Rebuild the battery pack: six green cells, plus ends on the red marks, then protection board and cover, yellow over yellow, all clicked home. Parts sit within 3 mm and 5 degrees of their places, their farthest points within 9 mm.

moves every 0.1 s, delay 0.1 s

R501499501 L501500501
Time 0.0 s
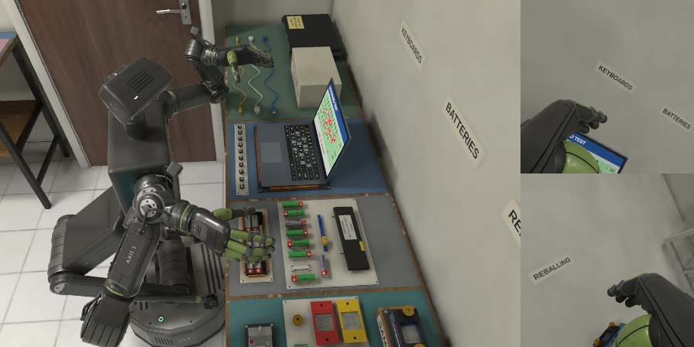C548 R499676371592529526534472410096t515488623i521606624m504606625r487607622l472604602e414725339 L492676513553517417417529453096t515512623i521394624m504394625r487393622l472396602e452742580

R501498501 L501498501
R500494502e500495500 L500494501e500495500
R500489502e499489500 L500489501e499490500
R501484502e499484500 L500485502e499485500
R501479501e500481500 L501481502e500481500
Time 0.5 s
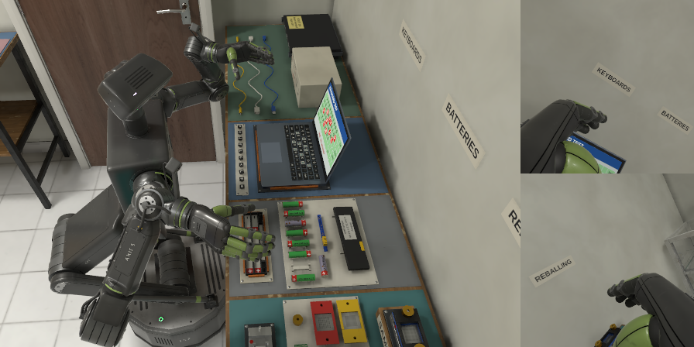C548 R499673371592529526534472410096t515488623i521606624m504606625r487607622l472604602e414723339 L492673513553517417417529453096t515512623i521394624m504394625r487393622l472396602e452740580

R501475501e503477499 L501476501e501476500
R500472501e505474499 L500472501e503472500
R500477501e502478499 L500477501e501477500
R500479501e500480500 L501479501e500479500
R500478501e499479500 L501479501e500479500
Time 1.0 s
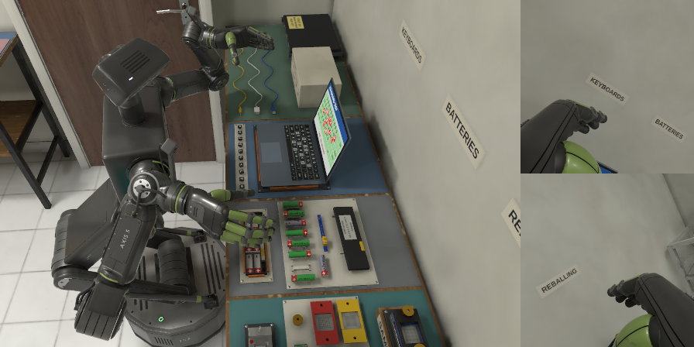C548 R499660371592529526534472410096t515488623i521606624m504606625r487607622l472604602e415710339 L492660513553517417417529453096t515512623i521394624m504394625r487393622l472396602e453727580

R501479501e499480500 L500481502e500481500
R501481501e500482500 L500482502e500482500
R500482502e501483500 L500482502e500482500
R500483502e500483500 L500483501e499484500
R500479501e500480500 L500480501e500480500
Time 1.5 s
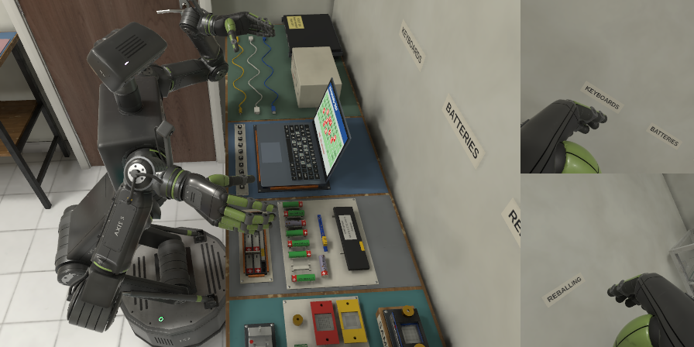C548 R499649371592529526534472410096t515488623i521606624m504606625r487607622l472604602e415700339 L492649514553517417417529453096t515512623i521394624m504394625r487393622l472396602e453716580

R500480501e499481500 L501481501e500481500
R500482501e499483500 L501483501e500483500
R500483502e500483500 L500483501e500484500
R500482501e500483500 L499482502e500483500
R500483501e499483500 L500483502e499484500
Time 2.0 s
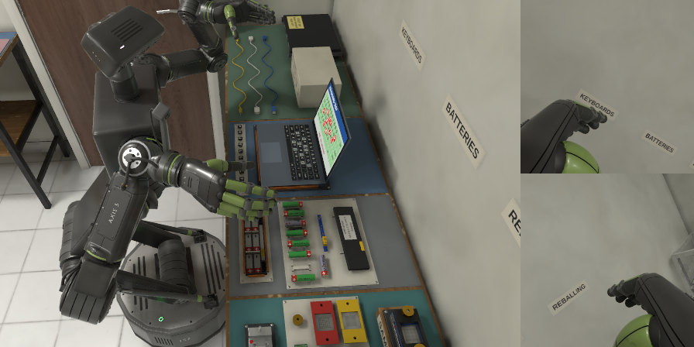C548 R499639371592529526534472410096t515488623i521606624m504606625r487607622l472604602e415690339 L492639513553517417417529453096t515512623i521394624m504394625r487393622l472396602e453706580

R500481501e500482500 L500481501e500482500
R500479502e501480500 L500480501e500480500
R500479501e500480500 L500480501e500481500
R500480501e499481500 L500480501e500481500
R500480501e499481500 L499480501e500481500
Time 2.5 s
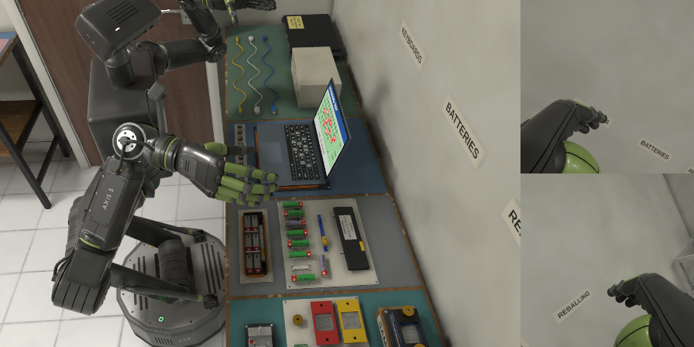C548 R499629371592529526534472410096t515488623i521606624m504606625r487607622l472604602e415679339 L493629513553517417417529453096t515512623i521394624m504394625r487393622l472396602e453696580

R499483501e497482501 L499484501e498484500
R499488501e494486501 L500489501e497490500
R499493501e496492501 L500493502e498495500
hold
hold
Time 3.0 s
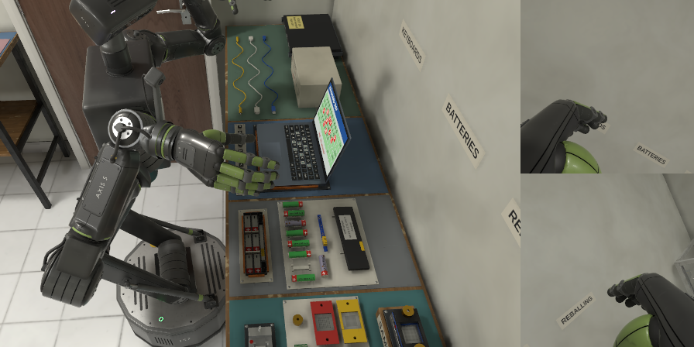C548 R499623371592529526534472410096t515488623i521606624m504606625r487607622l472604602e413672339 L493623514553517417417529453096t515512623i521394624m504394625r487393622l472396602e452689580

hold
hold
hold
L499499501 B498494497
B494484492
B489473487
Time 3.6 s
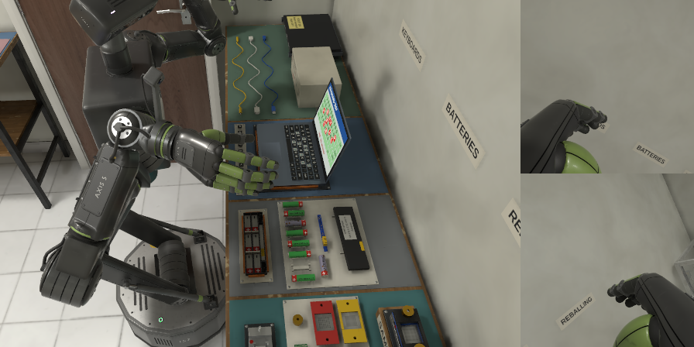C548 R499622370592529525534471410096t515488623i521606624m504606625r487607622l472604602e413672338 L493623513553517417417529453096t515512623i521394624m504394625r487393622l472396602e452689579

B484463483
B481455479
B479450476
R499499500 B477446474
B477445473
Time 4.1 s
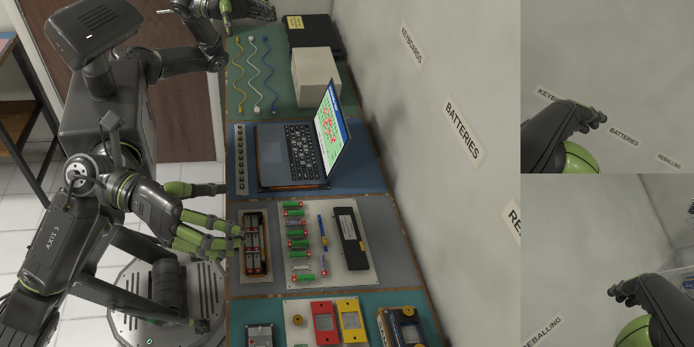C548 R486623337594529518527472408096t515488623i521606624m504606625r487607622l472604602e400672316 L491623479546517413413529460096t515512623i521394624m504394625r487393622l472396602e457688553

B478447474
R499498502 B479452476
B482457479
B486465483
B490475488
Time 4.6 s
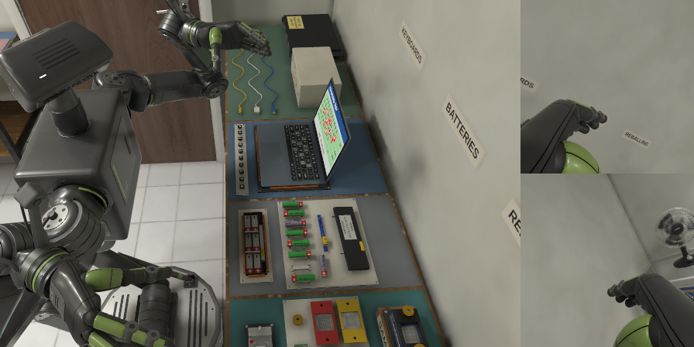C548 R469623301595529510518472406096t515488623i521606624m504606625r487607622l472604602e381671287 L487622442538517409410529468096t515512623i521394624m504394625r487393622l472396602e459689518

B494486493
hold
hold
hold
hold
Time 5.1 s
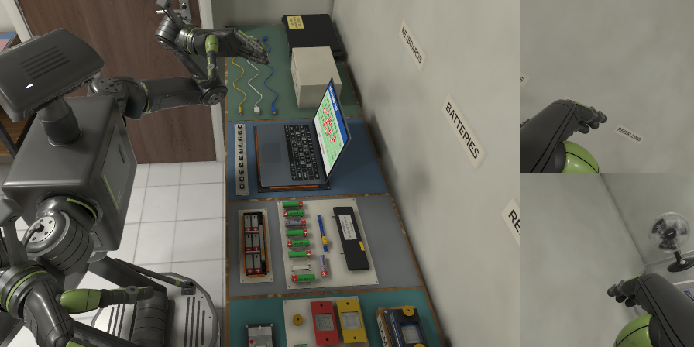C548 R466622296595529508517471406096t515488623i521606624m504606625r487607622l472604602e376671279 L486623437537517409409529469096t515512623i521394624m504394625r487393622l472396602e458689509

hold
hold
hold
hold
hold
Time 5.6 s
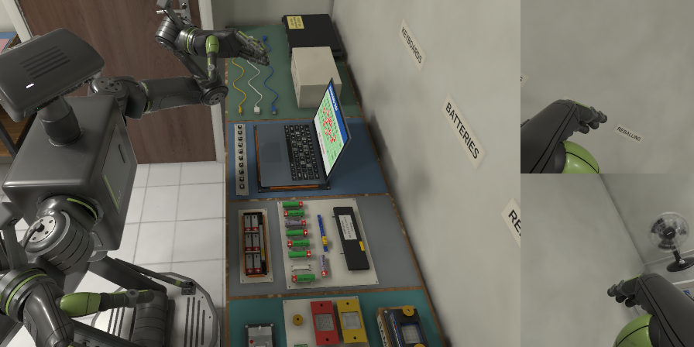C548 R465623295595529508516472405096t515488623i521606624m504606625r487607622l472604602e375672280 L486623436536517409409529469096t515512623i521394624m504394625r487393622l472396602e459688509

hold
R500499501
Li499500500m500513500r500505501
Li496500500m500539491r500528499l501515506
Li495500500m501556468r501560478l505546502
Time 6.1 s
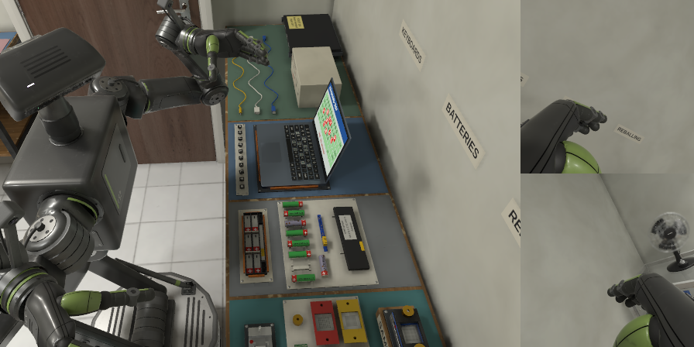C548 R466623295595529508517472405096t515488623i521606624m504606625r487607622l472604602e375672280 L486623436536517409409529469096t515512623i520394624m504403625r487397622l472396603e459689509

Li496500500m502545454r502558452l507563477
Lm502521461r505532448l506545454
Lm501505480l503516461
Ll501501482
Ll500499493
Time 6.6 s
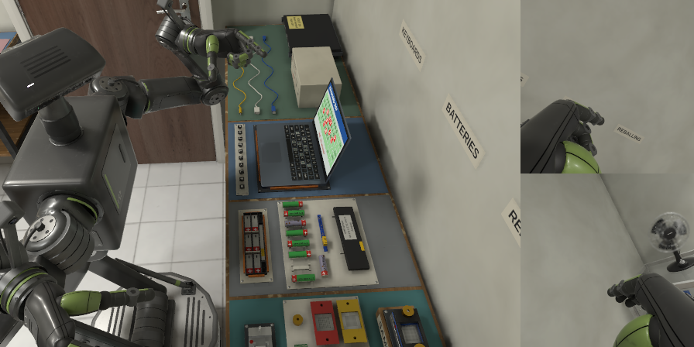C548 R466623295595529508517472405096t515488623i521606624m504606625r487607622l472604602e375672280 L486623436536517409409529469071t515512623i516395624m506456575r490460567l478461565e459688509

hold
Ri498500500m500487500r500495501
Ri496500500m500461491r500472499l501485506
Ri495500500m501444468r501440477l505454502
Rm502455454r502443452l507437477
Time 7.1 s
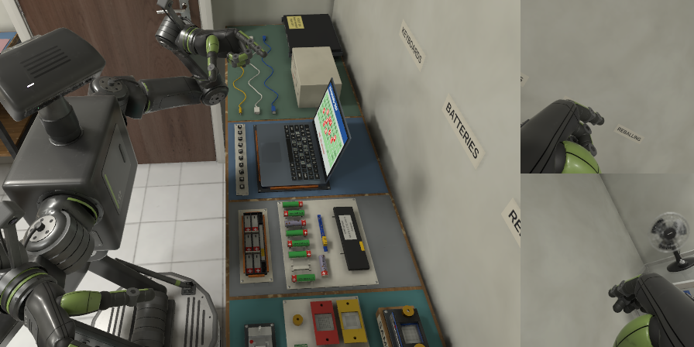C548 R466623295595529508517472405088t515488623i518605624m504577621r487586622l473594607e375672280 L486623436536517409409529469071t515512623i516395624m506456575r490460566l478461560e459688509

Ri498500500m502479461r505469448l506455454
Rm501495480r502494469l504484459
Rr500500490l501499481
Rr500500498l500501494
Rr500500499l501500498 L501503501502501499500t500491501i499514501
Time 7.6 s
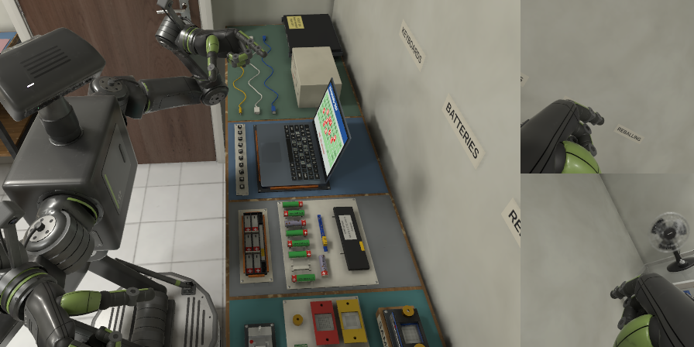C548 R466623295595529508517472405072t515488623i515605624m506544575r490540567l478538562e375672280 L486623436536517409409529469071t515512623i516395624m506456575r490460566l478461560e459688509

Rl501500498 L505512501506504497500t500488501i499517501
Rl500500499 L509521501511506494500t500486501i500514501
L510527502514507493500t500488500i500513500
L511529502515508493500t500487500i500513500
L511529501515509492500t500487500i500511500
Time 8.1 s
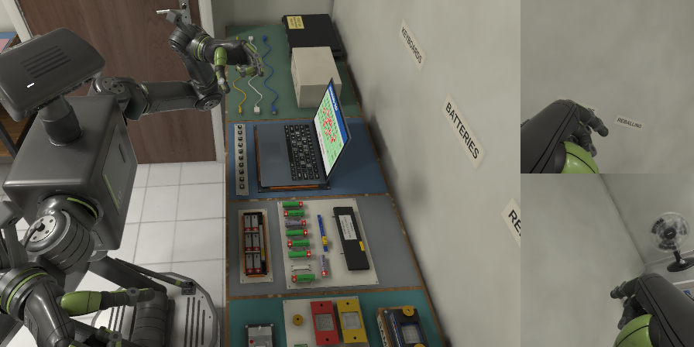C548 R466623295595529508517472406072t515488623i515606624m506544575r490540566l478539560e375672280 L490633436530531410410541484043t515495624i515417625m506456575r490460566l478461560e454696511

L511529501515509492500t500488500i500512500
L511530500515509493500t500490500i500512500
L511529500515508492500t500491500i500505500
L511529500515508492500t500491500i500505500
L511529500515508493500t500498499i500505499
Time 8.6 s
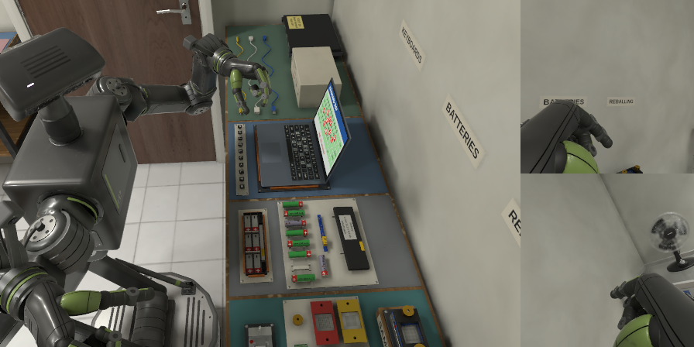C548 R466623295595529508517472405072t515488623i515606624m506544575r490540566l478539560e375672280 L496650436521552417417554513018t515478625i515432626m506457574r490460566l478461560e445704515

L511529500515509492500t501482495i503523493m500500498r500500498l501500498
L511530500516509492500t500497500i500502500m500500499r499500500l501500500
L511530500516508492500t502482495i503515495m500500498r500500498l500500499
L510529500515508492500t499505502i498489503m500500501r500500501l500500501
L510529499515509492500e502503496
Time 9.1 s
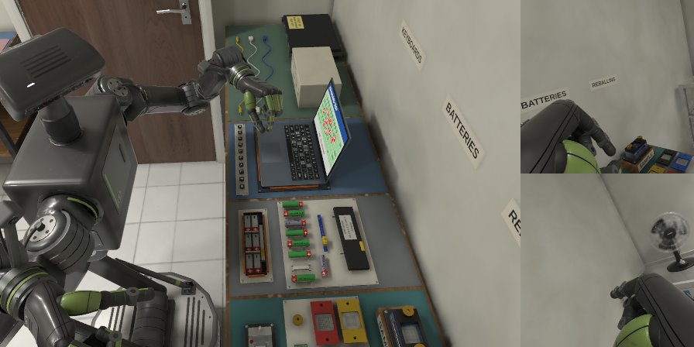C548 R466623295595529508517472405072t515488623i515606624m506544575r490540566l478539560e375672280 L502668436518571432430557542000t516462621i518448622m506456573r490460565l479461559e443705516

L510529499515509493500e504503495
L510529499515508493500
L510529500515508492500
L510529500515508492500
R499499501 L510530499515508492500
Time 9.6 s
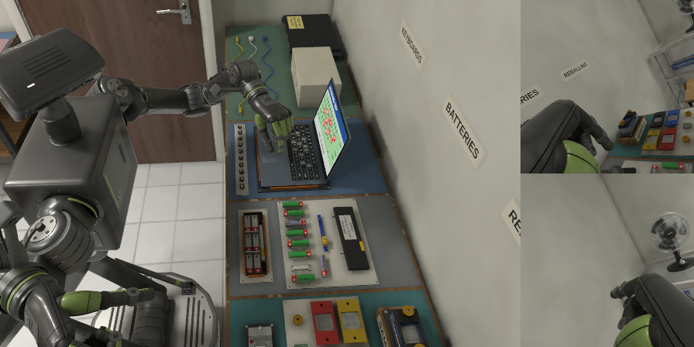C548 R466623295595529508517472405072t515488623i515606624m506544575r490540566l478539560e376672280 L508685436520585452446550568010t515471624i515436625m506456574r490460566l479461560e444706514

L510530499515509492500
L510530499515509492500
L509530499515508492500
L509530499515508492500
L509530500515508493500
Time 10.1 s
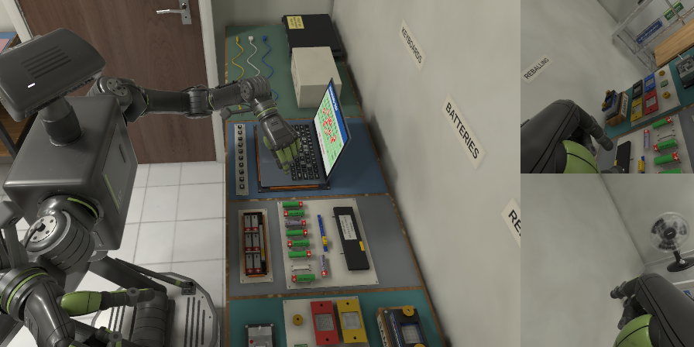C548 R466623295595529508517472405072t515488623i515606624m506544575r490540566l478539560e375672280 L514703436527593474465534587010t515471624i515436625m506456574r490460566l479461560e447706511

L509529499515508493500
L510530499515509492500
L509531499515509492500
L509532500515508492500
L509534500514508492500
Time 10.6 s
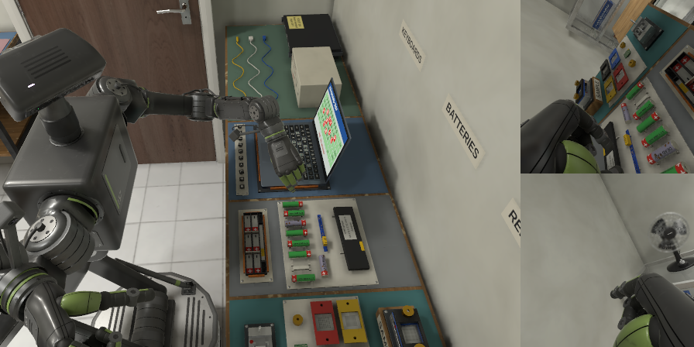C548 R466623295595529508517472405072t515488623i515606624m506544575r490540566l478539560e375672280 L520720436538592496484510598010t515471624i515436625m506456574r490460566l479461560e449707508

L507537500512507494500
L504537500509505495500
L502532500505503497500
L500523501502501499500
L500510501
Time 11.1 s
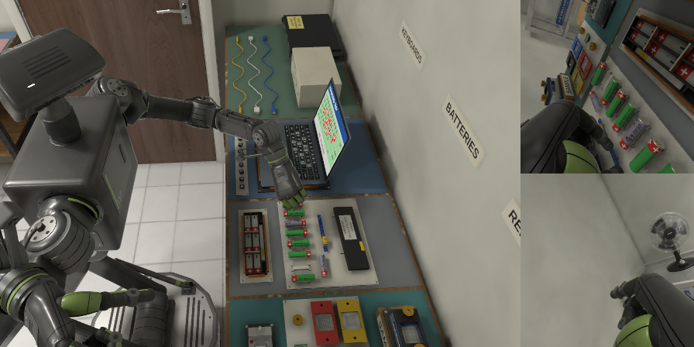C548 R466623295595529508517472405072t515488623i515606624m506544575r490540566l478539560e375672280 L523739436546588508494494600010t515471624i515436625m506456574r490460566l479461560e449711505

hold
L499499501
hold
L499503502
L498511503
L498518505500499500500
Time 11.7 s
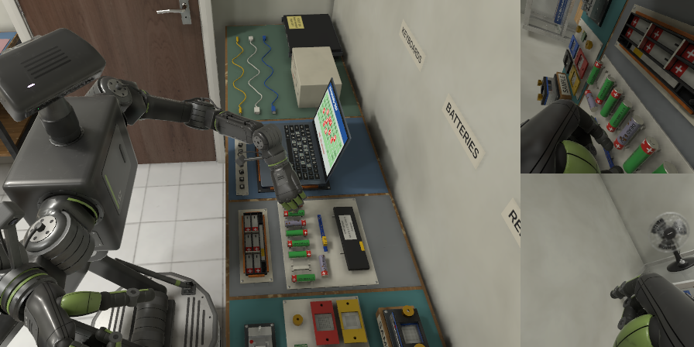C548 R466623295595529508517472405072t515488623i515606624m506544575r490540566l478539560e375672280 L523741436546588508494494600010t515471624i515436625m506456574r490460566l479461560e448712505

L498519505
L499516503
L499513501
L499508500
hold
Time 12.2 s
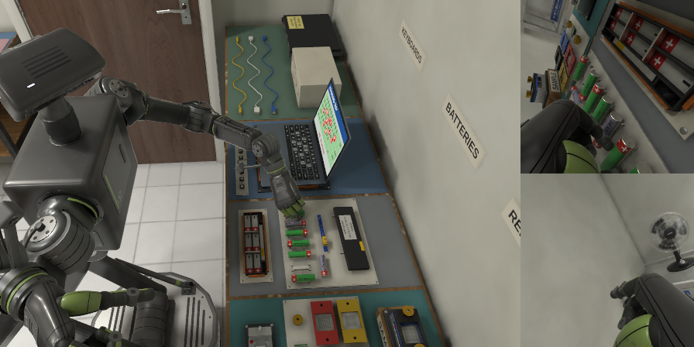C548 R466623295595529508517472405072t515488623i515606624m506544575r490540566l478539560e375672280 L523750437546588509493494600009t515471624i515436625m506456574r490460566l479461560e445715505

hold
Lt501497500i501503500
Lt501496500i501504500
Li499500500
Lt500497501i499499500
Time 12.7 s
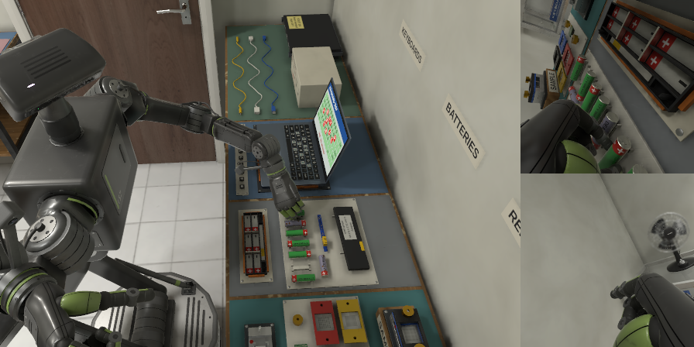C548 R466623295595529508517472405072t515488623i515606624m506544575r490540566l478539560e375672280 L523751437546588509493494600006t515468624i516437626m506456574r490460566l479461560e444716504

Lt500499500i500504499
Lt500495498i501509498m500500499r500500498l500500498
Lt501491496i502513496m500500497r500500497
Lt501489496i502513496r500500497l501500497
Lm500500497r500500497
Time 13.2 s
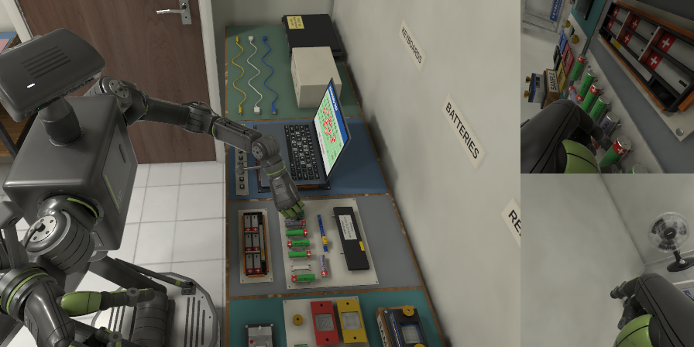C548 R466623295595529508517472405072t515488623i515606624m506544575r490540566l478539560e375672280 L523751437546588509493494600004t515467624i515438625m506456573r490460565l479461558e444716504

L499490501m500500497r500500497l501499497
L499480501m500500497r500500497
L497475500498496499500m500500497r500500497l500500498
L494476499496491499500m500500497r500500497l500500498
L490484499495487498500
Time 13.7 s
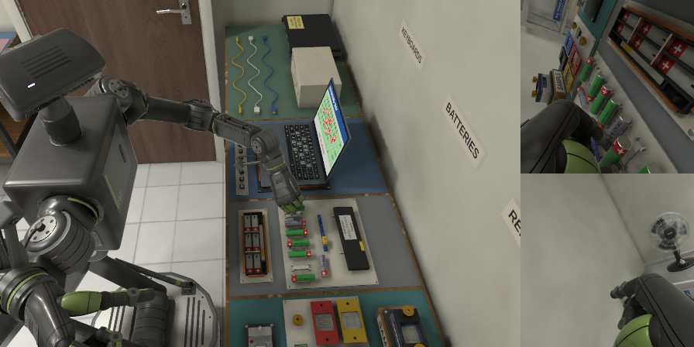C548 R466623295595529508517472405072t515488623i515606624m506544575r490540566l478539560e375672280 L522745437546588509491495599004t515467624i515439625m506456568r490460560l479460555e445714506

L489492498494484497500m500500497r500499498l500499498
L487498498493482498500
L487498498493482498500
L488498498493482498500m500499498r499499499l500499499
L488499498494482497500
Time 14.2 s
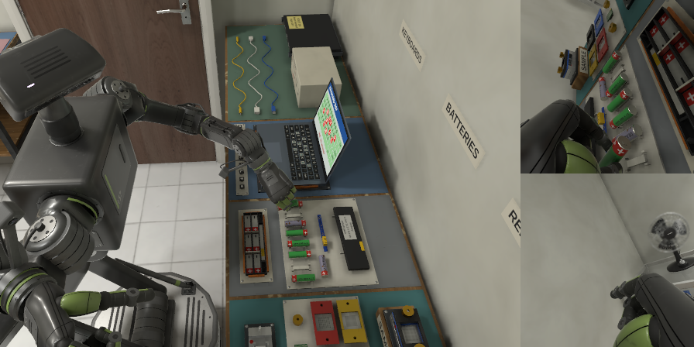C548 R466623295595529508517472405072t515488623i515606624m506544575r490540566l478539560e375672280 L516740436546588513462507592004t515467624i515439625m507456565r491459557l479459552e438720506

L488499497494482498500
L488499497494482498500r500498499
L488499497495481499500
L487500497496481499500
L487500497497482500500
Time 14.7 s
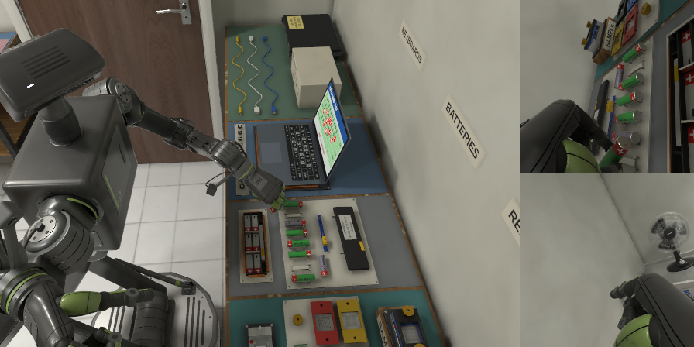C548 R465623295595529508517472405072t515488623i515606624m506544575r490540566l478539560e375672280 L510740434544588518433519572005t515467624i515439625m507455563r490457556l478458551e430730498

L488500497498481500500
L488500497499481501500
L488501497499481501500
L488501497500481502500
L488502497500481503500
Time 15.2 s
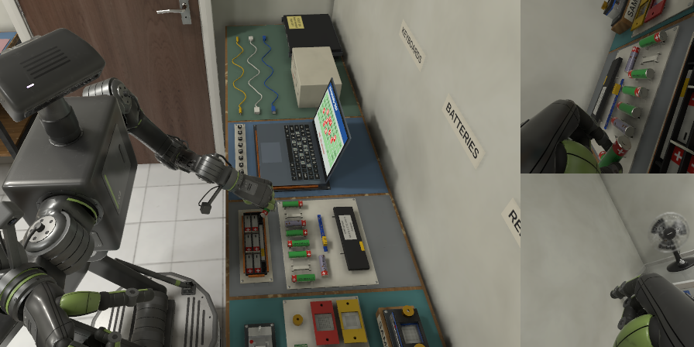C548 R465623295595529508517472405072t515488623i515606624m506544575r490540566l478539560e376672280 L503740432535589529412521543005t515467624i515439625m507455563r490457556l478458551e425738484

L489502496500481503500
L489502496500481503500
L489502497501481503500
L489503497501482503500
L492508498500487502500
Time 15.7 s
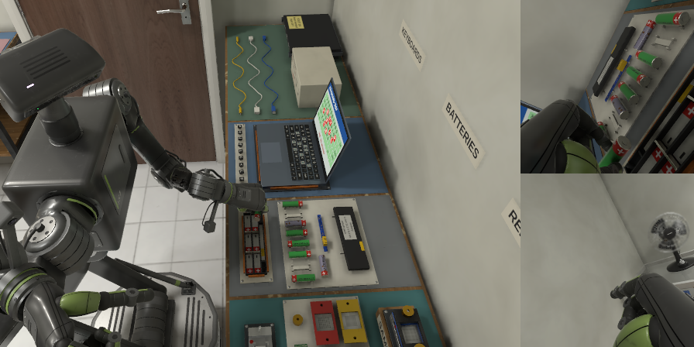C548 R465623295595529508517472405072t515488623i515606624m506544575r490540566l478539560e376672280 L496742430518591538402516508005t515467624i515439625m507455563r490457556l478458551e425741467

L495514500500492501500
L498512501
L499505501500499500500
L500500501
hold
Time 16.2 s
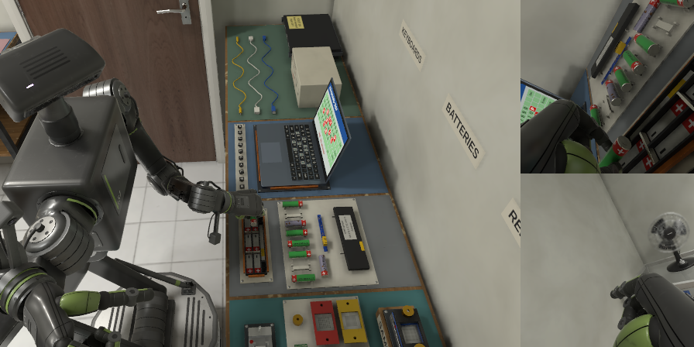C548 R465623295595529508517472405072t515488623i515606624m506544575r490540566l478539560e376671280 L493747430511591541401514494005t515467624i515439625m507455563r490457556l478458551e423742463

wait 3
L501499502
hold
L500499501
hold
hold
L502504499
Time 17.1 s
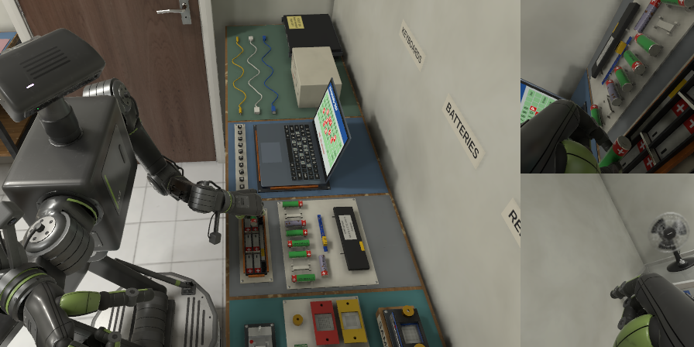C548 R465623295595529508517472405072t515488623i515606624m506544575r490540566l478539560e376671280 L493746430511591541401514494005t515467624i515439625m507455563r490457556l478458551e423742463

L504508497500499500500
L503507498
L501505500
L500503502
L499501504
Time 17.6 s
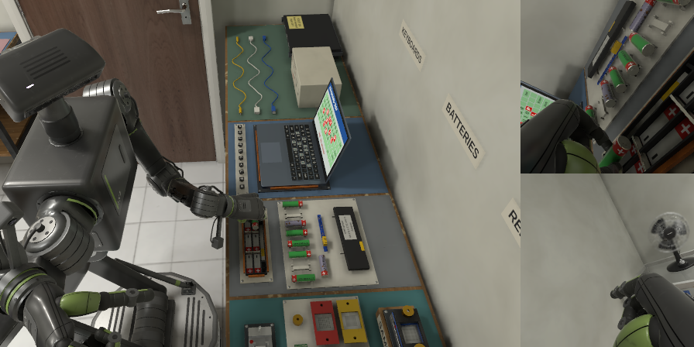C548 R465623295595529508517472405072t515488623i515606624m506544575r490540566l478539560e376671280 L494750429510591541401514493005t515467624i515439625m507455563r490457556l478458551e422742462

L500501502505500501500
L500502500509500501500t500492498i502508498
L500502500507500501500t500497499i501503499
Lt500501500i500499500
Lt500503500i499498500
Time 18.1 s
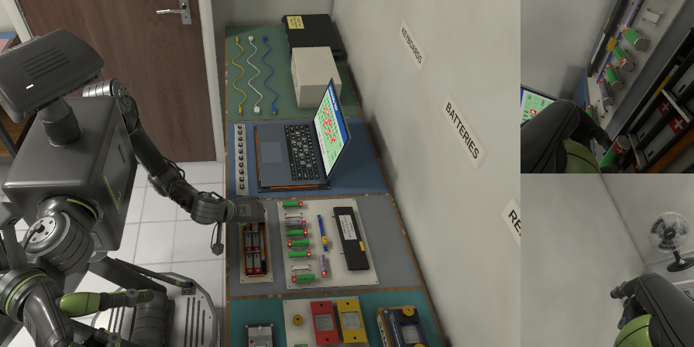C548 R465623295595529508517472405072t515488623i515606624m506544575r490540566l478539560e376671280 L494750429509587549401514494006t516467624i516438625m507455563r490457556l478458551e424741461

hold
hold
L500499501
L500494500
L501489500t499497501i500505500m500501511r500503510l501503508
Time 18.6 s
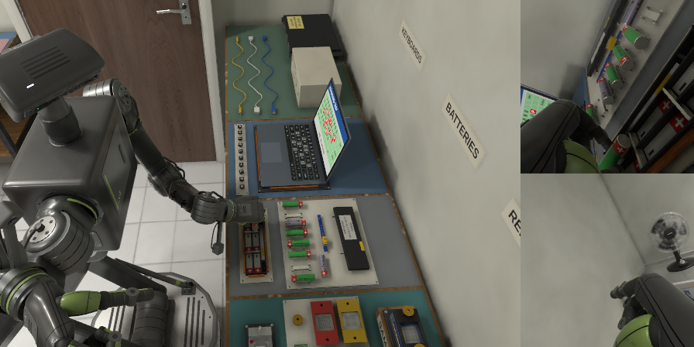C548 R465623295595529508517472405072t515488623i515606624m506544575r490540566l478539560e376671280 L494750429509587549401513494009t515470624i515436625m507455563r490457556l478458551e424741461

L502488500
L502490501t500496500i501505500
L502493501t500495500i500505500
L501496501t500495500i500505500
Lt500495500i501505500
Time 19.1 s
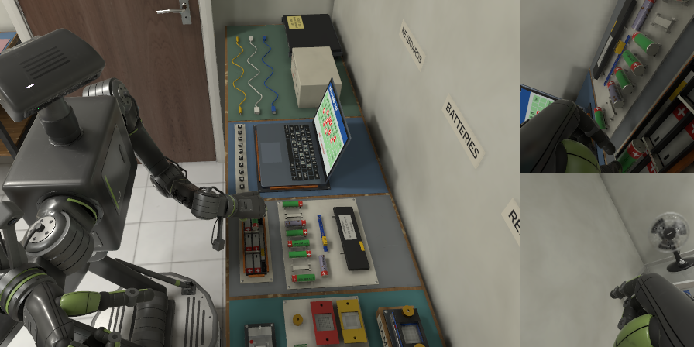C548 R465623295595529508517472405072t515488623i515606624m506544575r490540566l478539560e376671280 L495745429509587549401514494000t515465625i516443626m507456574r490460566l479461559e426740460

Lt500495500i501506500
L500501501t500495500
Lt500498499i500502499
L500502501t501493498i501507498m500500499r500500499l500499499
L500504501t501494498m500500497r500500497l500500498
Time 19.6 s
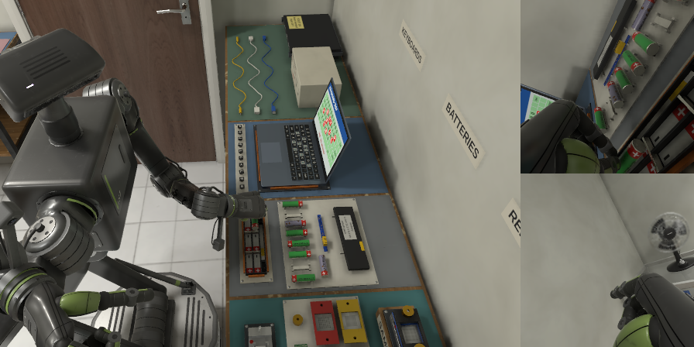C548 R465623295595529508517472405072t515488623i515606624m506544575r490540566l478539560e376671280 L495745429509587549401514494000t515460625i517448626m507456574r490460566l479461559e426740460

L500507501i501506499l500500497
L500509501m500500497r500500497l500500497
L500510501t501493498i501507498m500500497r500499498l500499498
L500512501t502492497i501507497
L500511502r500499499
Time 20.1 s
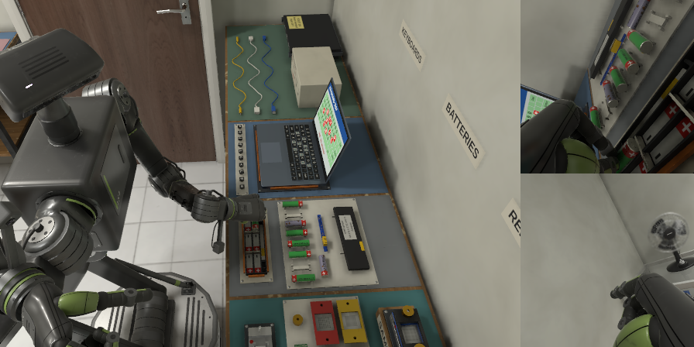C548 R465623295595529508517472405072t515488623i515606624m506544575r490540566l478539560e376671280 L494749429510587549401514494000t514460624i517449626m507456569r490460562l478460555e425741460

Lm500500499r500499499l501499499
Lt503492498
hold
L501505502
L501496502
L501485502t502495498i501506498
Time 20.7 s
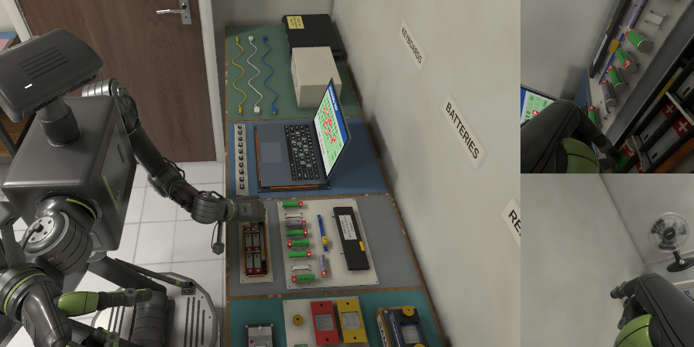C548 R465623295595529508517472405072t515488623i515606624m506544575r490540566l478539560e376671280 L494749429509587549401514494000t514459624i517448625m507456568r490459561l479459554e424741460

L503475500500504499500t500499500i500501500m500500502r500500501l500501501
L505472497499508498500t500506500i499493500m500500504r500500502l500501503
L507480496499513498500t500512500i498487500m500500505l500501504e510496509
L509491495499516497500r500500502l500501503
L510497495498517497500i499493500r500500502l500500502
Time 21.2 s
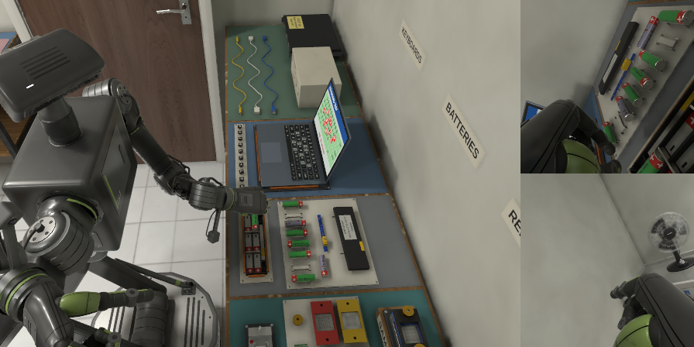C548 R465623295595529508517472405072t515488623i515606624m506544575r490540566l478539560e376671280 L497738427519587546402516509004t514467624i515440625m507456572r490459563l479461558e429739461

L510498495498518497500m500500501l500500501
L511498495498518497500t501501500i500499500r500500502
L511498494499517497500
L510497494499517497500r500501501e508493526
L510498495499518497500e510491528
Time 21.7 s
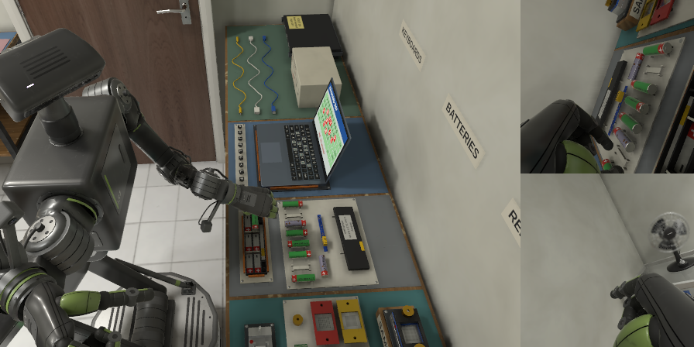C548 R465623295595529508517472405072t515488623i515606624m506544575r490540566l478539560e376671280 L504737423537586535411522540010t515471624i515435625m507456574r490459565l478461559e429739471

L511499495499518498500e508491524
L512499495500518499500e508491519
L512499495501518500500
L511500494502518501500
L511500494502518501500
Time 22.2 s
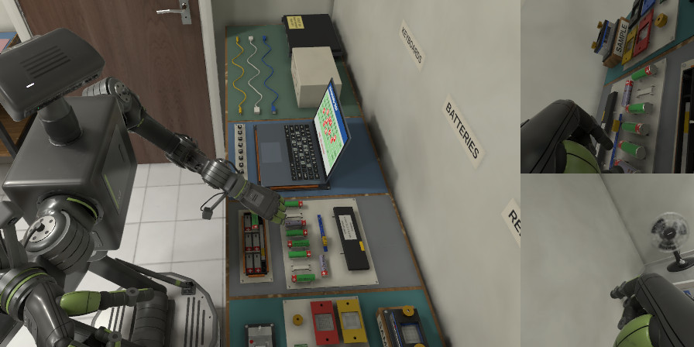C548 R465623295595529508517472405072t515488623i515606624m506544575r490540566l478539560e375671280 L510737419548585521430523568010t515471624i515435625m507456574r490460566l478461559e434734484

L511500495502517501500
L511499495503517502500
L511500495504517503500
L511500494504517503500
L511500494505517503500
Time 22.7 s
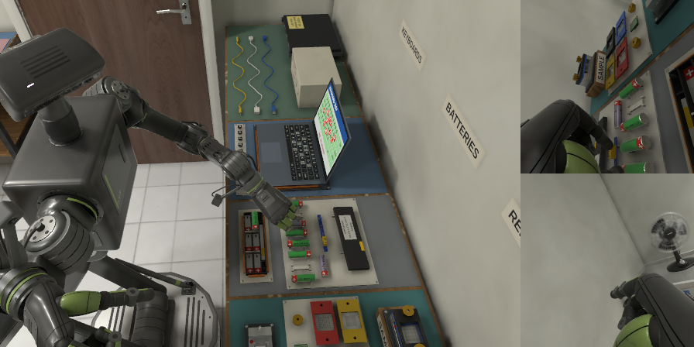C548 R466623295595529508517472405072t515488623i515606624m506544575r490540566l478539560e375671280 L517737415550586511455515588010t515471624i515435625m507456574r490460566l478461559e443725491

L511500494505517503500
L511501494504517503500
L511502494504517503500
L510503495504516502500
L506508497503511502500
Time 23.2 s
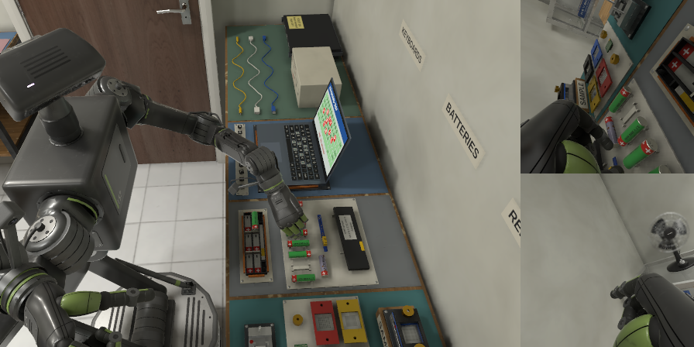C548 R466623295595529508517472405072t515488623i515606624m506544575r490540566l478539560e375671280 L523739411548588503485504599010t515471624i515435625m507456574r490460566l478461559e453716491

L503513499502506501500
L501509500
hold
hold
hold
L499499501
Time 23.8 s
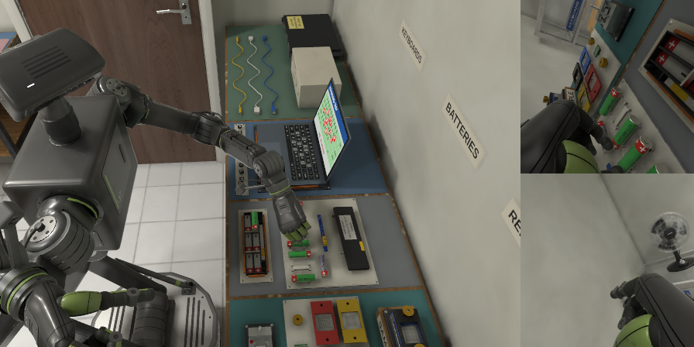C548 R466623295595529508517472405072t515488623i515606624m506544575r490540566l478539560e375671280 L525743410547588502493502600010t515471624i515435625m507456574r490460566l478461559e455714490

hold
L498499501
hold
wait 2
L499507501
L499515501501500500500
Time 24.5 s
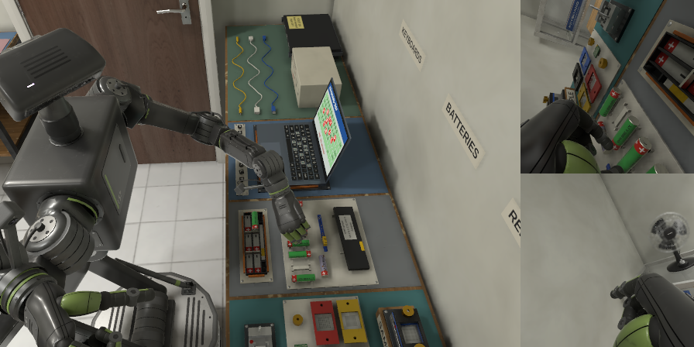C548 R466623295595529508517472405072t515488623i515606624m506544575r490540566l478539560e375671280 L524743410547588502493502600010t515471624i515435625m507456574r490460566l478461559e455714490

L499515501
L500511501
L500509501
L499507501
L499505501
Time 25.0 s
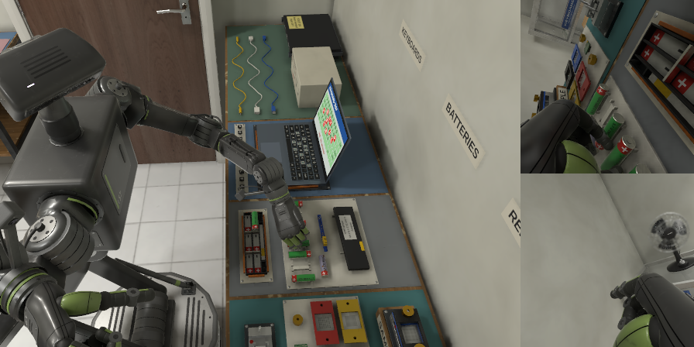C548 R466623295595529508517472405072t515488623i515606624m506544575r490540566l478539560e375671280 L524750410547588503493501600010t515471624i515435625m507456574r490460566l478461559e454716489

hold
hold
Lt500497501i500505500
hold
Lt500496500i500501500
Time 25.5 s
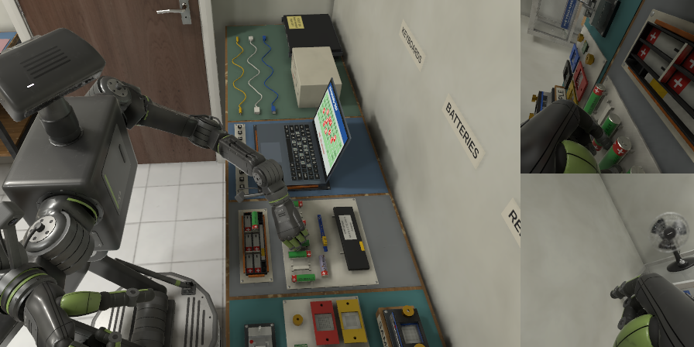C548 R466623295595529508517472405072t515488623i515606624m506544575r490540566l478539560e375671280 L524751410547588503493501600008t515470624i515436626m507456574r490460566l478461559e453717489

Lt500494499
Lt500498499i501504499
Lt501495499i502510498m500501499
Lt501491497i502515496m500500497r500500497l501500497
Lt501488496i502516495
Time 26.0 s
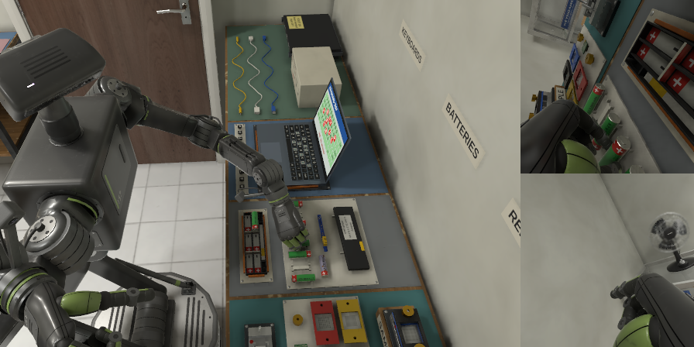C548 R466623295595529508517472405072t515488623i515606624m506544575r490540566l478539560e375671280 L524751410547588503493501600005t515466624i516437626m507456574r490460566l478461559e453717489

L499497502m500500497r500500497
L499488502m500500497r500500497l501500498
L499478501499499500500m500500497l500500498
L496474502498495499500i502513496m500500497r500500497l500500498
L492477504496490499500m500500497r499500497l500500498
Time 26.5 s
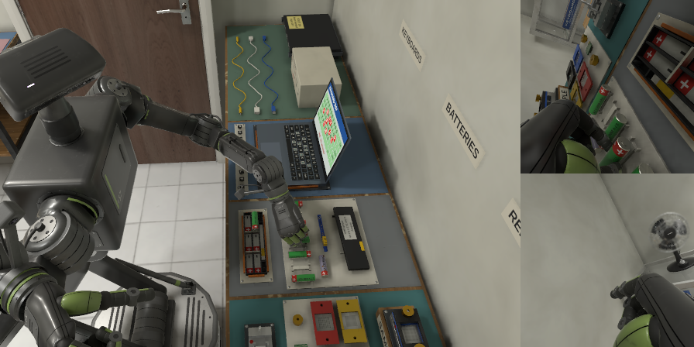C548 R466623295595529508517472406072t515488623i515606624m506544575r490540566l478539560e375671280 L524747411547588503493501600004t515467624i515439626m507456569r491460561l479461555e454715490

L487486506494486498500
L485493508493484497500m500500497r500499498l500499498
L484497508493483497500
L485498508493482498500
L485499508493482498500t502487496m500499498r499499499l500499499
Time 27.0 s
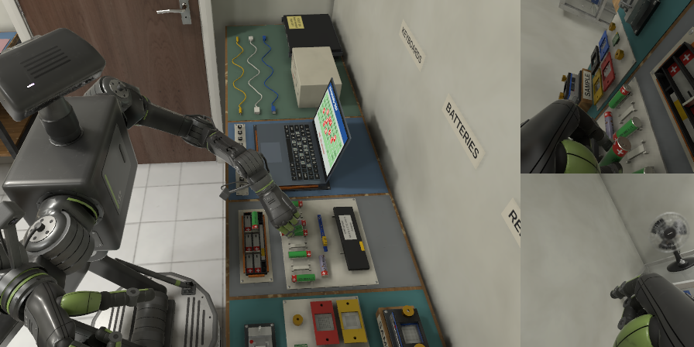C548 R466623295595529508517472405072t515488623i515606624m506544575r490540566l478539560e375671280 L518740414549587506468512594004t515467624i515439626m507456565r490459558l479460552e446721493

L485499507493482497500
L485499507494482497500
L485498508495482498500r500499499l500499499
L485499508495482499500
L485500508496481499500
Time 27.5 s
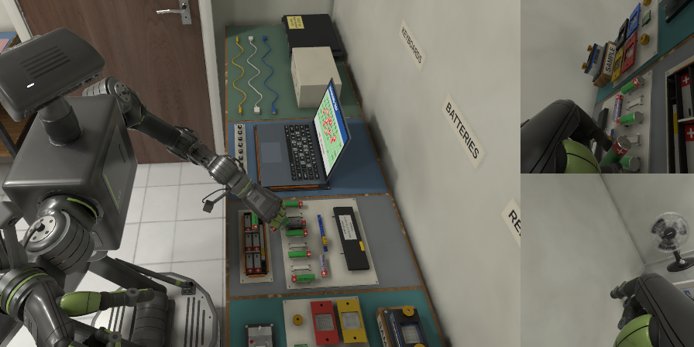C548 R465623295595529508517472405072t515488623i515606624m506544575r490540566l478539560e375672280 L510739418550586512439525575005t515467624i515439626m507455563r490458556l478459551e433732490

L485500508497481499500
L485500508497481500500
L485501507498481501500
L485501507499481501500e493507482
L485501507500481501500e500503487
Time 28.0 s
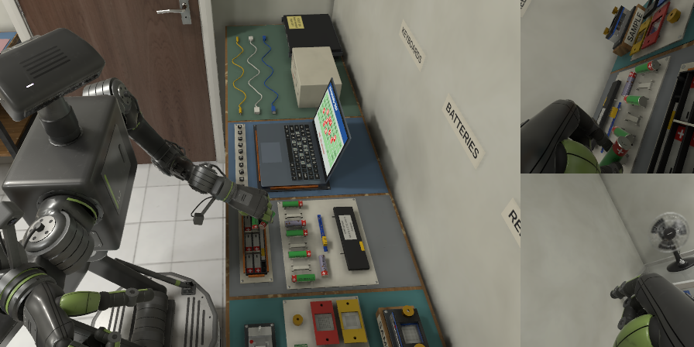C548 R465623295595529508517472405072t515488623i515606624m506544575r490540566l478539560e375671280 L501740422544587522417530547005t516467624i515439626m507455563r490458556l478458551e422740479

L486501508500481502500e500503483
L486501508500481503500e496504478
L486502507501481503500e495504476
L486502507501481503500e491504474
L487504507500482502500e489504475
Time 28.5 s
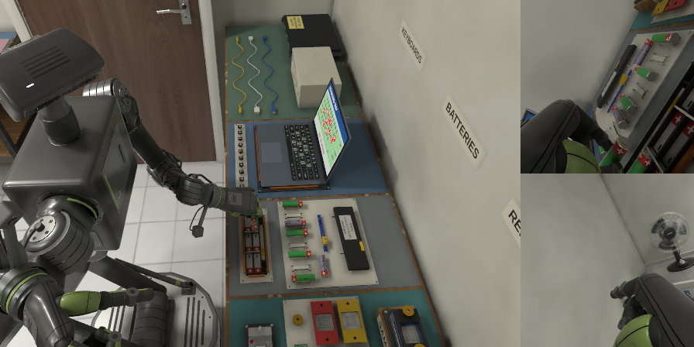C548 R465623295595529508517472405072t515488623i515606624m506544575r490540566l478539560e375671280 L493741426530588536405527514005t516467624i515439626m507455563r490458556l478458551e420742470

L490510506500487502500
L495515504500493501500
L498510503500497500500
hold
L501500501
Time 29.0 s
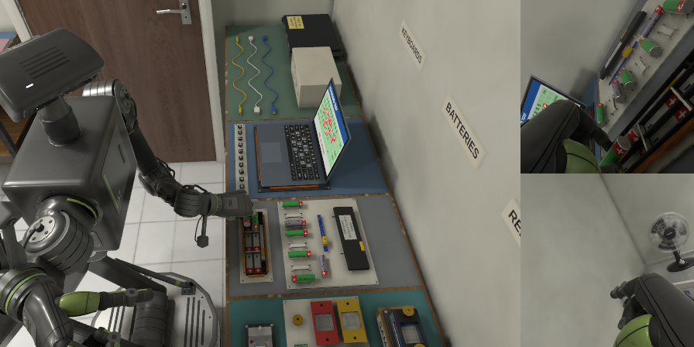C548 R465623295595529508517472405072t515488623i515606624m506544575r490540566l478539560e376671280 L488746429520589541403525494005t516467624i515439626m507455563r490458556l478458551e415743464

L501500500
hold
L501504499
L502508499500499501500
L501507500
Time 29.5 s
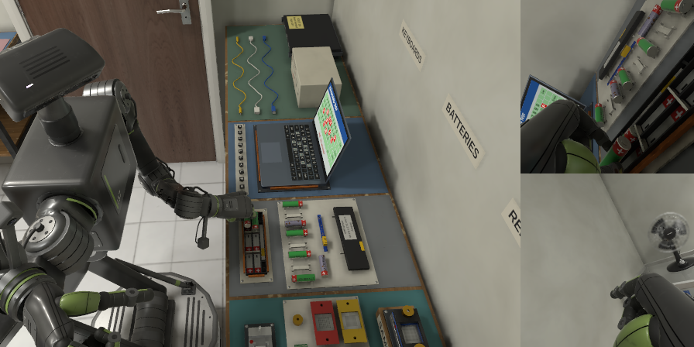C548 R465623295595529508517472405072t515488623i515606624m506544575r490540566l478539560e375671280 L488747428520589541403525494005t516467624i515439626m507455563r490458556l478458551e415743464

L501504500500500500500
L500502502
L500501504501500500500
L500502502505500500500
L501502500509500500500t500490497i501510497r500499500
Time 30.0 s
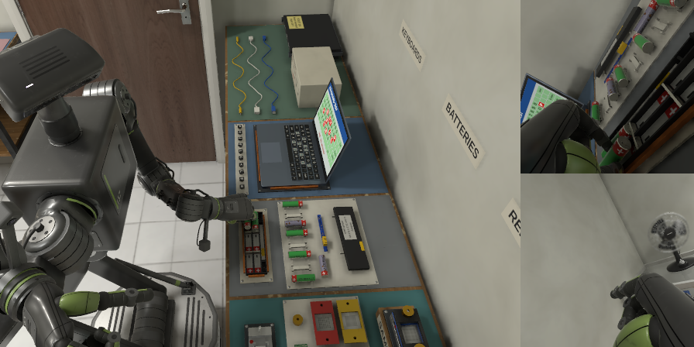C548 R465623295595529508517472405072t515488623i515606624m506544575r490540566l478539560e375671280 L488749428519588543403524494005t516467624i515439626m507455563r490458556l478458551e414744464

L501502500507500501500t500497499i501503499r500499500
L501501501t500501500i500499500r500501500
Lt500503500i500496500r500501500
Lt500503500i500495500
Li499495500
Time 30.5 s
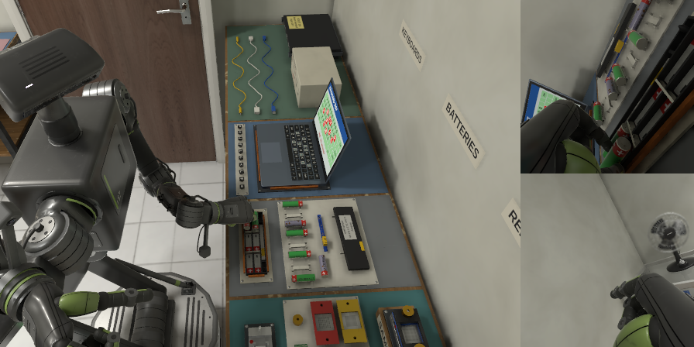C548 R465623295595529508517472405072t515488623i515606624m506544575r490540566l478539560e375671280 L488750428519585550403524496008t516470625i516438625m507455563r490458556l478458550e416743463

hold
Li499495501
L501499501i499494502
L502495501i499493502
L502490501t499494500i500501501m499502512r500502510l501503509
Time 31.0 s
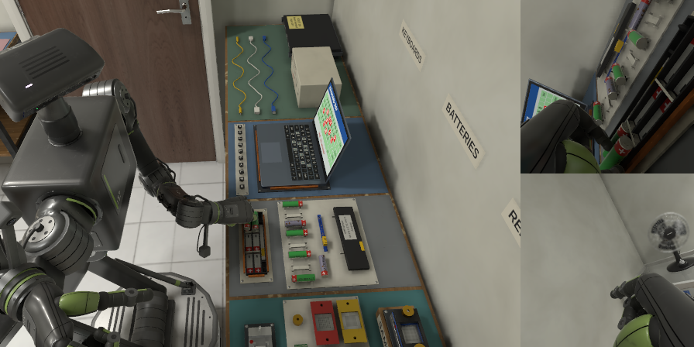C548 R465623295595529508517472405072t515488623i515606624m506544575r490540566l478539560e375671280 L488749428519585550403524496010t516471624i515436625m507455563r490458556l478458550e416743463

L503490501i501507500
L502492501i501509499
L501494500t500495500i501508499
L501496500t500495500i501507500
L501498501t500495500
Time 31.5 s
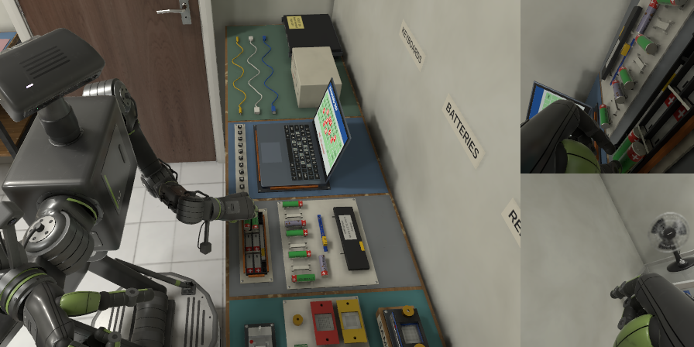C548 R465623295595529508517472405072t515488623i515606624m506544575r490540566l478539560e375671280 L489745428519585550403524496000t515464625i516443626m506457574r490460566l479461559e418743461

Lt500495500i501506500
L500501501t500498500i500504499
Lt500494498i501508497m500500499r500500499l500500499
L500502501i501506498m500500497r500500497l500500498
L500504501t500496499i500500501
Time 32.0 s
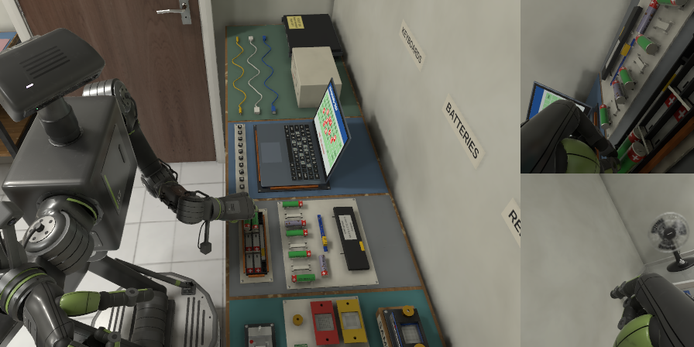C548 R465623295595529508517472405072t515488623i515606624m506544575r490540566l478539560e375671280 L489745428519585550403524496000t515461625i517451625m506457574r490460565l479461559e418743461

L500507501t500495499i500499500m500500499r500499500
L500509501t501491498i501506498
L500511502t501490497i501509497m500500499r500499499
L501512502t502489497i501511496m500500498r500500498l500499498
Li502510496m500500497r500500497
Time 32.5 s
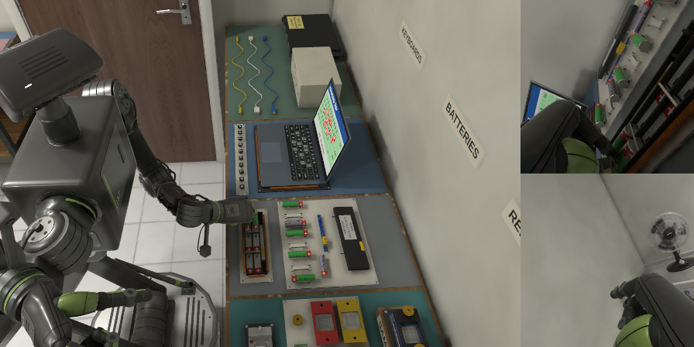C548 R465623295595529508516472405072t515488623i515606624m506544575r490540566l478539560e375671280 L488749428519585550403525496000t513460625i517449626m506457571r490459563l478461557e416743462

L502507503
Lm500499498r500499498l501500499
hold
L502505503
L502496503
L503485502t502492498i501508498e509498498
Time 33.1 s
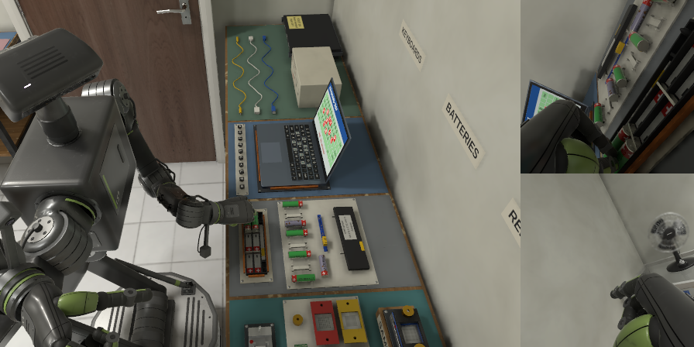C548 R465623295595529508517472405072t515488623i515606624m506544575r490540566l478539560e376671280 L488749428519585550403524496000t513459625i517449625m506456568r490458560l479460555e416743462

L505475498500504499500t501498499i500502499m500500502r500501502l500500501e514496497
L506473492499508499500t501506500i499494500m500501504r500500502l500500502e514496497
L509480488499513499500t501512500i498487500m500501505r500500502l500501503
L511490485499516498500t501511500r500500502
L513497485499517498500t501507500m500500502l500500502
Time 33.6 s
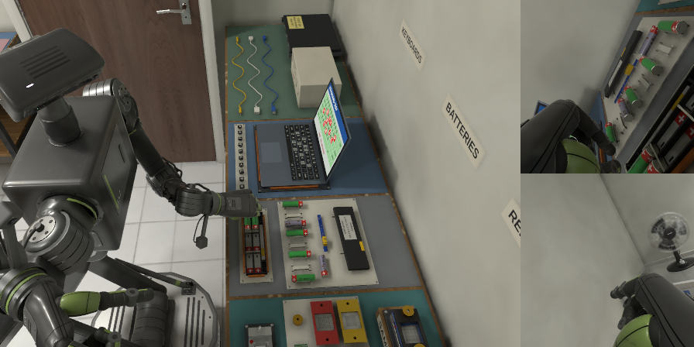C548 R465623295595529508517472405072t515488623i515606624m506544575r490540566l478539560e375671280 L492738424527585546404526510003t514467625i516441625m506457573r490459563l479461557e422742461

L514498485498518498500r500500502l500500502
L514498484498518498500
L513498484499518498500i500499500
L513498484499518498500r500501501
L514498484500518499500
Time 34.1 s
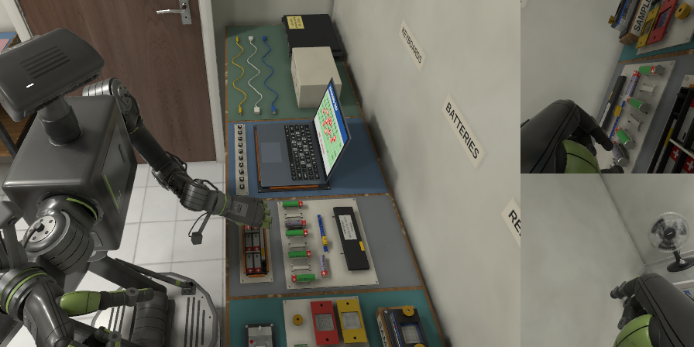C548 R465623295595529508517472406072t515488623i515606624m506544575r490540566l478539560e375671280 L500737414544584532414529541009t515471625i515436625m506456574r490459565l478461560e426740467

L514499485500518499500
L514499485501518500500
L514499485502517501500
L514499484502517501500e522488509
L515500484502518502500
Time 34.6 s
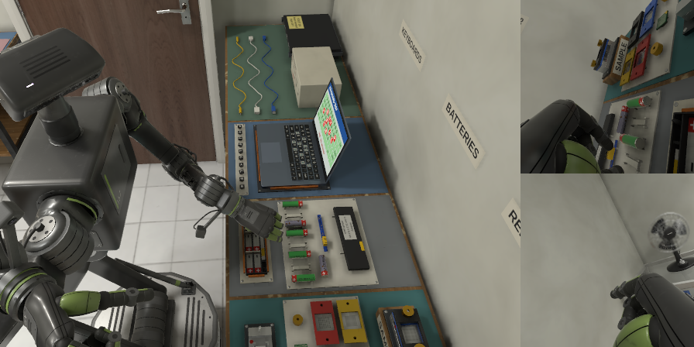C548 R465623295595529508517472405072t515488623i515606624m506544575r490540566l478539560e375671280 L508737404552584518432527568010t515471625i515436625m506456574r490460566l478461560e434736472

L514500484503518503500
L514499484504517503500
L513500485505517503500
L513500485505517503500
L513500484505516503500
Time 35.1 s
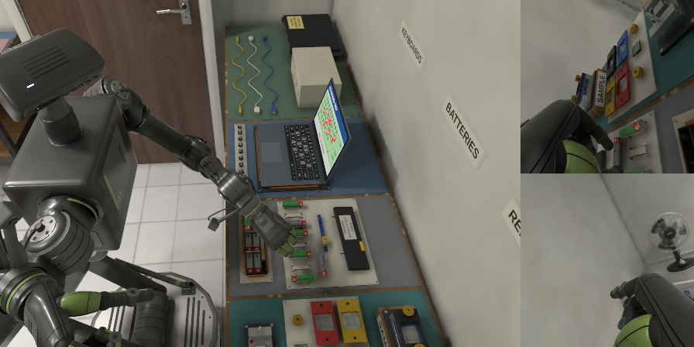C548 R466623295595529508517472405072t515488623i515606624m506544575r490540566l478539560e376671280 L516737395552585508457517588010t515471625i515436625m506456574r490460566l479461560e447728475

L513500484506516503500
L513500484506517503500
L513501485505517504500
L512503486505515503500
L508508490504511502500
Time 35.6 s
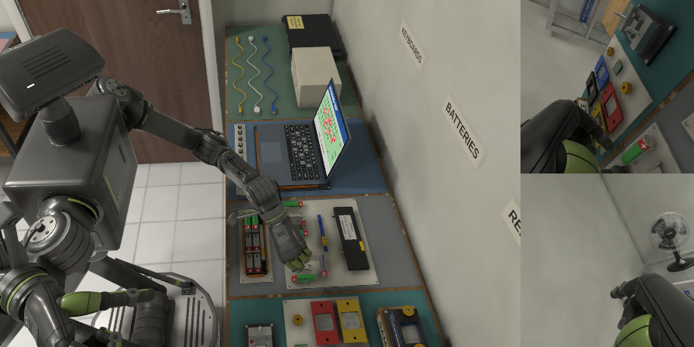C548 R466623295595529508517472405072t515488623i515606624m506544575r490540566l478539560e376671280 L524739385548588503485505599010t515471625i515436625m506456574r490460566l479461560e459716471

L504512495502506501500
L501509499
hold
hold
hold
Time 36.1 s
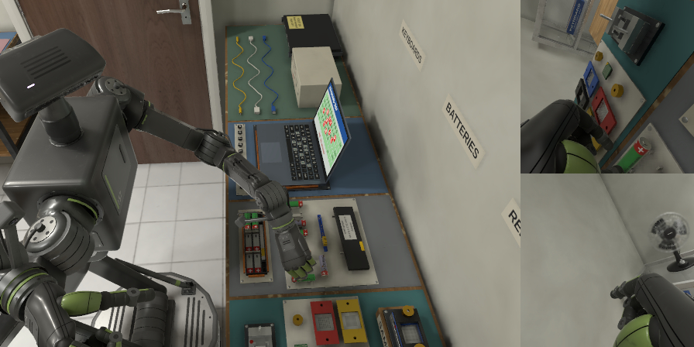C548 R466623295595529508517472405072t515488623i515606624m506544575r490540566l478539560e376671280 L526743383547588502493502600010t515471625i515436625m506456574r490460566l479461560e462713467

L500507501
L500515502
L499515502
L499511502
L500508501
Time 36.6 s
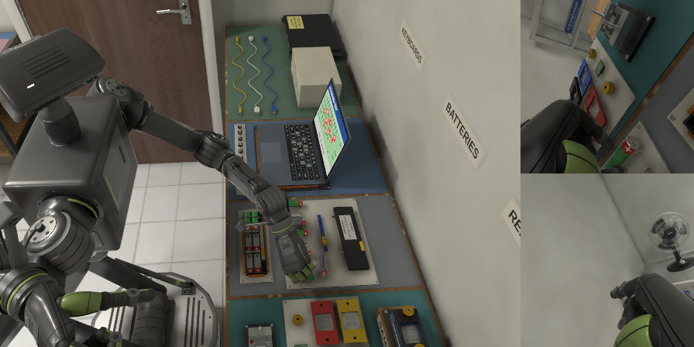C548 R466623295595529508517472405072t515488623i515606624m506544575r490540566l478539560e376671280 L526748383547588502493501600010t515471625i515436625m506456574r490460566l479461560e461715467

L500507500
L499504500
hold
hold
Lt500494500i500505500
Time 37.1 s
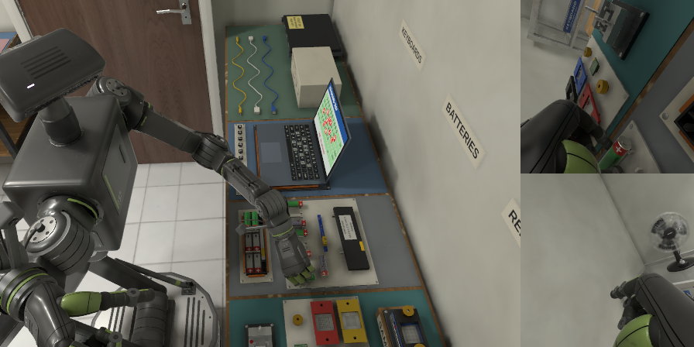C548 R466623295595529508517472405072t515488623i515606624m506544575r490540566l478539560e376671280 L526751383547588502493502600010t515471625i515436625m506456574r490460566l479461560e460716467

hold
Lt500494500i500506500
Lt501496499i501504499
Lt501492497i501508497m500500498r500500499l500500499
Lt501488495i502512495m500500497r500500497l501500497
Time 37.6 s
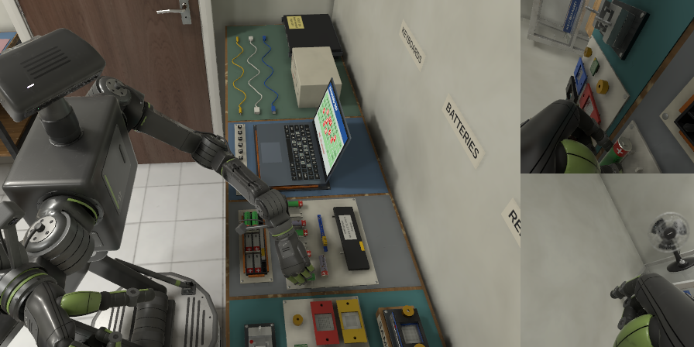C548 R466623295595529508517472405072t515488623i515606624m506544575r490540566l478539560e376671280 L526751383547588502493502600005t515468625i515438626m506457574r490460566l478461560e460716467

L499493501t501487496i502513496m500500497
L499482501i502512496m500500497r500500497l501499497
L498475503499497500500m500500497r500500497l501500497
L495474506497492499500t501487496m500500497l500500498
L491481509496488499500m500500497r500500497l500500498
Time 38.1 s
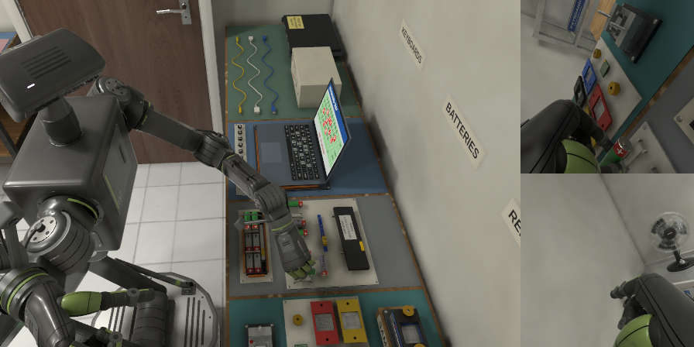C548 R466623295595529508517472405072t515488623i515606624m506544575r490540566l478539560e376671280 L526744384547588503490503599004t515467625i516439625m506456569r491460561l479461555e461715468

L488491511495485498500
L487497512494483498500m500500497r499499497l500499498
L486498512494482498500
L486498512494481498500m500500497l500499498
L487498512494482498500
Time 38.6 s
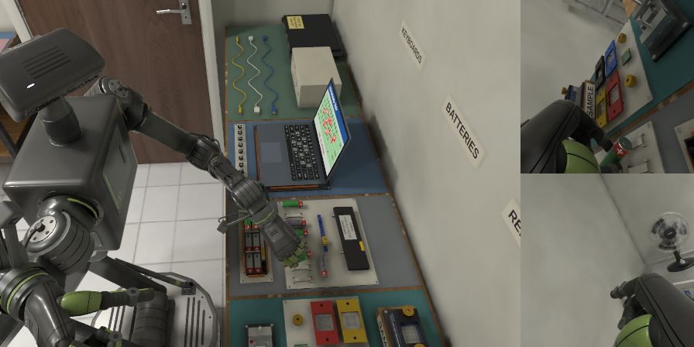C548 R466623295595529508517472406072t515488623i515606624m506544575r490540566l478539560e376671280 L519740390548587508461514591004t515467624i516439625m506456565r490459558l479460552e453722471

L487498511495482498500m500499498r500499499l500499499
L487499512496481499500
L487499512496481499500
L487499512496481499500r500498499
L487500512497482500500
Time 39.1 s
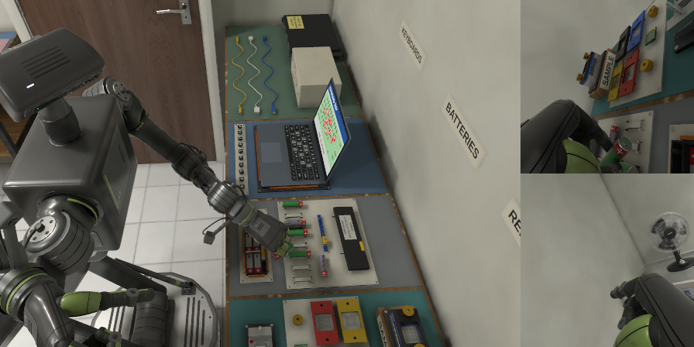C548 R466623295595529508517472405072t515488623i515606624m506544575r490540566l478539560e376671280 L512739396546587516432523570005t515467624i516439625m506455563r490458556l478459551e442732469

L487501512498482501500
L487500512499481502500
L488500511500481502500
L488501511500481503500e498501486
L488502512501481503500e508496493
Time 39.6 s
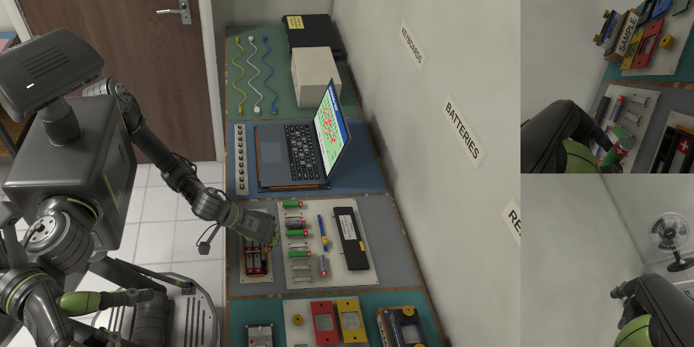C548 R465623295595529508517472405072t515488623i515606624m506544575r490540566l478539560e376671280 L505740403536589528412523541005t515467624i516439625m506455563r490457556l478458551e435737461

L489501512501481503500e514492497
L489501512500482504500e516490497
L488501512500482505500e516490496
L488502512501481505500e514491495
L491507510501484503500e508494495
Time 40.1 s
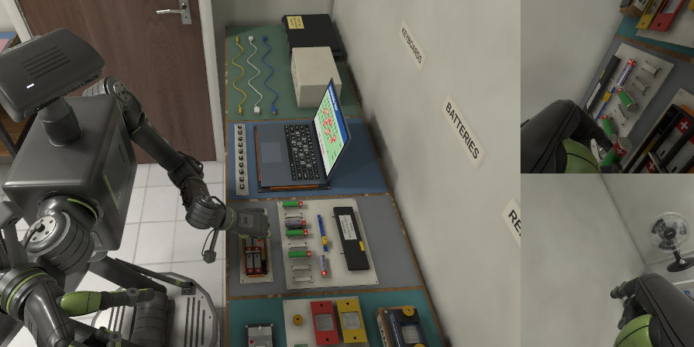C548 R466623295595529508517472405072t515488623i515606624m506544575r490540566l478539560e376671280 L497741409518591538402517507005t515467624i516439625m506455563r490457556l478458551e441733460

L494513506501490502500e501499498
L497513504500495501500
hold
hold
hold
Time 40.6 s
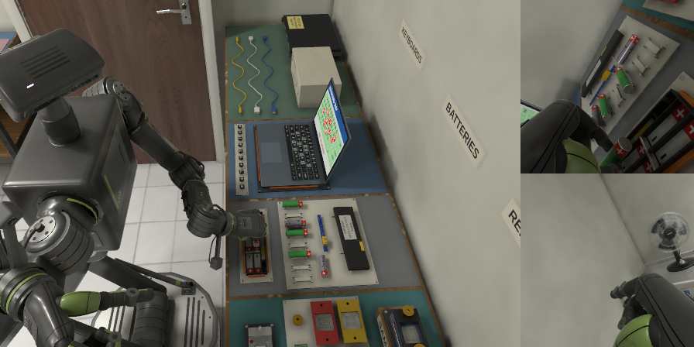C548 R465623295595529508517472405072t515488623i515606624m506544575r490540566l478539560e376671280 L495746412511591540401514494005t515467624i516439625m506455563r490457556l478458551e442732459

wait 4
L500500501
hold
hold
L500499501
L500501500
L500505500500499500500e503498500
L500507500e503498501
L501506501
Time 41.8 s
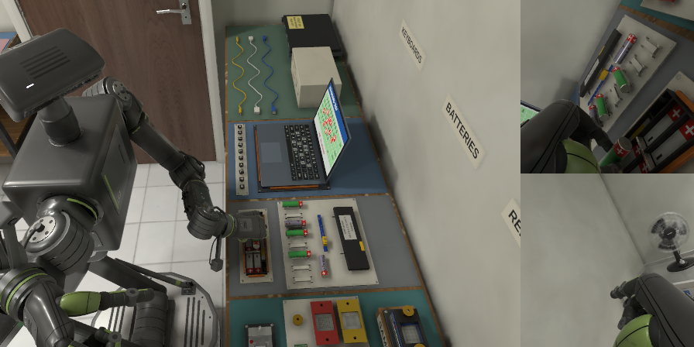C548 R465623295595529508517472405072t515488623i515606624m506544575r490540566l478539560e376671280 L495748411510591541401514493005t515467624i516439625m506455563r490457556l478458551e442732459

L500504501
L499501503
L500500503502500501500
L500502501507500501500
L500502500509500501500t501494498i501506498e501499489
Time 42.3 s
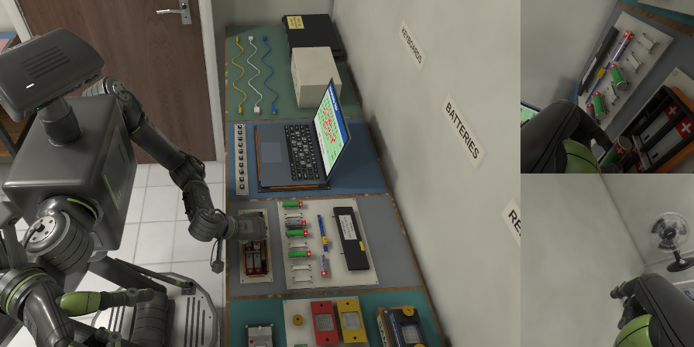C548 R465623295595529508517472405072t515488623i515606624m506544575r490540566l478539560e376671280 L495750412509590543401514493004t516467624i516439625m506455563r490457556l478458551e442732460

L500501501t499500500i499500500
Lt500502500i500498500
Lt500504500i500496500
Lt500503500
hold
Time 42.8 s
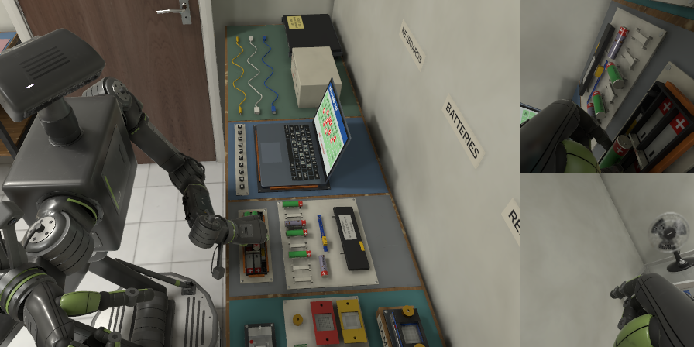C548 R465623295595529508517472405072t515488623i515606624m506544575r490540566l478539560e376671280 L495750412509587549401513494009t515470625i516436625m506455563r490457556l478458551e442732457

L500496500i499500500m500499503r500501502l500501503e498501496
L500491500m500500505r500502506e494503492
L500489500t500494500i500504500m500502511r500503510l501502508e494503490
L501489501i501505500e496501491
L502491501t500494500i501505500e498500494
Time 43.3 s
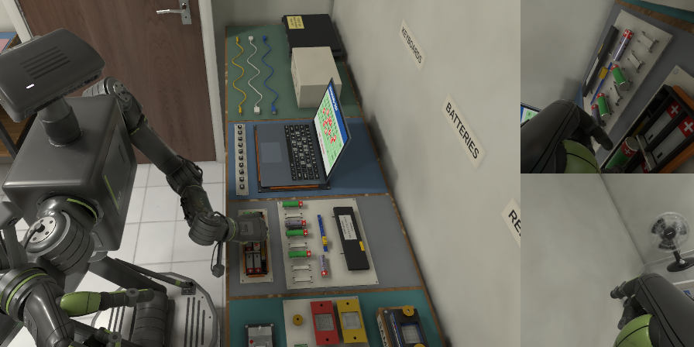C548 R465623295595529508517472405072t515488623i515606624m506544575r490540566l478539560e376671280 L495747412509587549401513494007t515469625i515437625m507457571r490460564l479461557e440733455

L501494501t500495500i501505500e499500495
L500497501t499495500i500505500e499500496
Lt499495500i500505500
L500500501t500495500i500505500
L500501501t501495500i501505500
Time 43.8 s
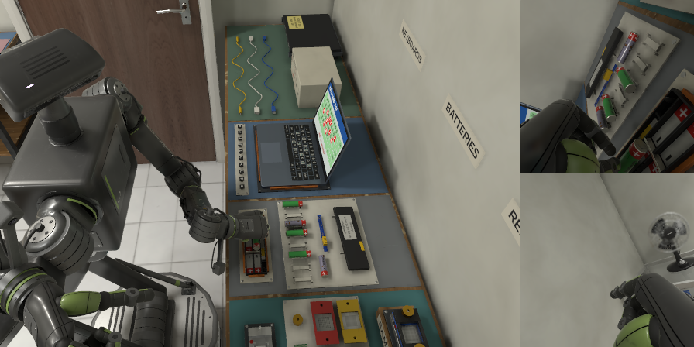C548 R465623295595529508517472405072t515488623i515606624m506544575r490540566l478539560e376671280 L496745412509587549401514494000t515461625i516444626m506457574r490460566l479461560e439733453

L500502501t501496499i501503499e502499501
L500503501t501491497i502508497m500500498r500500498l500500499e504498502
L500505501t500492497i501507497m500500497r500500497l501500497e503498503
L499507501t500494498i500505498m500500497r500500497e502499503
L500509501m500500497r500500497l500500497e502499504
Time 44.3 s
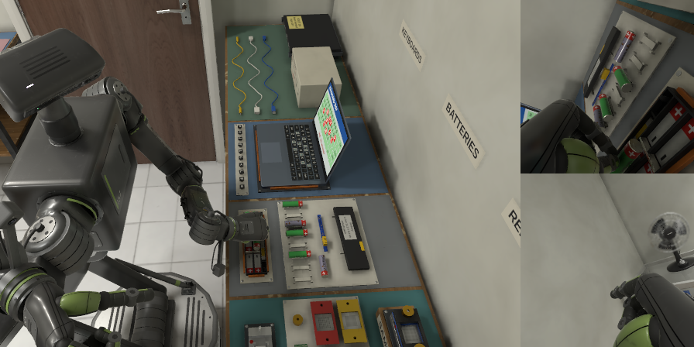C548 R465623295595529508517472405072t515488623i515606624m506544575r490540566l478539560e376671280 L496747412509587549401514494000t514458624i517447625m506457572r490460564l479461558e440733454

L501511502t502491497i501508497m500500497r500499498e503499504
L502511502i501508498r500499498l500499498e502500504
Lm500499498
L502506503r500499498
hold
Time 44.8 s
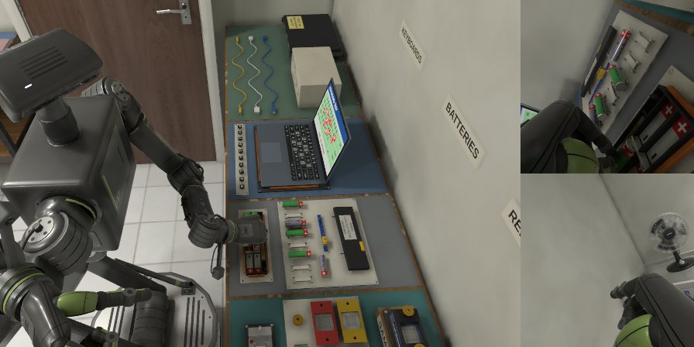C548 R465622295595529508516472405072t515488623i515606624m506544575r490540566l478539560e376671280 L495749411509587549401514494000t513459625i516448626m506456568r490459561l479460555e442732456

hold
Rt500511502i500489502 L501494503t502495499i501503499e497501496
Rt500512501 L501481504500500500500t500499500i500499500r500500501e491504488
Rt500514501i500487501 L502468507499501499500t500508500i499492500m500500502r500500502l500500502e487505484
Rt500510500i500489500 L501462514498502499500t500517500i498484500m500501504l500501502e489505488
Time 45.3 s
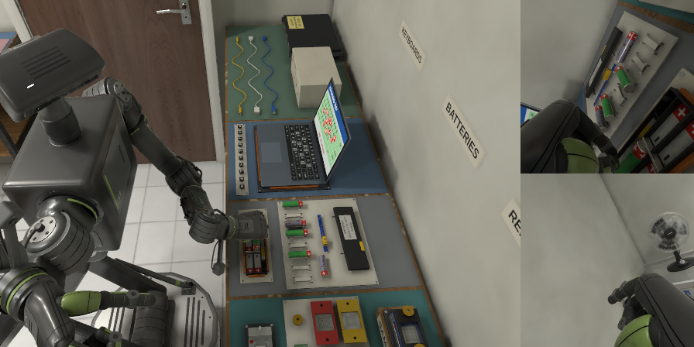C548 R466623295595529508517472406056t515499625i515595626m506544575r490540566l478539560e376671280 L496744412509587548401514494000t513459625i517446626m506456568r490459560l479460555e440733454

Rt500511500i500490500 L502466528496504497500t501516500m500501505r500500502l500501504e498503513
Rt500511500i500490500 L503475542494506496500t501510500r500500502e502502537
Rt500510500i500490500 L505482552493508496500m500500502e497504550
Rt500504500i500495500m500500499r500500499l501500499 L506487555492509496500r500500502e488505552
Rt501524495i502477495m500500497r500500497l501501498 L506488555492509495500l500500501e482503553
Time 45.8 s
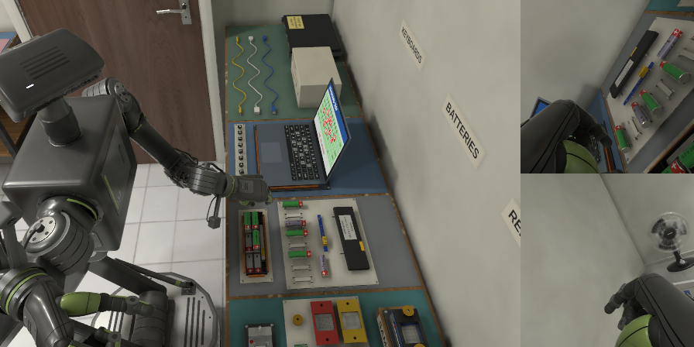C548 R465623295595529508517472406032t515514625i515578626m506544575r490540566l478539560e376671280 L498729432519591537402519503016t514475625i515431626m507457573r490459564l479461559e437735465

Rt500502500i500498500m500499500r500499500l501500500 L505488554492508495500e477499553
Rt500506499i500494499m500500501r500500501 L505489555492508495500m500500501r500501501e473495554
Rt499491501i498510501l500500501 L505489555492509495500
L505489555492509496500r500501501
L505489555492509496500
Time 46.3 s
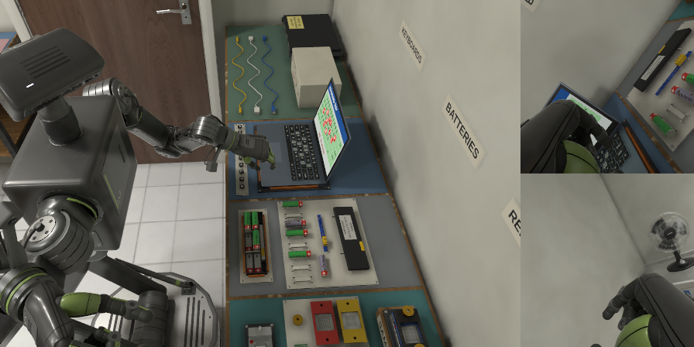C548 R465623295595529508517472406022t515521624i515572625m506543574r490540566l479539560e375672280 L501723461532593519406529516017t514476625i515431626m507457574r490460566l478461560e423734495

L505489555492509495500
L506489555492509495500
L506489554492509495500
L506489554491509495500e473479525
L506489554491509495500e481481519
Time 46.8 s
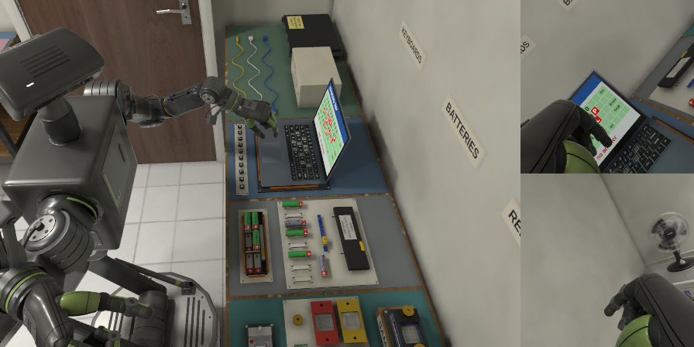C548 R465622295595529508517472406027t515518624i515576625m506544574r490540566l479539560e375672280 L504718490542591499413540527017t514476625i515431626m507457574r490460566l478461560e404722519

L506489552492508496500e489484514
L505491542493507496500e497489509
L504494530495505497500
L502497515
L501498504499501500500
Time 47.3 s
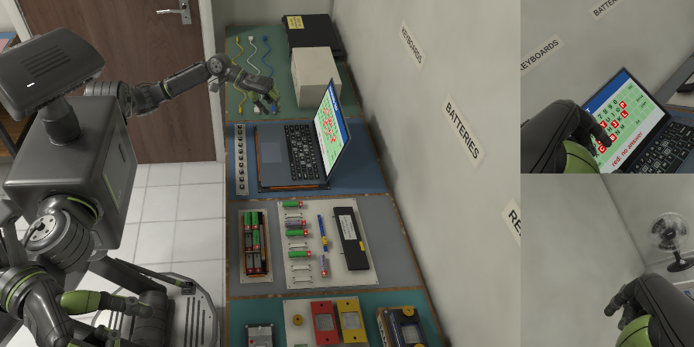C548 R465622295595529508517472406027t515518624i515576625m506544574r490540566l479539560e375672280 L507713513547587482419550531017t514476625i515431626m507457574r490460566l478461560e398715526

hold
hold
L500500499
hold
L500500499
L501500499
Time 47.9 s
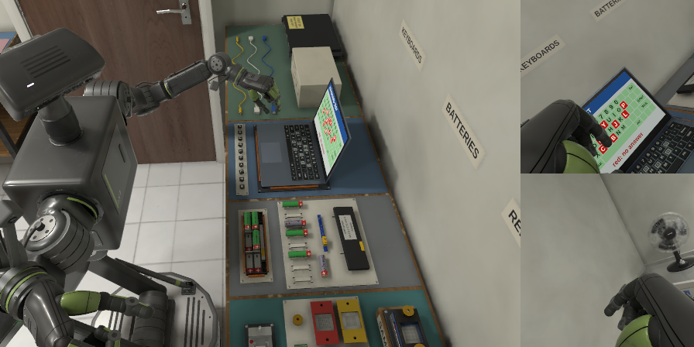C548 R465622295595529508517472406027t515518624i515576625m506544574r490540566l479539560e375672280 L507713513546587481419550532017t514476625i515431626m507457574r490460566l478461560e399715526

hold
hold
L500500500
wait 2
R503500501499499501500
R507500503496498503500
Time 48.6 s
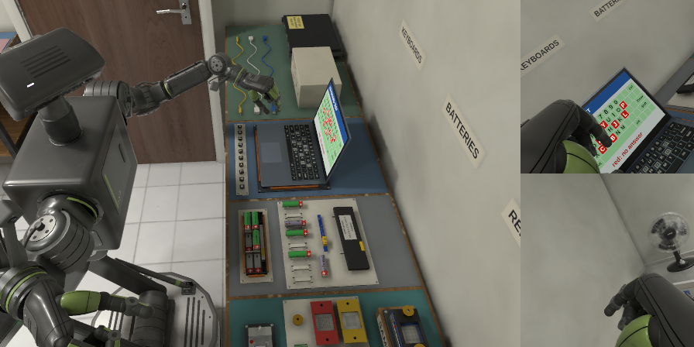C548 R465622295595529508517472406027t515518624i515576625m506544574r490540566l479539560e375672280 L507713512546587481419550532017t514476625i515431626m507457574r490460566l478461560e399715526

R512501505493497506500
R517502508491495508500
R522503510489493509500
R526505512486491511500
R529507515484490513500
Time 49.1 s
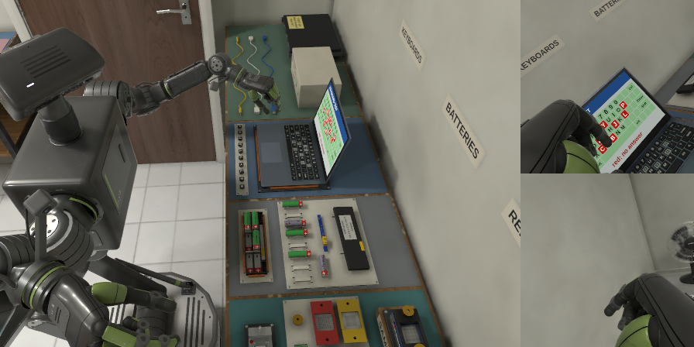C548 R474625300589543511530460414027t515518624i515576625m506544574r490540566l479539560e381668278 L507713512546587481419550532017t514476625i515431626m507457574r490460566l478461560e399715526

R533510518482488514500
R536513520480486515500
R539517523478484515500
R540521526477482515500
R541526528476480516500
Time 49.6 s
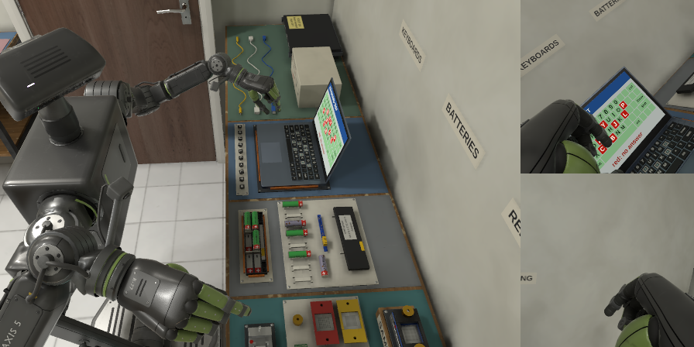C548 R493634311570570511563445445027t515518624i515576625m506544574r490540566l479539560e400662274 L507713512546587481419550532017t514476625i515431626m507457574r490460566l478461560e399715526

R541531531475478515500
R540535534475477514500
R538540536475475513500e550511511
R535543538476473512500e547517515
R532547540477472511500e547523519
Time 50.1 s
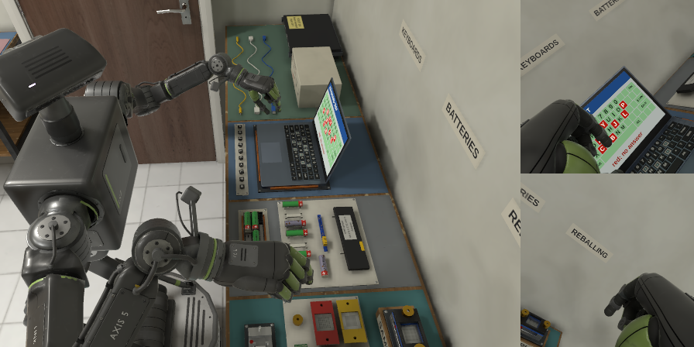C548 R514655329546589498589454505027t515518624i515576625m506544574r490540566l479539560e428665278 L507713512546587481419550532017t514476625i515431626m507457574r490460566l478461560e399715526

R528549542479471509500e543527522
R525551544481470507500e538531525
R520552544483470505500e533534527
R515551545485470503500e528536529
R511551545487471502500e524538532
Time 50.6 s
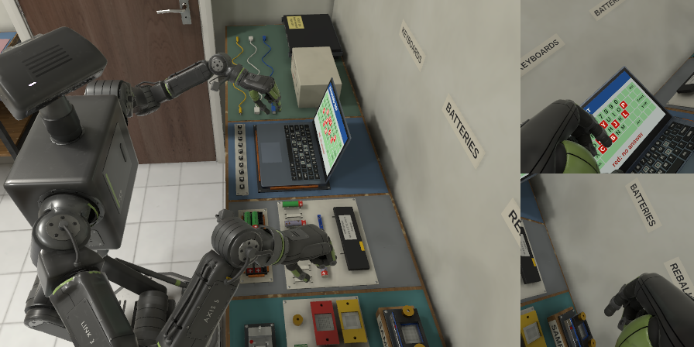C548 R527684353537592487573480565027t515518624i515576625m506544574r490540566l479539560e450680291 L508713512546587481419550531017t514476625i515431626m507457574r490460566l478461560e399715526

R507548544489472501500e519536533
R504548544491473500500e513536532
R500545542493475499500e509534531
R497541539495477499500e505532530
R495536537497479499500e502529529
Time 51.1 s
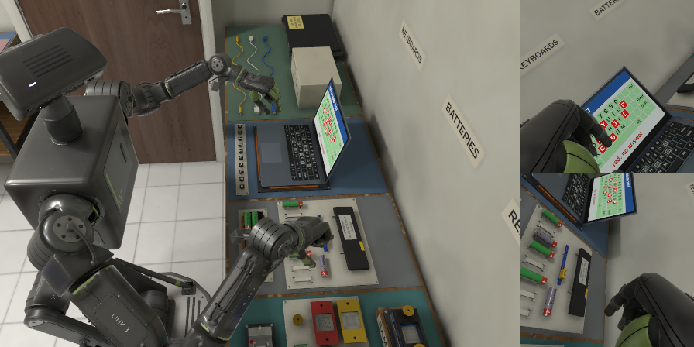C548 R530711378541591491532495595027t515518624i515576625m506544574r490540566l479539560e460700308 L508713513546587481419550531017t514476625i515431626m507457574r490460566l478461560e398715526

R493531534498481498500e500525527
R492528530499483498500e498522524
R492523526499486498500e497519521
R493518521500489498500e497515517
R494514516500492498500e497512513
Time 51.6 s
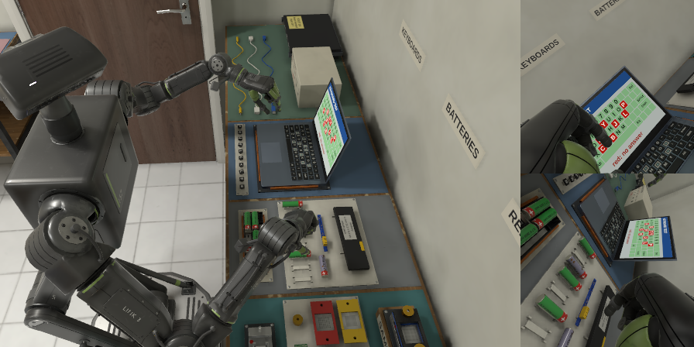C548 R526727396546589502500498600027t515518624i515576625m506544574r490540566l479539560e460714322 L507713513546587481419550531017t514476625i515431626m507457574r490460566l478461560e398715526

R495508511500494499500e498508510
R497504506
R498501501501499500500
hold
hold
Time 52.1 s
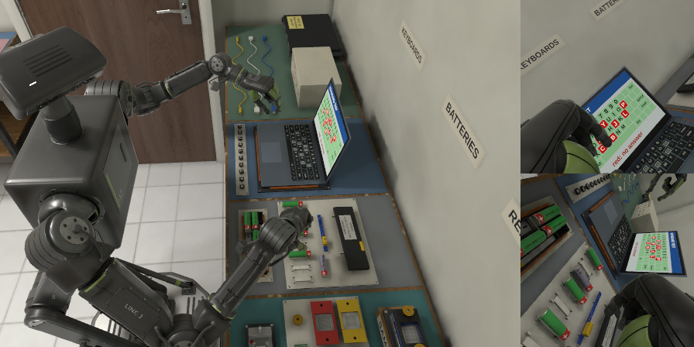C548 R525731401546588506492497600027t515518624i515576625m506544574r490540566l479539560e458718327 L507713513546587481419550532017t514476625i515431626m507457574r490460566l478461560e398715526

hold
hold
hold
R499498499
R499498498
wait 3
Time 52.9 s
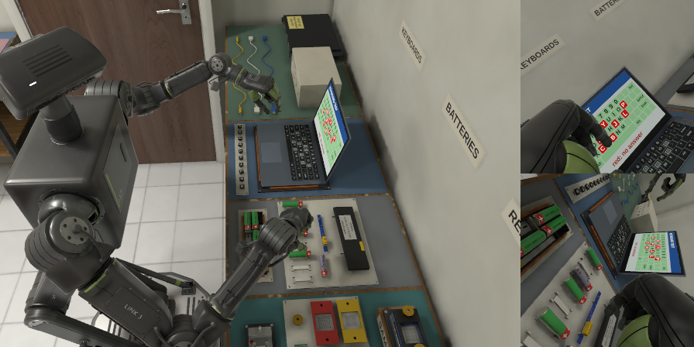C548 R525730400546588506492497600027t515518624i515576625m506544574r490540566l479539560e458717326 L507713513546587481419550531017t514476625i515431626m507457574r490460566l478461560e398715526

R498510499t500511500i500489500
R498520499t501513498i501487498m500500499r500500499l500500499
R499524499t500503500i500497500m500500501r499500500l500499500
R499521499500500499500t500501501i500498501m500500501l500499500
R499512499l500500501
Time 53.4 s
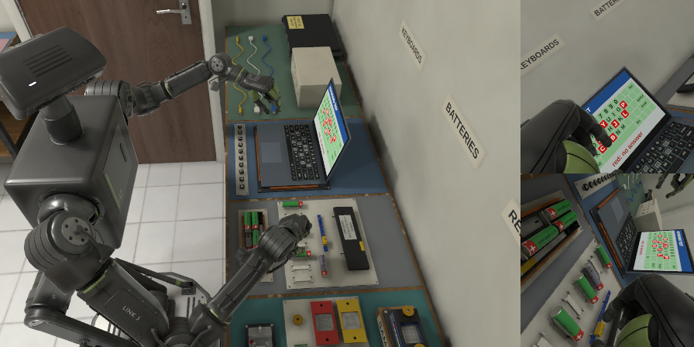C548 R524739400546588506492497600014t515527623i515568625m506543574r490540566l479539559e456720326 L507713513546587481419550531017t514476625i515431626m507457574r490460566l478461560e398715526

Rt500503500i500496500l500501500
R499499499t501515496i502484495m500500499r501500499l500501499
Rt500502500i500499500r501500500l501500500
R499500499t500498501
R499507501
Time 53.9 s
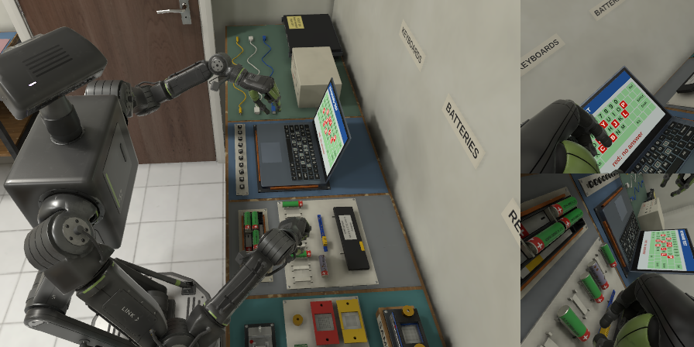C548 R524741400547588506492497600004t515533623i516560624m506543574r490540566l479539560e454721326 L507713513546587481419550531017t514476625i515431626m507457574r490460566l478461560e399715526

R499514502499500500500
R498517503
R499517503500501500500
R499515502
R499511501
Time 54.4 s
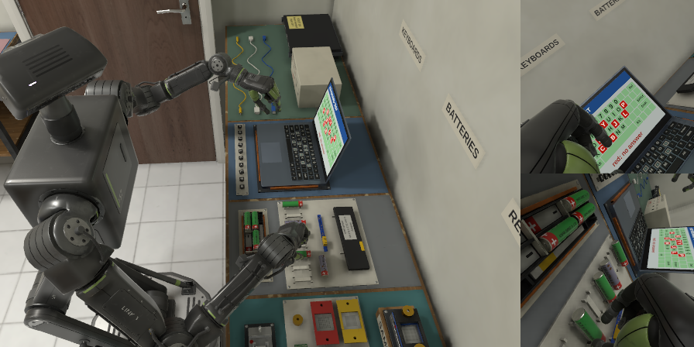C548 R524749402547588505493498600010t515529624i515564626m506543574r490540566l479539560e452723327 L507713513546587481419550531017t514476625i515431626m507457574r490460566l478461560e399715526

R499508500
R499506499
R499503499
hold
hold
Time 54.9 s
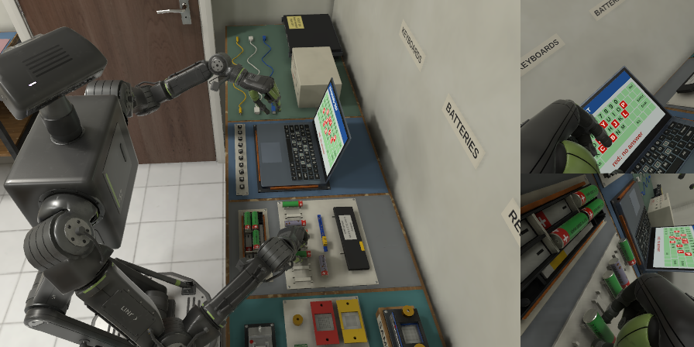C548 R524753402547588505493498600010t515529624i515564626m506543574r490540566l479539560e451725328 L507713513546587481419550532017t514476625i515431626m507457574r490460566l478461560e399715526

R499499499t500506500i500495500
hold
Ri500494500
Rt501503499i501496499
Rt501507498i502491497m500500498r500500498l500500498
Rt501512496i502487495m500500497r500500497l500500497
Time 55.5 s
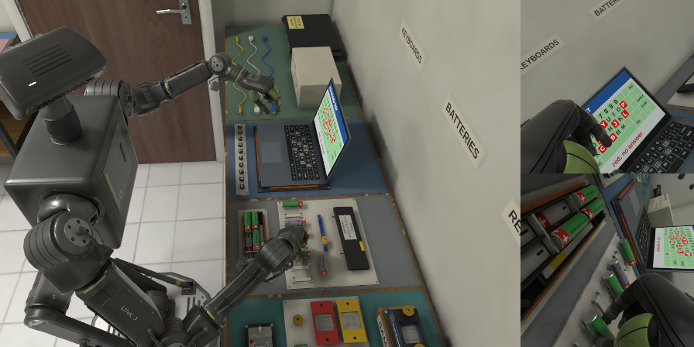C548 R524753402547588505493498600006t515532625i515562626m506543574r490540566l479539560e451725328 L507713513546587481419550531017t514476625i515431626m507457574r490460566l478461560e399715526

R499494499t501513496m500500497
R499484499t501514496i502487496m500500497r500500497l501500497
R497476500501502500500i502488496m500500497r500500497
R494474501502506499500m500500497l501501498
R491480502504510499500m500500497r499500497l500500498
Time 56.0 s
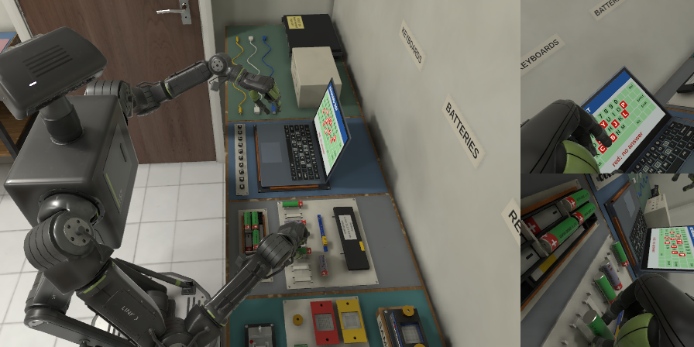C548 R524748402547588505494498600005t515533625i516561626m506544569r491540562l479539556e452724327 L508713513546587481419550531017t514476625i515431626m507457574r490460566l478461560e399715526

R488491503506513499500
R486497504507515498500m500500497r500501497l500500498
R485498505507516498500
R485498505507517498500m500500497r500501498l500501498e476520513
R486499504507517498500e474520516
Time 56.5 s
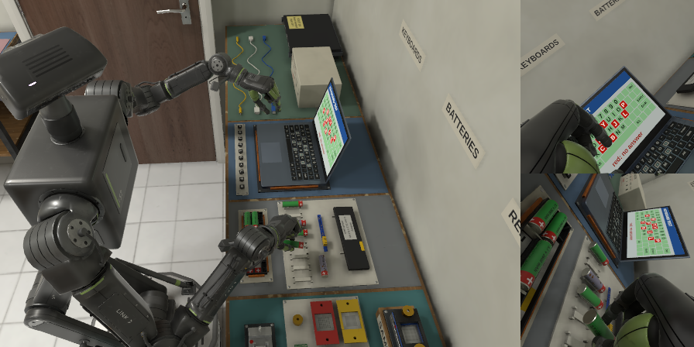C548 R518742404550587502519487597005t515533625i516561626m507544565r490541558l479539553e445730328 L507713513546587481419550532017t514476625i515431626m507457574r490460566l478461560e398715526

R486499504507516498500
R486498504506516499500m500501499r499501499l500501499
R485499504505517499500
R485500505505518499500
R486500505504517499500t502513496r500502499l500501500e481510520
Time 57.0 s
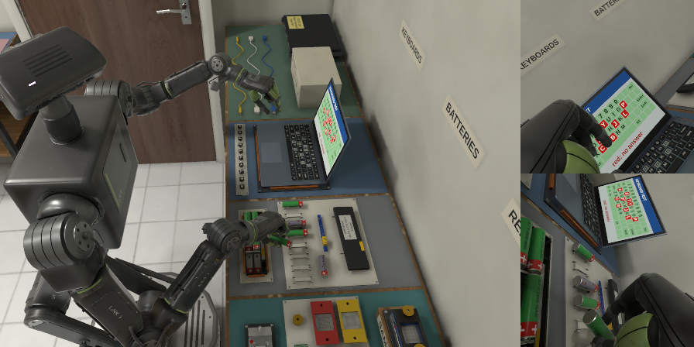C548 R510742407551586496548475584005t515533625i516561625m507545563r490542556l478541551e430739338 L507713513546587481419550532017t514476625i515431626m507457574r490460566l478461560e399715526

R486499505504517499500e487506515
R486500505503518500500e490504516
R485501505502518501500e492503518
R485500505502518501500e494503519
R486500505501518501500e498502519
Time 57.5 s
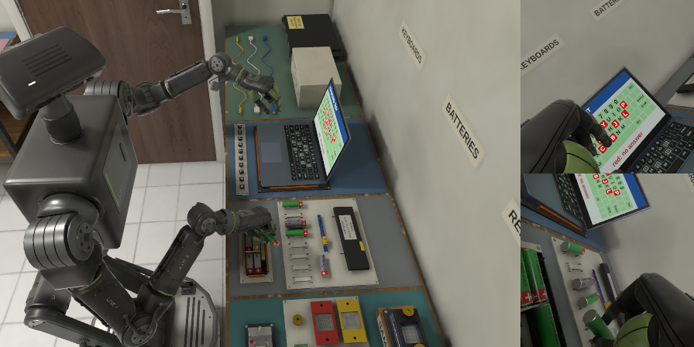C548 R502742410548586485573470562005t515533625i516561625m507545563r490543556l478542551e422743348 L507713513546587481419550532017t514476625i515431626m507457574r490460566l478461560e399715526

R486501505500518501500e501500520
R487501505500518502500e500500523
R487501505500518502500e500499525
R486501505500517502500e503498523
R486501505500517503500e507496521
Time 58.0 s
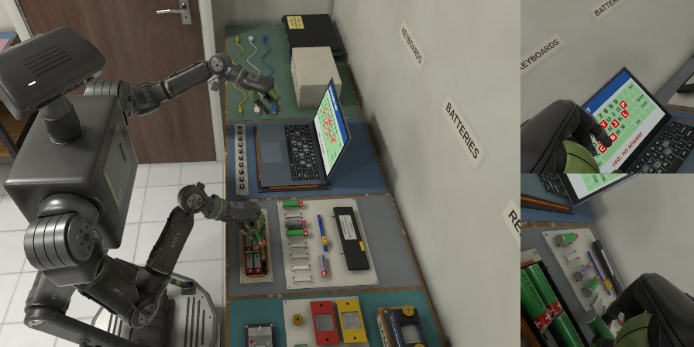C548 R495743412538588471590472533005t515533625i516561625m507545563r490543556l478542551e421743359 L507713513546587481419550531017t514476625i515431626m507457574r490460566l478461560e399715526

R487503505500518503500e510495520
R489507504499515502500e510495513
R493512502499509501500e510497502
R497511500500504501500e507499497
R498506498e503500498
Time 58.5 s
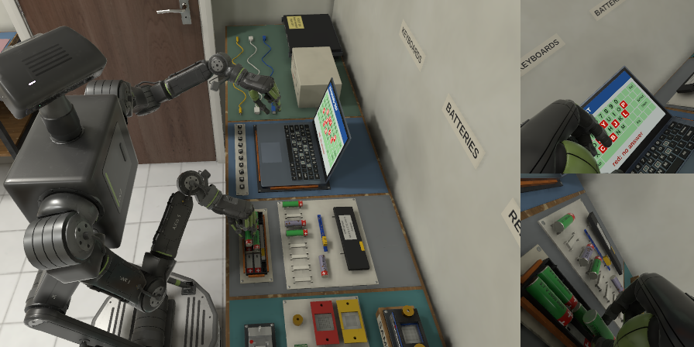C548 R488747415525589461597476507005t515533625i516561625m507545563r490543556l478542551e426741366 L507713513546587481419550531017t514476625i515431626m507457574r490460566l478461560e399715526

hold
hold
hold
R500501499500501500500e503499500
R500503499e506498498
R500504499499501500500e507498497
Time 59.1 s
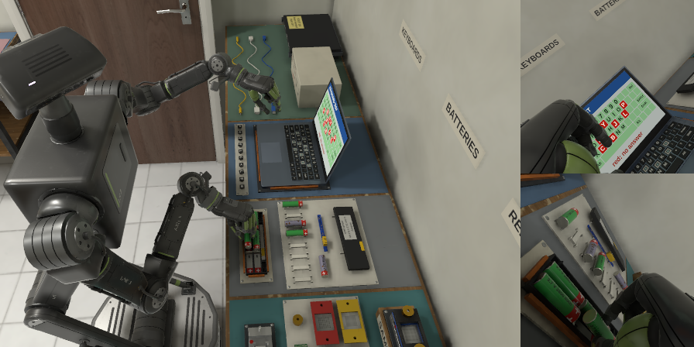C548 R488749415524589461597476506005t515533625i516561625m507545563r490543556l478542551e427741366 L507713513546587481419550531017t514476625i515431626m507457574r490460566l478461560e399715526

R500503499e507498497
R499502498e507498495
R499500497e509498495
R499500498495500499500e514496498
R500501499491500499500t500510497i501491497e517493502
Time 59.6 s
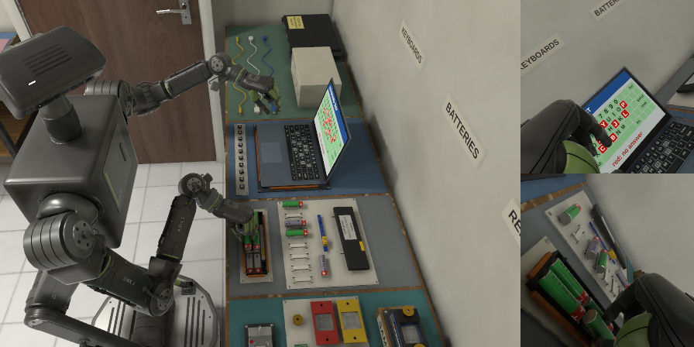C548 R488751414524589460597476505005t515533625i516561625m507545563r490543556l478542551e431740363 L507713513546587481419550531017t514476625i515431626m507457574r490460566l478461560e399715526

R500500500493500500500t500503499i500497499
Rt500499500i500502500
Rt500497500i500504500
Rt500497500i500505500
hold
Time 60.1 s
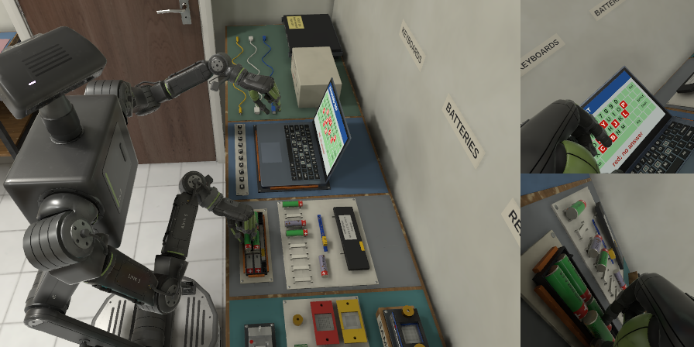C548 R488751414524584452597476508008t516530625i516561625m507545563r490543556l478542551e436738363 L507713513546587481419550532017t514476625i515431626m507457574r490460566l478461560e399715526

Ri499504501
Ri499504501
R500499499i499505501
R500495499e507497500
R500490499t500507500i500499501m500499512r500497511l501497509e512495501
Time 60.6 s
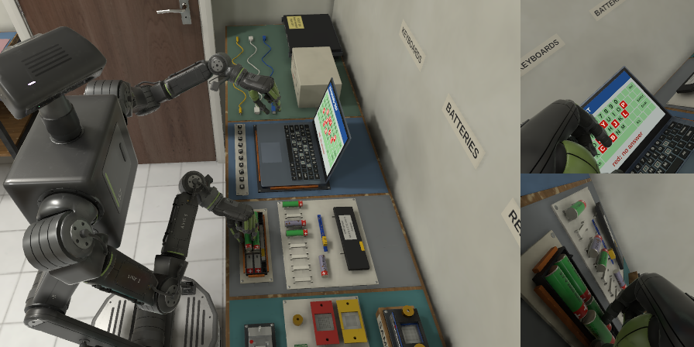C548 R488751414524584452597476508011t515528625i515563625m507545563r490543556l478542551e436738364 L507713513546587481419550531017t514476625i515431626m507457574r490460566l478461560e399715526

R501489499e511495502
R501491499t500507500i501494500r500498508e507496503
R500493500t500506500i501493500
R499496500t500505500i501494500
R499498499t500506500i501493500
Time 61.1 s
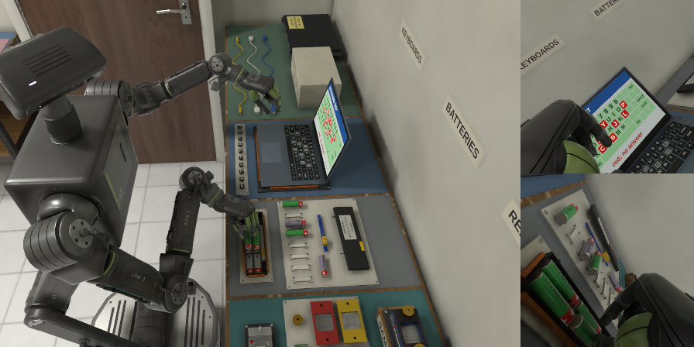C548 R489746414524584452597476508001t515536625i516560626m507544574r490540566l479539560e440736364 L508713513546587481419550532017t514476625i515431626m507457574r490460566l478461560e399715526

Rt500505499i501493499
R499500499t500505499i500496499
R499501499t500508497i501492497m500500498r500500498l500500498
R499502499t500506498i501495498m500500497r500500497l501500497
R499503499m500500497r500500497e502499499
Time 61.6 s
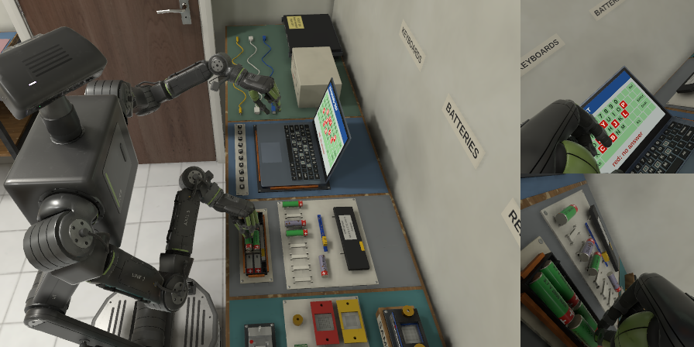C548 R489746414524584452597476508000t515542625i516553626m507544574r490540566l479539559e440736364 L507713513546587481419550532017t514476625i515431626m507457574r490460566l478461560e399715526

R499506499m500500497r500500497l501501498
R500509498m500500497r500501498l500501498
R501510498t501507498i500494498
R501511498t502509498i501493498r500501499
Rm500500499l500500499
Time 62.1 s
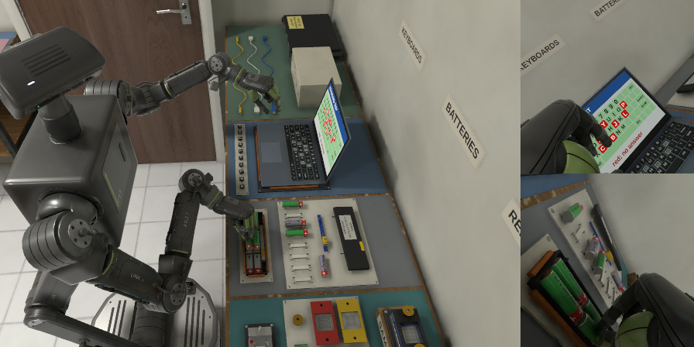C548 R488749415525584452597476508000t513541624i517553625m507544569r490541561l479540555e440737363 L507713513546587481419550531017t514476625i515431626m507457574r490460566l478461560e399715526

R502507497r500500499
Rt503508497m500500499
hold
R502505497
R502495497e506497500
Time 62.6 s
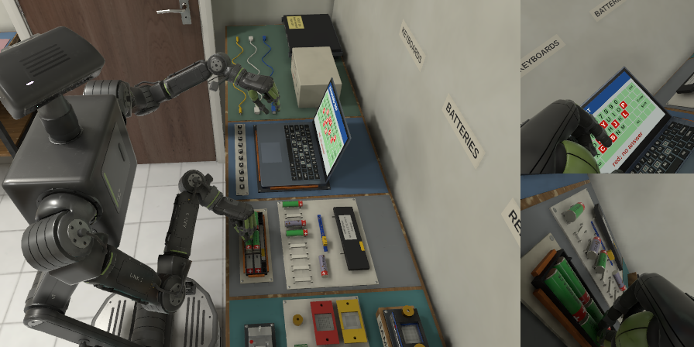C548 R488750415525584452597476508000t513542624i517553626m507544568r490541560l478540555e439737363 L507713513547587481419550532017t514476625i515431626m507457574r490460566l478461560e399715526

R502484498t502506498i501495498e505497504
R503473499500497499500t500501500i500498500m500500502r500500502l500500501e502498506
R503470500501493499500t500493500i499506500m500500504l500499502e503497503
R506479500501488498500t500487500i498511499m500500505r500500503l501499503
R510490499501484498500t501488500
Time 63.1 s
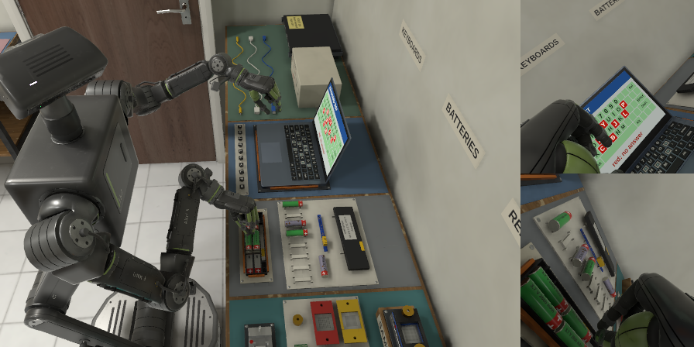C548 R490741415527585454596476512000t514540625i517554626m507544570r490541562l478540556e441736364 L508713513546587481419550532017t514476625i515431626m507457574r490460566l478461560e399715526

R511496499501482498500r500500502l500500502
R512497500502482497500m499500501r500500502l500500502
R512498500502482497500
R511498500501482498500
R511498500501482498500
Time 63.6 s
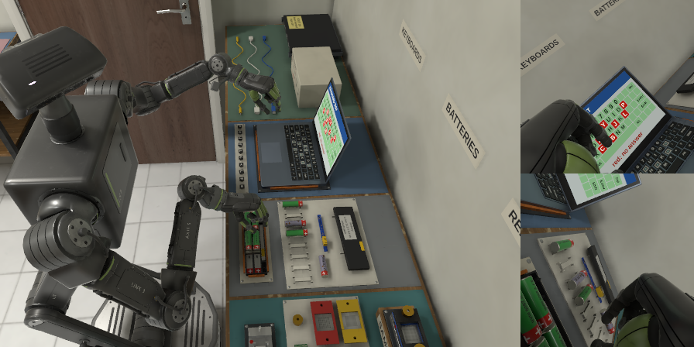C548 R497738416544584468586471542010t515529624i515564625m506544574r490541565l479539559e444735351 L508713513546587481419550532017t514476625i515431626m507457574r490460566l478461560e399715526

R512498500501482499500
R512499500500482499500
R513499500499482499500e512486474
R512499500498482500500
R512499500498482501500
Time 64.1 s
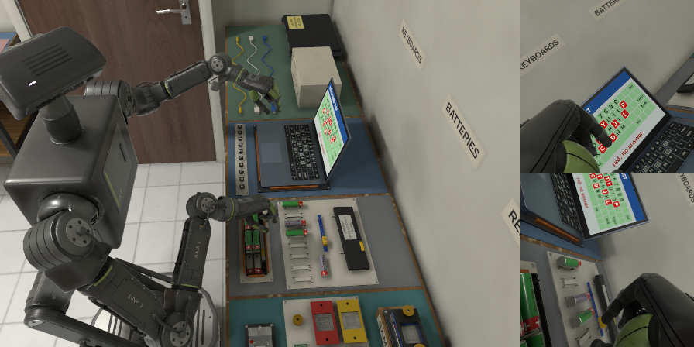C548 R504738417554583485566469568011t515529624i515564625m506544574r490541565l479539559e448730336 L507713513546587481419550531017t514476625i515431626m507457574r490460566l478461560e399715526

R513500500497482502500
R513500500496483502500
R513500500496483502500
R512500500495483502500
R512500500494483503500
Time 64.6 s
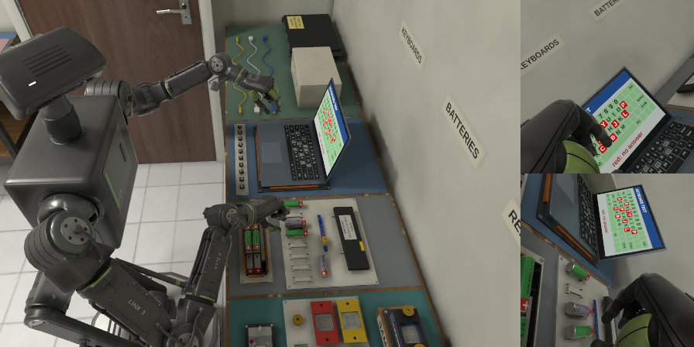C548 R512739418555584497541476588011t515529624i515564625m506544574r490541565l479539559e456719326 L507713513546587481419550531017t514476625i515431626m507457574r490460566l478461560e399715526

R512500501494483503500
R512500501495483503500
R512501501494483503500
R512502501494483503500
R511503501495484503500e516476504
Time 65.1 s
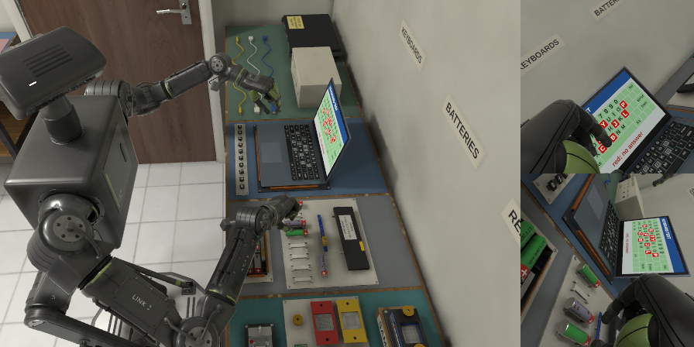C548 R519740419550586504511489599011t515529624i515564625m506544574r490541565l479539559e466706323 L508713513546587481419550531017t514476625i515431626m507457574r490460566l478461560e399715526

R507508500496489502500
R503512500498494501500
R500509499
R499503499
hold
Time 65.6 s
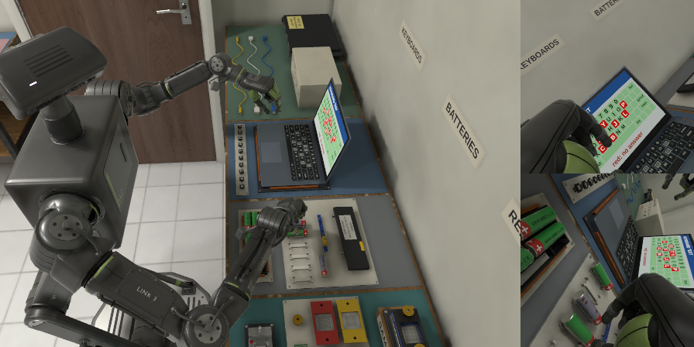C548 R523745420547588507493495600011t515529624i515564625m506544574r490541565l479539559e470700325 L508713513546587481419550531017t514476625i515431626m507457574r490460566l478461560e398715526

hold
R500507499501501500500
R500515499503502500500
R499516499
R499512499501501500500
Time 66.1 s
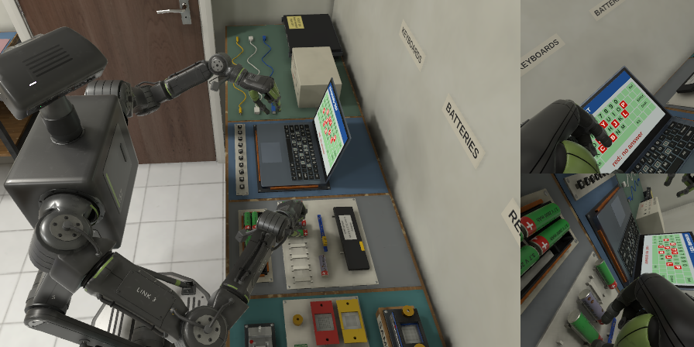C548 R523748420547588508495493600011t515529624i515564625m506544574r490541565l479539559e469702325 L507713513546587481419550531017t514476625i515431626m507457574r490460566l478461560e398715526

R500509500
R499508500
hold
R499500499
Rt500506500i500497501
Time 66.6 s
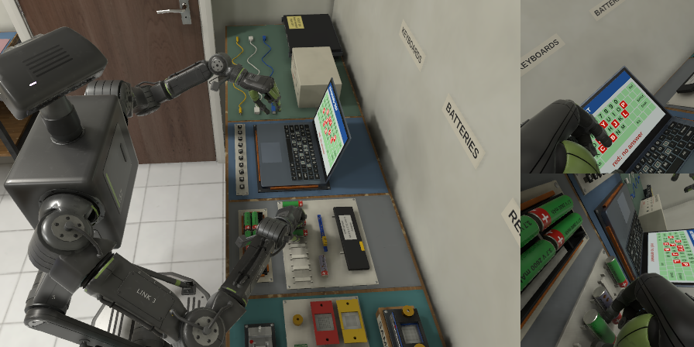C548 R523754420547588509496493600010t515529624i515564625m506544574r490541565l479539559e468705326 L507713513546587481419550531017t514476625i515431626m507457574r490460566l478461560e398715526

hold
Rt500506500i500495500
Rt500502499
Rt501507498i501492498m500500499r500500499l500500499
Rt501511496i502488496m500500497r500500497l501500497
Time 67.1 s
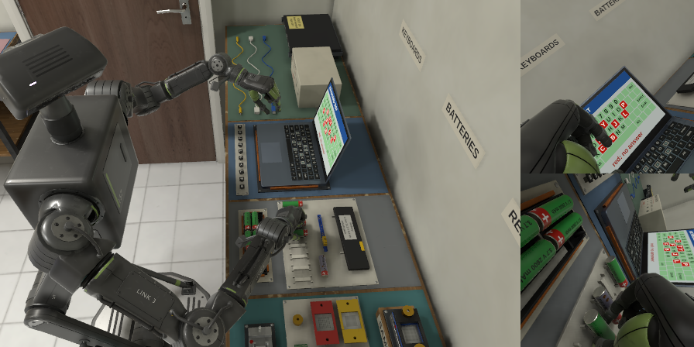C548 R523754420547588509496492600006t515532625i515562626m506544574r490541565l479539559e468705326 L507713513546587481419550532017t514476625i515431626m507457574r490460566l478461560e398715526

R499497499t501513496i502487496
R499488499t501514496i502487496m500500497r500500497l501501497
R499478499m500500497r500500497l501500498
R495474497502505499500m500500497l500500498
R492477494503510499500m500500497r500500497l500500498
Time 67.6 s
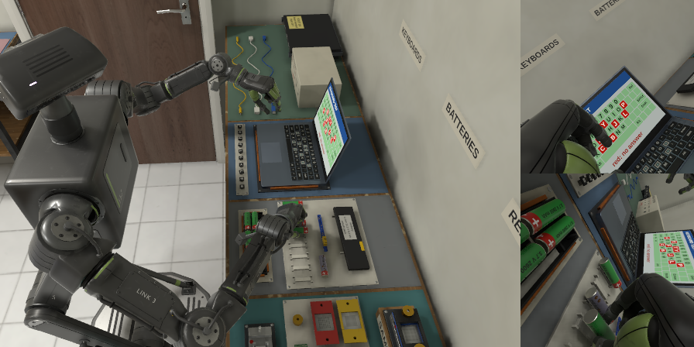C548 R523749420547588509496492600005t515533624i515561626m506544570r490541561l479539555e469703325 L508713513546587481419550531017t514476625i515431626m507457574r490460566l478461560e398715526

R489486491504514499500
R488494491505517499500m500500497r500501497l500501498
R487497491506518499500
R487498491506518499500m500500497
R487498490506518498500m500500497r499501499l500501499
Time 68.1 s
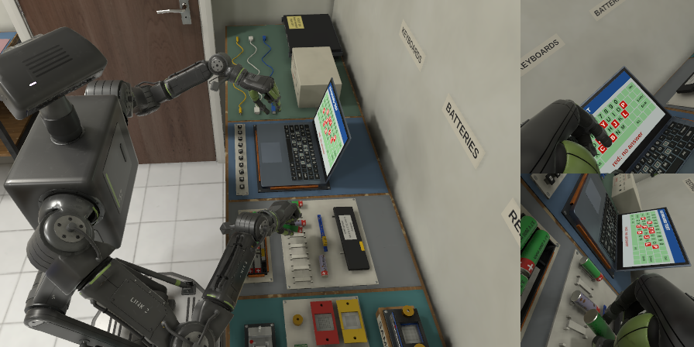C548 R518742416550587503522484596005t515533624i515561626m506544566r490541557l479540552e462709321 L507713513546587481419550532017t514476625i515431626m507457574r490460566l478461560e398715526

R488497490506518498500
R488498491505518499500
R487499491504518500500
R487499490503519500500
R488498491502519500500
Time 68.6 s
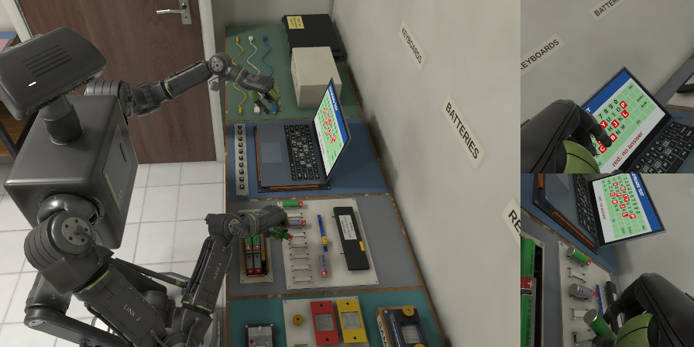C548 R511742411550586494553474581005t515533624i515561626m506545563r490542557l478541551e452721322 L507713513546587481419550531017t514476625i515431626m507457574r490460566l478461560e399715526

R488499491502519501500
R487500491501518502500
R487500491500518502500
R488499491500519503500
R488500491500519504500
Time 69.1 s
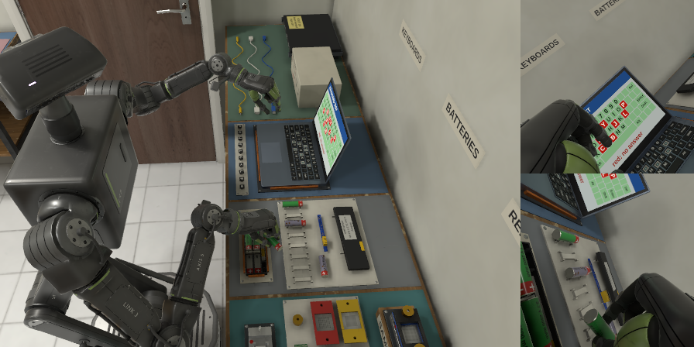C548 R505742406543588480578474557005t515533624i515561626m506544563r490542557l478541551e446729331 L507713513546587481419550531017t514476625i515431626m507457574r490460566l478461560e399715526

R489501491499518504500
R489501491498518504500
R489501491498518504500
R489501491499518504500e501503519
R489503491499518504500
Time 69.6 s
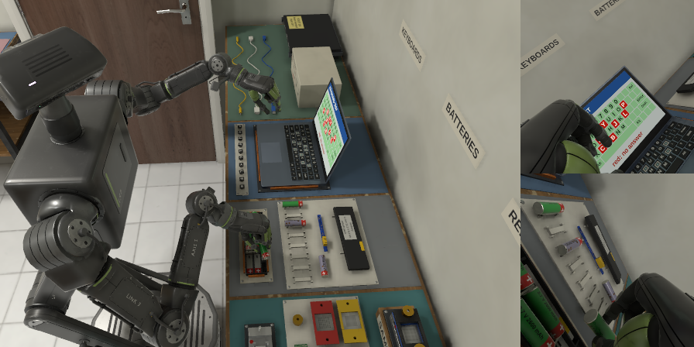C548 R498742400527590466595481526005t515533624i515561626m506544563r490542557l478541551e444734342 L507713513546587481419550531017t514476625i515431626m507457574r490460566l478461560e399715526

R493509493499513503500
R496514495499507502500
R497510497
hold
hold
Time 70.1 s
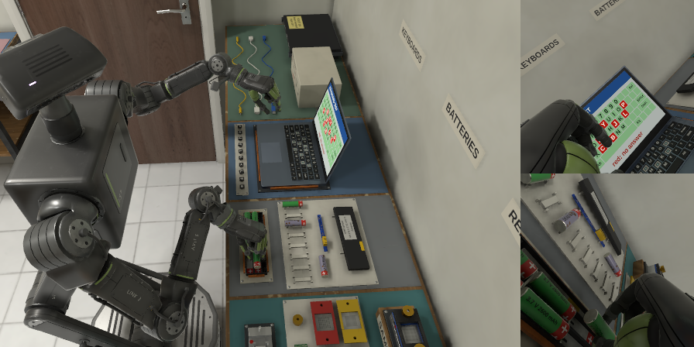C548 R495747397515591460599487506005t515533624i515561626m506544563r490542557l478541551e442736347 L507713513546587481419550532017t514476625i515431626m507457574r490460566l478461560e399715526

hold
R500502499
R501505499501501500500
R501506499
R500506499500501500500
R500505499t502513496m500501500r500501499l500501499
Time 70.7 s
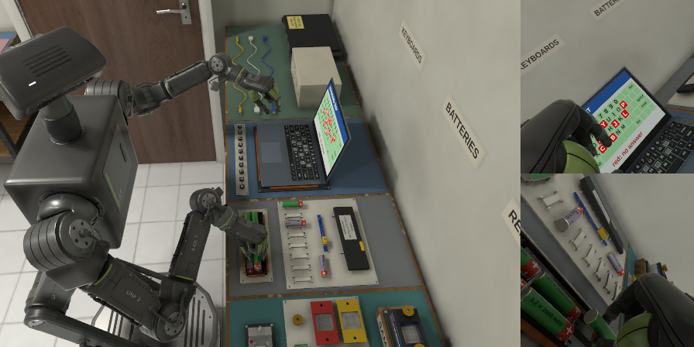C548 R495749397515591461599487506005t515533624i515561626m506544563r490542557l478541551e441736347 L507713513546587481419550531017t514476625i515431626m507457574r490460566l478461560e399715526

R500504499
R499502498
R499501496
R499501498495500499500
R499502500491500499500t501510497i501490497
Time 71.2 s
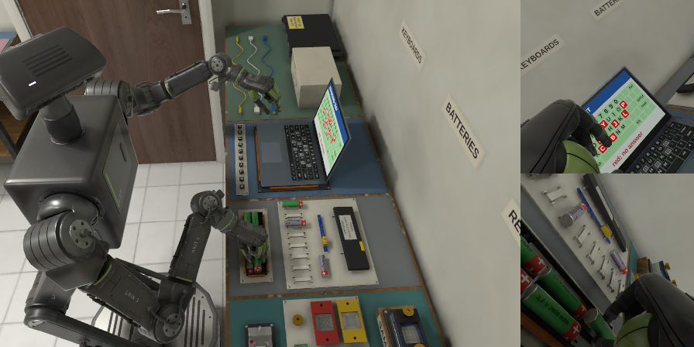C548 R495752397514591460599487505005t515533624i515561626m506545563r490543556l478542551e440736346 L507713513546587481419550531017t514476625i515431626m507457574r490460566l478461560e399715526

R500501499493500500500t500503499i500497499
R499501498497500500500t500499500i500501500
Rt500497500i500503500
Rt500495500i499504500
R500500498
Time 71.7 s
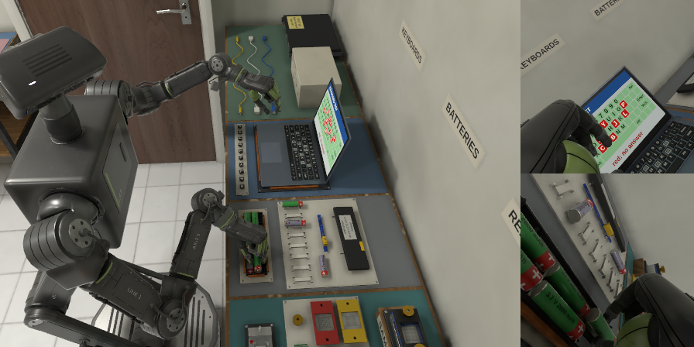C548 R495752397515586452599486507008t515532624i515563626m506545563r490543556l478542551e442736348 L507713513546587481419550531017t514476625i515431626m507457574r490460566l478461560e399715526

Ri500502500
hold
R499498500
R499494500i500501500
R500489500t500505500i500493499m500498511r500497510l501497509
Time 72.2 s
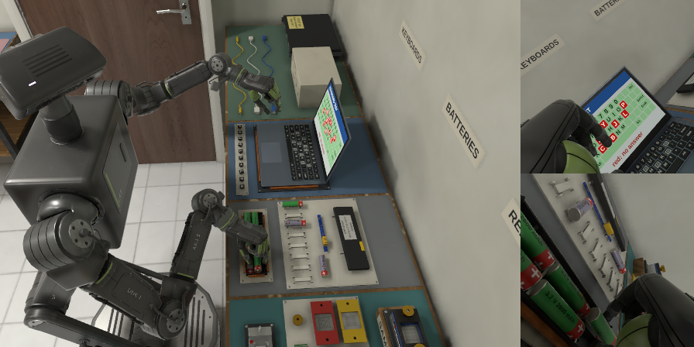C548 R495752397515586452599486507013t515527624i515566626m506545563r490543556l478542551e442736348 L507713513546587481419550532017t514476625i515431626m507457574r490460566l478461560e399715526

R501487500
R501489499t500505500i501494500m500499509
R500493499t500504500i501496500
R499495499t500504500i501496500
R499497499t500504500i500495500
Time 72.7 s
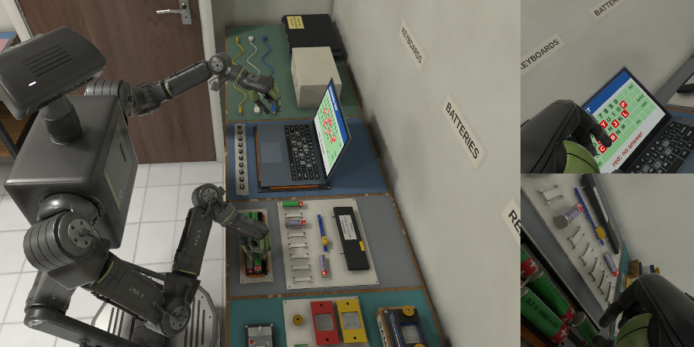C548 R496747397515586452599486507002t515534624i516558626m506543574r490540566l479539559e444735349 L507713513546587481419550531017t514476625i515431626m507457574r490460566l478461560e399715526

R500499499t500504500i500495500
R500501499t500504500i500495500
R499501499t500504500
R499502499t500505500
R499503499t500502499i501497499
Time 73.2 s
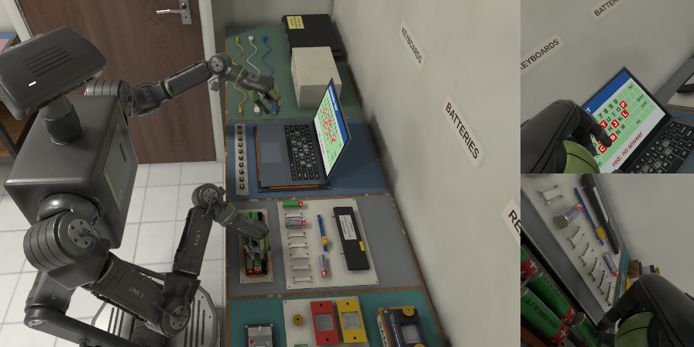C548 R496747397515586452599486507000t515539625i516552626m506543574r490540566l479539560e444735349 L507713513546587481419550531017t514476625i515431626m507457574r490460566l478461560e399715526

R499506499t500507498i501491497m500500499r500500499l500500499
R499509499t501508497i502490497m500500497r500500497l500500497e499500497
R500511498
R500512498m500500497r500500497l501500497
R500510498i501494498m500500497r500501498l501501498
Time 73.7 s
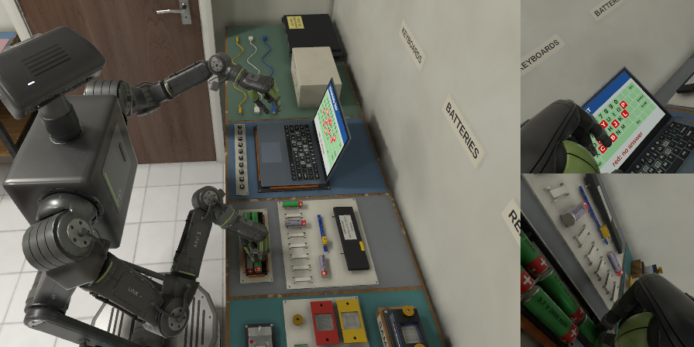C548 R496750397516586452599486507000t513538625i517549625m506543571r490540563l478539557e443735348 L507713513546587481419550531017t514476625i515431626m507457574r490460566l478461560e399715526

Ri501493497m500500497r500501498
Rl500501499
hold
R500507497
R500497497
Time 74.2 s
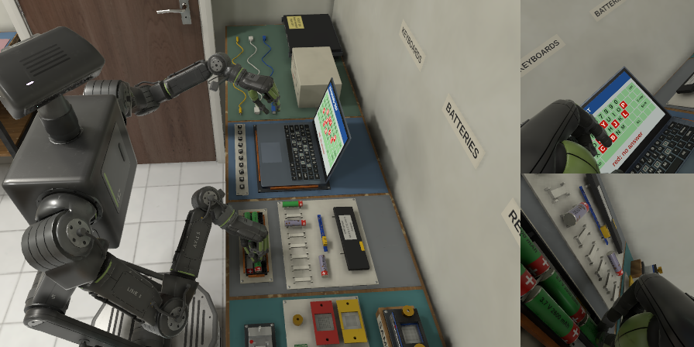C548 R496751397516586452599485507000t513539624i517551625m506543568r490541561l479540555e443735349 L507713513546587481419550531017t514476625i515431626m507457574r490460566l478461560e399715526

R500485498t502506498i501494498
R501474501500498500500t500501500i500499500m500500501r500500501l500500501
R502469505501494499500t500493500i499508500m500500504r500500502l500500502e506497511
R504477511501489499500t500489500i498513500m500500505r500499503e502499508
R505488517501484499500t501490500i498513500r500499503l500500502
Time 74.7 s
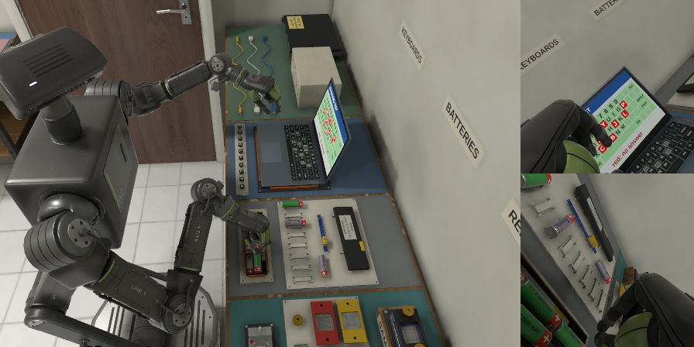C548 R497740399519587454598486513000t514537624i517554625m506543571r490541562l478540556e445734351 L508713513546587481419550531017t514476625i515431626m507457574r490460566l478461560e399715526

R508494518501482498500t501494500m500500502r500500502
R509498518501482498500r500500502l500500501
R509499518501482498500m500500501l500500501
R508498518501481498500r500500501
R508498518501481499500l500499501
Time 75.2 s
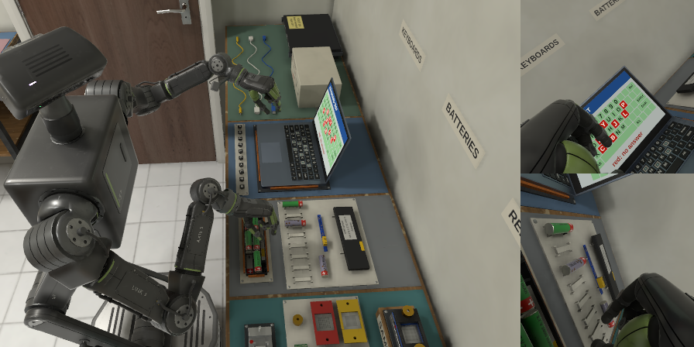C548 R503738410535586464588482544010t515529624i515565626m506543574r490540566l478540558e447732349 L508713513546587481419550532017t514476625i515431626m507457574r490460566l478461560e399715526

R508499518500482499500
R509499518499482499500l501499501
R509499518499482500500
R509499518498482501500
R509499518498482501500e515488496
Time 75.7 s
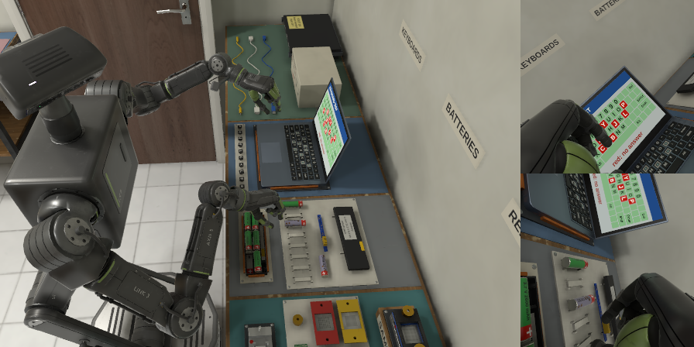C548 R508738421546586477567483572011t515529624i515565626m506543574r490540566l479539559e452729346 L507713513546587481419550531017t514476625i515431626m507457574r490460566l478461560e399715526

R509500518497482502500
R509500517496482502500
R508500517495482502500
R508500518495483502500
R509500518494483503500
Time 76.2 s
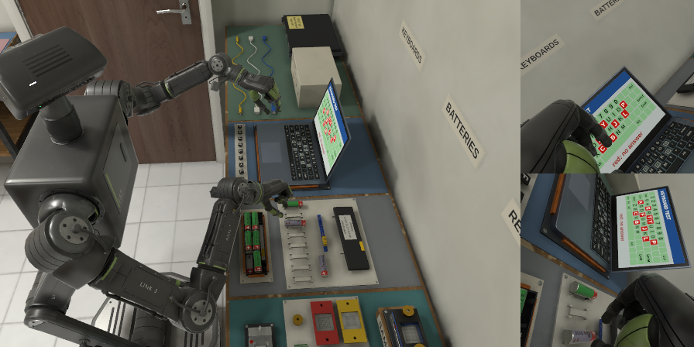C548 R513739432549586486539492592011t515529624i515565626m506543574r490540566l479539559e460722346 L507713513546587481419550531017t514476625i515431626m507457574r490460566l478461560e399715526

R509500518494483503500
R509501517494483503500
R509501517493483503500
R509501517493484502500
R508503517494484502500
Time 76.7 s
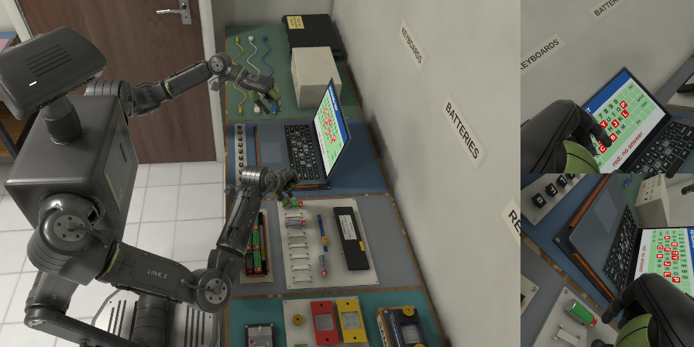C548 R519740443548587491508506599011t515529624i515565626m506543574r490540566l479539559e469712353 L508713513546587481419550532017t514476625i515431626m507457574r490460566l478461560e399715526

R505509511496489502500
R503512505498494501500
R500509501
hold
hold
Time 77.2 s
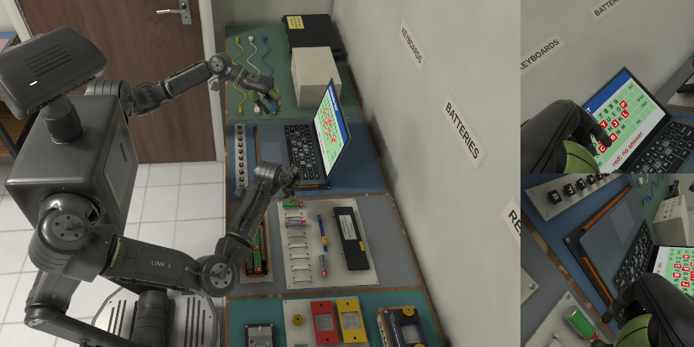C548 R521745447548588493494512599011t515529624i515565626m506543574r490540566l479539559e472708359 L507713513546587481419550531017t514476625i515431626m507457574r490460566l478461560e398715526

hold
R498505498506500500500
R497511497511499501500
R498513496509499501500
R498511498506500500500
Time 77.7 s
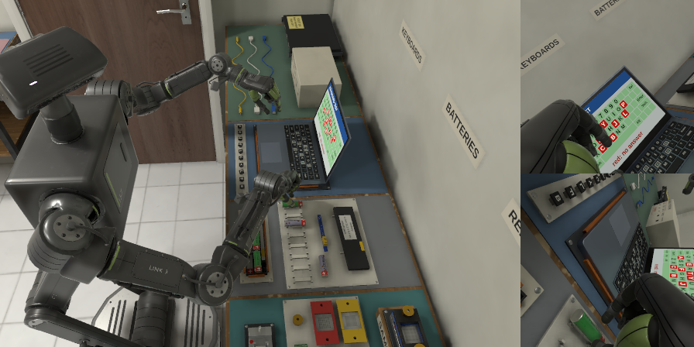C548 R520748447547588502493502600011t515529624i515565626m506543574r490540566l479539559e469711356 L507713513546587481419550531017t514476625i515431626m507457574r490460566l478461560e398715526

R499510499
R499508500
R499504500
hold
hold
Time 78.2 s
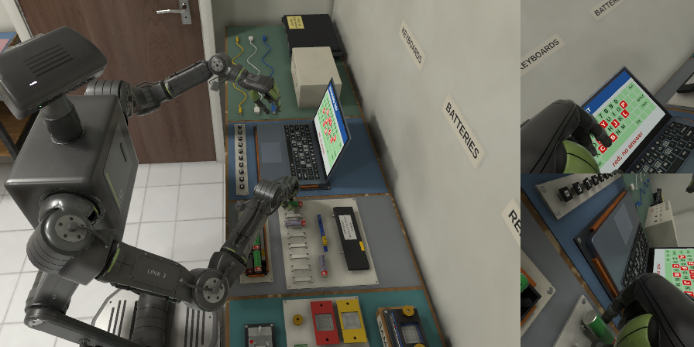C548 R520753447547588504493499600011t515529624i515565626m506543574r490540566l479539559e467715354 L507713513546587481419550531017t514476625i515431626m507457574r490460566l478461560e399715526

Rt500504500i500494500
hold
Rt500504500i501494500
Rt500501500
Rt501506498i501492497m500500499r500500499l500500499
Rt501511497i502488496m500500497r500500497l500500497
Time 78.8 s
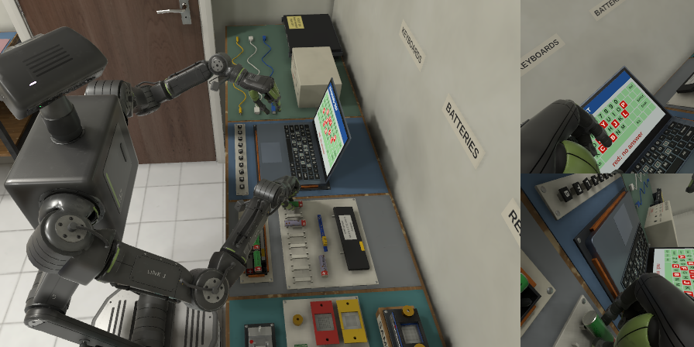C548 R520753447547588505493499600007t515531625i515561626m506543574r490540566l479539559e467715354 L507713513546587481419550531017t514476625i515431626m507457574r490460566l478461560e399715526

R499497499t501513496i502488495
R499489499t501513496i502488496m500500497r500500497l501501497
R498479498m500500497r500500497
R496475495502504499500m500500497l501501498
R493476490504508499500m500500497r500500497l500500498
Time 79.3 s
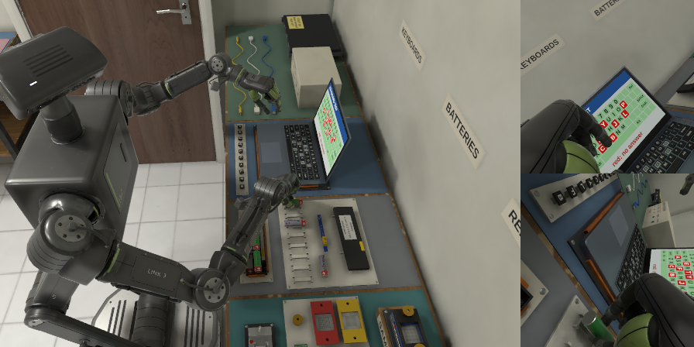C548 R520749447547588505493499600005t515532624i516559625m507544570r490540562l479540556e468713354 L508713513546587481419550531017t514476625i515431626m507457574r490460566l478461560e399715526

R490485485505512499500
R488494482506515499500m500500497r500501497l500500498
R487498481507516499500
R487498481507516498500m500500497l500501498
R487499481506517498500m500500497r500501498
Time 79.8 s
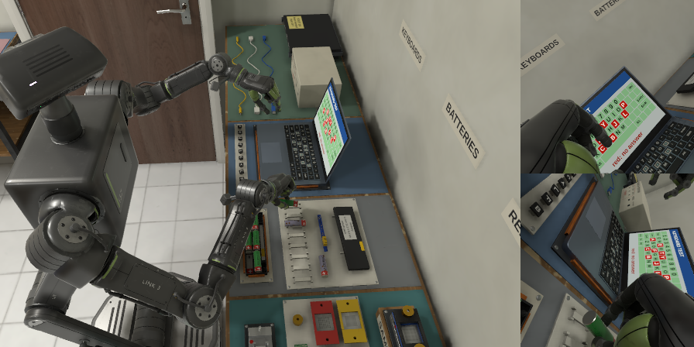C548 R515742439549587502516488598005t515532624i516560626m507544566r490541558l479540553e462720346 L507713513546587481419550532017t514476625i515431626m507457574r490460566l478461560e398715526

R488499482506517498500
R488498482507517498500
R487498481506517499500m500501499r499502499l500501499
R487499480505517499500
R487499481505517499500
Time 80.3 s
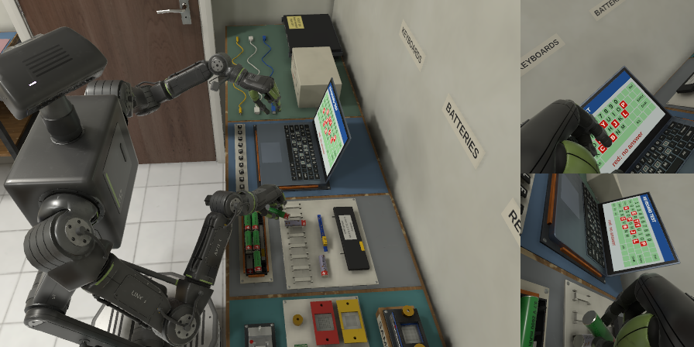C548 R509741429551586497546476586005t515532624i516560626m507544563r490542556l478541551e449730342 L507713513546587481419550531017t514476625i515431626m507457574r490460566l478461560e399715526

R487499481504517499500
R487499481503517500500
R487500481502518500500
R487500480502518500500
R487501481501518501500
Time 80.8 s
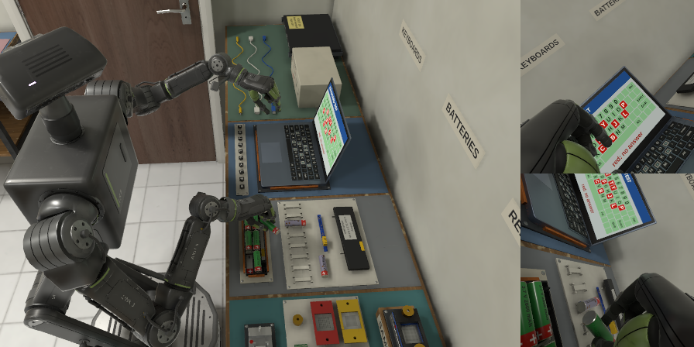C548 R502741418549586486571470564006t515532624i516560626m507545563r490543556l478542550e437738344 L507713513546587481419550531017t514476625i515431626m507457574r490460566l478461560e399715526

R488501481501518502500e488505509
R488501481500517502500
R487501481499517502500
R487501481499518502500
R488501481500518502500
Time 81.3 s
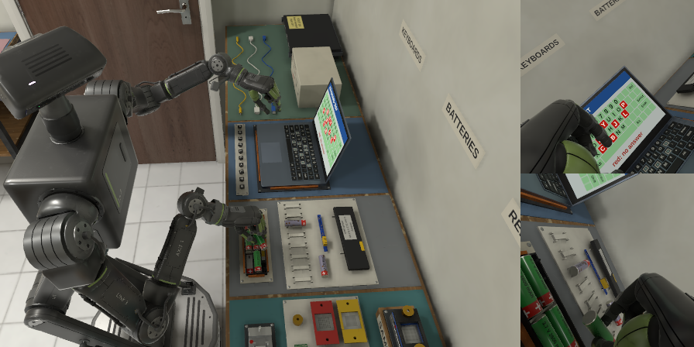C548 R496742407539588473589472537006t515532624i516560626m507545563r490543556l478542550e429741348 L508713513546587481419550532017t514476625i515431626m507457574r490460566l478461560e399715526

R488502481500518502500
R489504481499517503500
R493509486499511502500
R496514492500506501500
R498510496500503500500
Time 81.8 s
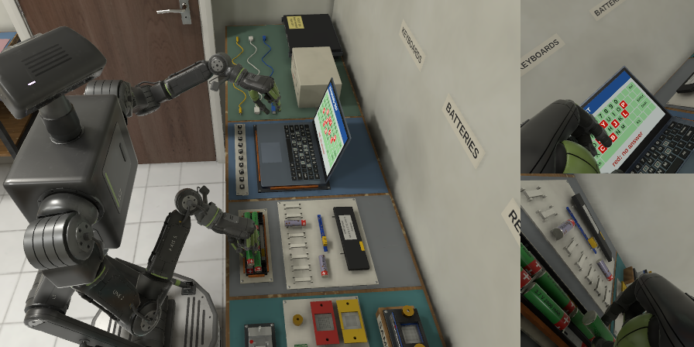C548 R490745398526589462597476509006t515532624i516560626m507545563r490543556l478542550e423743353 L507713513546587481419550531017t514476625i515431626m507457574r490460566l478461560e399715526

hold
hold
hold
R500502500500501500500
R501506500499502500500
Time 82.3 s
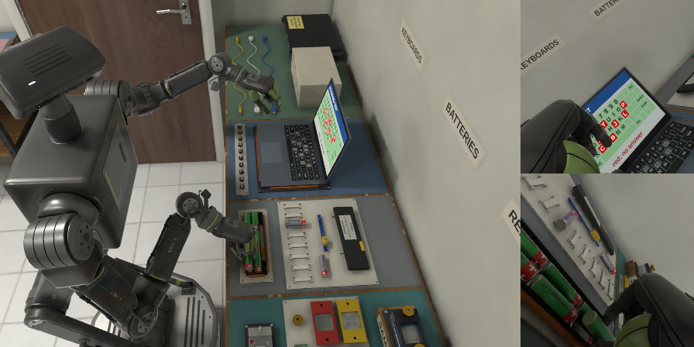C548 R489748397524589461597476506006t515532624i516560626m507545563r490543556l478542550e422743352 L507713513546587481419550531017t514476625i515431626m507457574r490460566l478461560e399715526

R501506500
R500504499
R499501498
R499500496
R500501497495500500500
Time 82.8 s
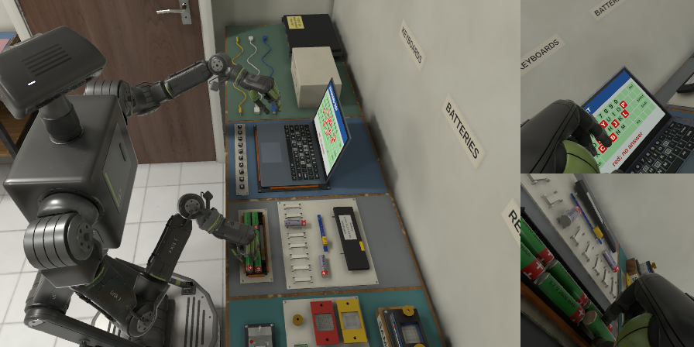C548 R490750397524588460597476505006t515532624i516559625m507545563r490543556l478542550e421743353 L507713513546587481419550531017t514476625i515431626m507457574r490460566l478461560e399715526

R500502500491500499500t501509497i501491497e509499503
R500501500493500499500t500503499i500497499
Rt500499500i500501500
Rt500498500i500504500
Rt499497500i499505500
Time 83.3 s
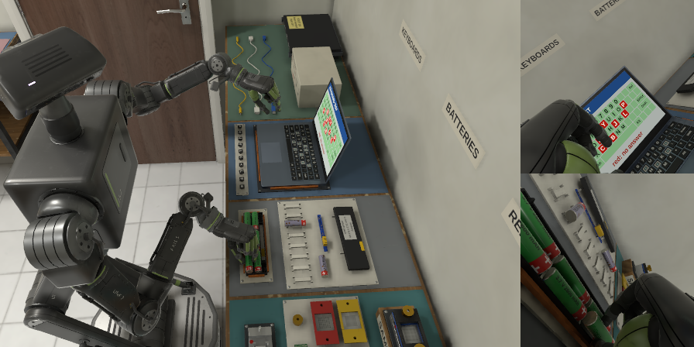C548 R490751397525584452597475507008t516529624i516559625m507545563r490543556l478542550e424743353 L507713513546587481419550531017t514476625i515431626m507457574r490460566l478461560e399715526

hold
Rt500499500i499505501
Rt500501500i499506501
R500499499i499507501
R499495499
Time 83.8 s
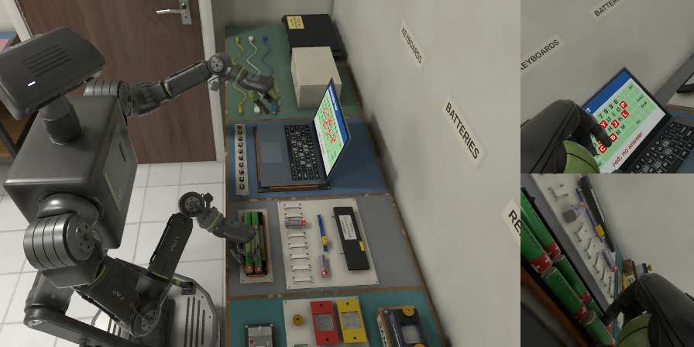C548 R490751397525584452597476507010t515528624i516561624m507545563r490543556l478542550e424743353 L507713513546587481419550532017t514476625i515431626m507457574r490460566l478461560e399715526

R499490500t500505500i500501501m499499512r500497511l501497509
R500489500t500505500i500497500
R500491500t500505500i501495500
R500494499t500504500i500495500r500500502
R500495499t500504500i500495500
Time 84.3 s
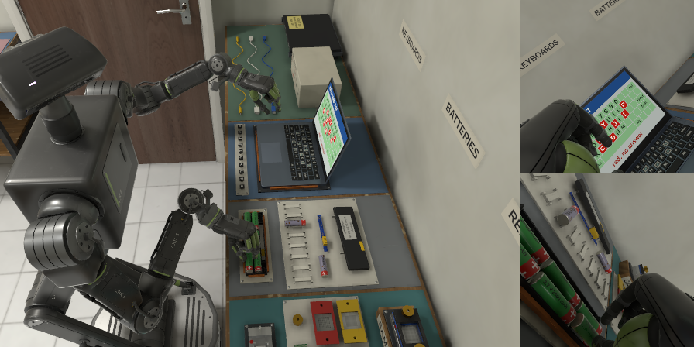C548 R490747397525584452597476507005t515533624i516562625m506544574r490540566l479539559e425743354 L507713513546587481419550531017t514476625i515431626m507457574r490460566l478461560e399715526

Rt500504500i500495500
R499499499t500504500i501495500
R499501499t500504500i501495500
R499502499t500504500i501495500
R499502499t500504500i501496500
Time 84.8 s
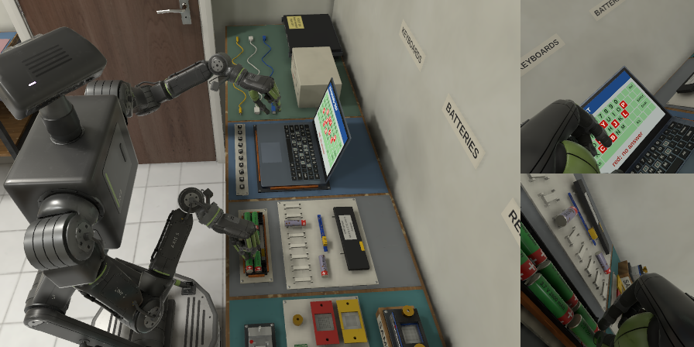C548 R490746397525584452597476507000t515539624i517554626m506544575r490540566l479539559e425743355 L507713513546587481419550531017t514476625i515431626m507457574r490460566l478461560e399715526

R499503499t500502499i500496499
R499506499t500508498i501491497m500500498r500500498l500500499
R499509499t500507498m500500497r500500497l501500497
R500510499m500500497r500500497
R501511498t502508497i502492497m501500497r500500497l500500497
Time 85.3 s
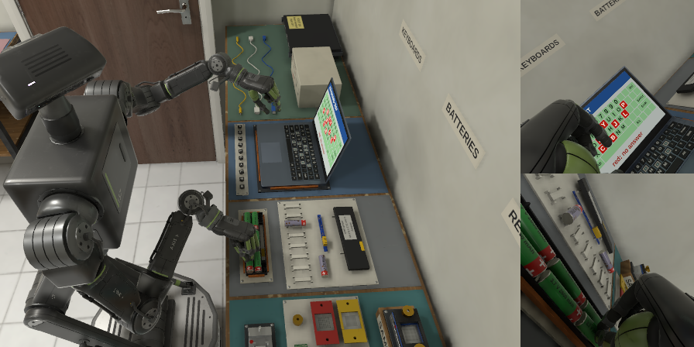C548 R489749397525584452597475507000t514541625i517551626m506544572r490540564l479539557e424743354 L507713513546587481419550531017t514476625i515431626m507457574r490460566l478461560e399715526

R501508498i501492497m501500497
R501506498500500501500t502509497i501491497m500500497r500501498l500501498
R501506498t503510497i502490497m500500497r500501498
Rt503511497i502489496m500500497r500501498l500501498
R501504498t503512496i502488495m500500497r500501498
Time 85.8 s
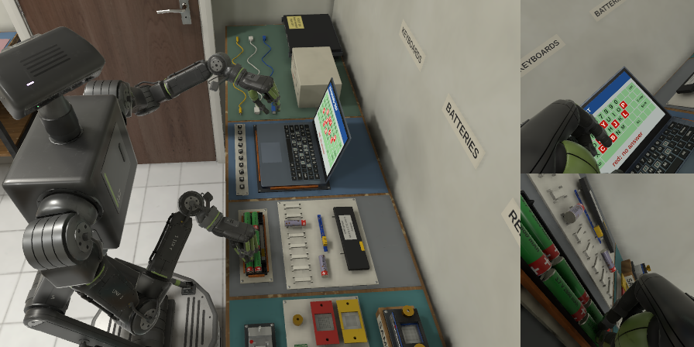C548 R489750397525584452597475507000t513540624i517551626m506544568r490541560l479540554e423743354 L507713513546587481419550532017t514476625i515431626m507457574r490460566l478461560e399715526

R501495498t503513495i502487495m500500497r500501498l500501498
R501484498
R504473500500497500500t502505498i501495498m500500501r500500501l501500501
R506470502500493499500t501491500i499510500m500500506l500500503e517494502
R511479502501488498500t501482500i498520500m500501507r500499506l500499504
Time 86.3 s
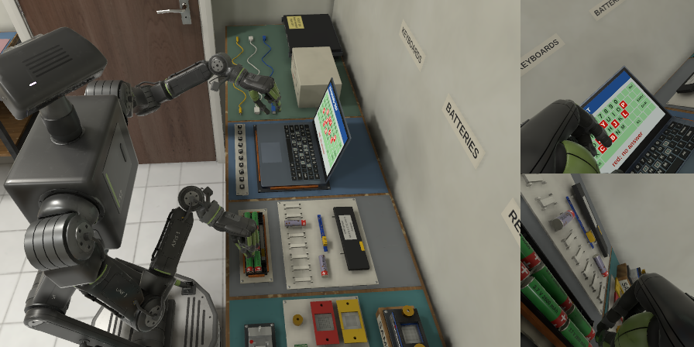C548 R491742397526584453596476510000t514541624i517551625m506544565r490541559l479541553e426743355 L508713513546587481419550532017t514476625i515431626m507457574r490460566l478461560e399715526

R516490503501484498500t501482501i499519500m500500506
R519495504501483498500m500500502r500499505l500500503
R519497504501482498500t500495500i500505500m500500502r500500502l500500502
R519498504501482498500m500500502r500500502
R518498504501482497500r500500501
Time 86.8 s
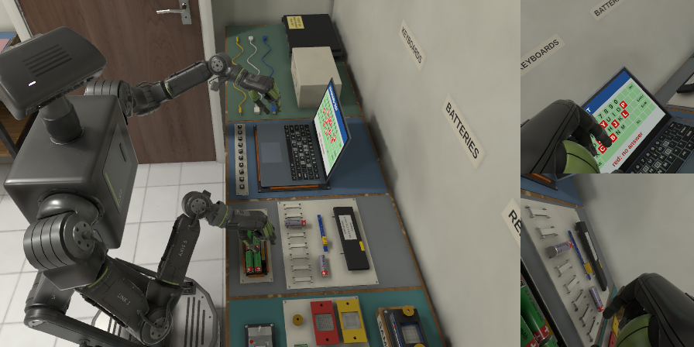C548 R501738400542584464588472538021t515522624i516572625m507544573r490540565l478540558e432740347 L507713513546587481419550532017t514476625i515431626m507457574r490460566l478461560e399715526

R518498504501482498500m500499501l501499501
R519498504500482499500
R520498504500482499500
R520499504499482499500e518485476
R519499504498482500500
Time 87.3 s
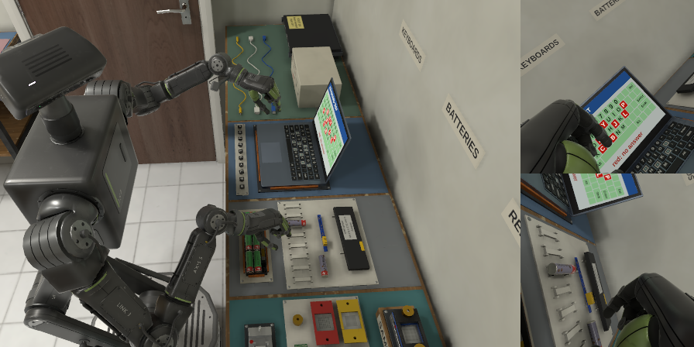C548 R513738404553582481569470566021t515522624i515572625m507543574r490540566l479539559e438735335 L507713513546587481419550531017t514476625i515431626m507457574r490460566l478461560e399715526

R519499504497482501500
R519499504497482501500
R519500504496482501500
R519500504496483502500
R519500504495483502500
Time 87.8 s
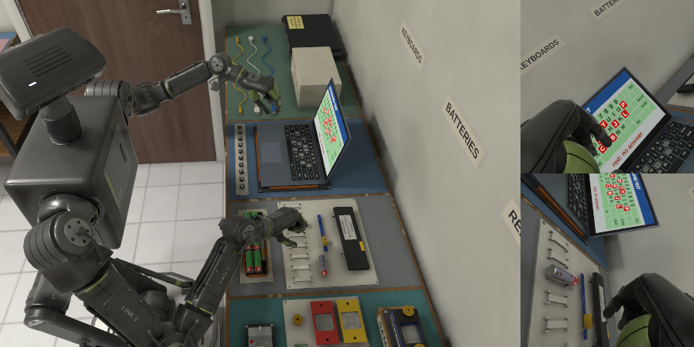C548 R524738407556582494544477587021t515522624i515572625m507543574r490540566l479539559e450725326 L507713513546587481419550531017t514476625i515431626m507457574r490460566l478461560e399715526

R519500504494483502500
R518500504494483503500
R518500504494484503500
R518501504494484502500
R518501505494483502500
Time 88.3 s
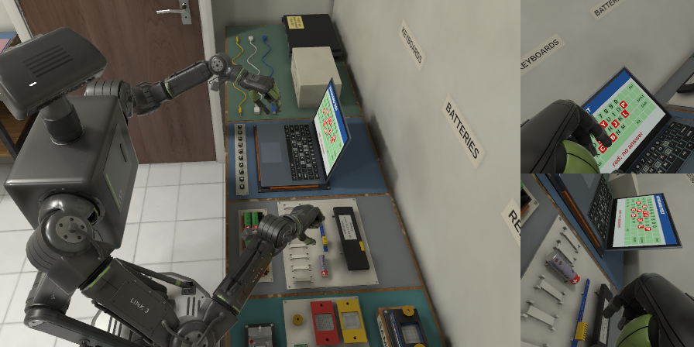C548 R535739410553585501515489598021t515522624i515572625m507543574r490540566l479539559e463711325 L508713513546587481419550531017t514476625i515431626m507457574r490460566l478461560e399715526

R517503505494484503500
R512508504496488502500
R505513502498493501500
R501509500
hold
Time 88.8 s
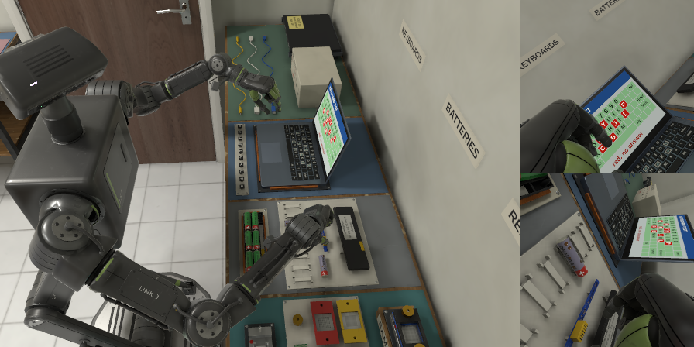C548 R542744413550587506494497600021t515522624i515572625m507543574r490540566l479539559e470704332 L508713513546587481419550531017t514476625i515431626m507457574r490460566l478461560e398715526

hold
hold
R500506499
R501514499
R501515499
R500511499
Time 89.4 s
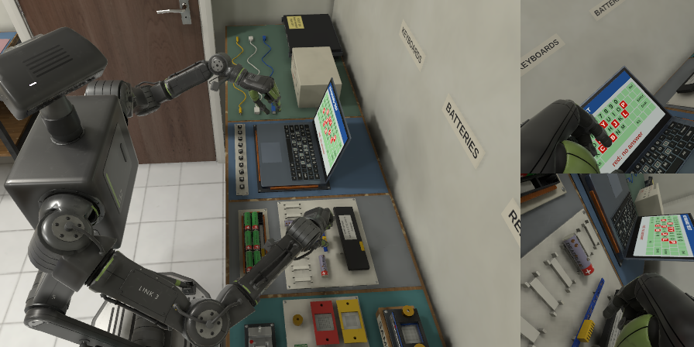C548 R542748413550587506494497600021t515522624i515572625m507543574r490540566l479539559e470706333 L507713513546587481419550531017t514476625i515431626m507457574r490460566l478461560e398715526

R499508499
R499507499
hold
R499500499
Rt500505500i500495500
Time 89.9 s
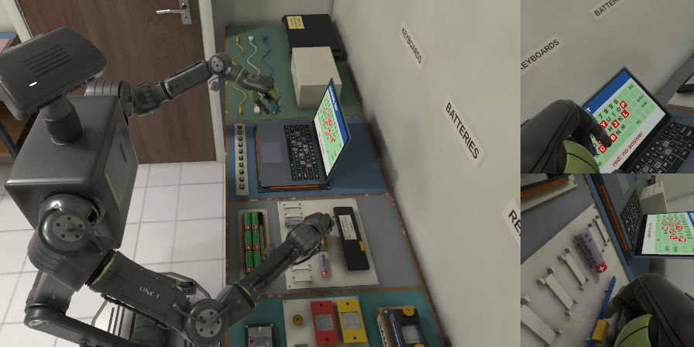C548 R542753413550587506494497600021t515522624i515572625m507543574r490540566l479539559e469708334 L507713513546587481419550531017t514476625i515431626m507457574r490460566l478461560e398715526

hold
Ri500495500
Rt500504500i500495500
Rt500504500i500495500
Rt500504500i500497500
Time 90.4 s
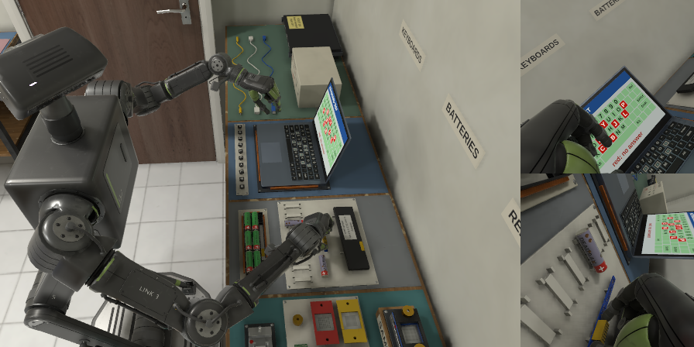C548 R542753413550587506494497600013t515527624i516567626m507543574r490540566l479539559e469708334 L507713513546587481419550531017t514476625i515431626m507457574r490460566l478461560e398715526

Rt500505499i500494498r500500499
Rt501511497i501488496m500500497r500500497l500500498
R499498499t502516495i503483494
R499490499i503484495m500500497r500500497l501500497
R498480499t502517495i503483495m500500497r500500497e504490495
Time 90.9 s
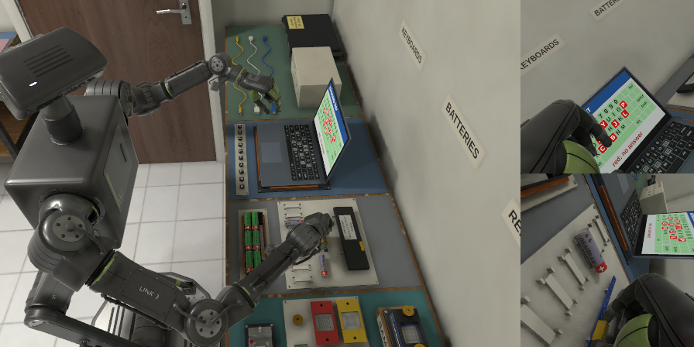C548 R542752413550587505494497600010t515528624i516564625m507543572r490540564l479539557e469708334 L508713513546587481419550531017t514476625i515431626m507457574r490460566l478461560e398715526

R493475498m500500497r500500497l501501498
R484476497m500500497r500500497l500500498
R470483494
R458491492m500500497r500500497l500500498
R453498491
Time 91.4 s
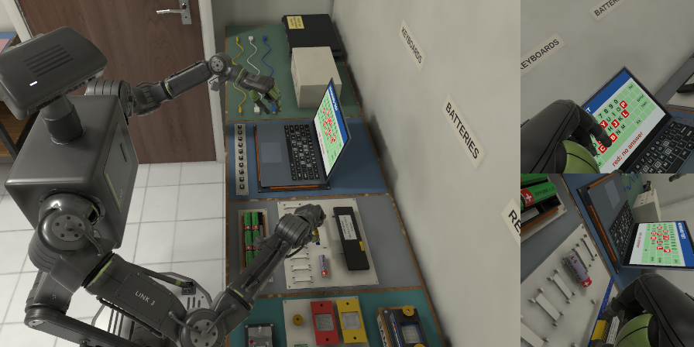C548 R533741411550586506494497600010t515529624i516564625m507543567r490540560l479539554e468704327 L508713513546587481419550531017t514476625i515431626m507457574r490460566l478461560e398715526

R453500491m500500497r500501498l500501498
R453502491
R453503492
R455506492m500501499r499501499l500501499
R459508492
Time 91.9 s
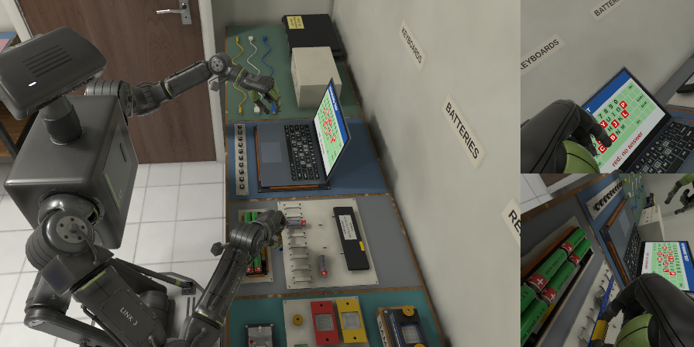C548 R508742407550586506494496600010t515529624i516564625m507544564r491541557l479541552e457709313 L507713513546587481419550531017t514476625i515431626m507457574r490460566l478461560e398715526

R473512495
R488514498m500501499r500501499
R497509499
hold
R499499499
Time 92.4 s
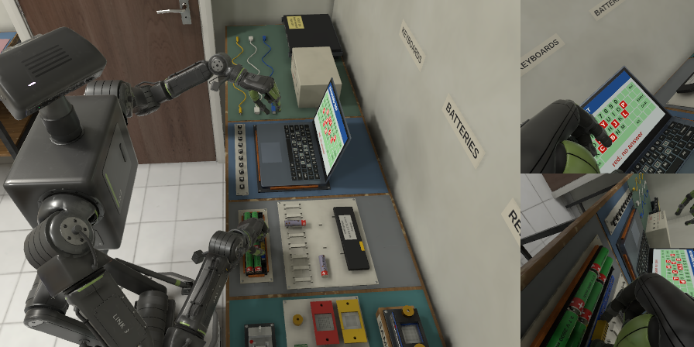C548 R498748405550587506494497600011t515529624i516564625m507545563r490542556l478541551e450712308 L508713513546587481419550531017t514476625i515431626m507457574r490460566l478461560e399715526

hold
hold
R500500499500500504500
R501501499499501509500
R502502500499502510500
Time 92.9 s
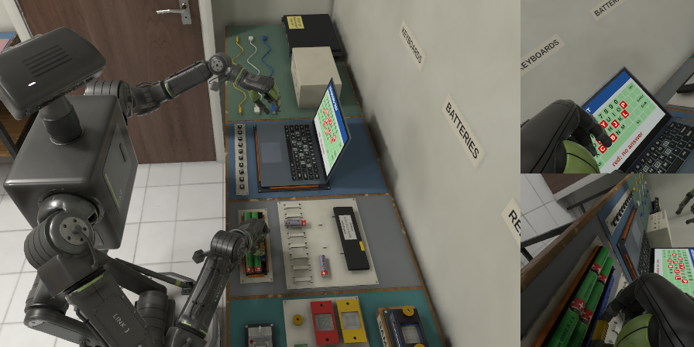C548 R498748405546589506494497600011t515529624i516564625m507545563r490542556l478541551e451712308 L507713513546587481419550532017t514476625i515431626m507457574r490460566l478461560e399715526

R501502500500501509500
R500503499500501506500
R499503499
R499503499
R500502499
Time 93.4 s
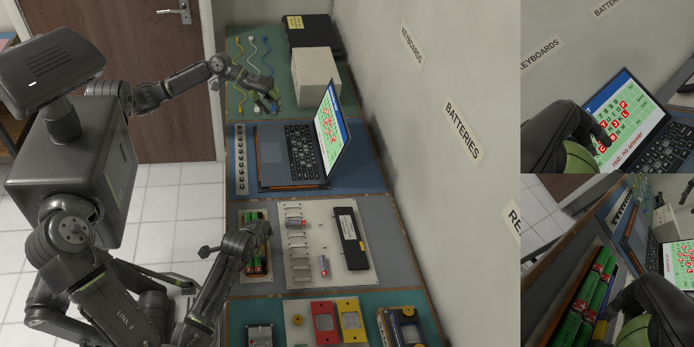C548 R498750405536593504497497600011t515529624i516564625m507545563r490542556l478541551e454711311 L507713513546587481419550532017t514476625i515431626m507457574r490460566l478461560e399715526

R501501499
R502500500500500499500
R500501499500500495500
R497502499501500491500
R496502499501500491500
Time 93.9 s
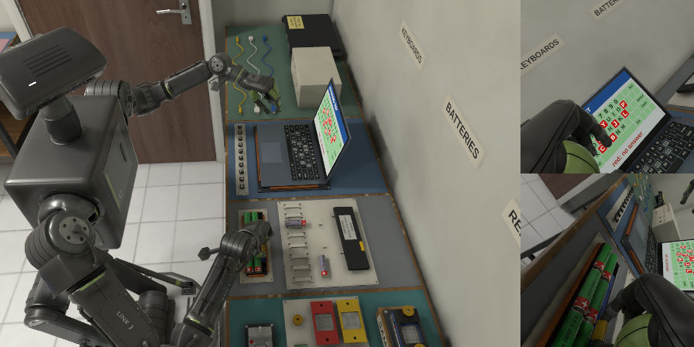C548 R499751405540591504496497600011t516528624i516564625m507545563r490542556l478541551e453712311 L508713513546587481419550531017t514476625i515431626m507457574r490460566l478461560e399715526

R498501498500500494500
R499500499
hold
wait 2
Rt501509498i500492498
Rt501500500i500499500
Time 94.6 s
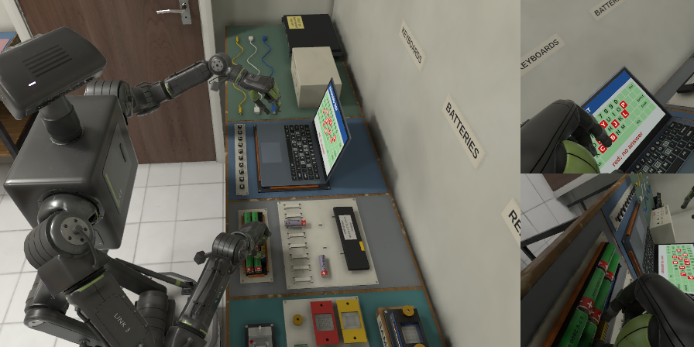C548 R498752405547588504496497600011t515528624i516564625m507545563r490542556l478541551e450713309 L507713513546587481419550531017t514476625i515431626m507457574r490460566l478461560e399715526

Rt500498500i500502500
Rt500496500i501504500
hold
Ri500503500m500500501r500500501
Rm500499505r500498503l501498503
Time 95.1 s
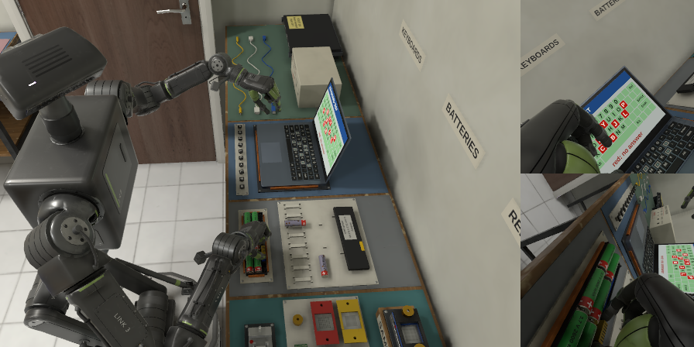C548 R498752405547588504496497600017t515524624i516568626m507545563r490542556l478541551e450713309 L508713513546587481419550531017t514476625i515431626m507457574r490460566l478461560e399715526

Ri499501500m500499506r500499506l500498505
R499497499m500500506r500499504l500499504
R499492499m499500506r500500503l500500502
R499488499500500503500t499505500i499495500m499499506r500500505l501499504
R500487500500500510500
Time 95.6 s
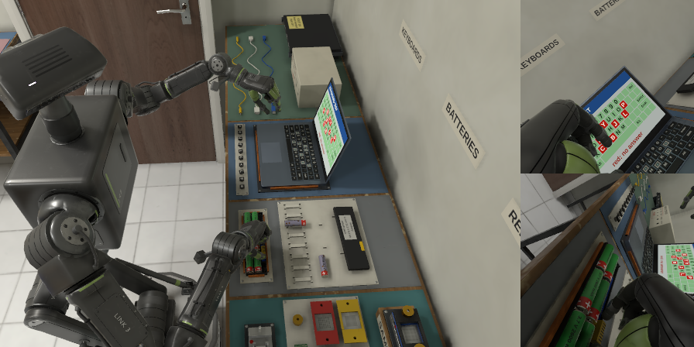C548 R498751405547588504496497600018t515524624i516569626m507544570r490540562l478540556e450713309 L507713513546587481419550532017t514476625i515431626m507457574r490460566l478461560e399715526

R500489501500500514500t500505500i500494500m500500502
R501493500499500514500t500505500i500494500
R501497500499500511500t500504500i500494500
Rt500504500i501493500
R499500499t500505500i501493500
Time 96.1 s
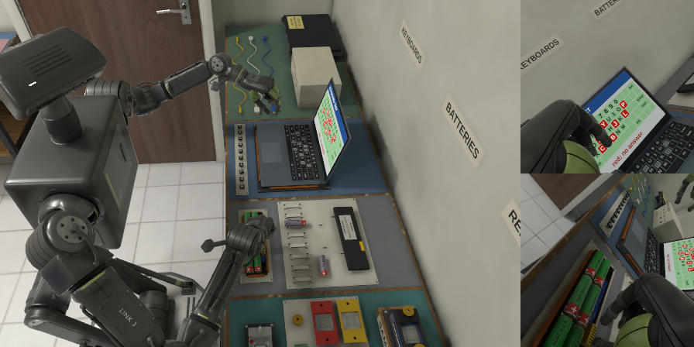C548 R498747406527596503497498600006t515531624i515561626m506544574r490540566l479539559e457709312 L508713513546587481419550531017t514476625i515431626m507457574r490460566l478461560e399715526

R499501498t500505500i501493500
R499503498t500505500i501494499
R499506499t500505500
R499507499t500505500
R499507499
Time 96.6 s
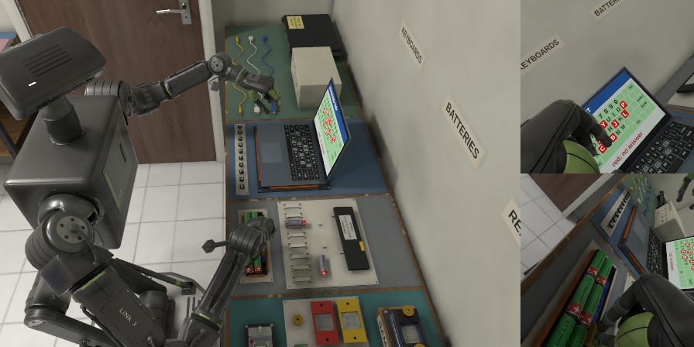C548 R498749405526596503497498600000t515538625i517551625m506544575r490540566l479539559e456709312 L507713513546587481419550531017t514476625i515431626m507457574r490460566l478461560e399715526

R499507499t501506498i501494498m500500499r500500499
R500511499t501513495i502487495m500500497r500500497l500501498
R500512499t503518493i503482493l501500497
Rt503518493m500500497r500500497l501500497
Ri503484493m500500497r500500497l501501497
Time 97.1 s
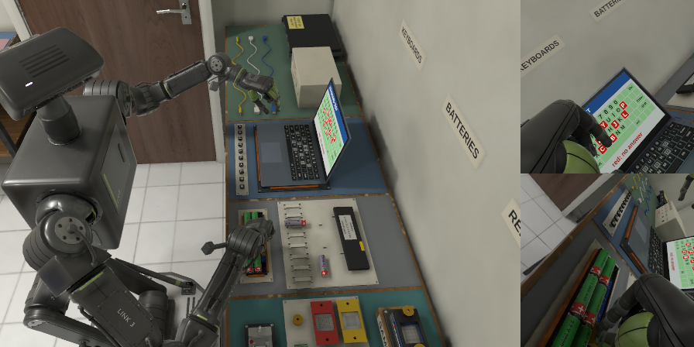C548 R498750405527596503497498600000t513540624i517549625m506544572r490540564l479539558e456710313 L507713512547587481419550532017t514476625i515431626m507457574r490460566l478461560e399715526

R502511500t504514495i502489495m500500497r500500497l501500497
Rm500500497r500500497l500500498
Rt504519493i503485493m500500497r500500497l500500498
R502508499m500500497
R502499500m500500497r500501498l500501498
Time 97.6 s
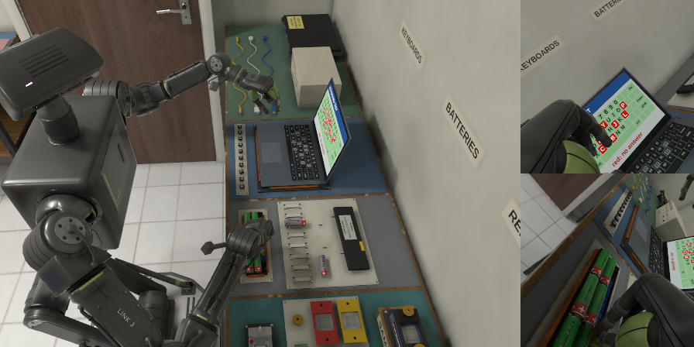C548 R498750405527596503497498600000t513540624i517549625m506544567r490540559l479539554e456710313 L507713512547587481419550532017t514476625i515431626m507457574r490460566l478461560e399715526

R503487500501500501500t504517494i503487494l500501499
R505473501502502501500t503501499i501501500m500500501r500500501l500500501
R506469501503505501500t502476501i499527503m500500506l500499503
R513478501504510503500t502461500i498542501m500500506r500499506l500499507
R521489502506514504500t501464500i499537500m500500503
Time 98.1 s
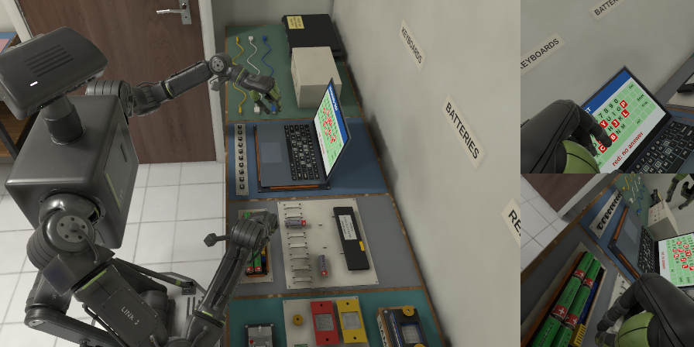C548 R500741406525597504501496600000t514536624i517556626m506544567r491541559l479540553e459707313 L508713513546587481419550531017t514476625i515431626m507457574r490460566l478461560e399715526

R525495504506516504500t500480499m500500502
R526498504506517504500i500506499m500500504r500500502
R525498504507517504500r500500502
R525498503507516504500t500501500i499500500
R525499503506516504500t500501500
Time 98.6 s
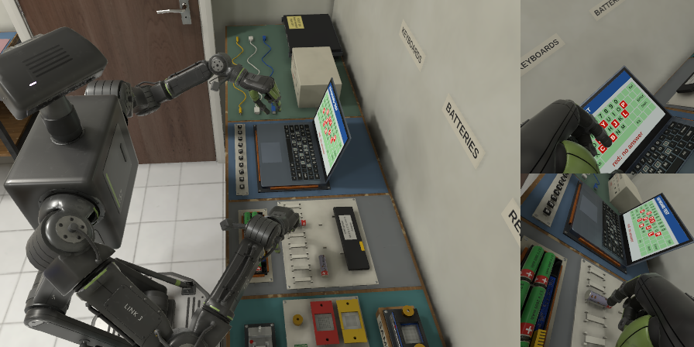C548 R514739409518598508531487594052t515501624i515593626m506544574r491540565l478539559e461709318 L508713513546587481419550531017t514476625i515431626m507457574r490460566l478461560e399715526

R525499503505517504500
R524499503505517505500i500499499
R525499503505516505500
R525500503505516505500
R525500503505517505500
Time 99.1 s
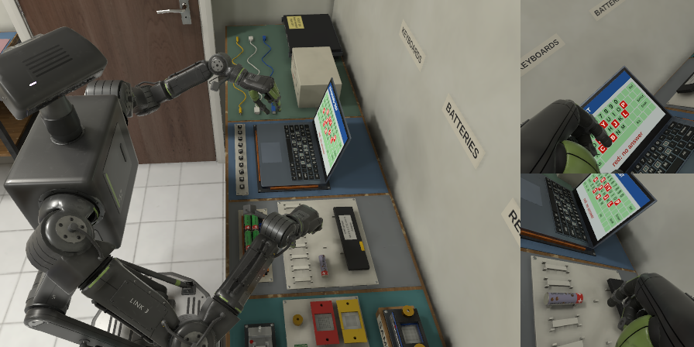C548 R528739411512598513560483578051t515502624i515591625m506544574r491540565l478539559e464711326 L507713513546587481419550531017t514476625i515431626m507457574r490460566l478461560e398715526

R524500503505517505500
R524500504504516506500
R525500504503516506500
R525500503504516506500
R525501503504516507500
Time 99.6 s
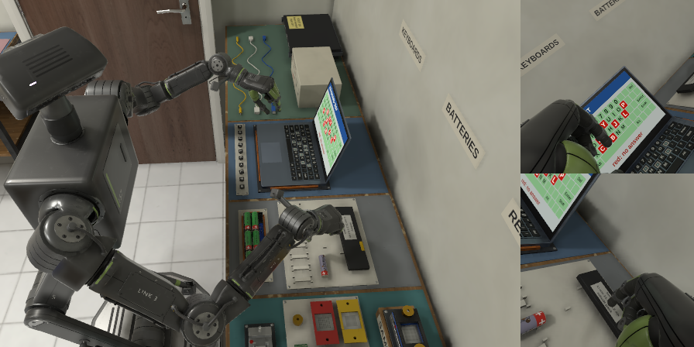C548 R541740414505598518583486554051t515502624i515591625m506544574r491540565l478539559e468710337 L507713513546587481419550531017t514476625i515431626m507457574r490460566l478461560e398715526

R525502503503517507500
R524500503503516507500
R524501503503516507500
R524502503503516507500
R522504503503515506500
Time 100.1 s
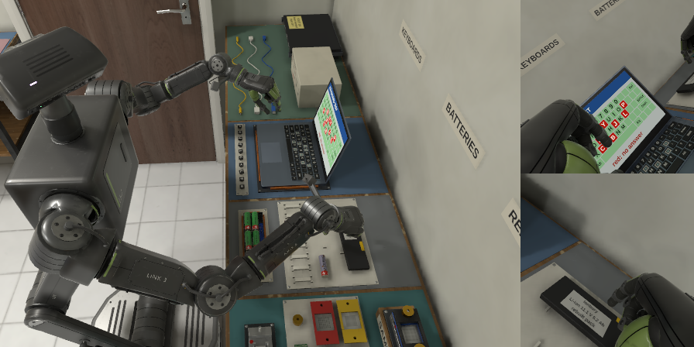C548 R555741416497597524597497526051t515502624i515591625m506544574r491540565l478539559e474705351 L508713513546587481419550531017t514476625i515431626m507457574r490460566l478461560e398715526

R514510501502510504500
R507513500501506502500
R502508499
R500501499
hold
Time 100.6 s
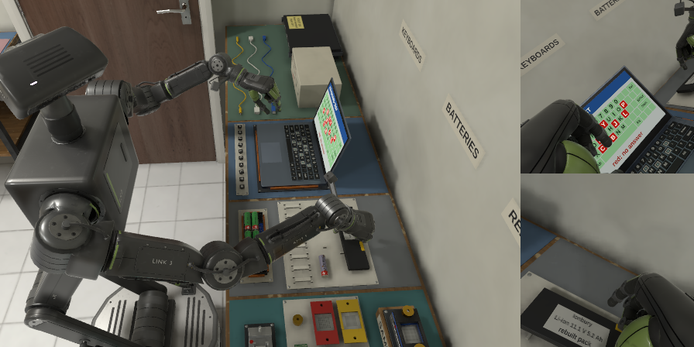C548 R562746418494596527599504509051t515502624i515591625m506544574r491540565l478539559e476699361 L508713513546587481419550531017t514476625i515431626m507457574r490460566l478461560e398715526

hold
R499506498
R499513497
R499514498
R499511499
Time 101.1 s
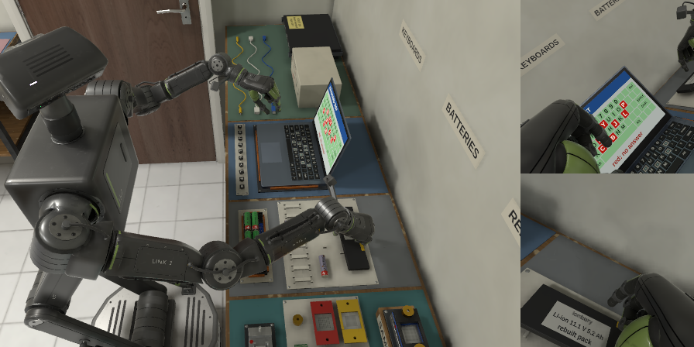C548 R563750417494596527599504509051t515502624i515591625m506544574r491540565l478539559e476700362 L507713513546587481419550531017t514476625i515431626m507457574r490460566l478461560e398715526

R498509499
R498507498
hold
hold
Rt500505500i500494500
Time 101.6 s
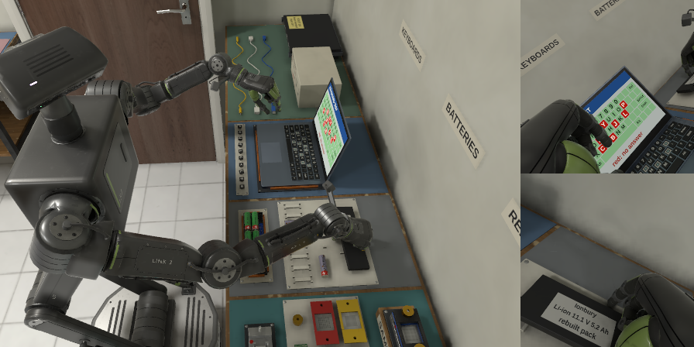C548 R562755417494596527599504509051t515502624i515591625m506544574r491540565l478539559e475701363 L507713513546587481419550531017t514476625i515431626m507457574r490460566l478461560e398715526

R499499499
Rt500505500i500494500
Rt500505500i500494500
Ri500494500
Rt500504500i500494500
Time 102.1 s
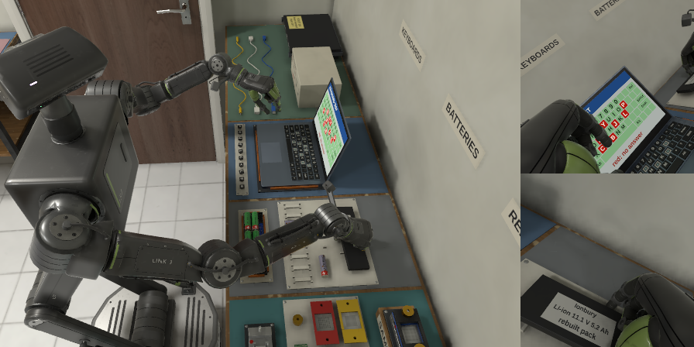C548 R563755417494596527599504509041t515508624i515584625m506544574r491540565l478539559e475701363 L507713513546587481419550531017t514476625i515431626m507457574r490460566l478461560e398715526

Rt500504500i500499500
Rt501504500i501496500
Rt501512499i501488499m500500497r499501498l500500498
Rt502519498i502480497r500500497l501500497
R498497499t501520498i502480497m500500497r500500497
R498488499t501521497i502478496m500500497r500500497l501501497
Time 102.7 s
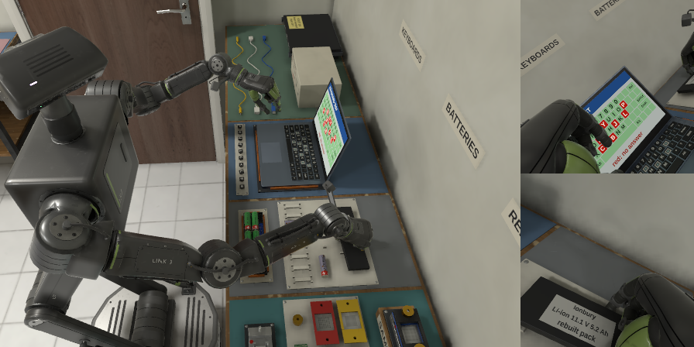C548 R563755417494596527599504509036t515511624i515580625m506544572r490540564l479539557e475701363 L507713513546587481419550531017t514476625i515431626m507457574r490460566l478461560e398715526

R497479499m500500497r500500497
R491474498t502521497m500500497r500500497l500500498
R481476498500501499500m500500497r500500497l500500498e497508478
R467484497
R455492497499500499500m500500497r500501498l500501498
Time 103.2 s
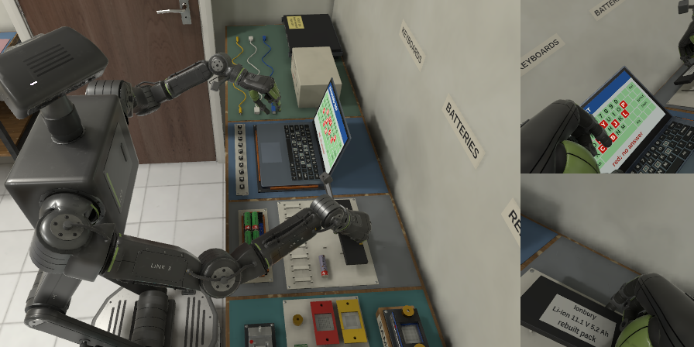C548 R559745417495596527600503509035t515511624i515580625m506544568r490540559l479540554e474703356 L508713513546587481419550531017t514476625i515431626m507457574r490460566l478461560e398715526

R449497497499500499500
R448498497499500499500m500500497
R449499497499500499500m500501498r499501499l500501499
R449500497499500499500
R449501497
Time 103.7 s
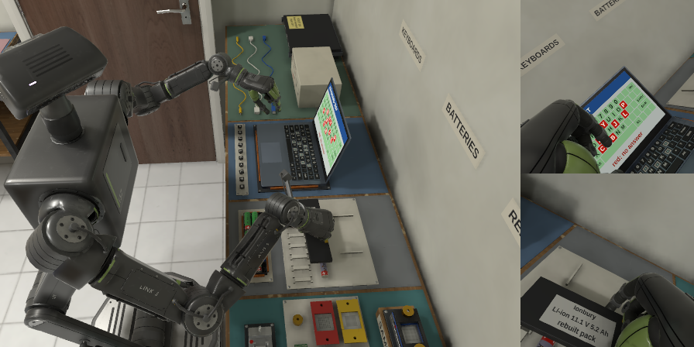C548 R533742416498597526600500508036t515511624i515580625m506544563r490541557l478541552e464717342 L507713513546587481419550531017t514476625i515431626m507457574r490460566l478461560e398715526

R449501498499500499500r500501499e482514485
R450502498
R450503497499500499500
R451505497
R455506498499501499500
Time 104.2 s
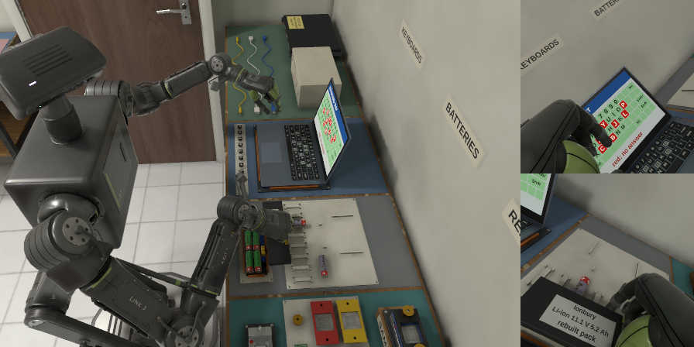C548 R506743414501597525600497507036t515511624i515580625m506545563r490542556l478542551e453725334 L507713513546587481419550532017t514476625i515431626m507457574r490460566l478461560e398715526

R471510498
R487514499
R496510499
R499503499
hold
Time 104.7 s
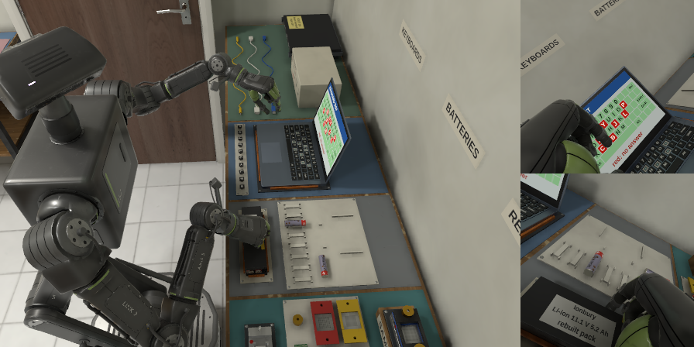C548 R493748414503597524600496506036t515511624i515580625m506545563r490542556l478542551e445730331 L507713513546587481419550532017t514476625i515431626m507457574r490460566l478461560e399715526

hold
R500501499501500500500
R502504498502501501500e500499497
R502505498
R500504499
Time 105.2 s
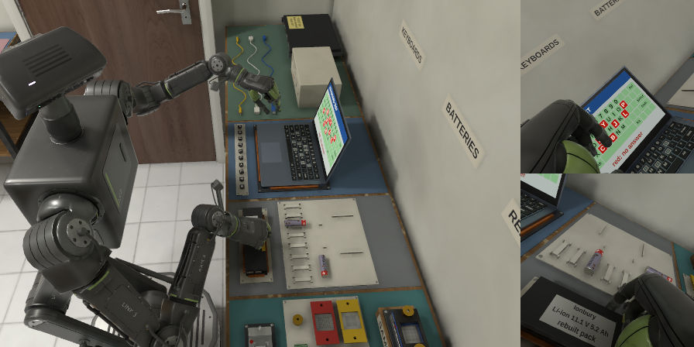C548 R493750413502597525600497505036t515511624i515580625m506545563r490542556l478542551e445730330 L507713513546587481419550531017t514476625i515431626m507457574r490460566l478461560e399715526

R499504499
R499504499
hold
hold
hold
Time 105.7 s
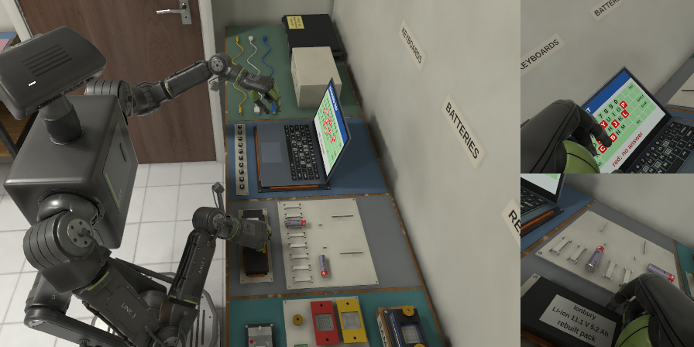C548 R493752413502597525600497505036t515511624i515580625m506545563r490542556l478542551e444730330 L507713513546587481419550531017t514476625i515431626m507457574r490460566l478461560e399715526

R499500499t501511499i501489499
R499499499t499500500i500499500
R498493499t500498500i500502500
R497487499499500500500t500504500i500497500m500499511r500498510l501497508
R498486500496500500500t501513499i501488499m500499509r500498508l501498507
R500489501493500501500t501521498i502480498m500500504r500500503l500499503
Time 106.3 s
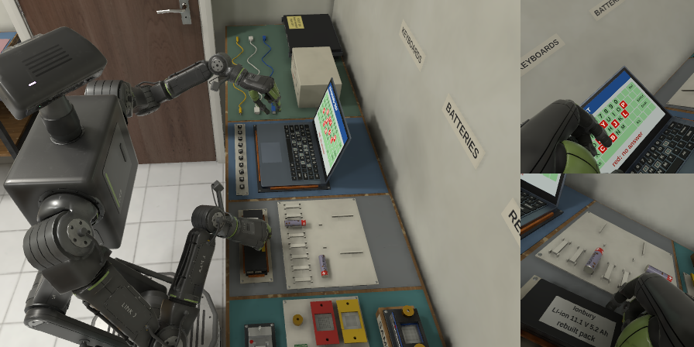C548 R493749413502597525600497505038t515510624i515582625m506544566r490541558l479541553e445730330 L507713513546587481419550531017t514476625i515431626m507457574r490460566l478461560e399715526

R500493500492500501500t501523497i502478497m500500497r500500497l500500498
R500496500493500500500r500500497l501501498
R499498499495500500500m500500497r500500497l501501498
Rm500500497l501501498
Rm500500497r500501497l500500498
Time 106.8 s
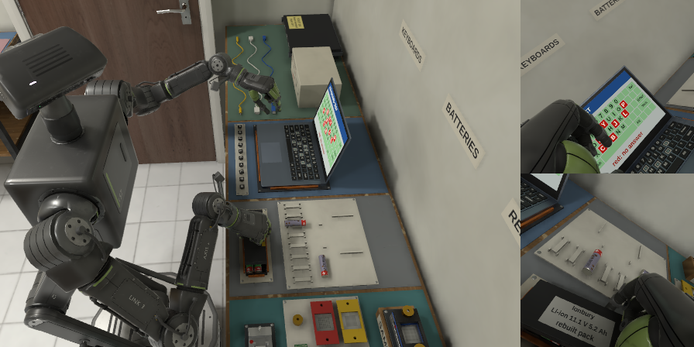C548 R493747414501599513600498506035t515512625i515580626m506544568r490541560l479540555e450728336 L508713513546587481419550531017t514476625i515431626m507457574r490460566l478461560e399715526

hold
Rm500501497r500501498l500500498
R500500498
R500504498
R499508498r499501499l500501499
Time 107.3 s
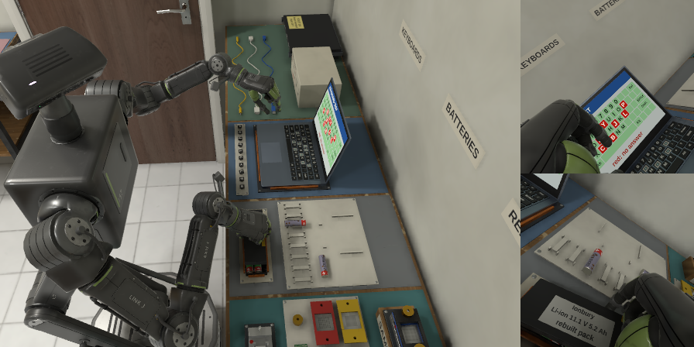C548 R493747414501599512600499506036t515512625i515580626m506545563r490542557l479540552e450728336 L507713513546587481419550531017t514476625i515431626m507457574r490460566l478461560e399715526

R499510499
R499509499
R499505499
hold
hold
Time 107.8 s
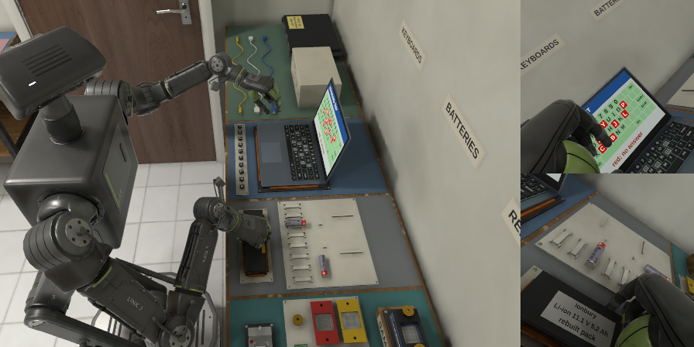C548 R493751413501599512600499506036t515512625i515580626m506545563r490542556l478541551e448729335 L507713513546587481419550532017t514476625i515431626m507457574r490460566l478461560e399715526

R499497500
R499496500t501516498i502484498
R499496499t500506500i500494500
Rt500499500i500501500
Rt500497500i500503500
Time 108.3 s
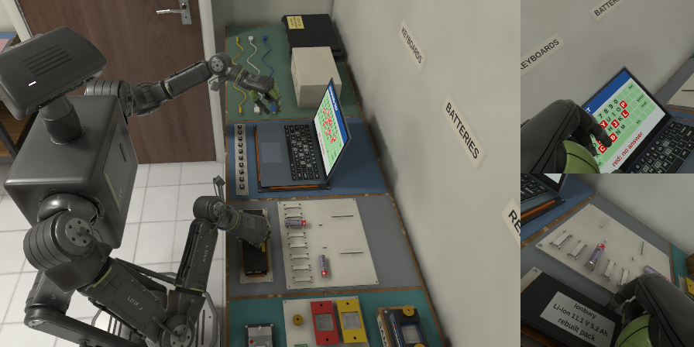C548 R493750413501599512600499506037t515511625i515581626m506545563r490542556l478541551e449729336 L507713513546587481419550531017t514476625i515431626m507457574r490460566l478461560e399715526

Rt500495500i500505500
Rt500493500i500508500m500499505r500500503l500500503
Rt500496500i500506500m500498507r500499504l500499503
Ri500502500m500498507r500498507l501498506
Rm500500506
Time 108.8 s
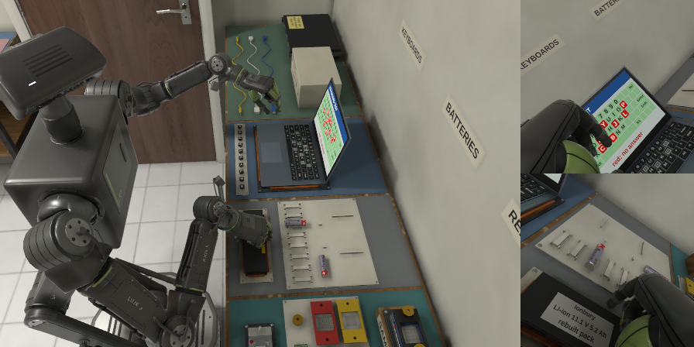C548 R493750413501599512600499506047t515504625i515589626m506543569r490542559l478541554e449729335 L507713513546587481419550531017t514476625i515431626m507457574r490460566l478461560e399715526

R499494499m500501504r500501503l500500503
R499489499t500505500i500496500m500501503r500500503l500500503
R499487500t500511500i500490500e507495502
R499489500t500511500i500490500e507496502
R500493499t500510500i500490500
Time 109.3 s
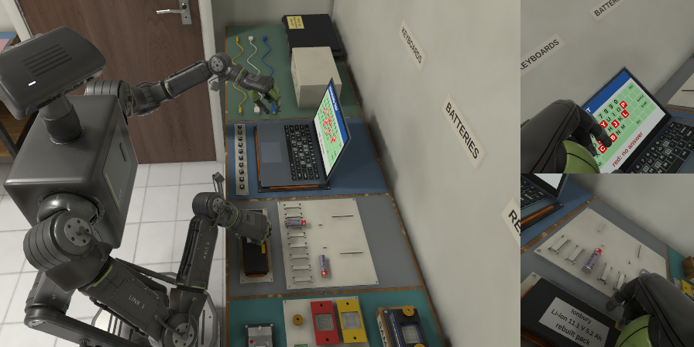C548 R493746414501599513600498506036t515511625i515582626m506544574r490541566l478539560e450728336 L507713513546587481419550532017t514476625i515431626m507457574r490460566l478461560e399715526

R499498498t500509500i500488500
R499503499t500509500i500494500
R499507499t500500499
R499508499t500504499i501491498m500500499l501500499
R499508499t500503500i500497500m500500501l501500500
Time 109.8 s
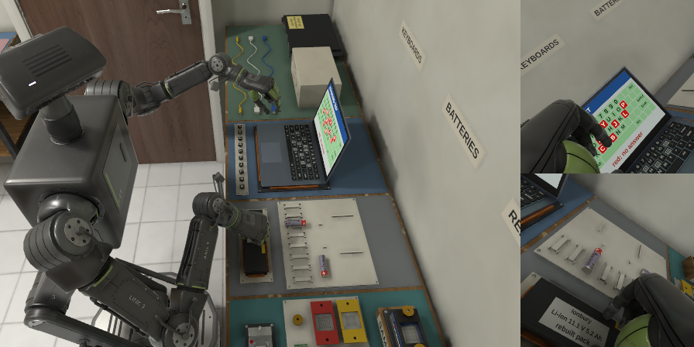C548 R493748413501599512600499506021t515522624i515571626m506544574r490540566l478539560e451728336 L507713513546587481419550531017t514476625i515431626m507457574r490460566l478461560e399715526

R499509499t501507499i501493498m500500499r500500499l501500499
R500512498t502515497i502488497m500500497r500500497l500500497
R501512498500501500500t502521495i502482494
R502511498m500500497r500500497l501500497
Rt501499501i498513503m500500502r500500502l500500502
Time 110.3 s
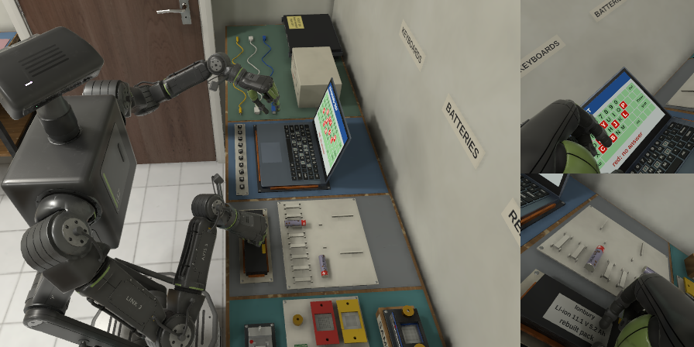C548 R492749414500599513600499505005t514528623i517552621m506543571r490540563l479539557e450729336 L507713513547586481419550532017t514476625i515431626m507457574r490460566l478461560e399715526

Rt501493503r500500502l500500502
R502507498t501489503i498515504
R500500498t500490503m500500502r500500502l500500501
R499488498t500484503i499509501
R499470498500499499500t500470500i500521500
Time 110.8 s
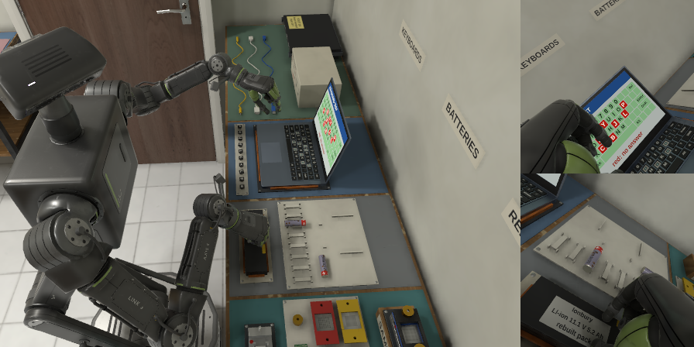C548 R493748413500599513600499505015t515526624i515568625m506543574r490540565l478539559e450729336 L508713513546587481419550531017t514476625i515431626m507457574r490460566l478461560e399715526

R500458494500498498500t500470499i500529500l501500501e518486503
R502462481500495495500t500473497i501529498
R507470467499491491500t500485498
R509477458499488489500
R510481456499488489500t500499500
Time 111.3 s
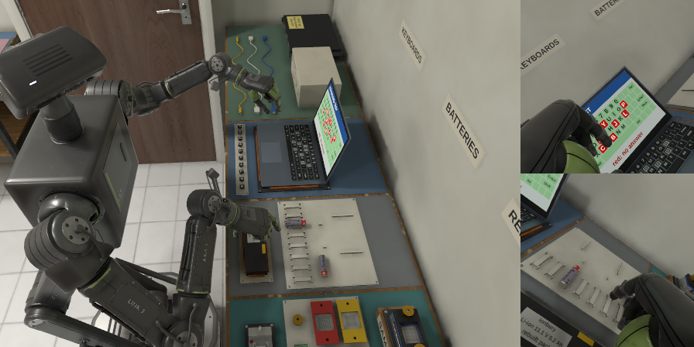C548 R496730404509599512598489515071t515488623i516604624m506543574r490540566l479539560e455723330 L507713513546587481419550531017t514476625i515431626m507457574r490460566l478461560e399715526

R510483456500488489500
R510483457500487489500
R510482458499487489500e470467445
R510483459499488489500e468463450
R508487466500491491500e471468463
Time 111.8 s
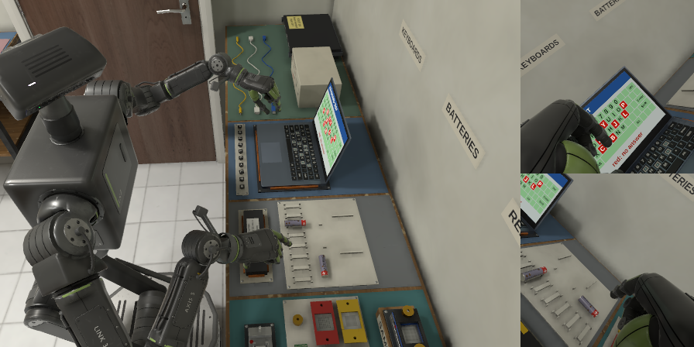C548 R503721380527595515587469538072t515488623i516605624m506543574r490540566l479539560e442709299 L507713513546587481419550531017t514476625i515431626m507457574r490460566l478461560e399715526

R505491476500494494500
R503495488500497497500
hold
hold
R499499500
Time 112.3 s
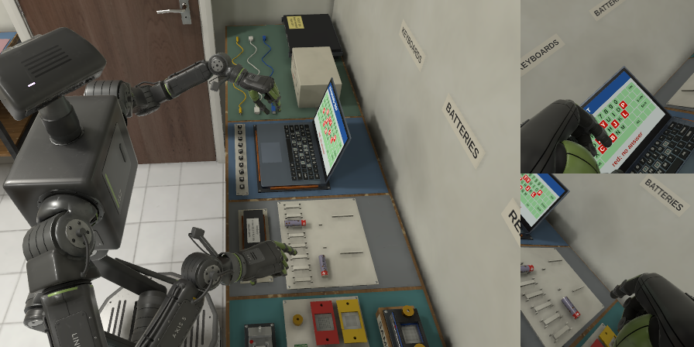C548 R506718371532593518582463545072t515488623i516605624m506543574r490540566l479539560e433699287 L507713513546587481419550531017t514476625i515431626m507457574r490460566l478461560e399715526

hold
hold
hold
hold
hold
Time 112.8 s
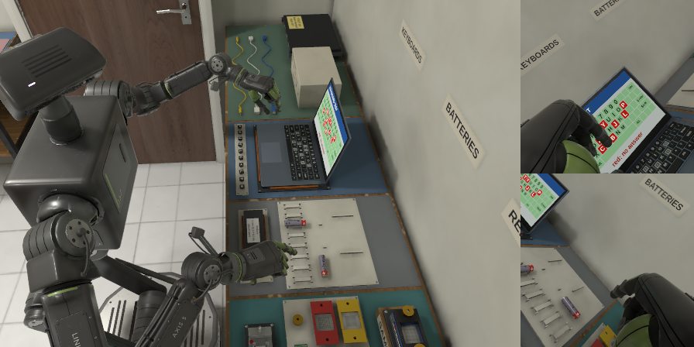C548 R506718371532593517582463544072t515488623i516605624m506543574r490540566l479539560e433699287 L507713512546587481419550532017t514476625i515431626m507457574r490460566l478461560e399715526

hold
hold
hold
hold
hold
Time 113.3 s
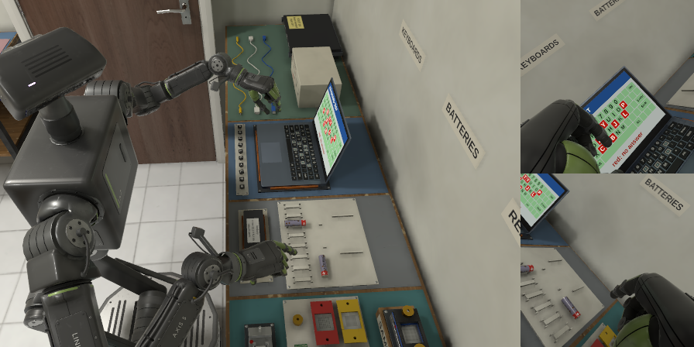C548 R506718371532593517582463544072t515488623i516605624m506543574r490540566l479539560e433699287 L507713513546587481419550532017t514476625i515431626m507457574r490460566l478461560e399715526

done
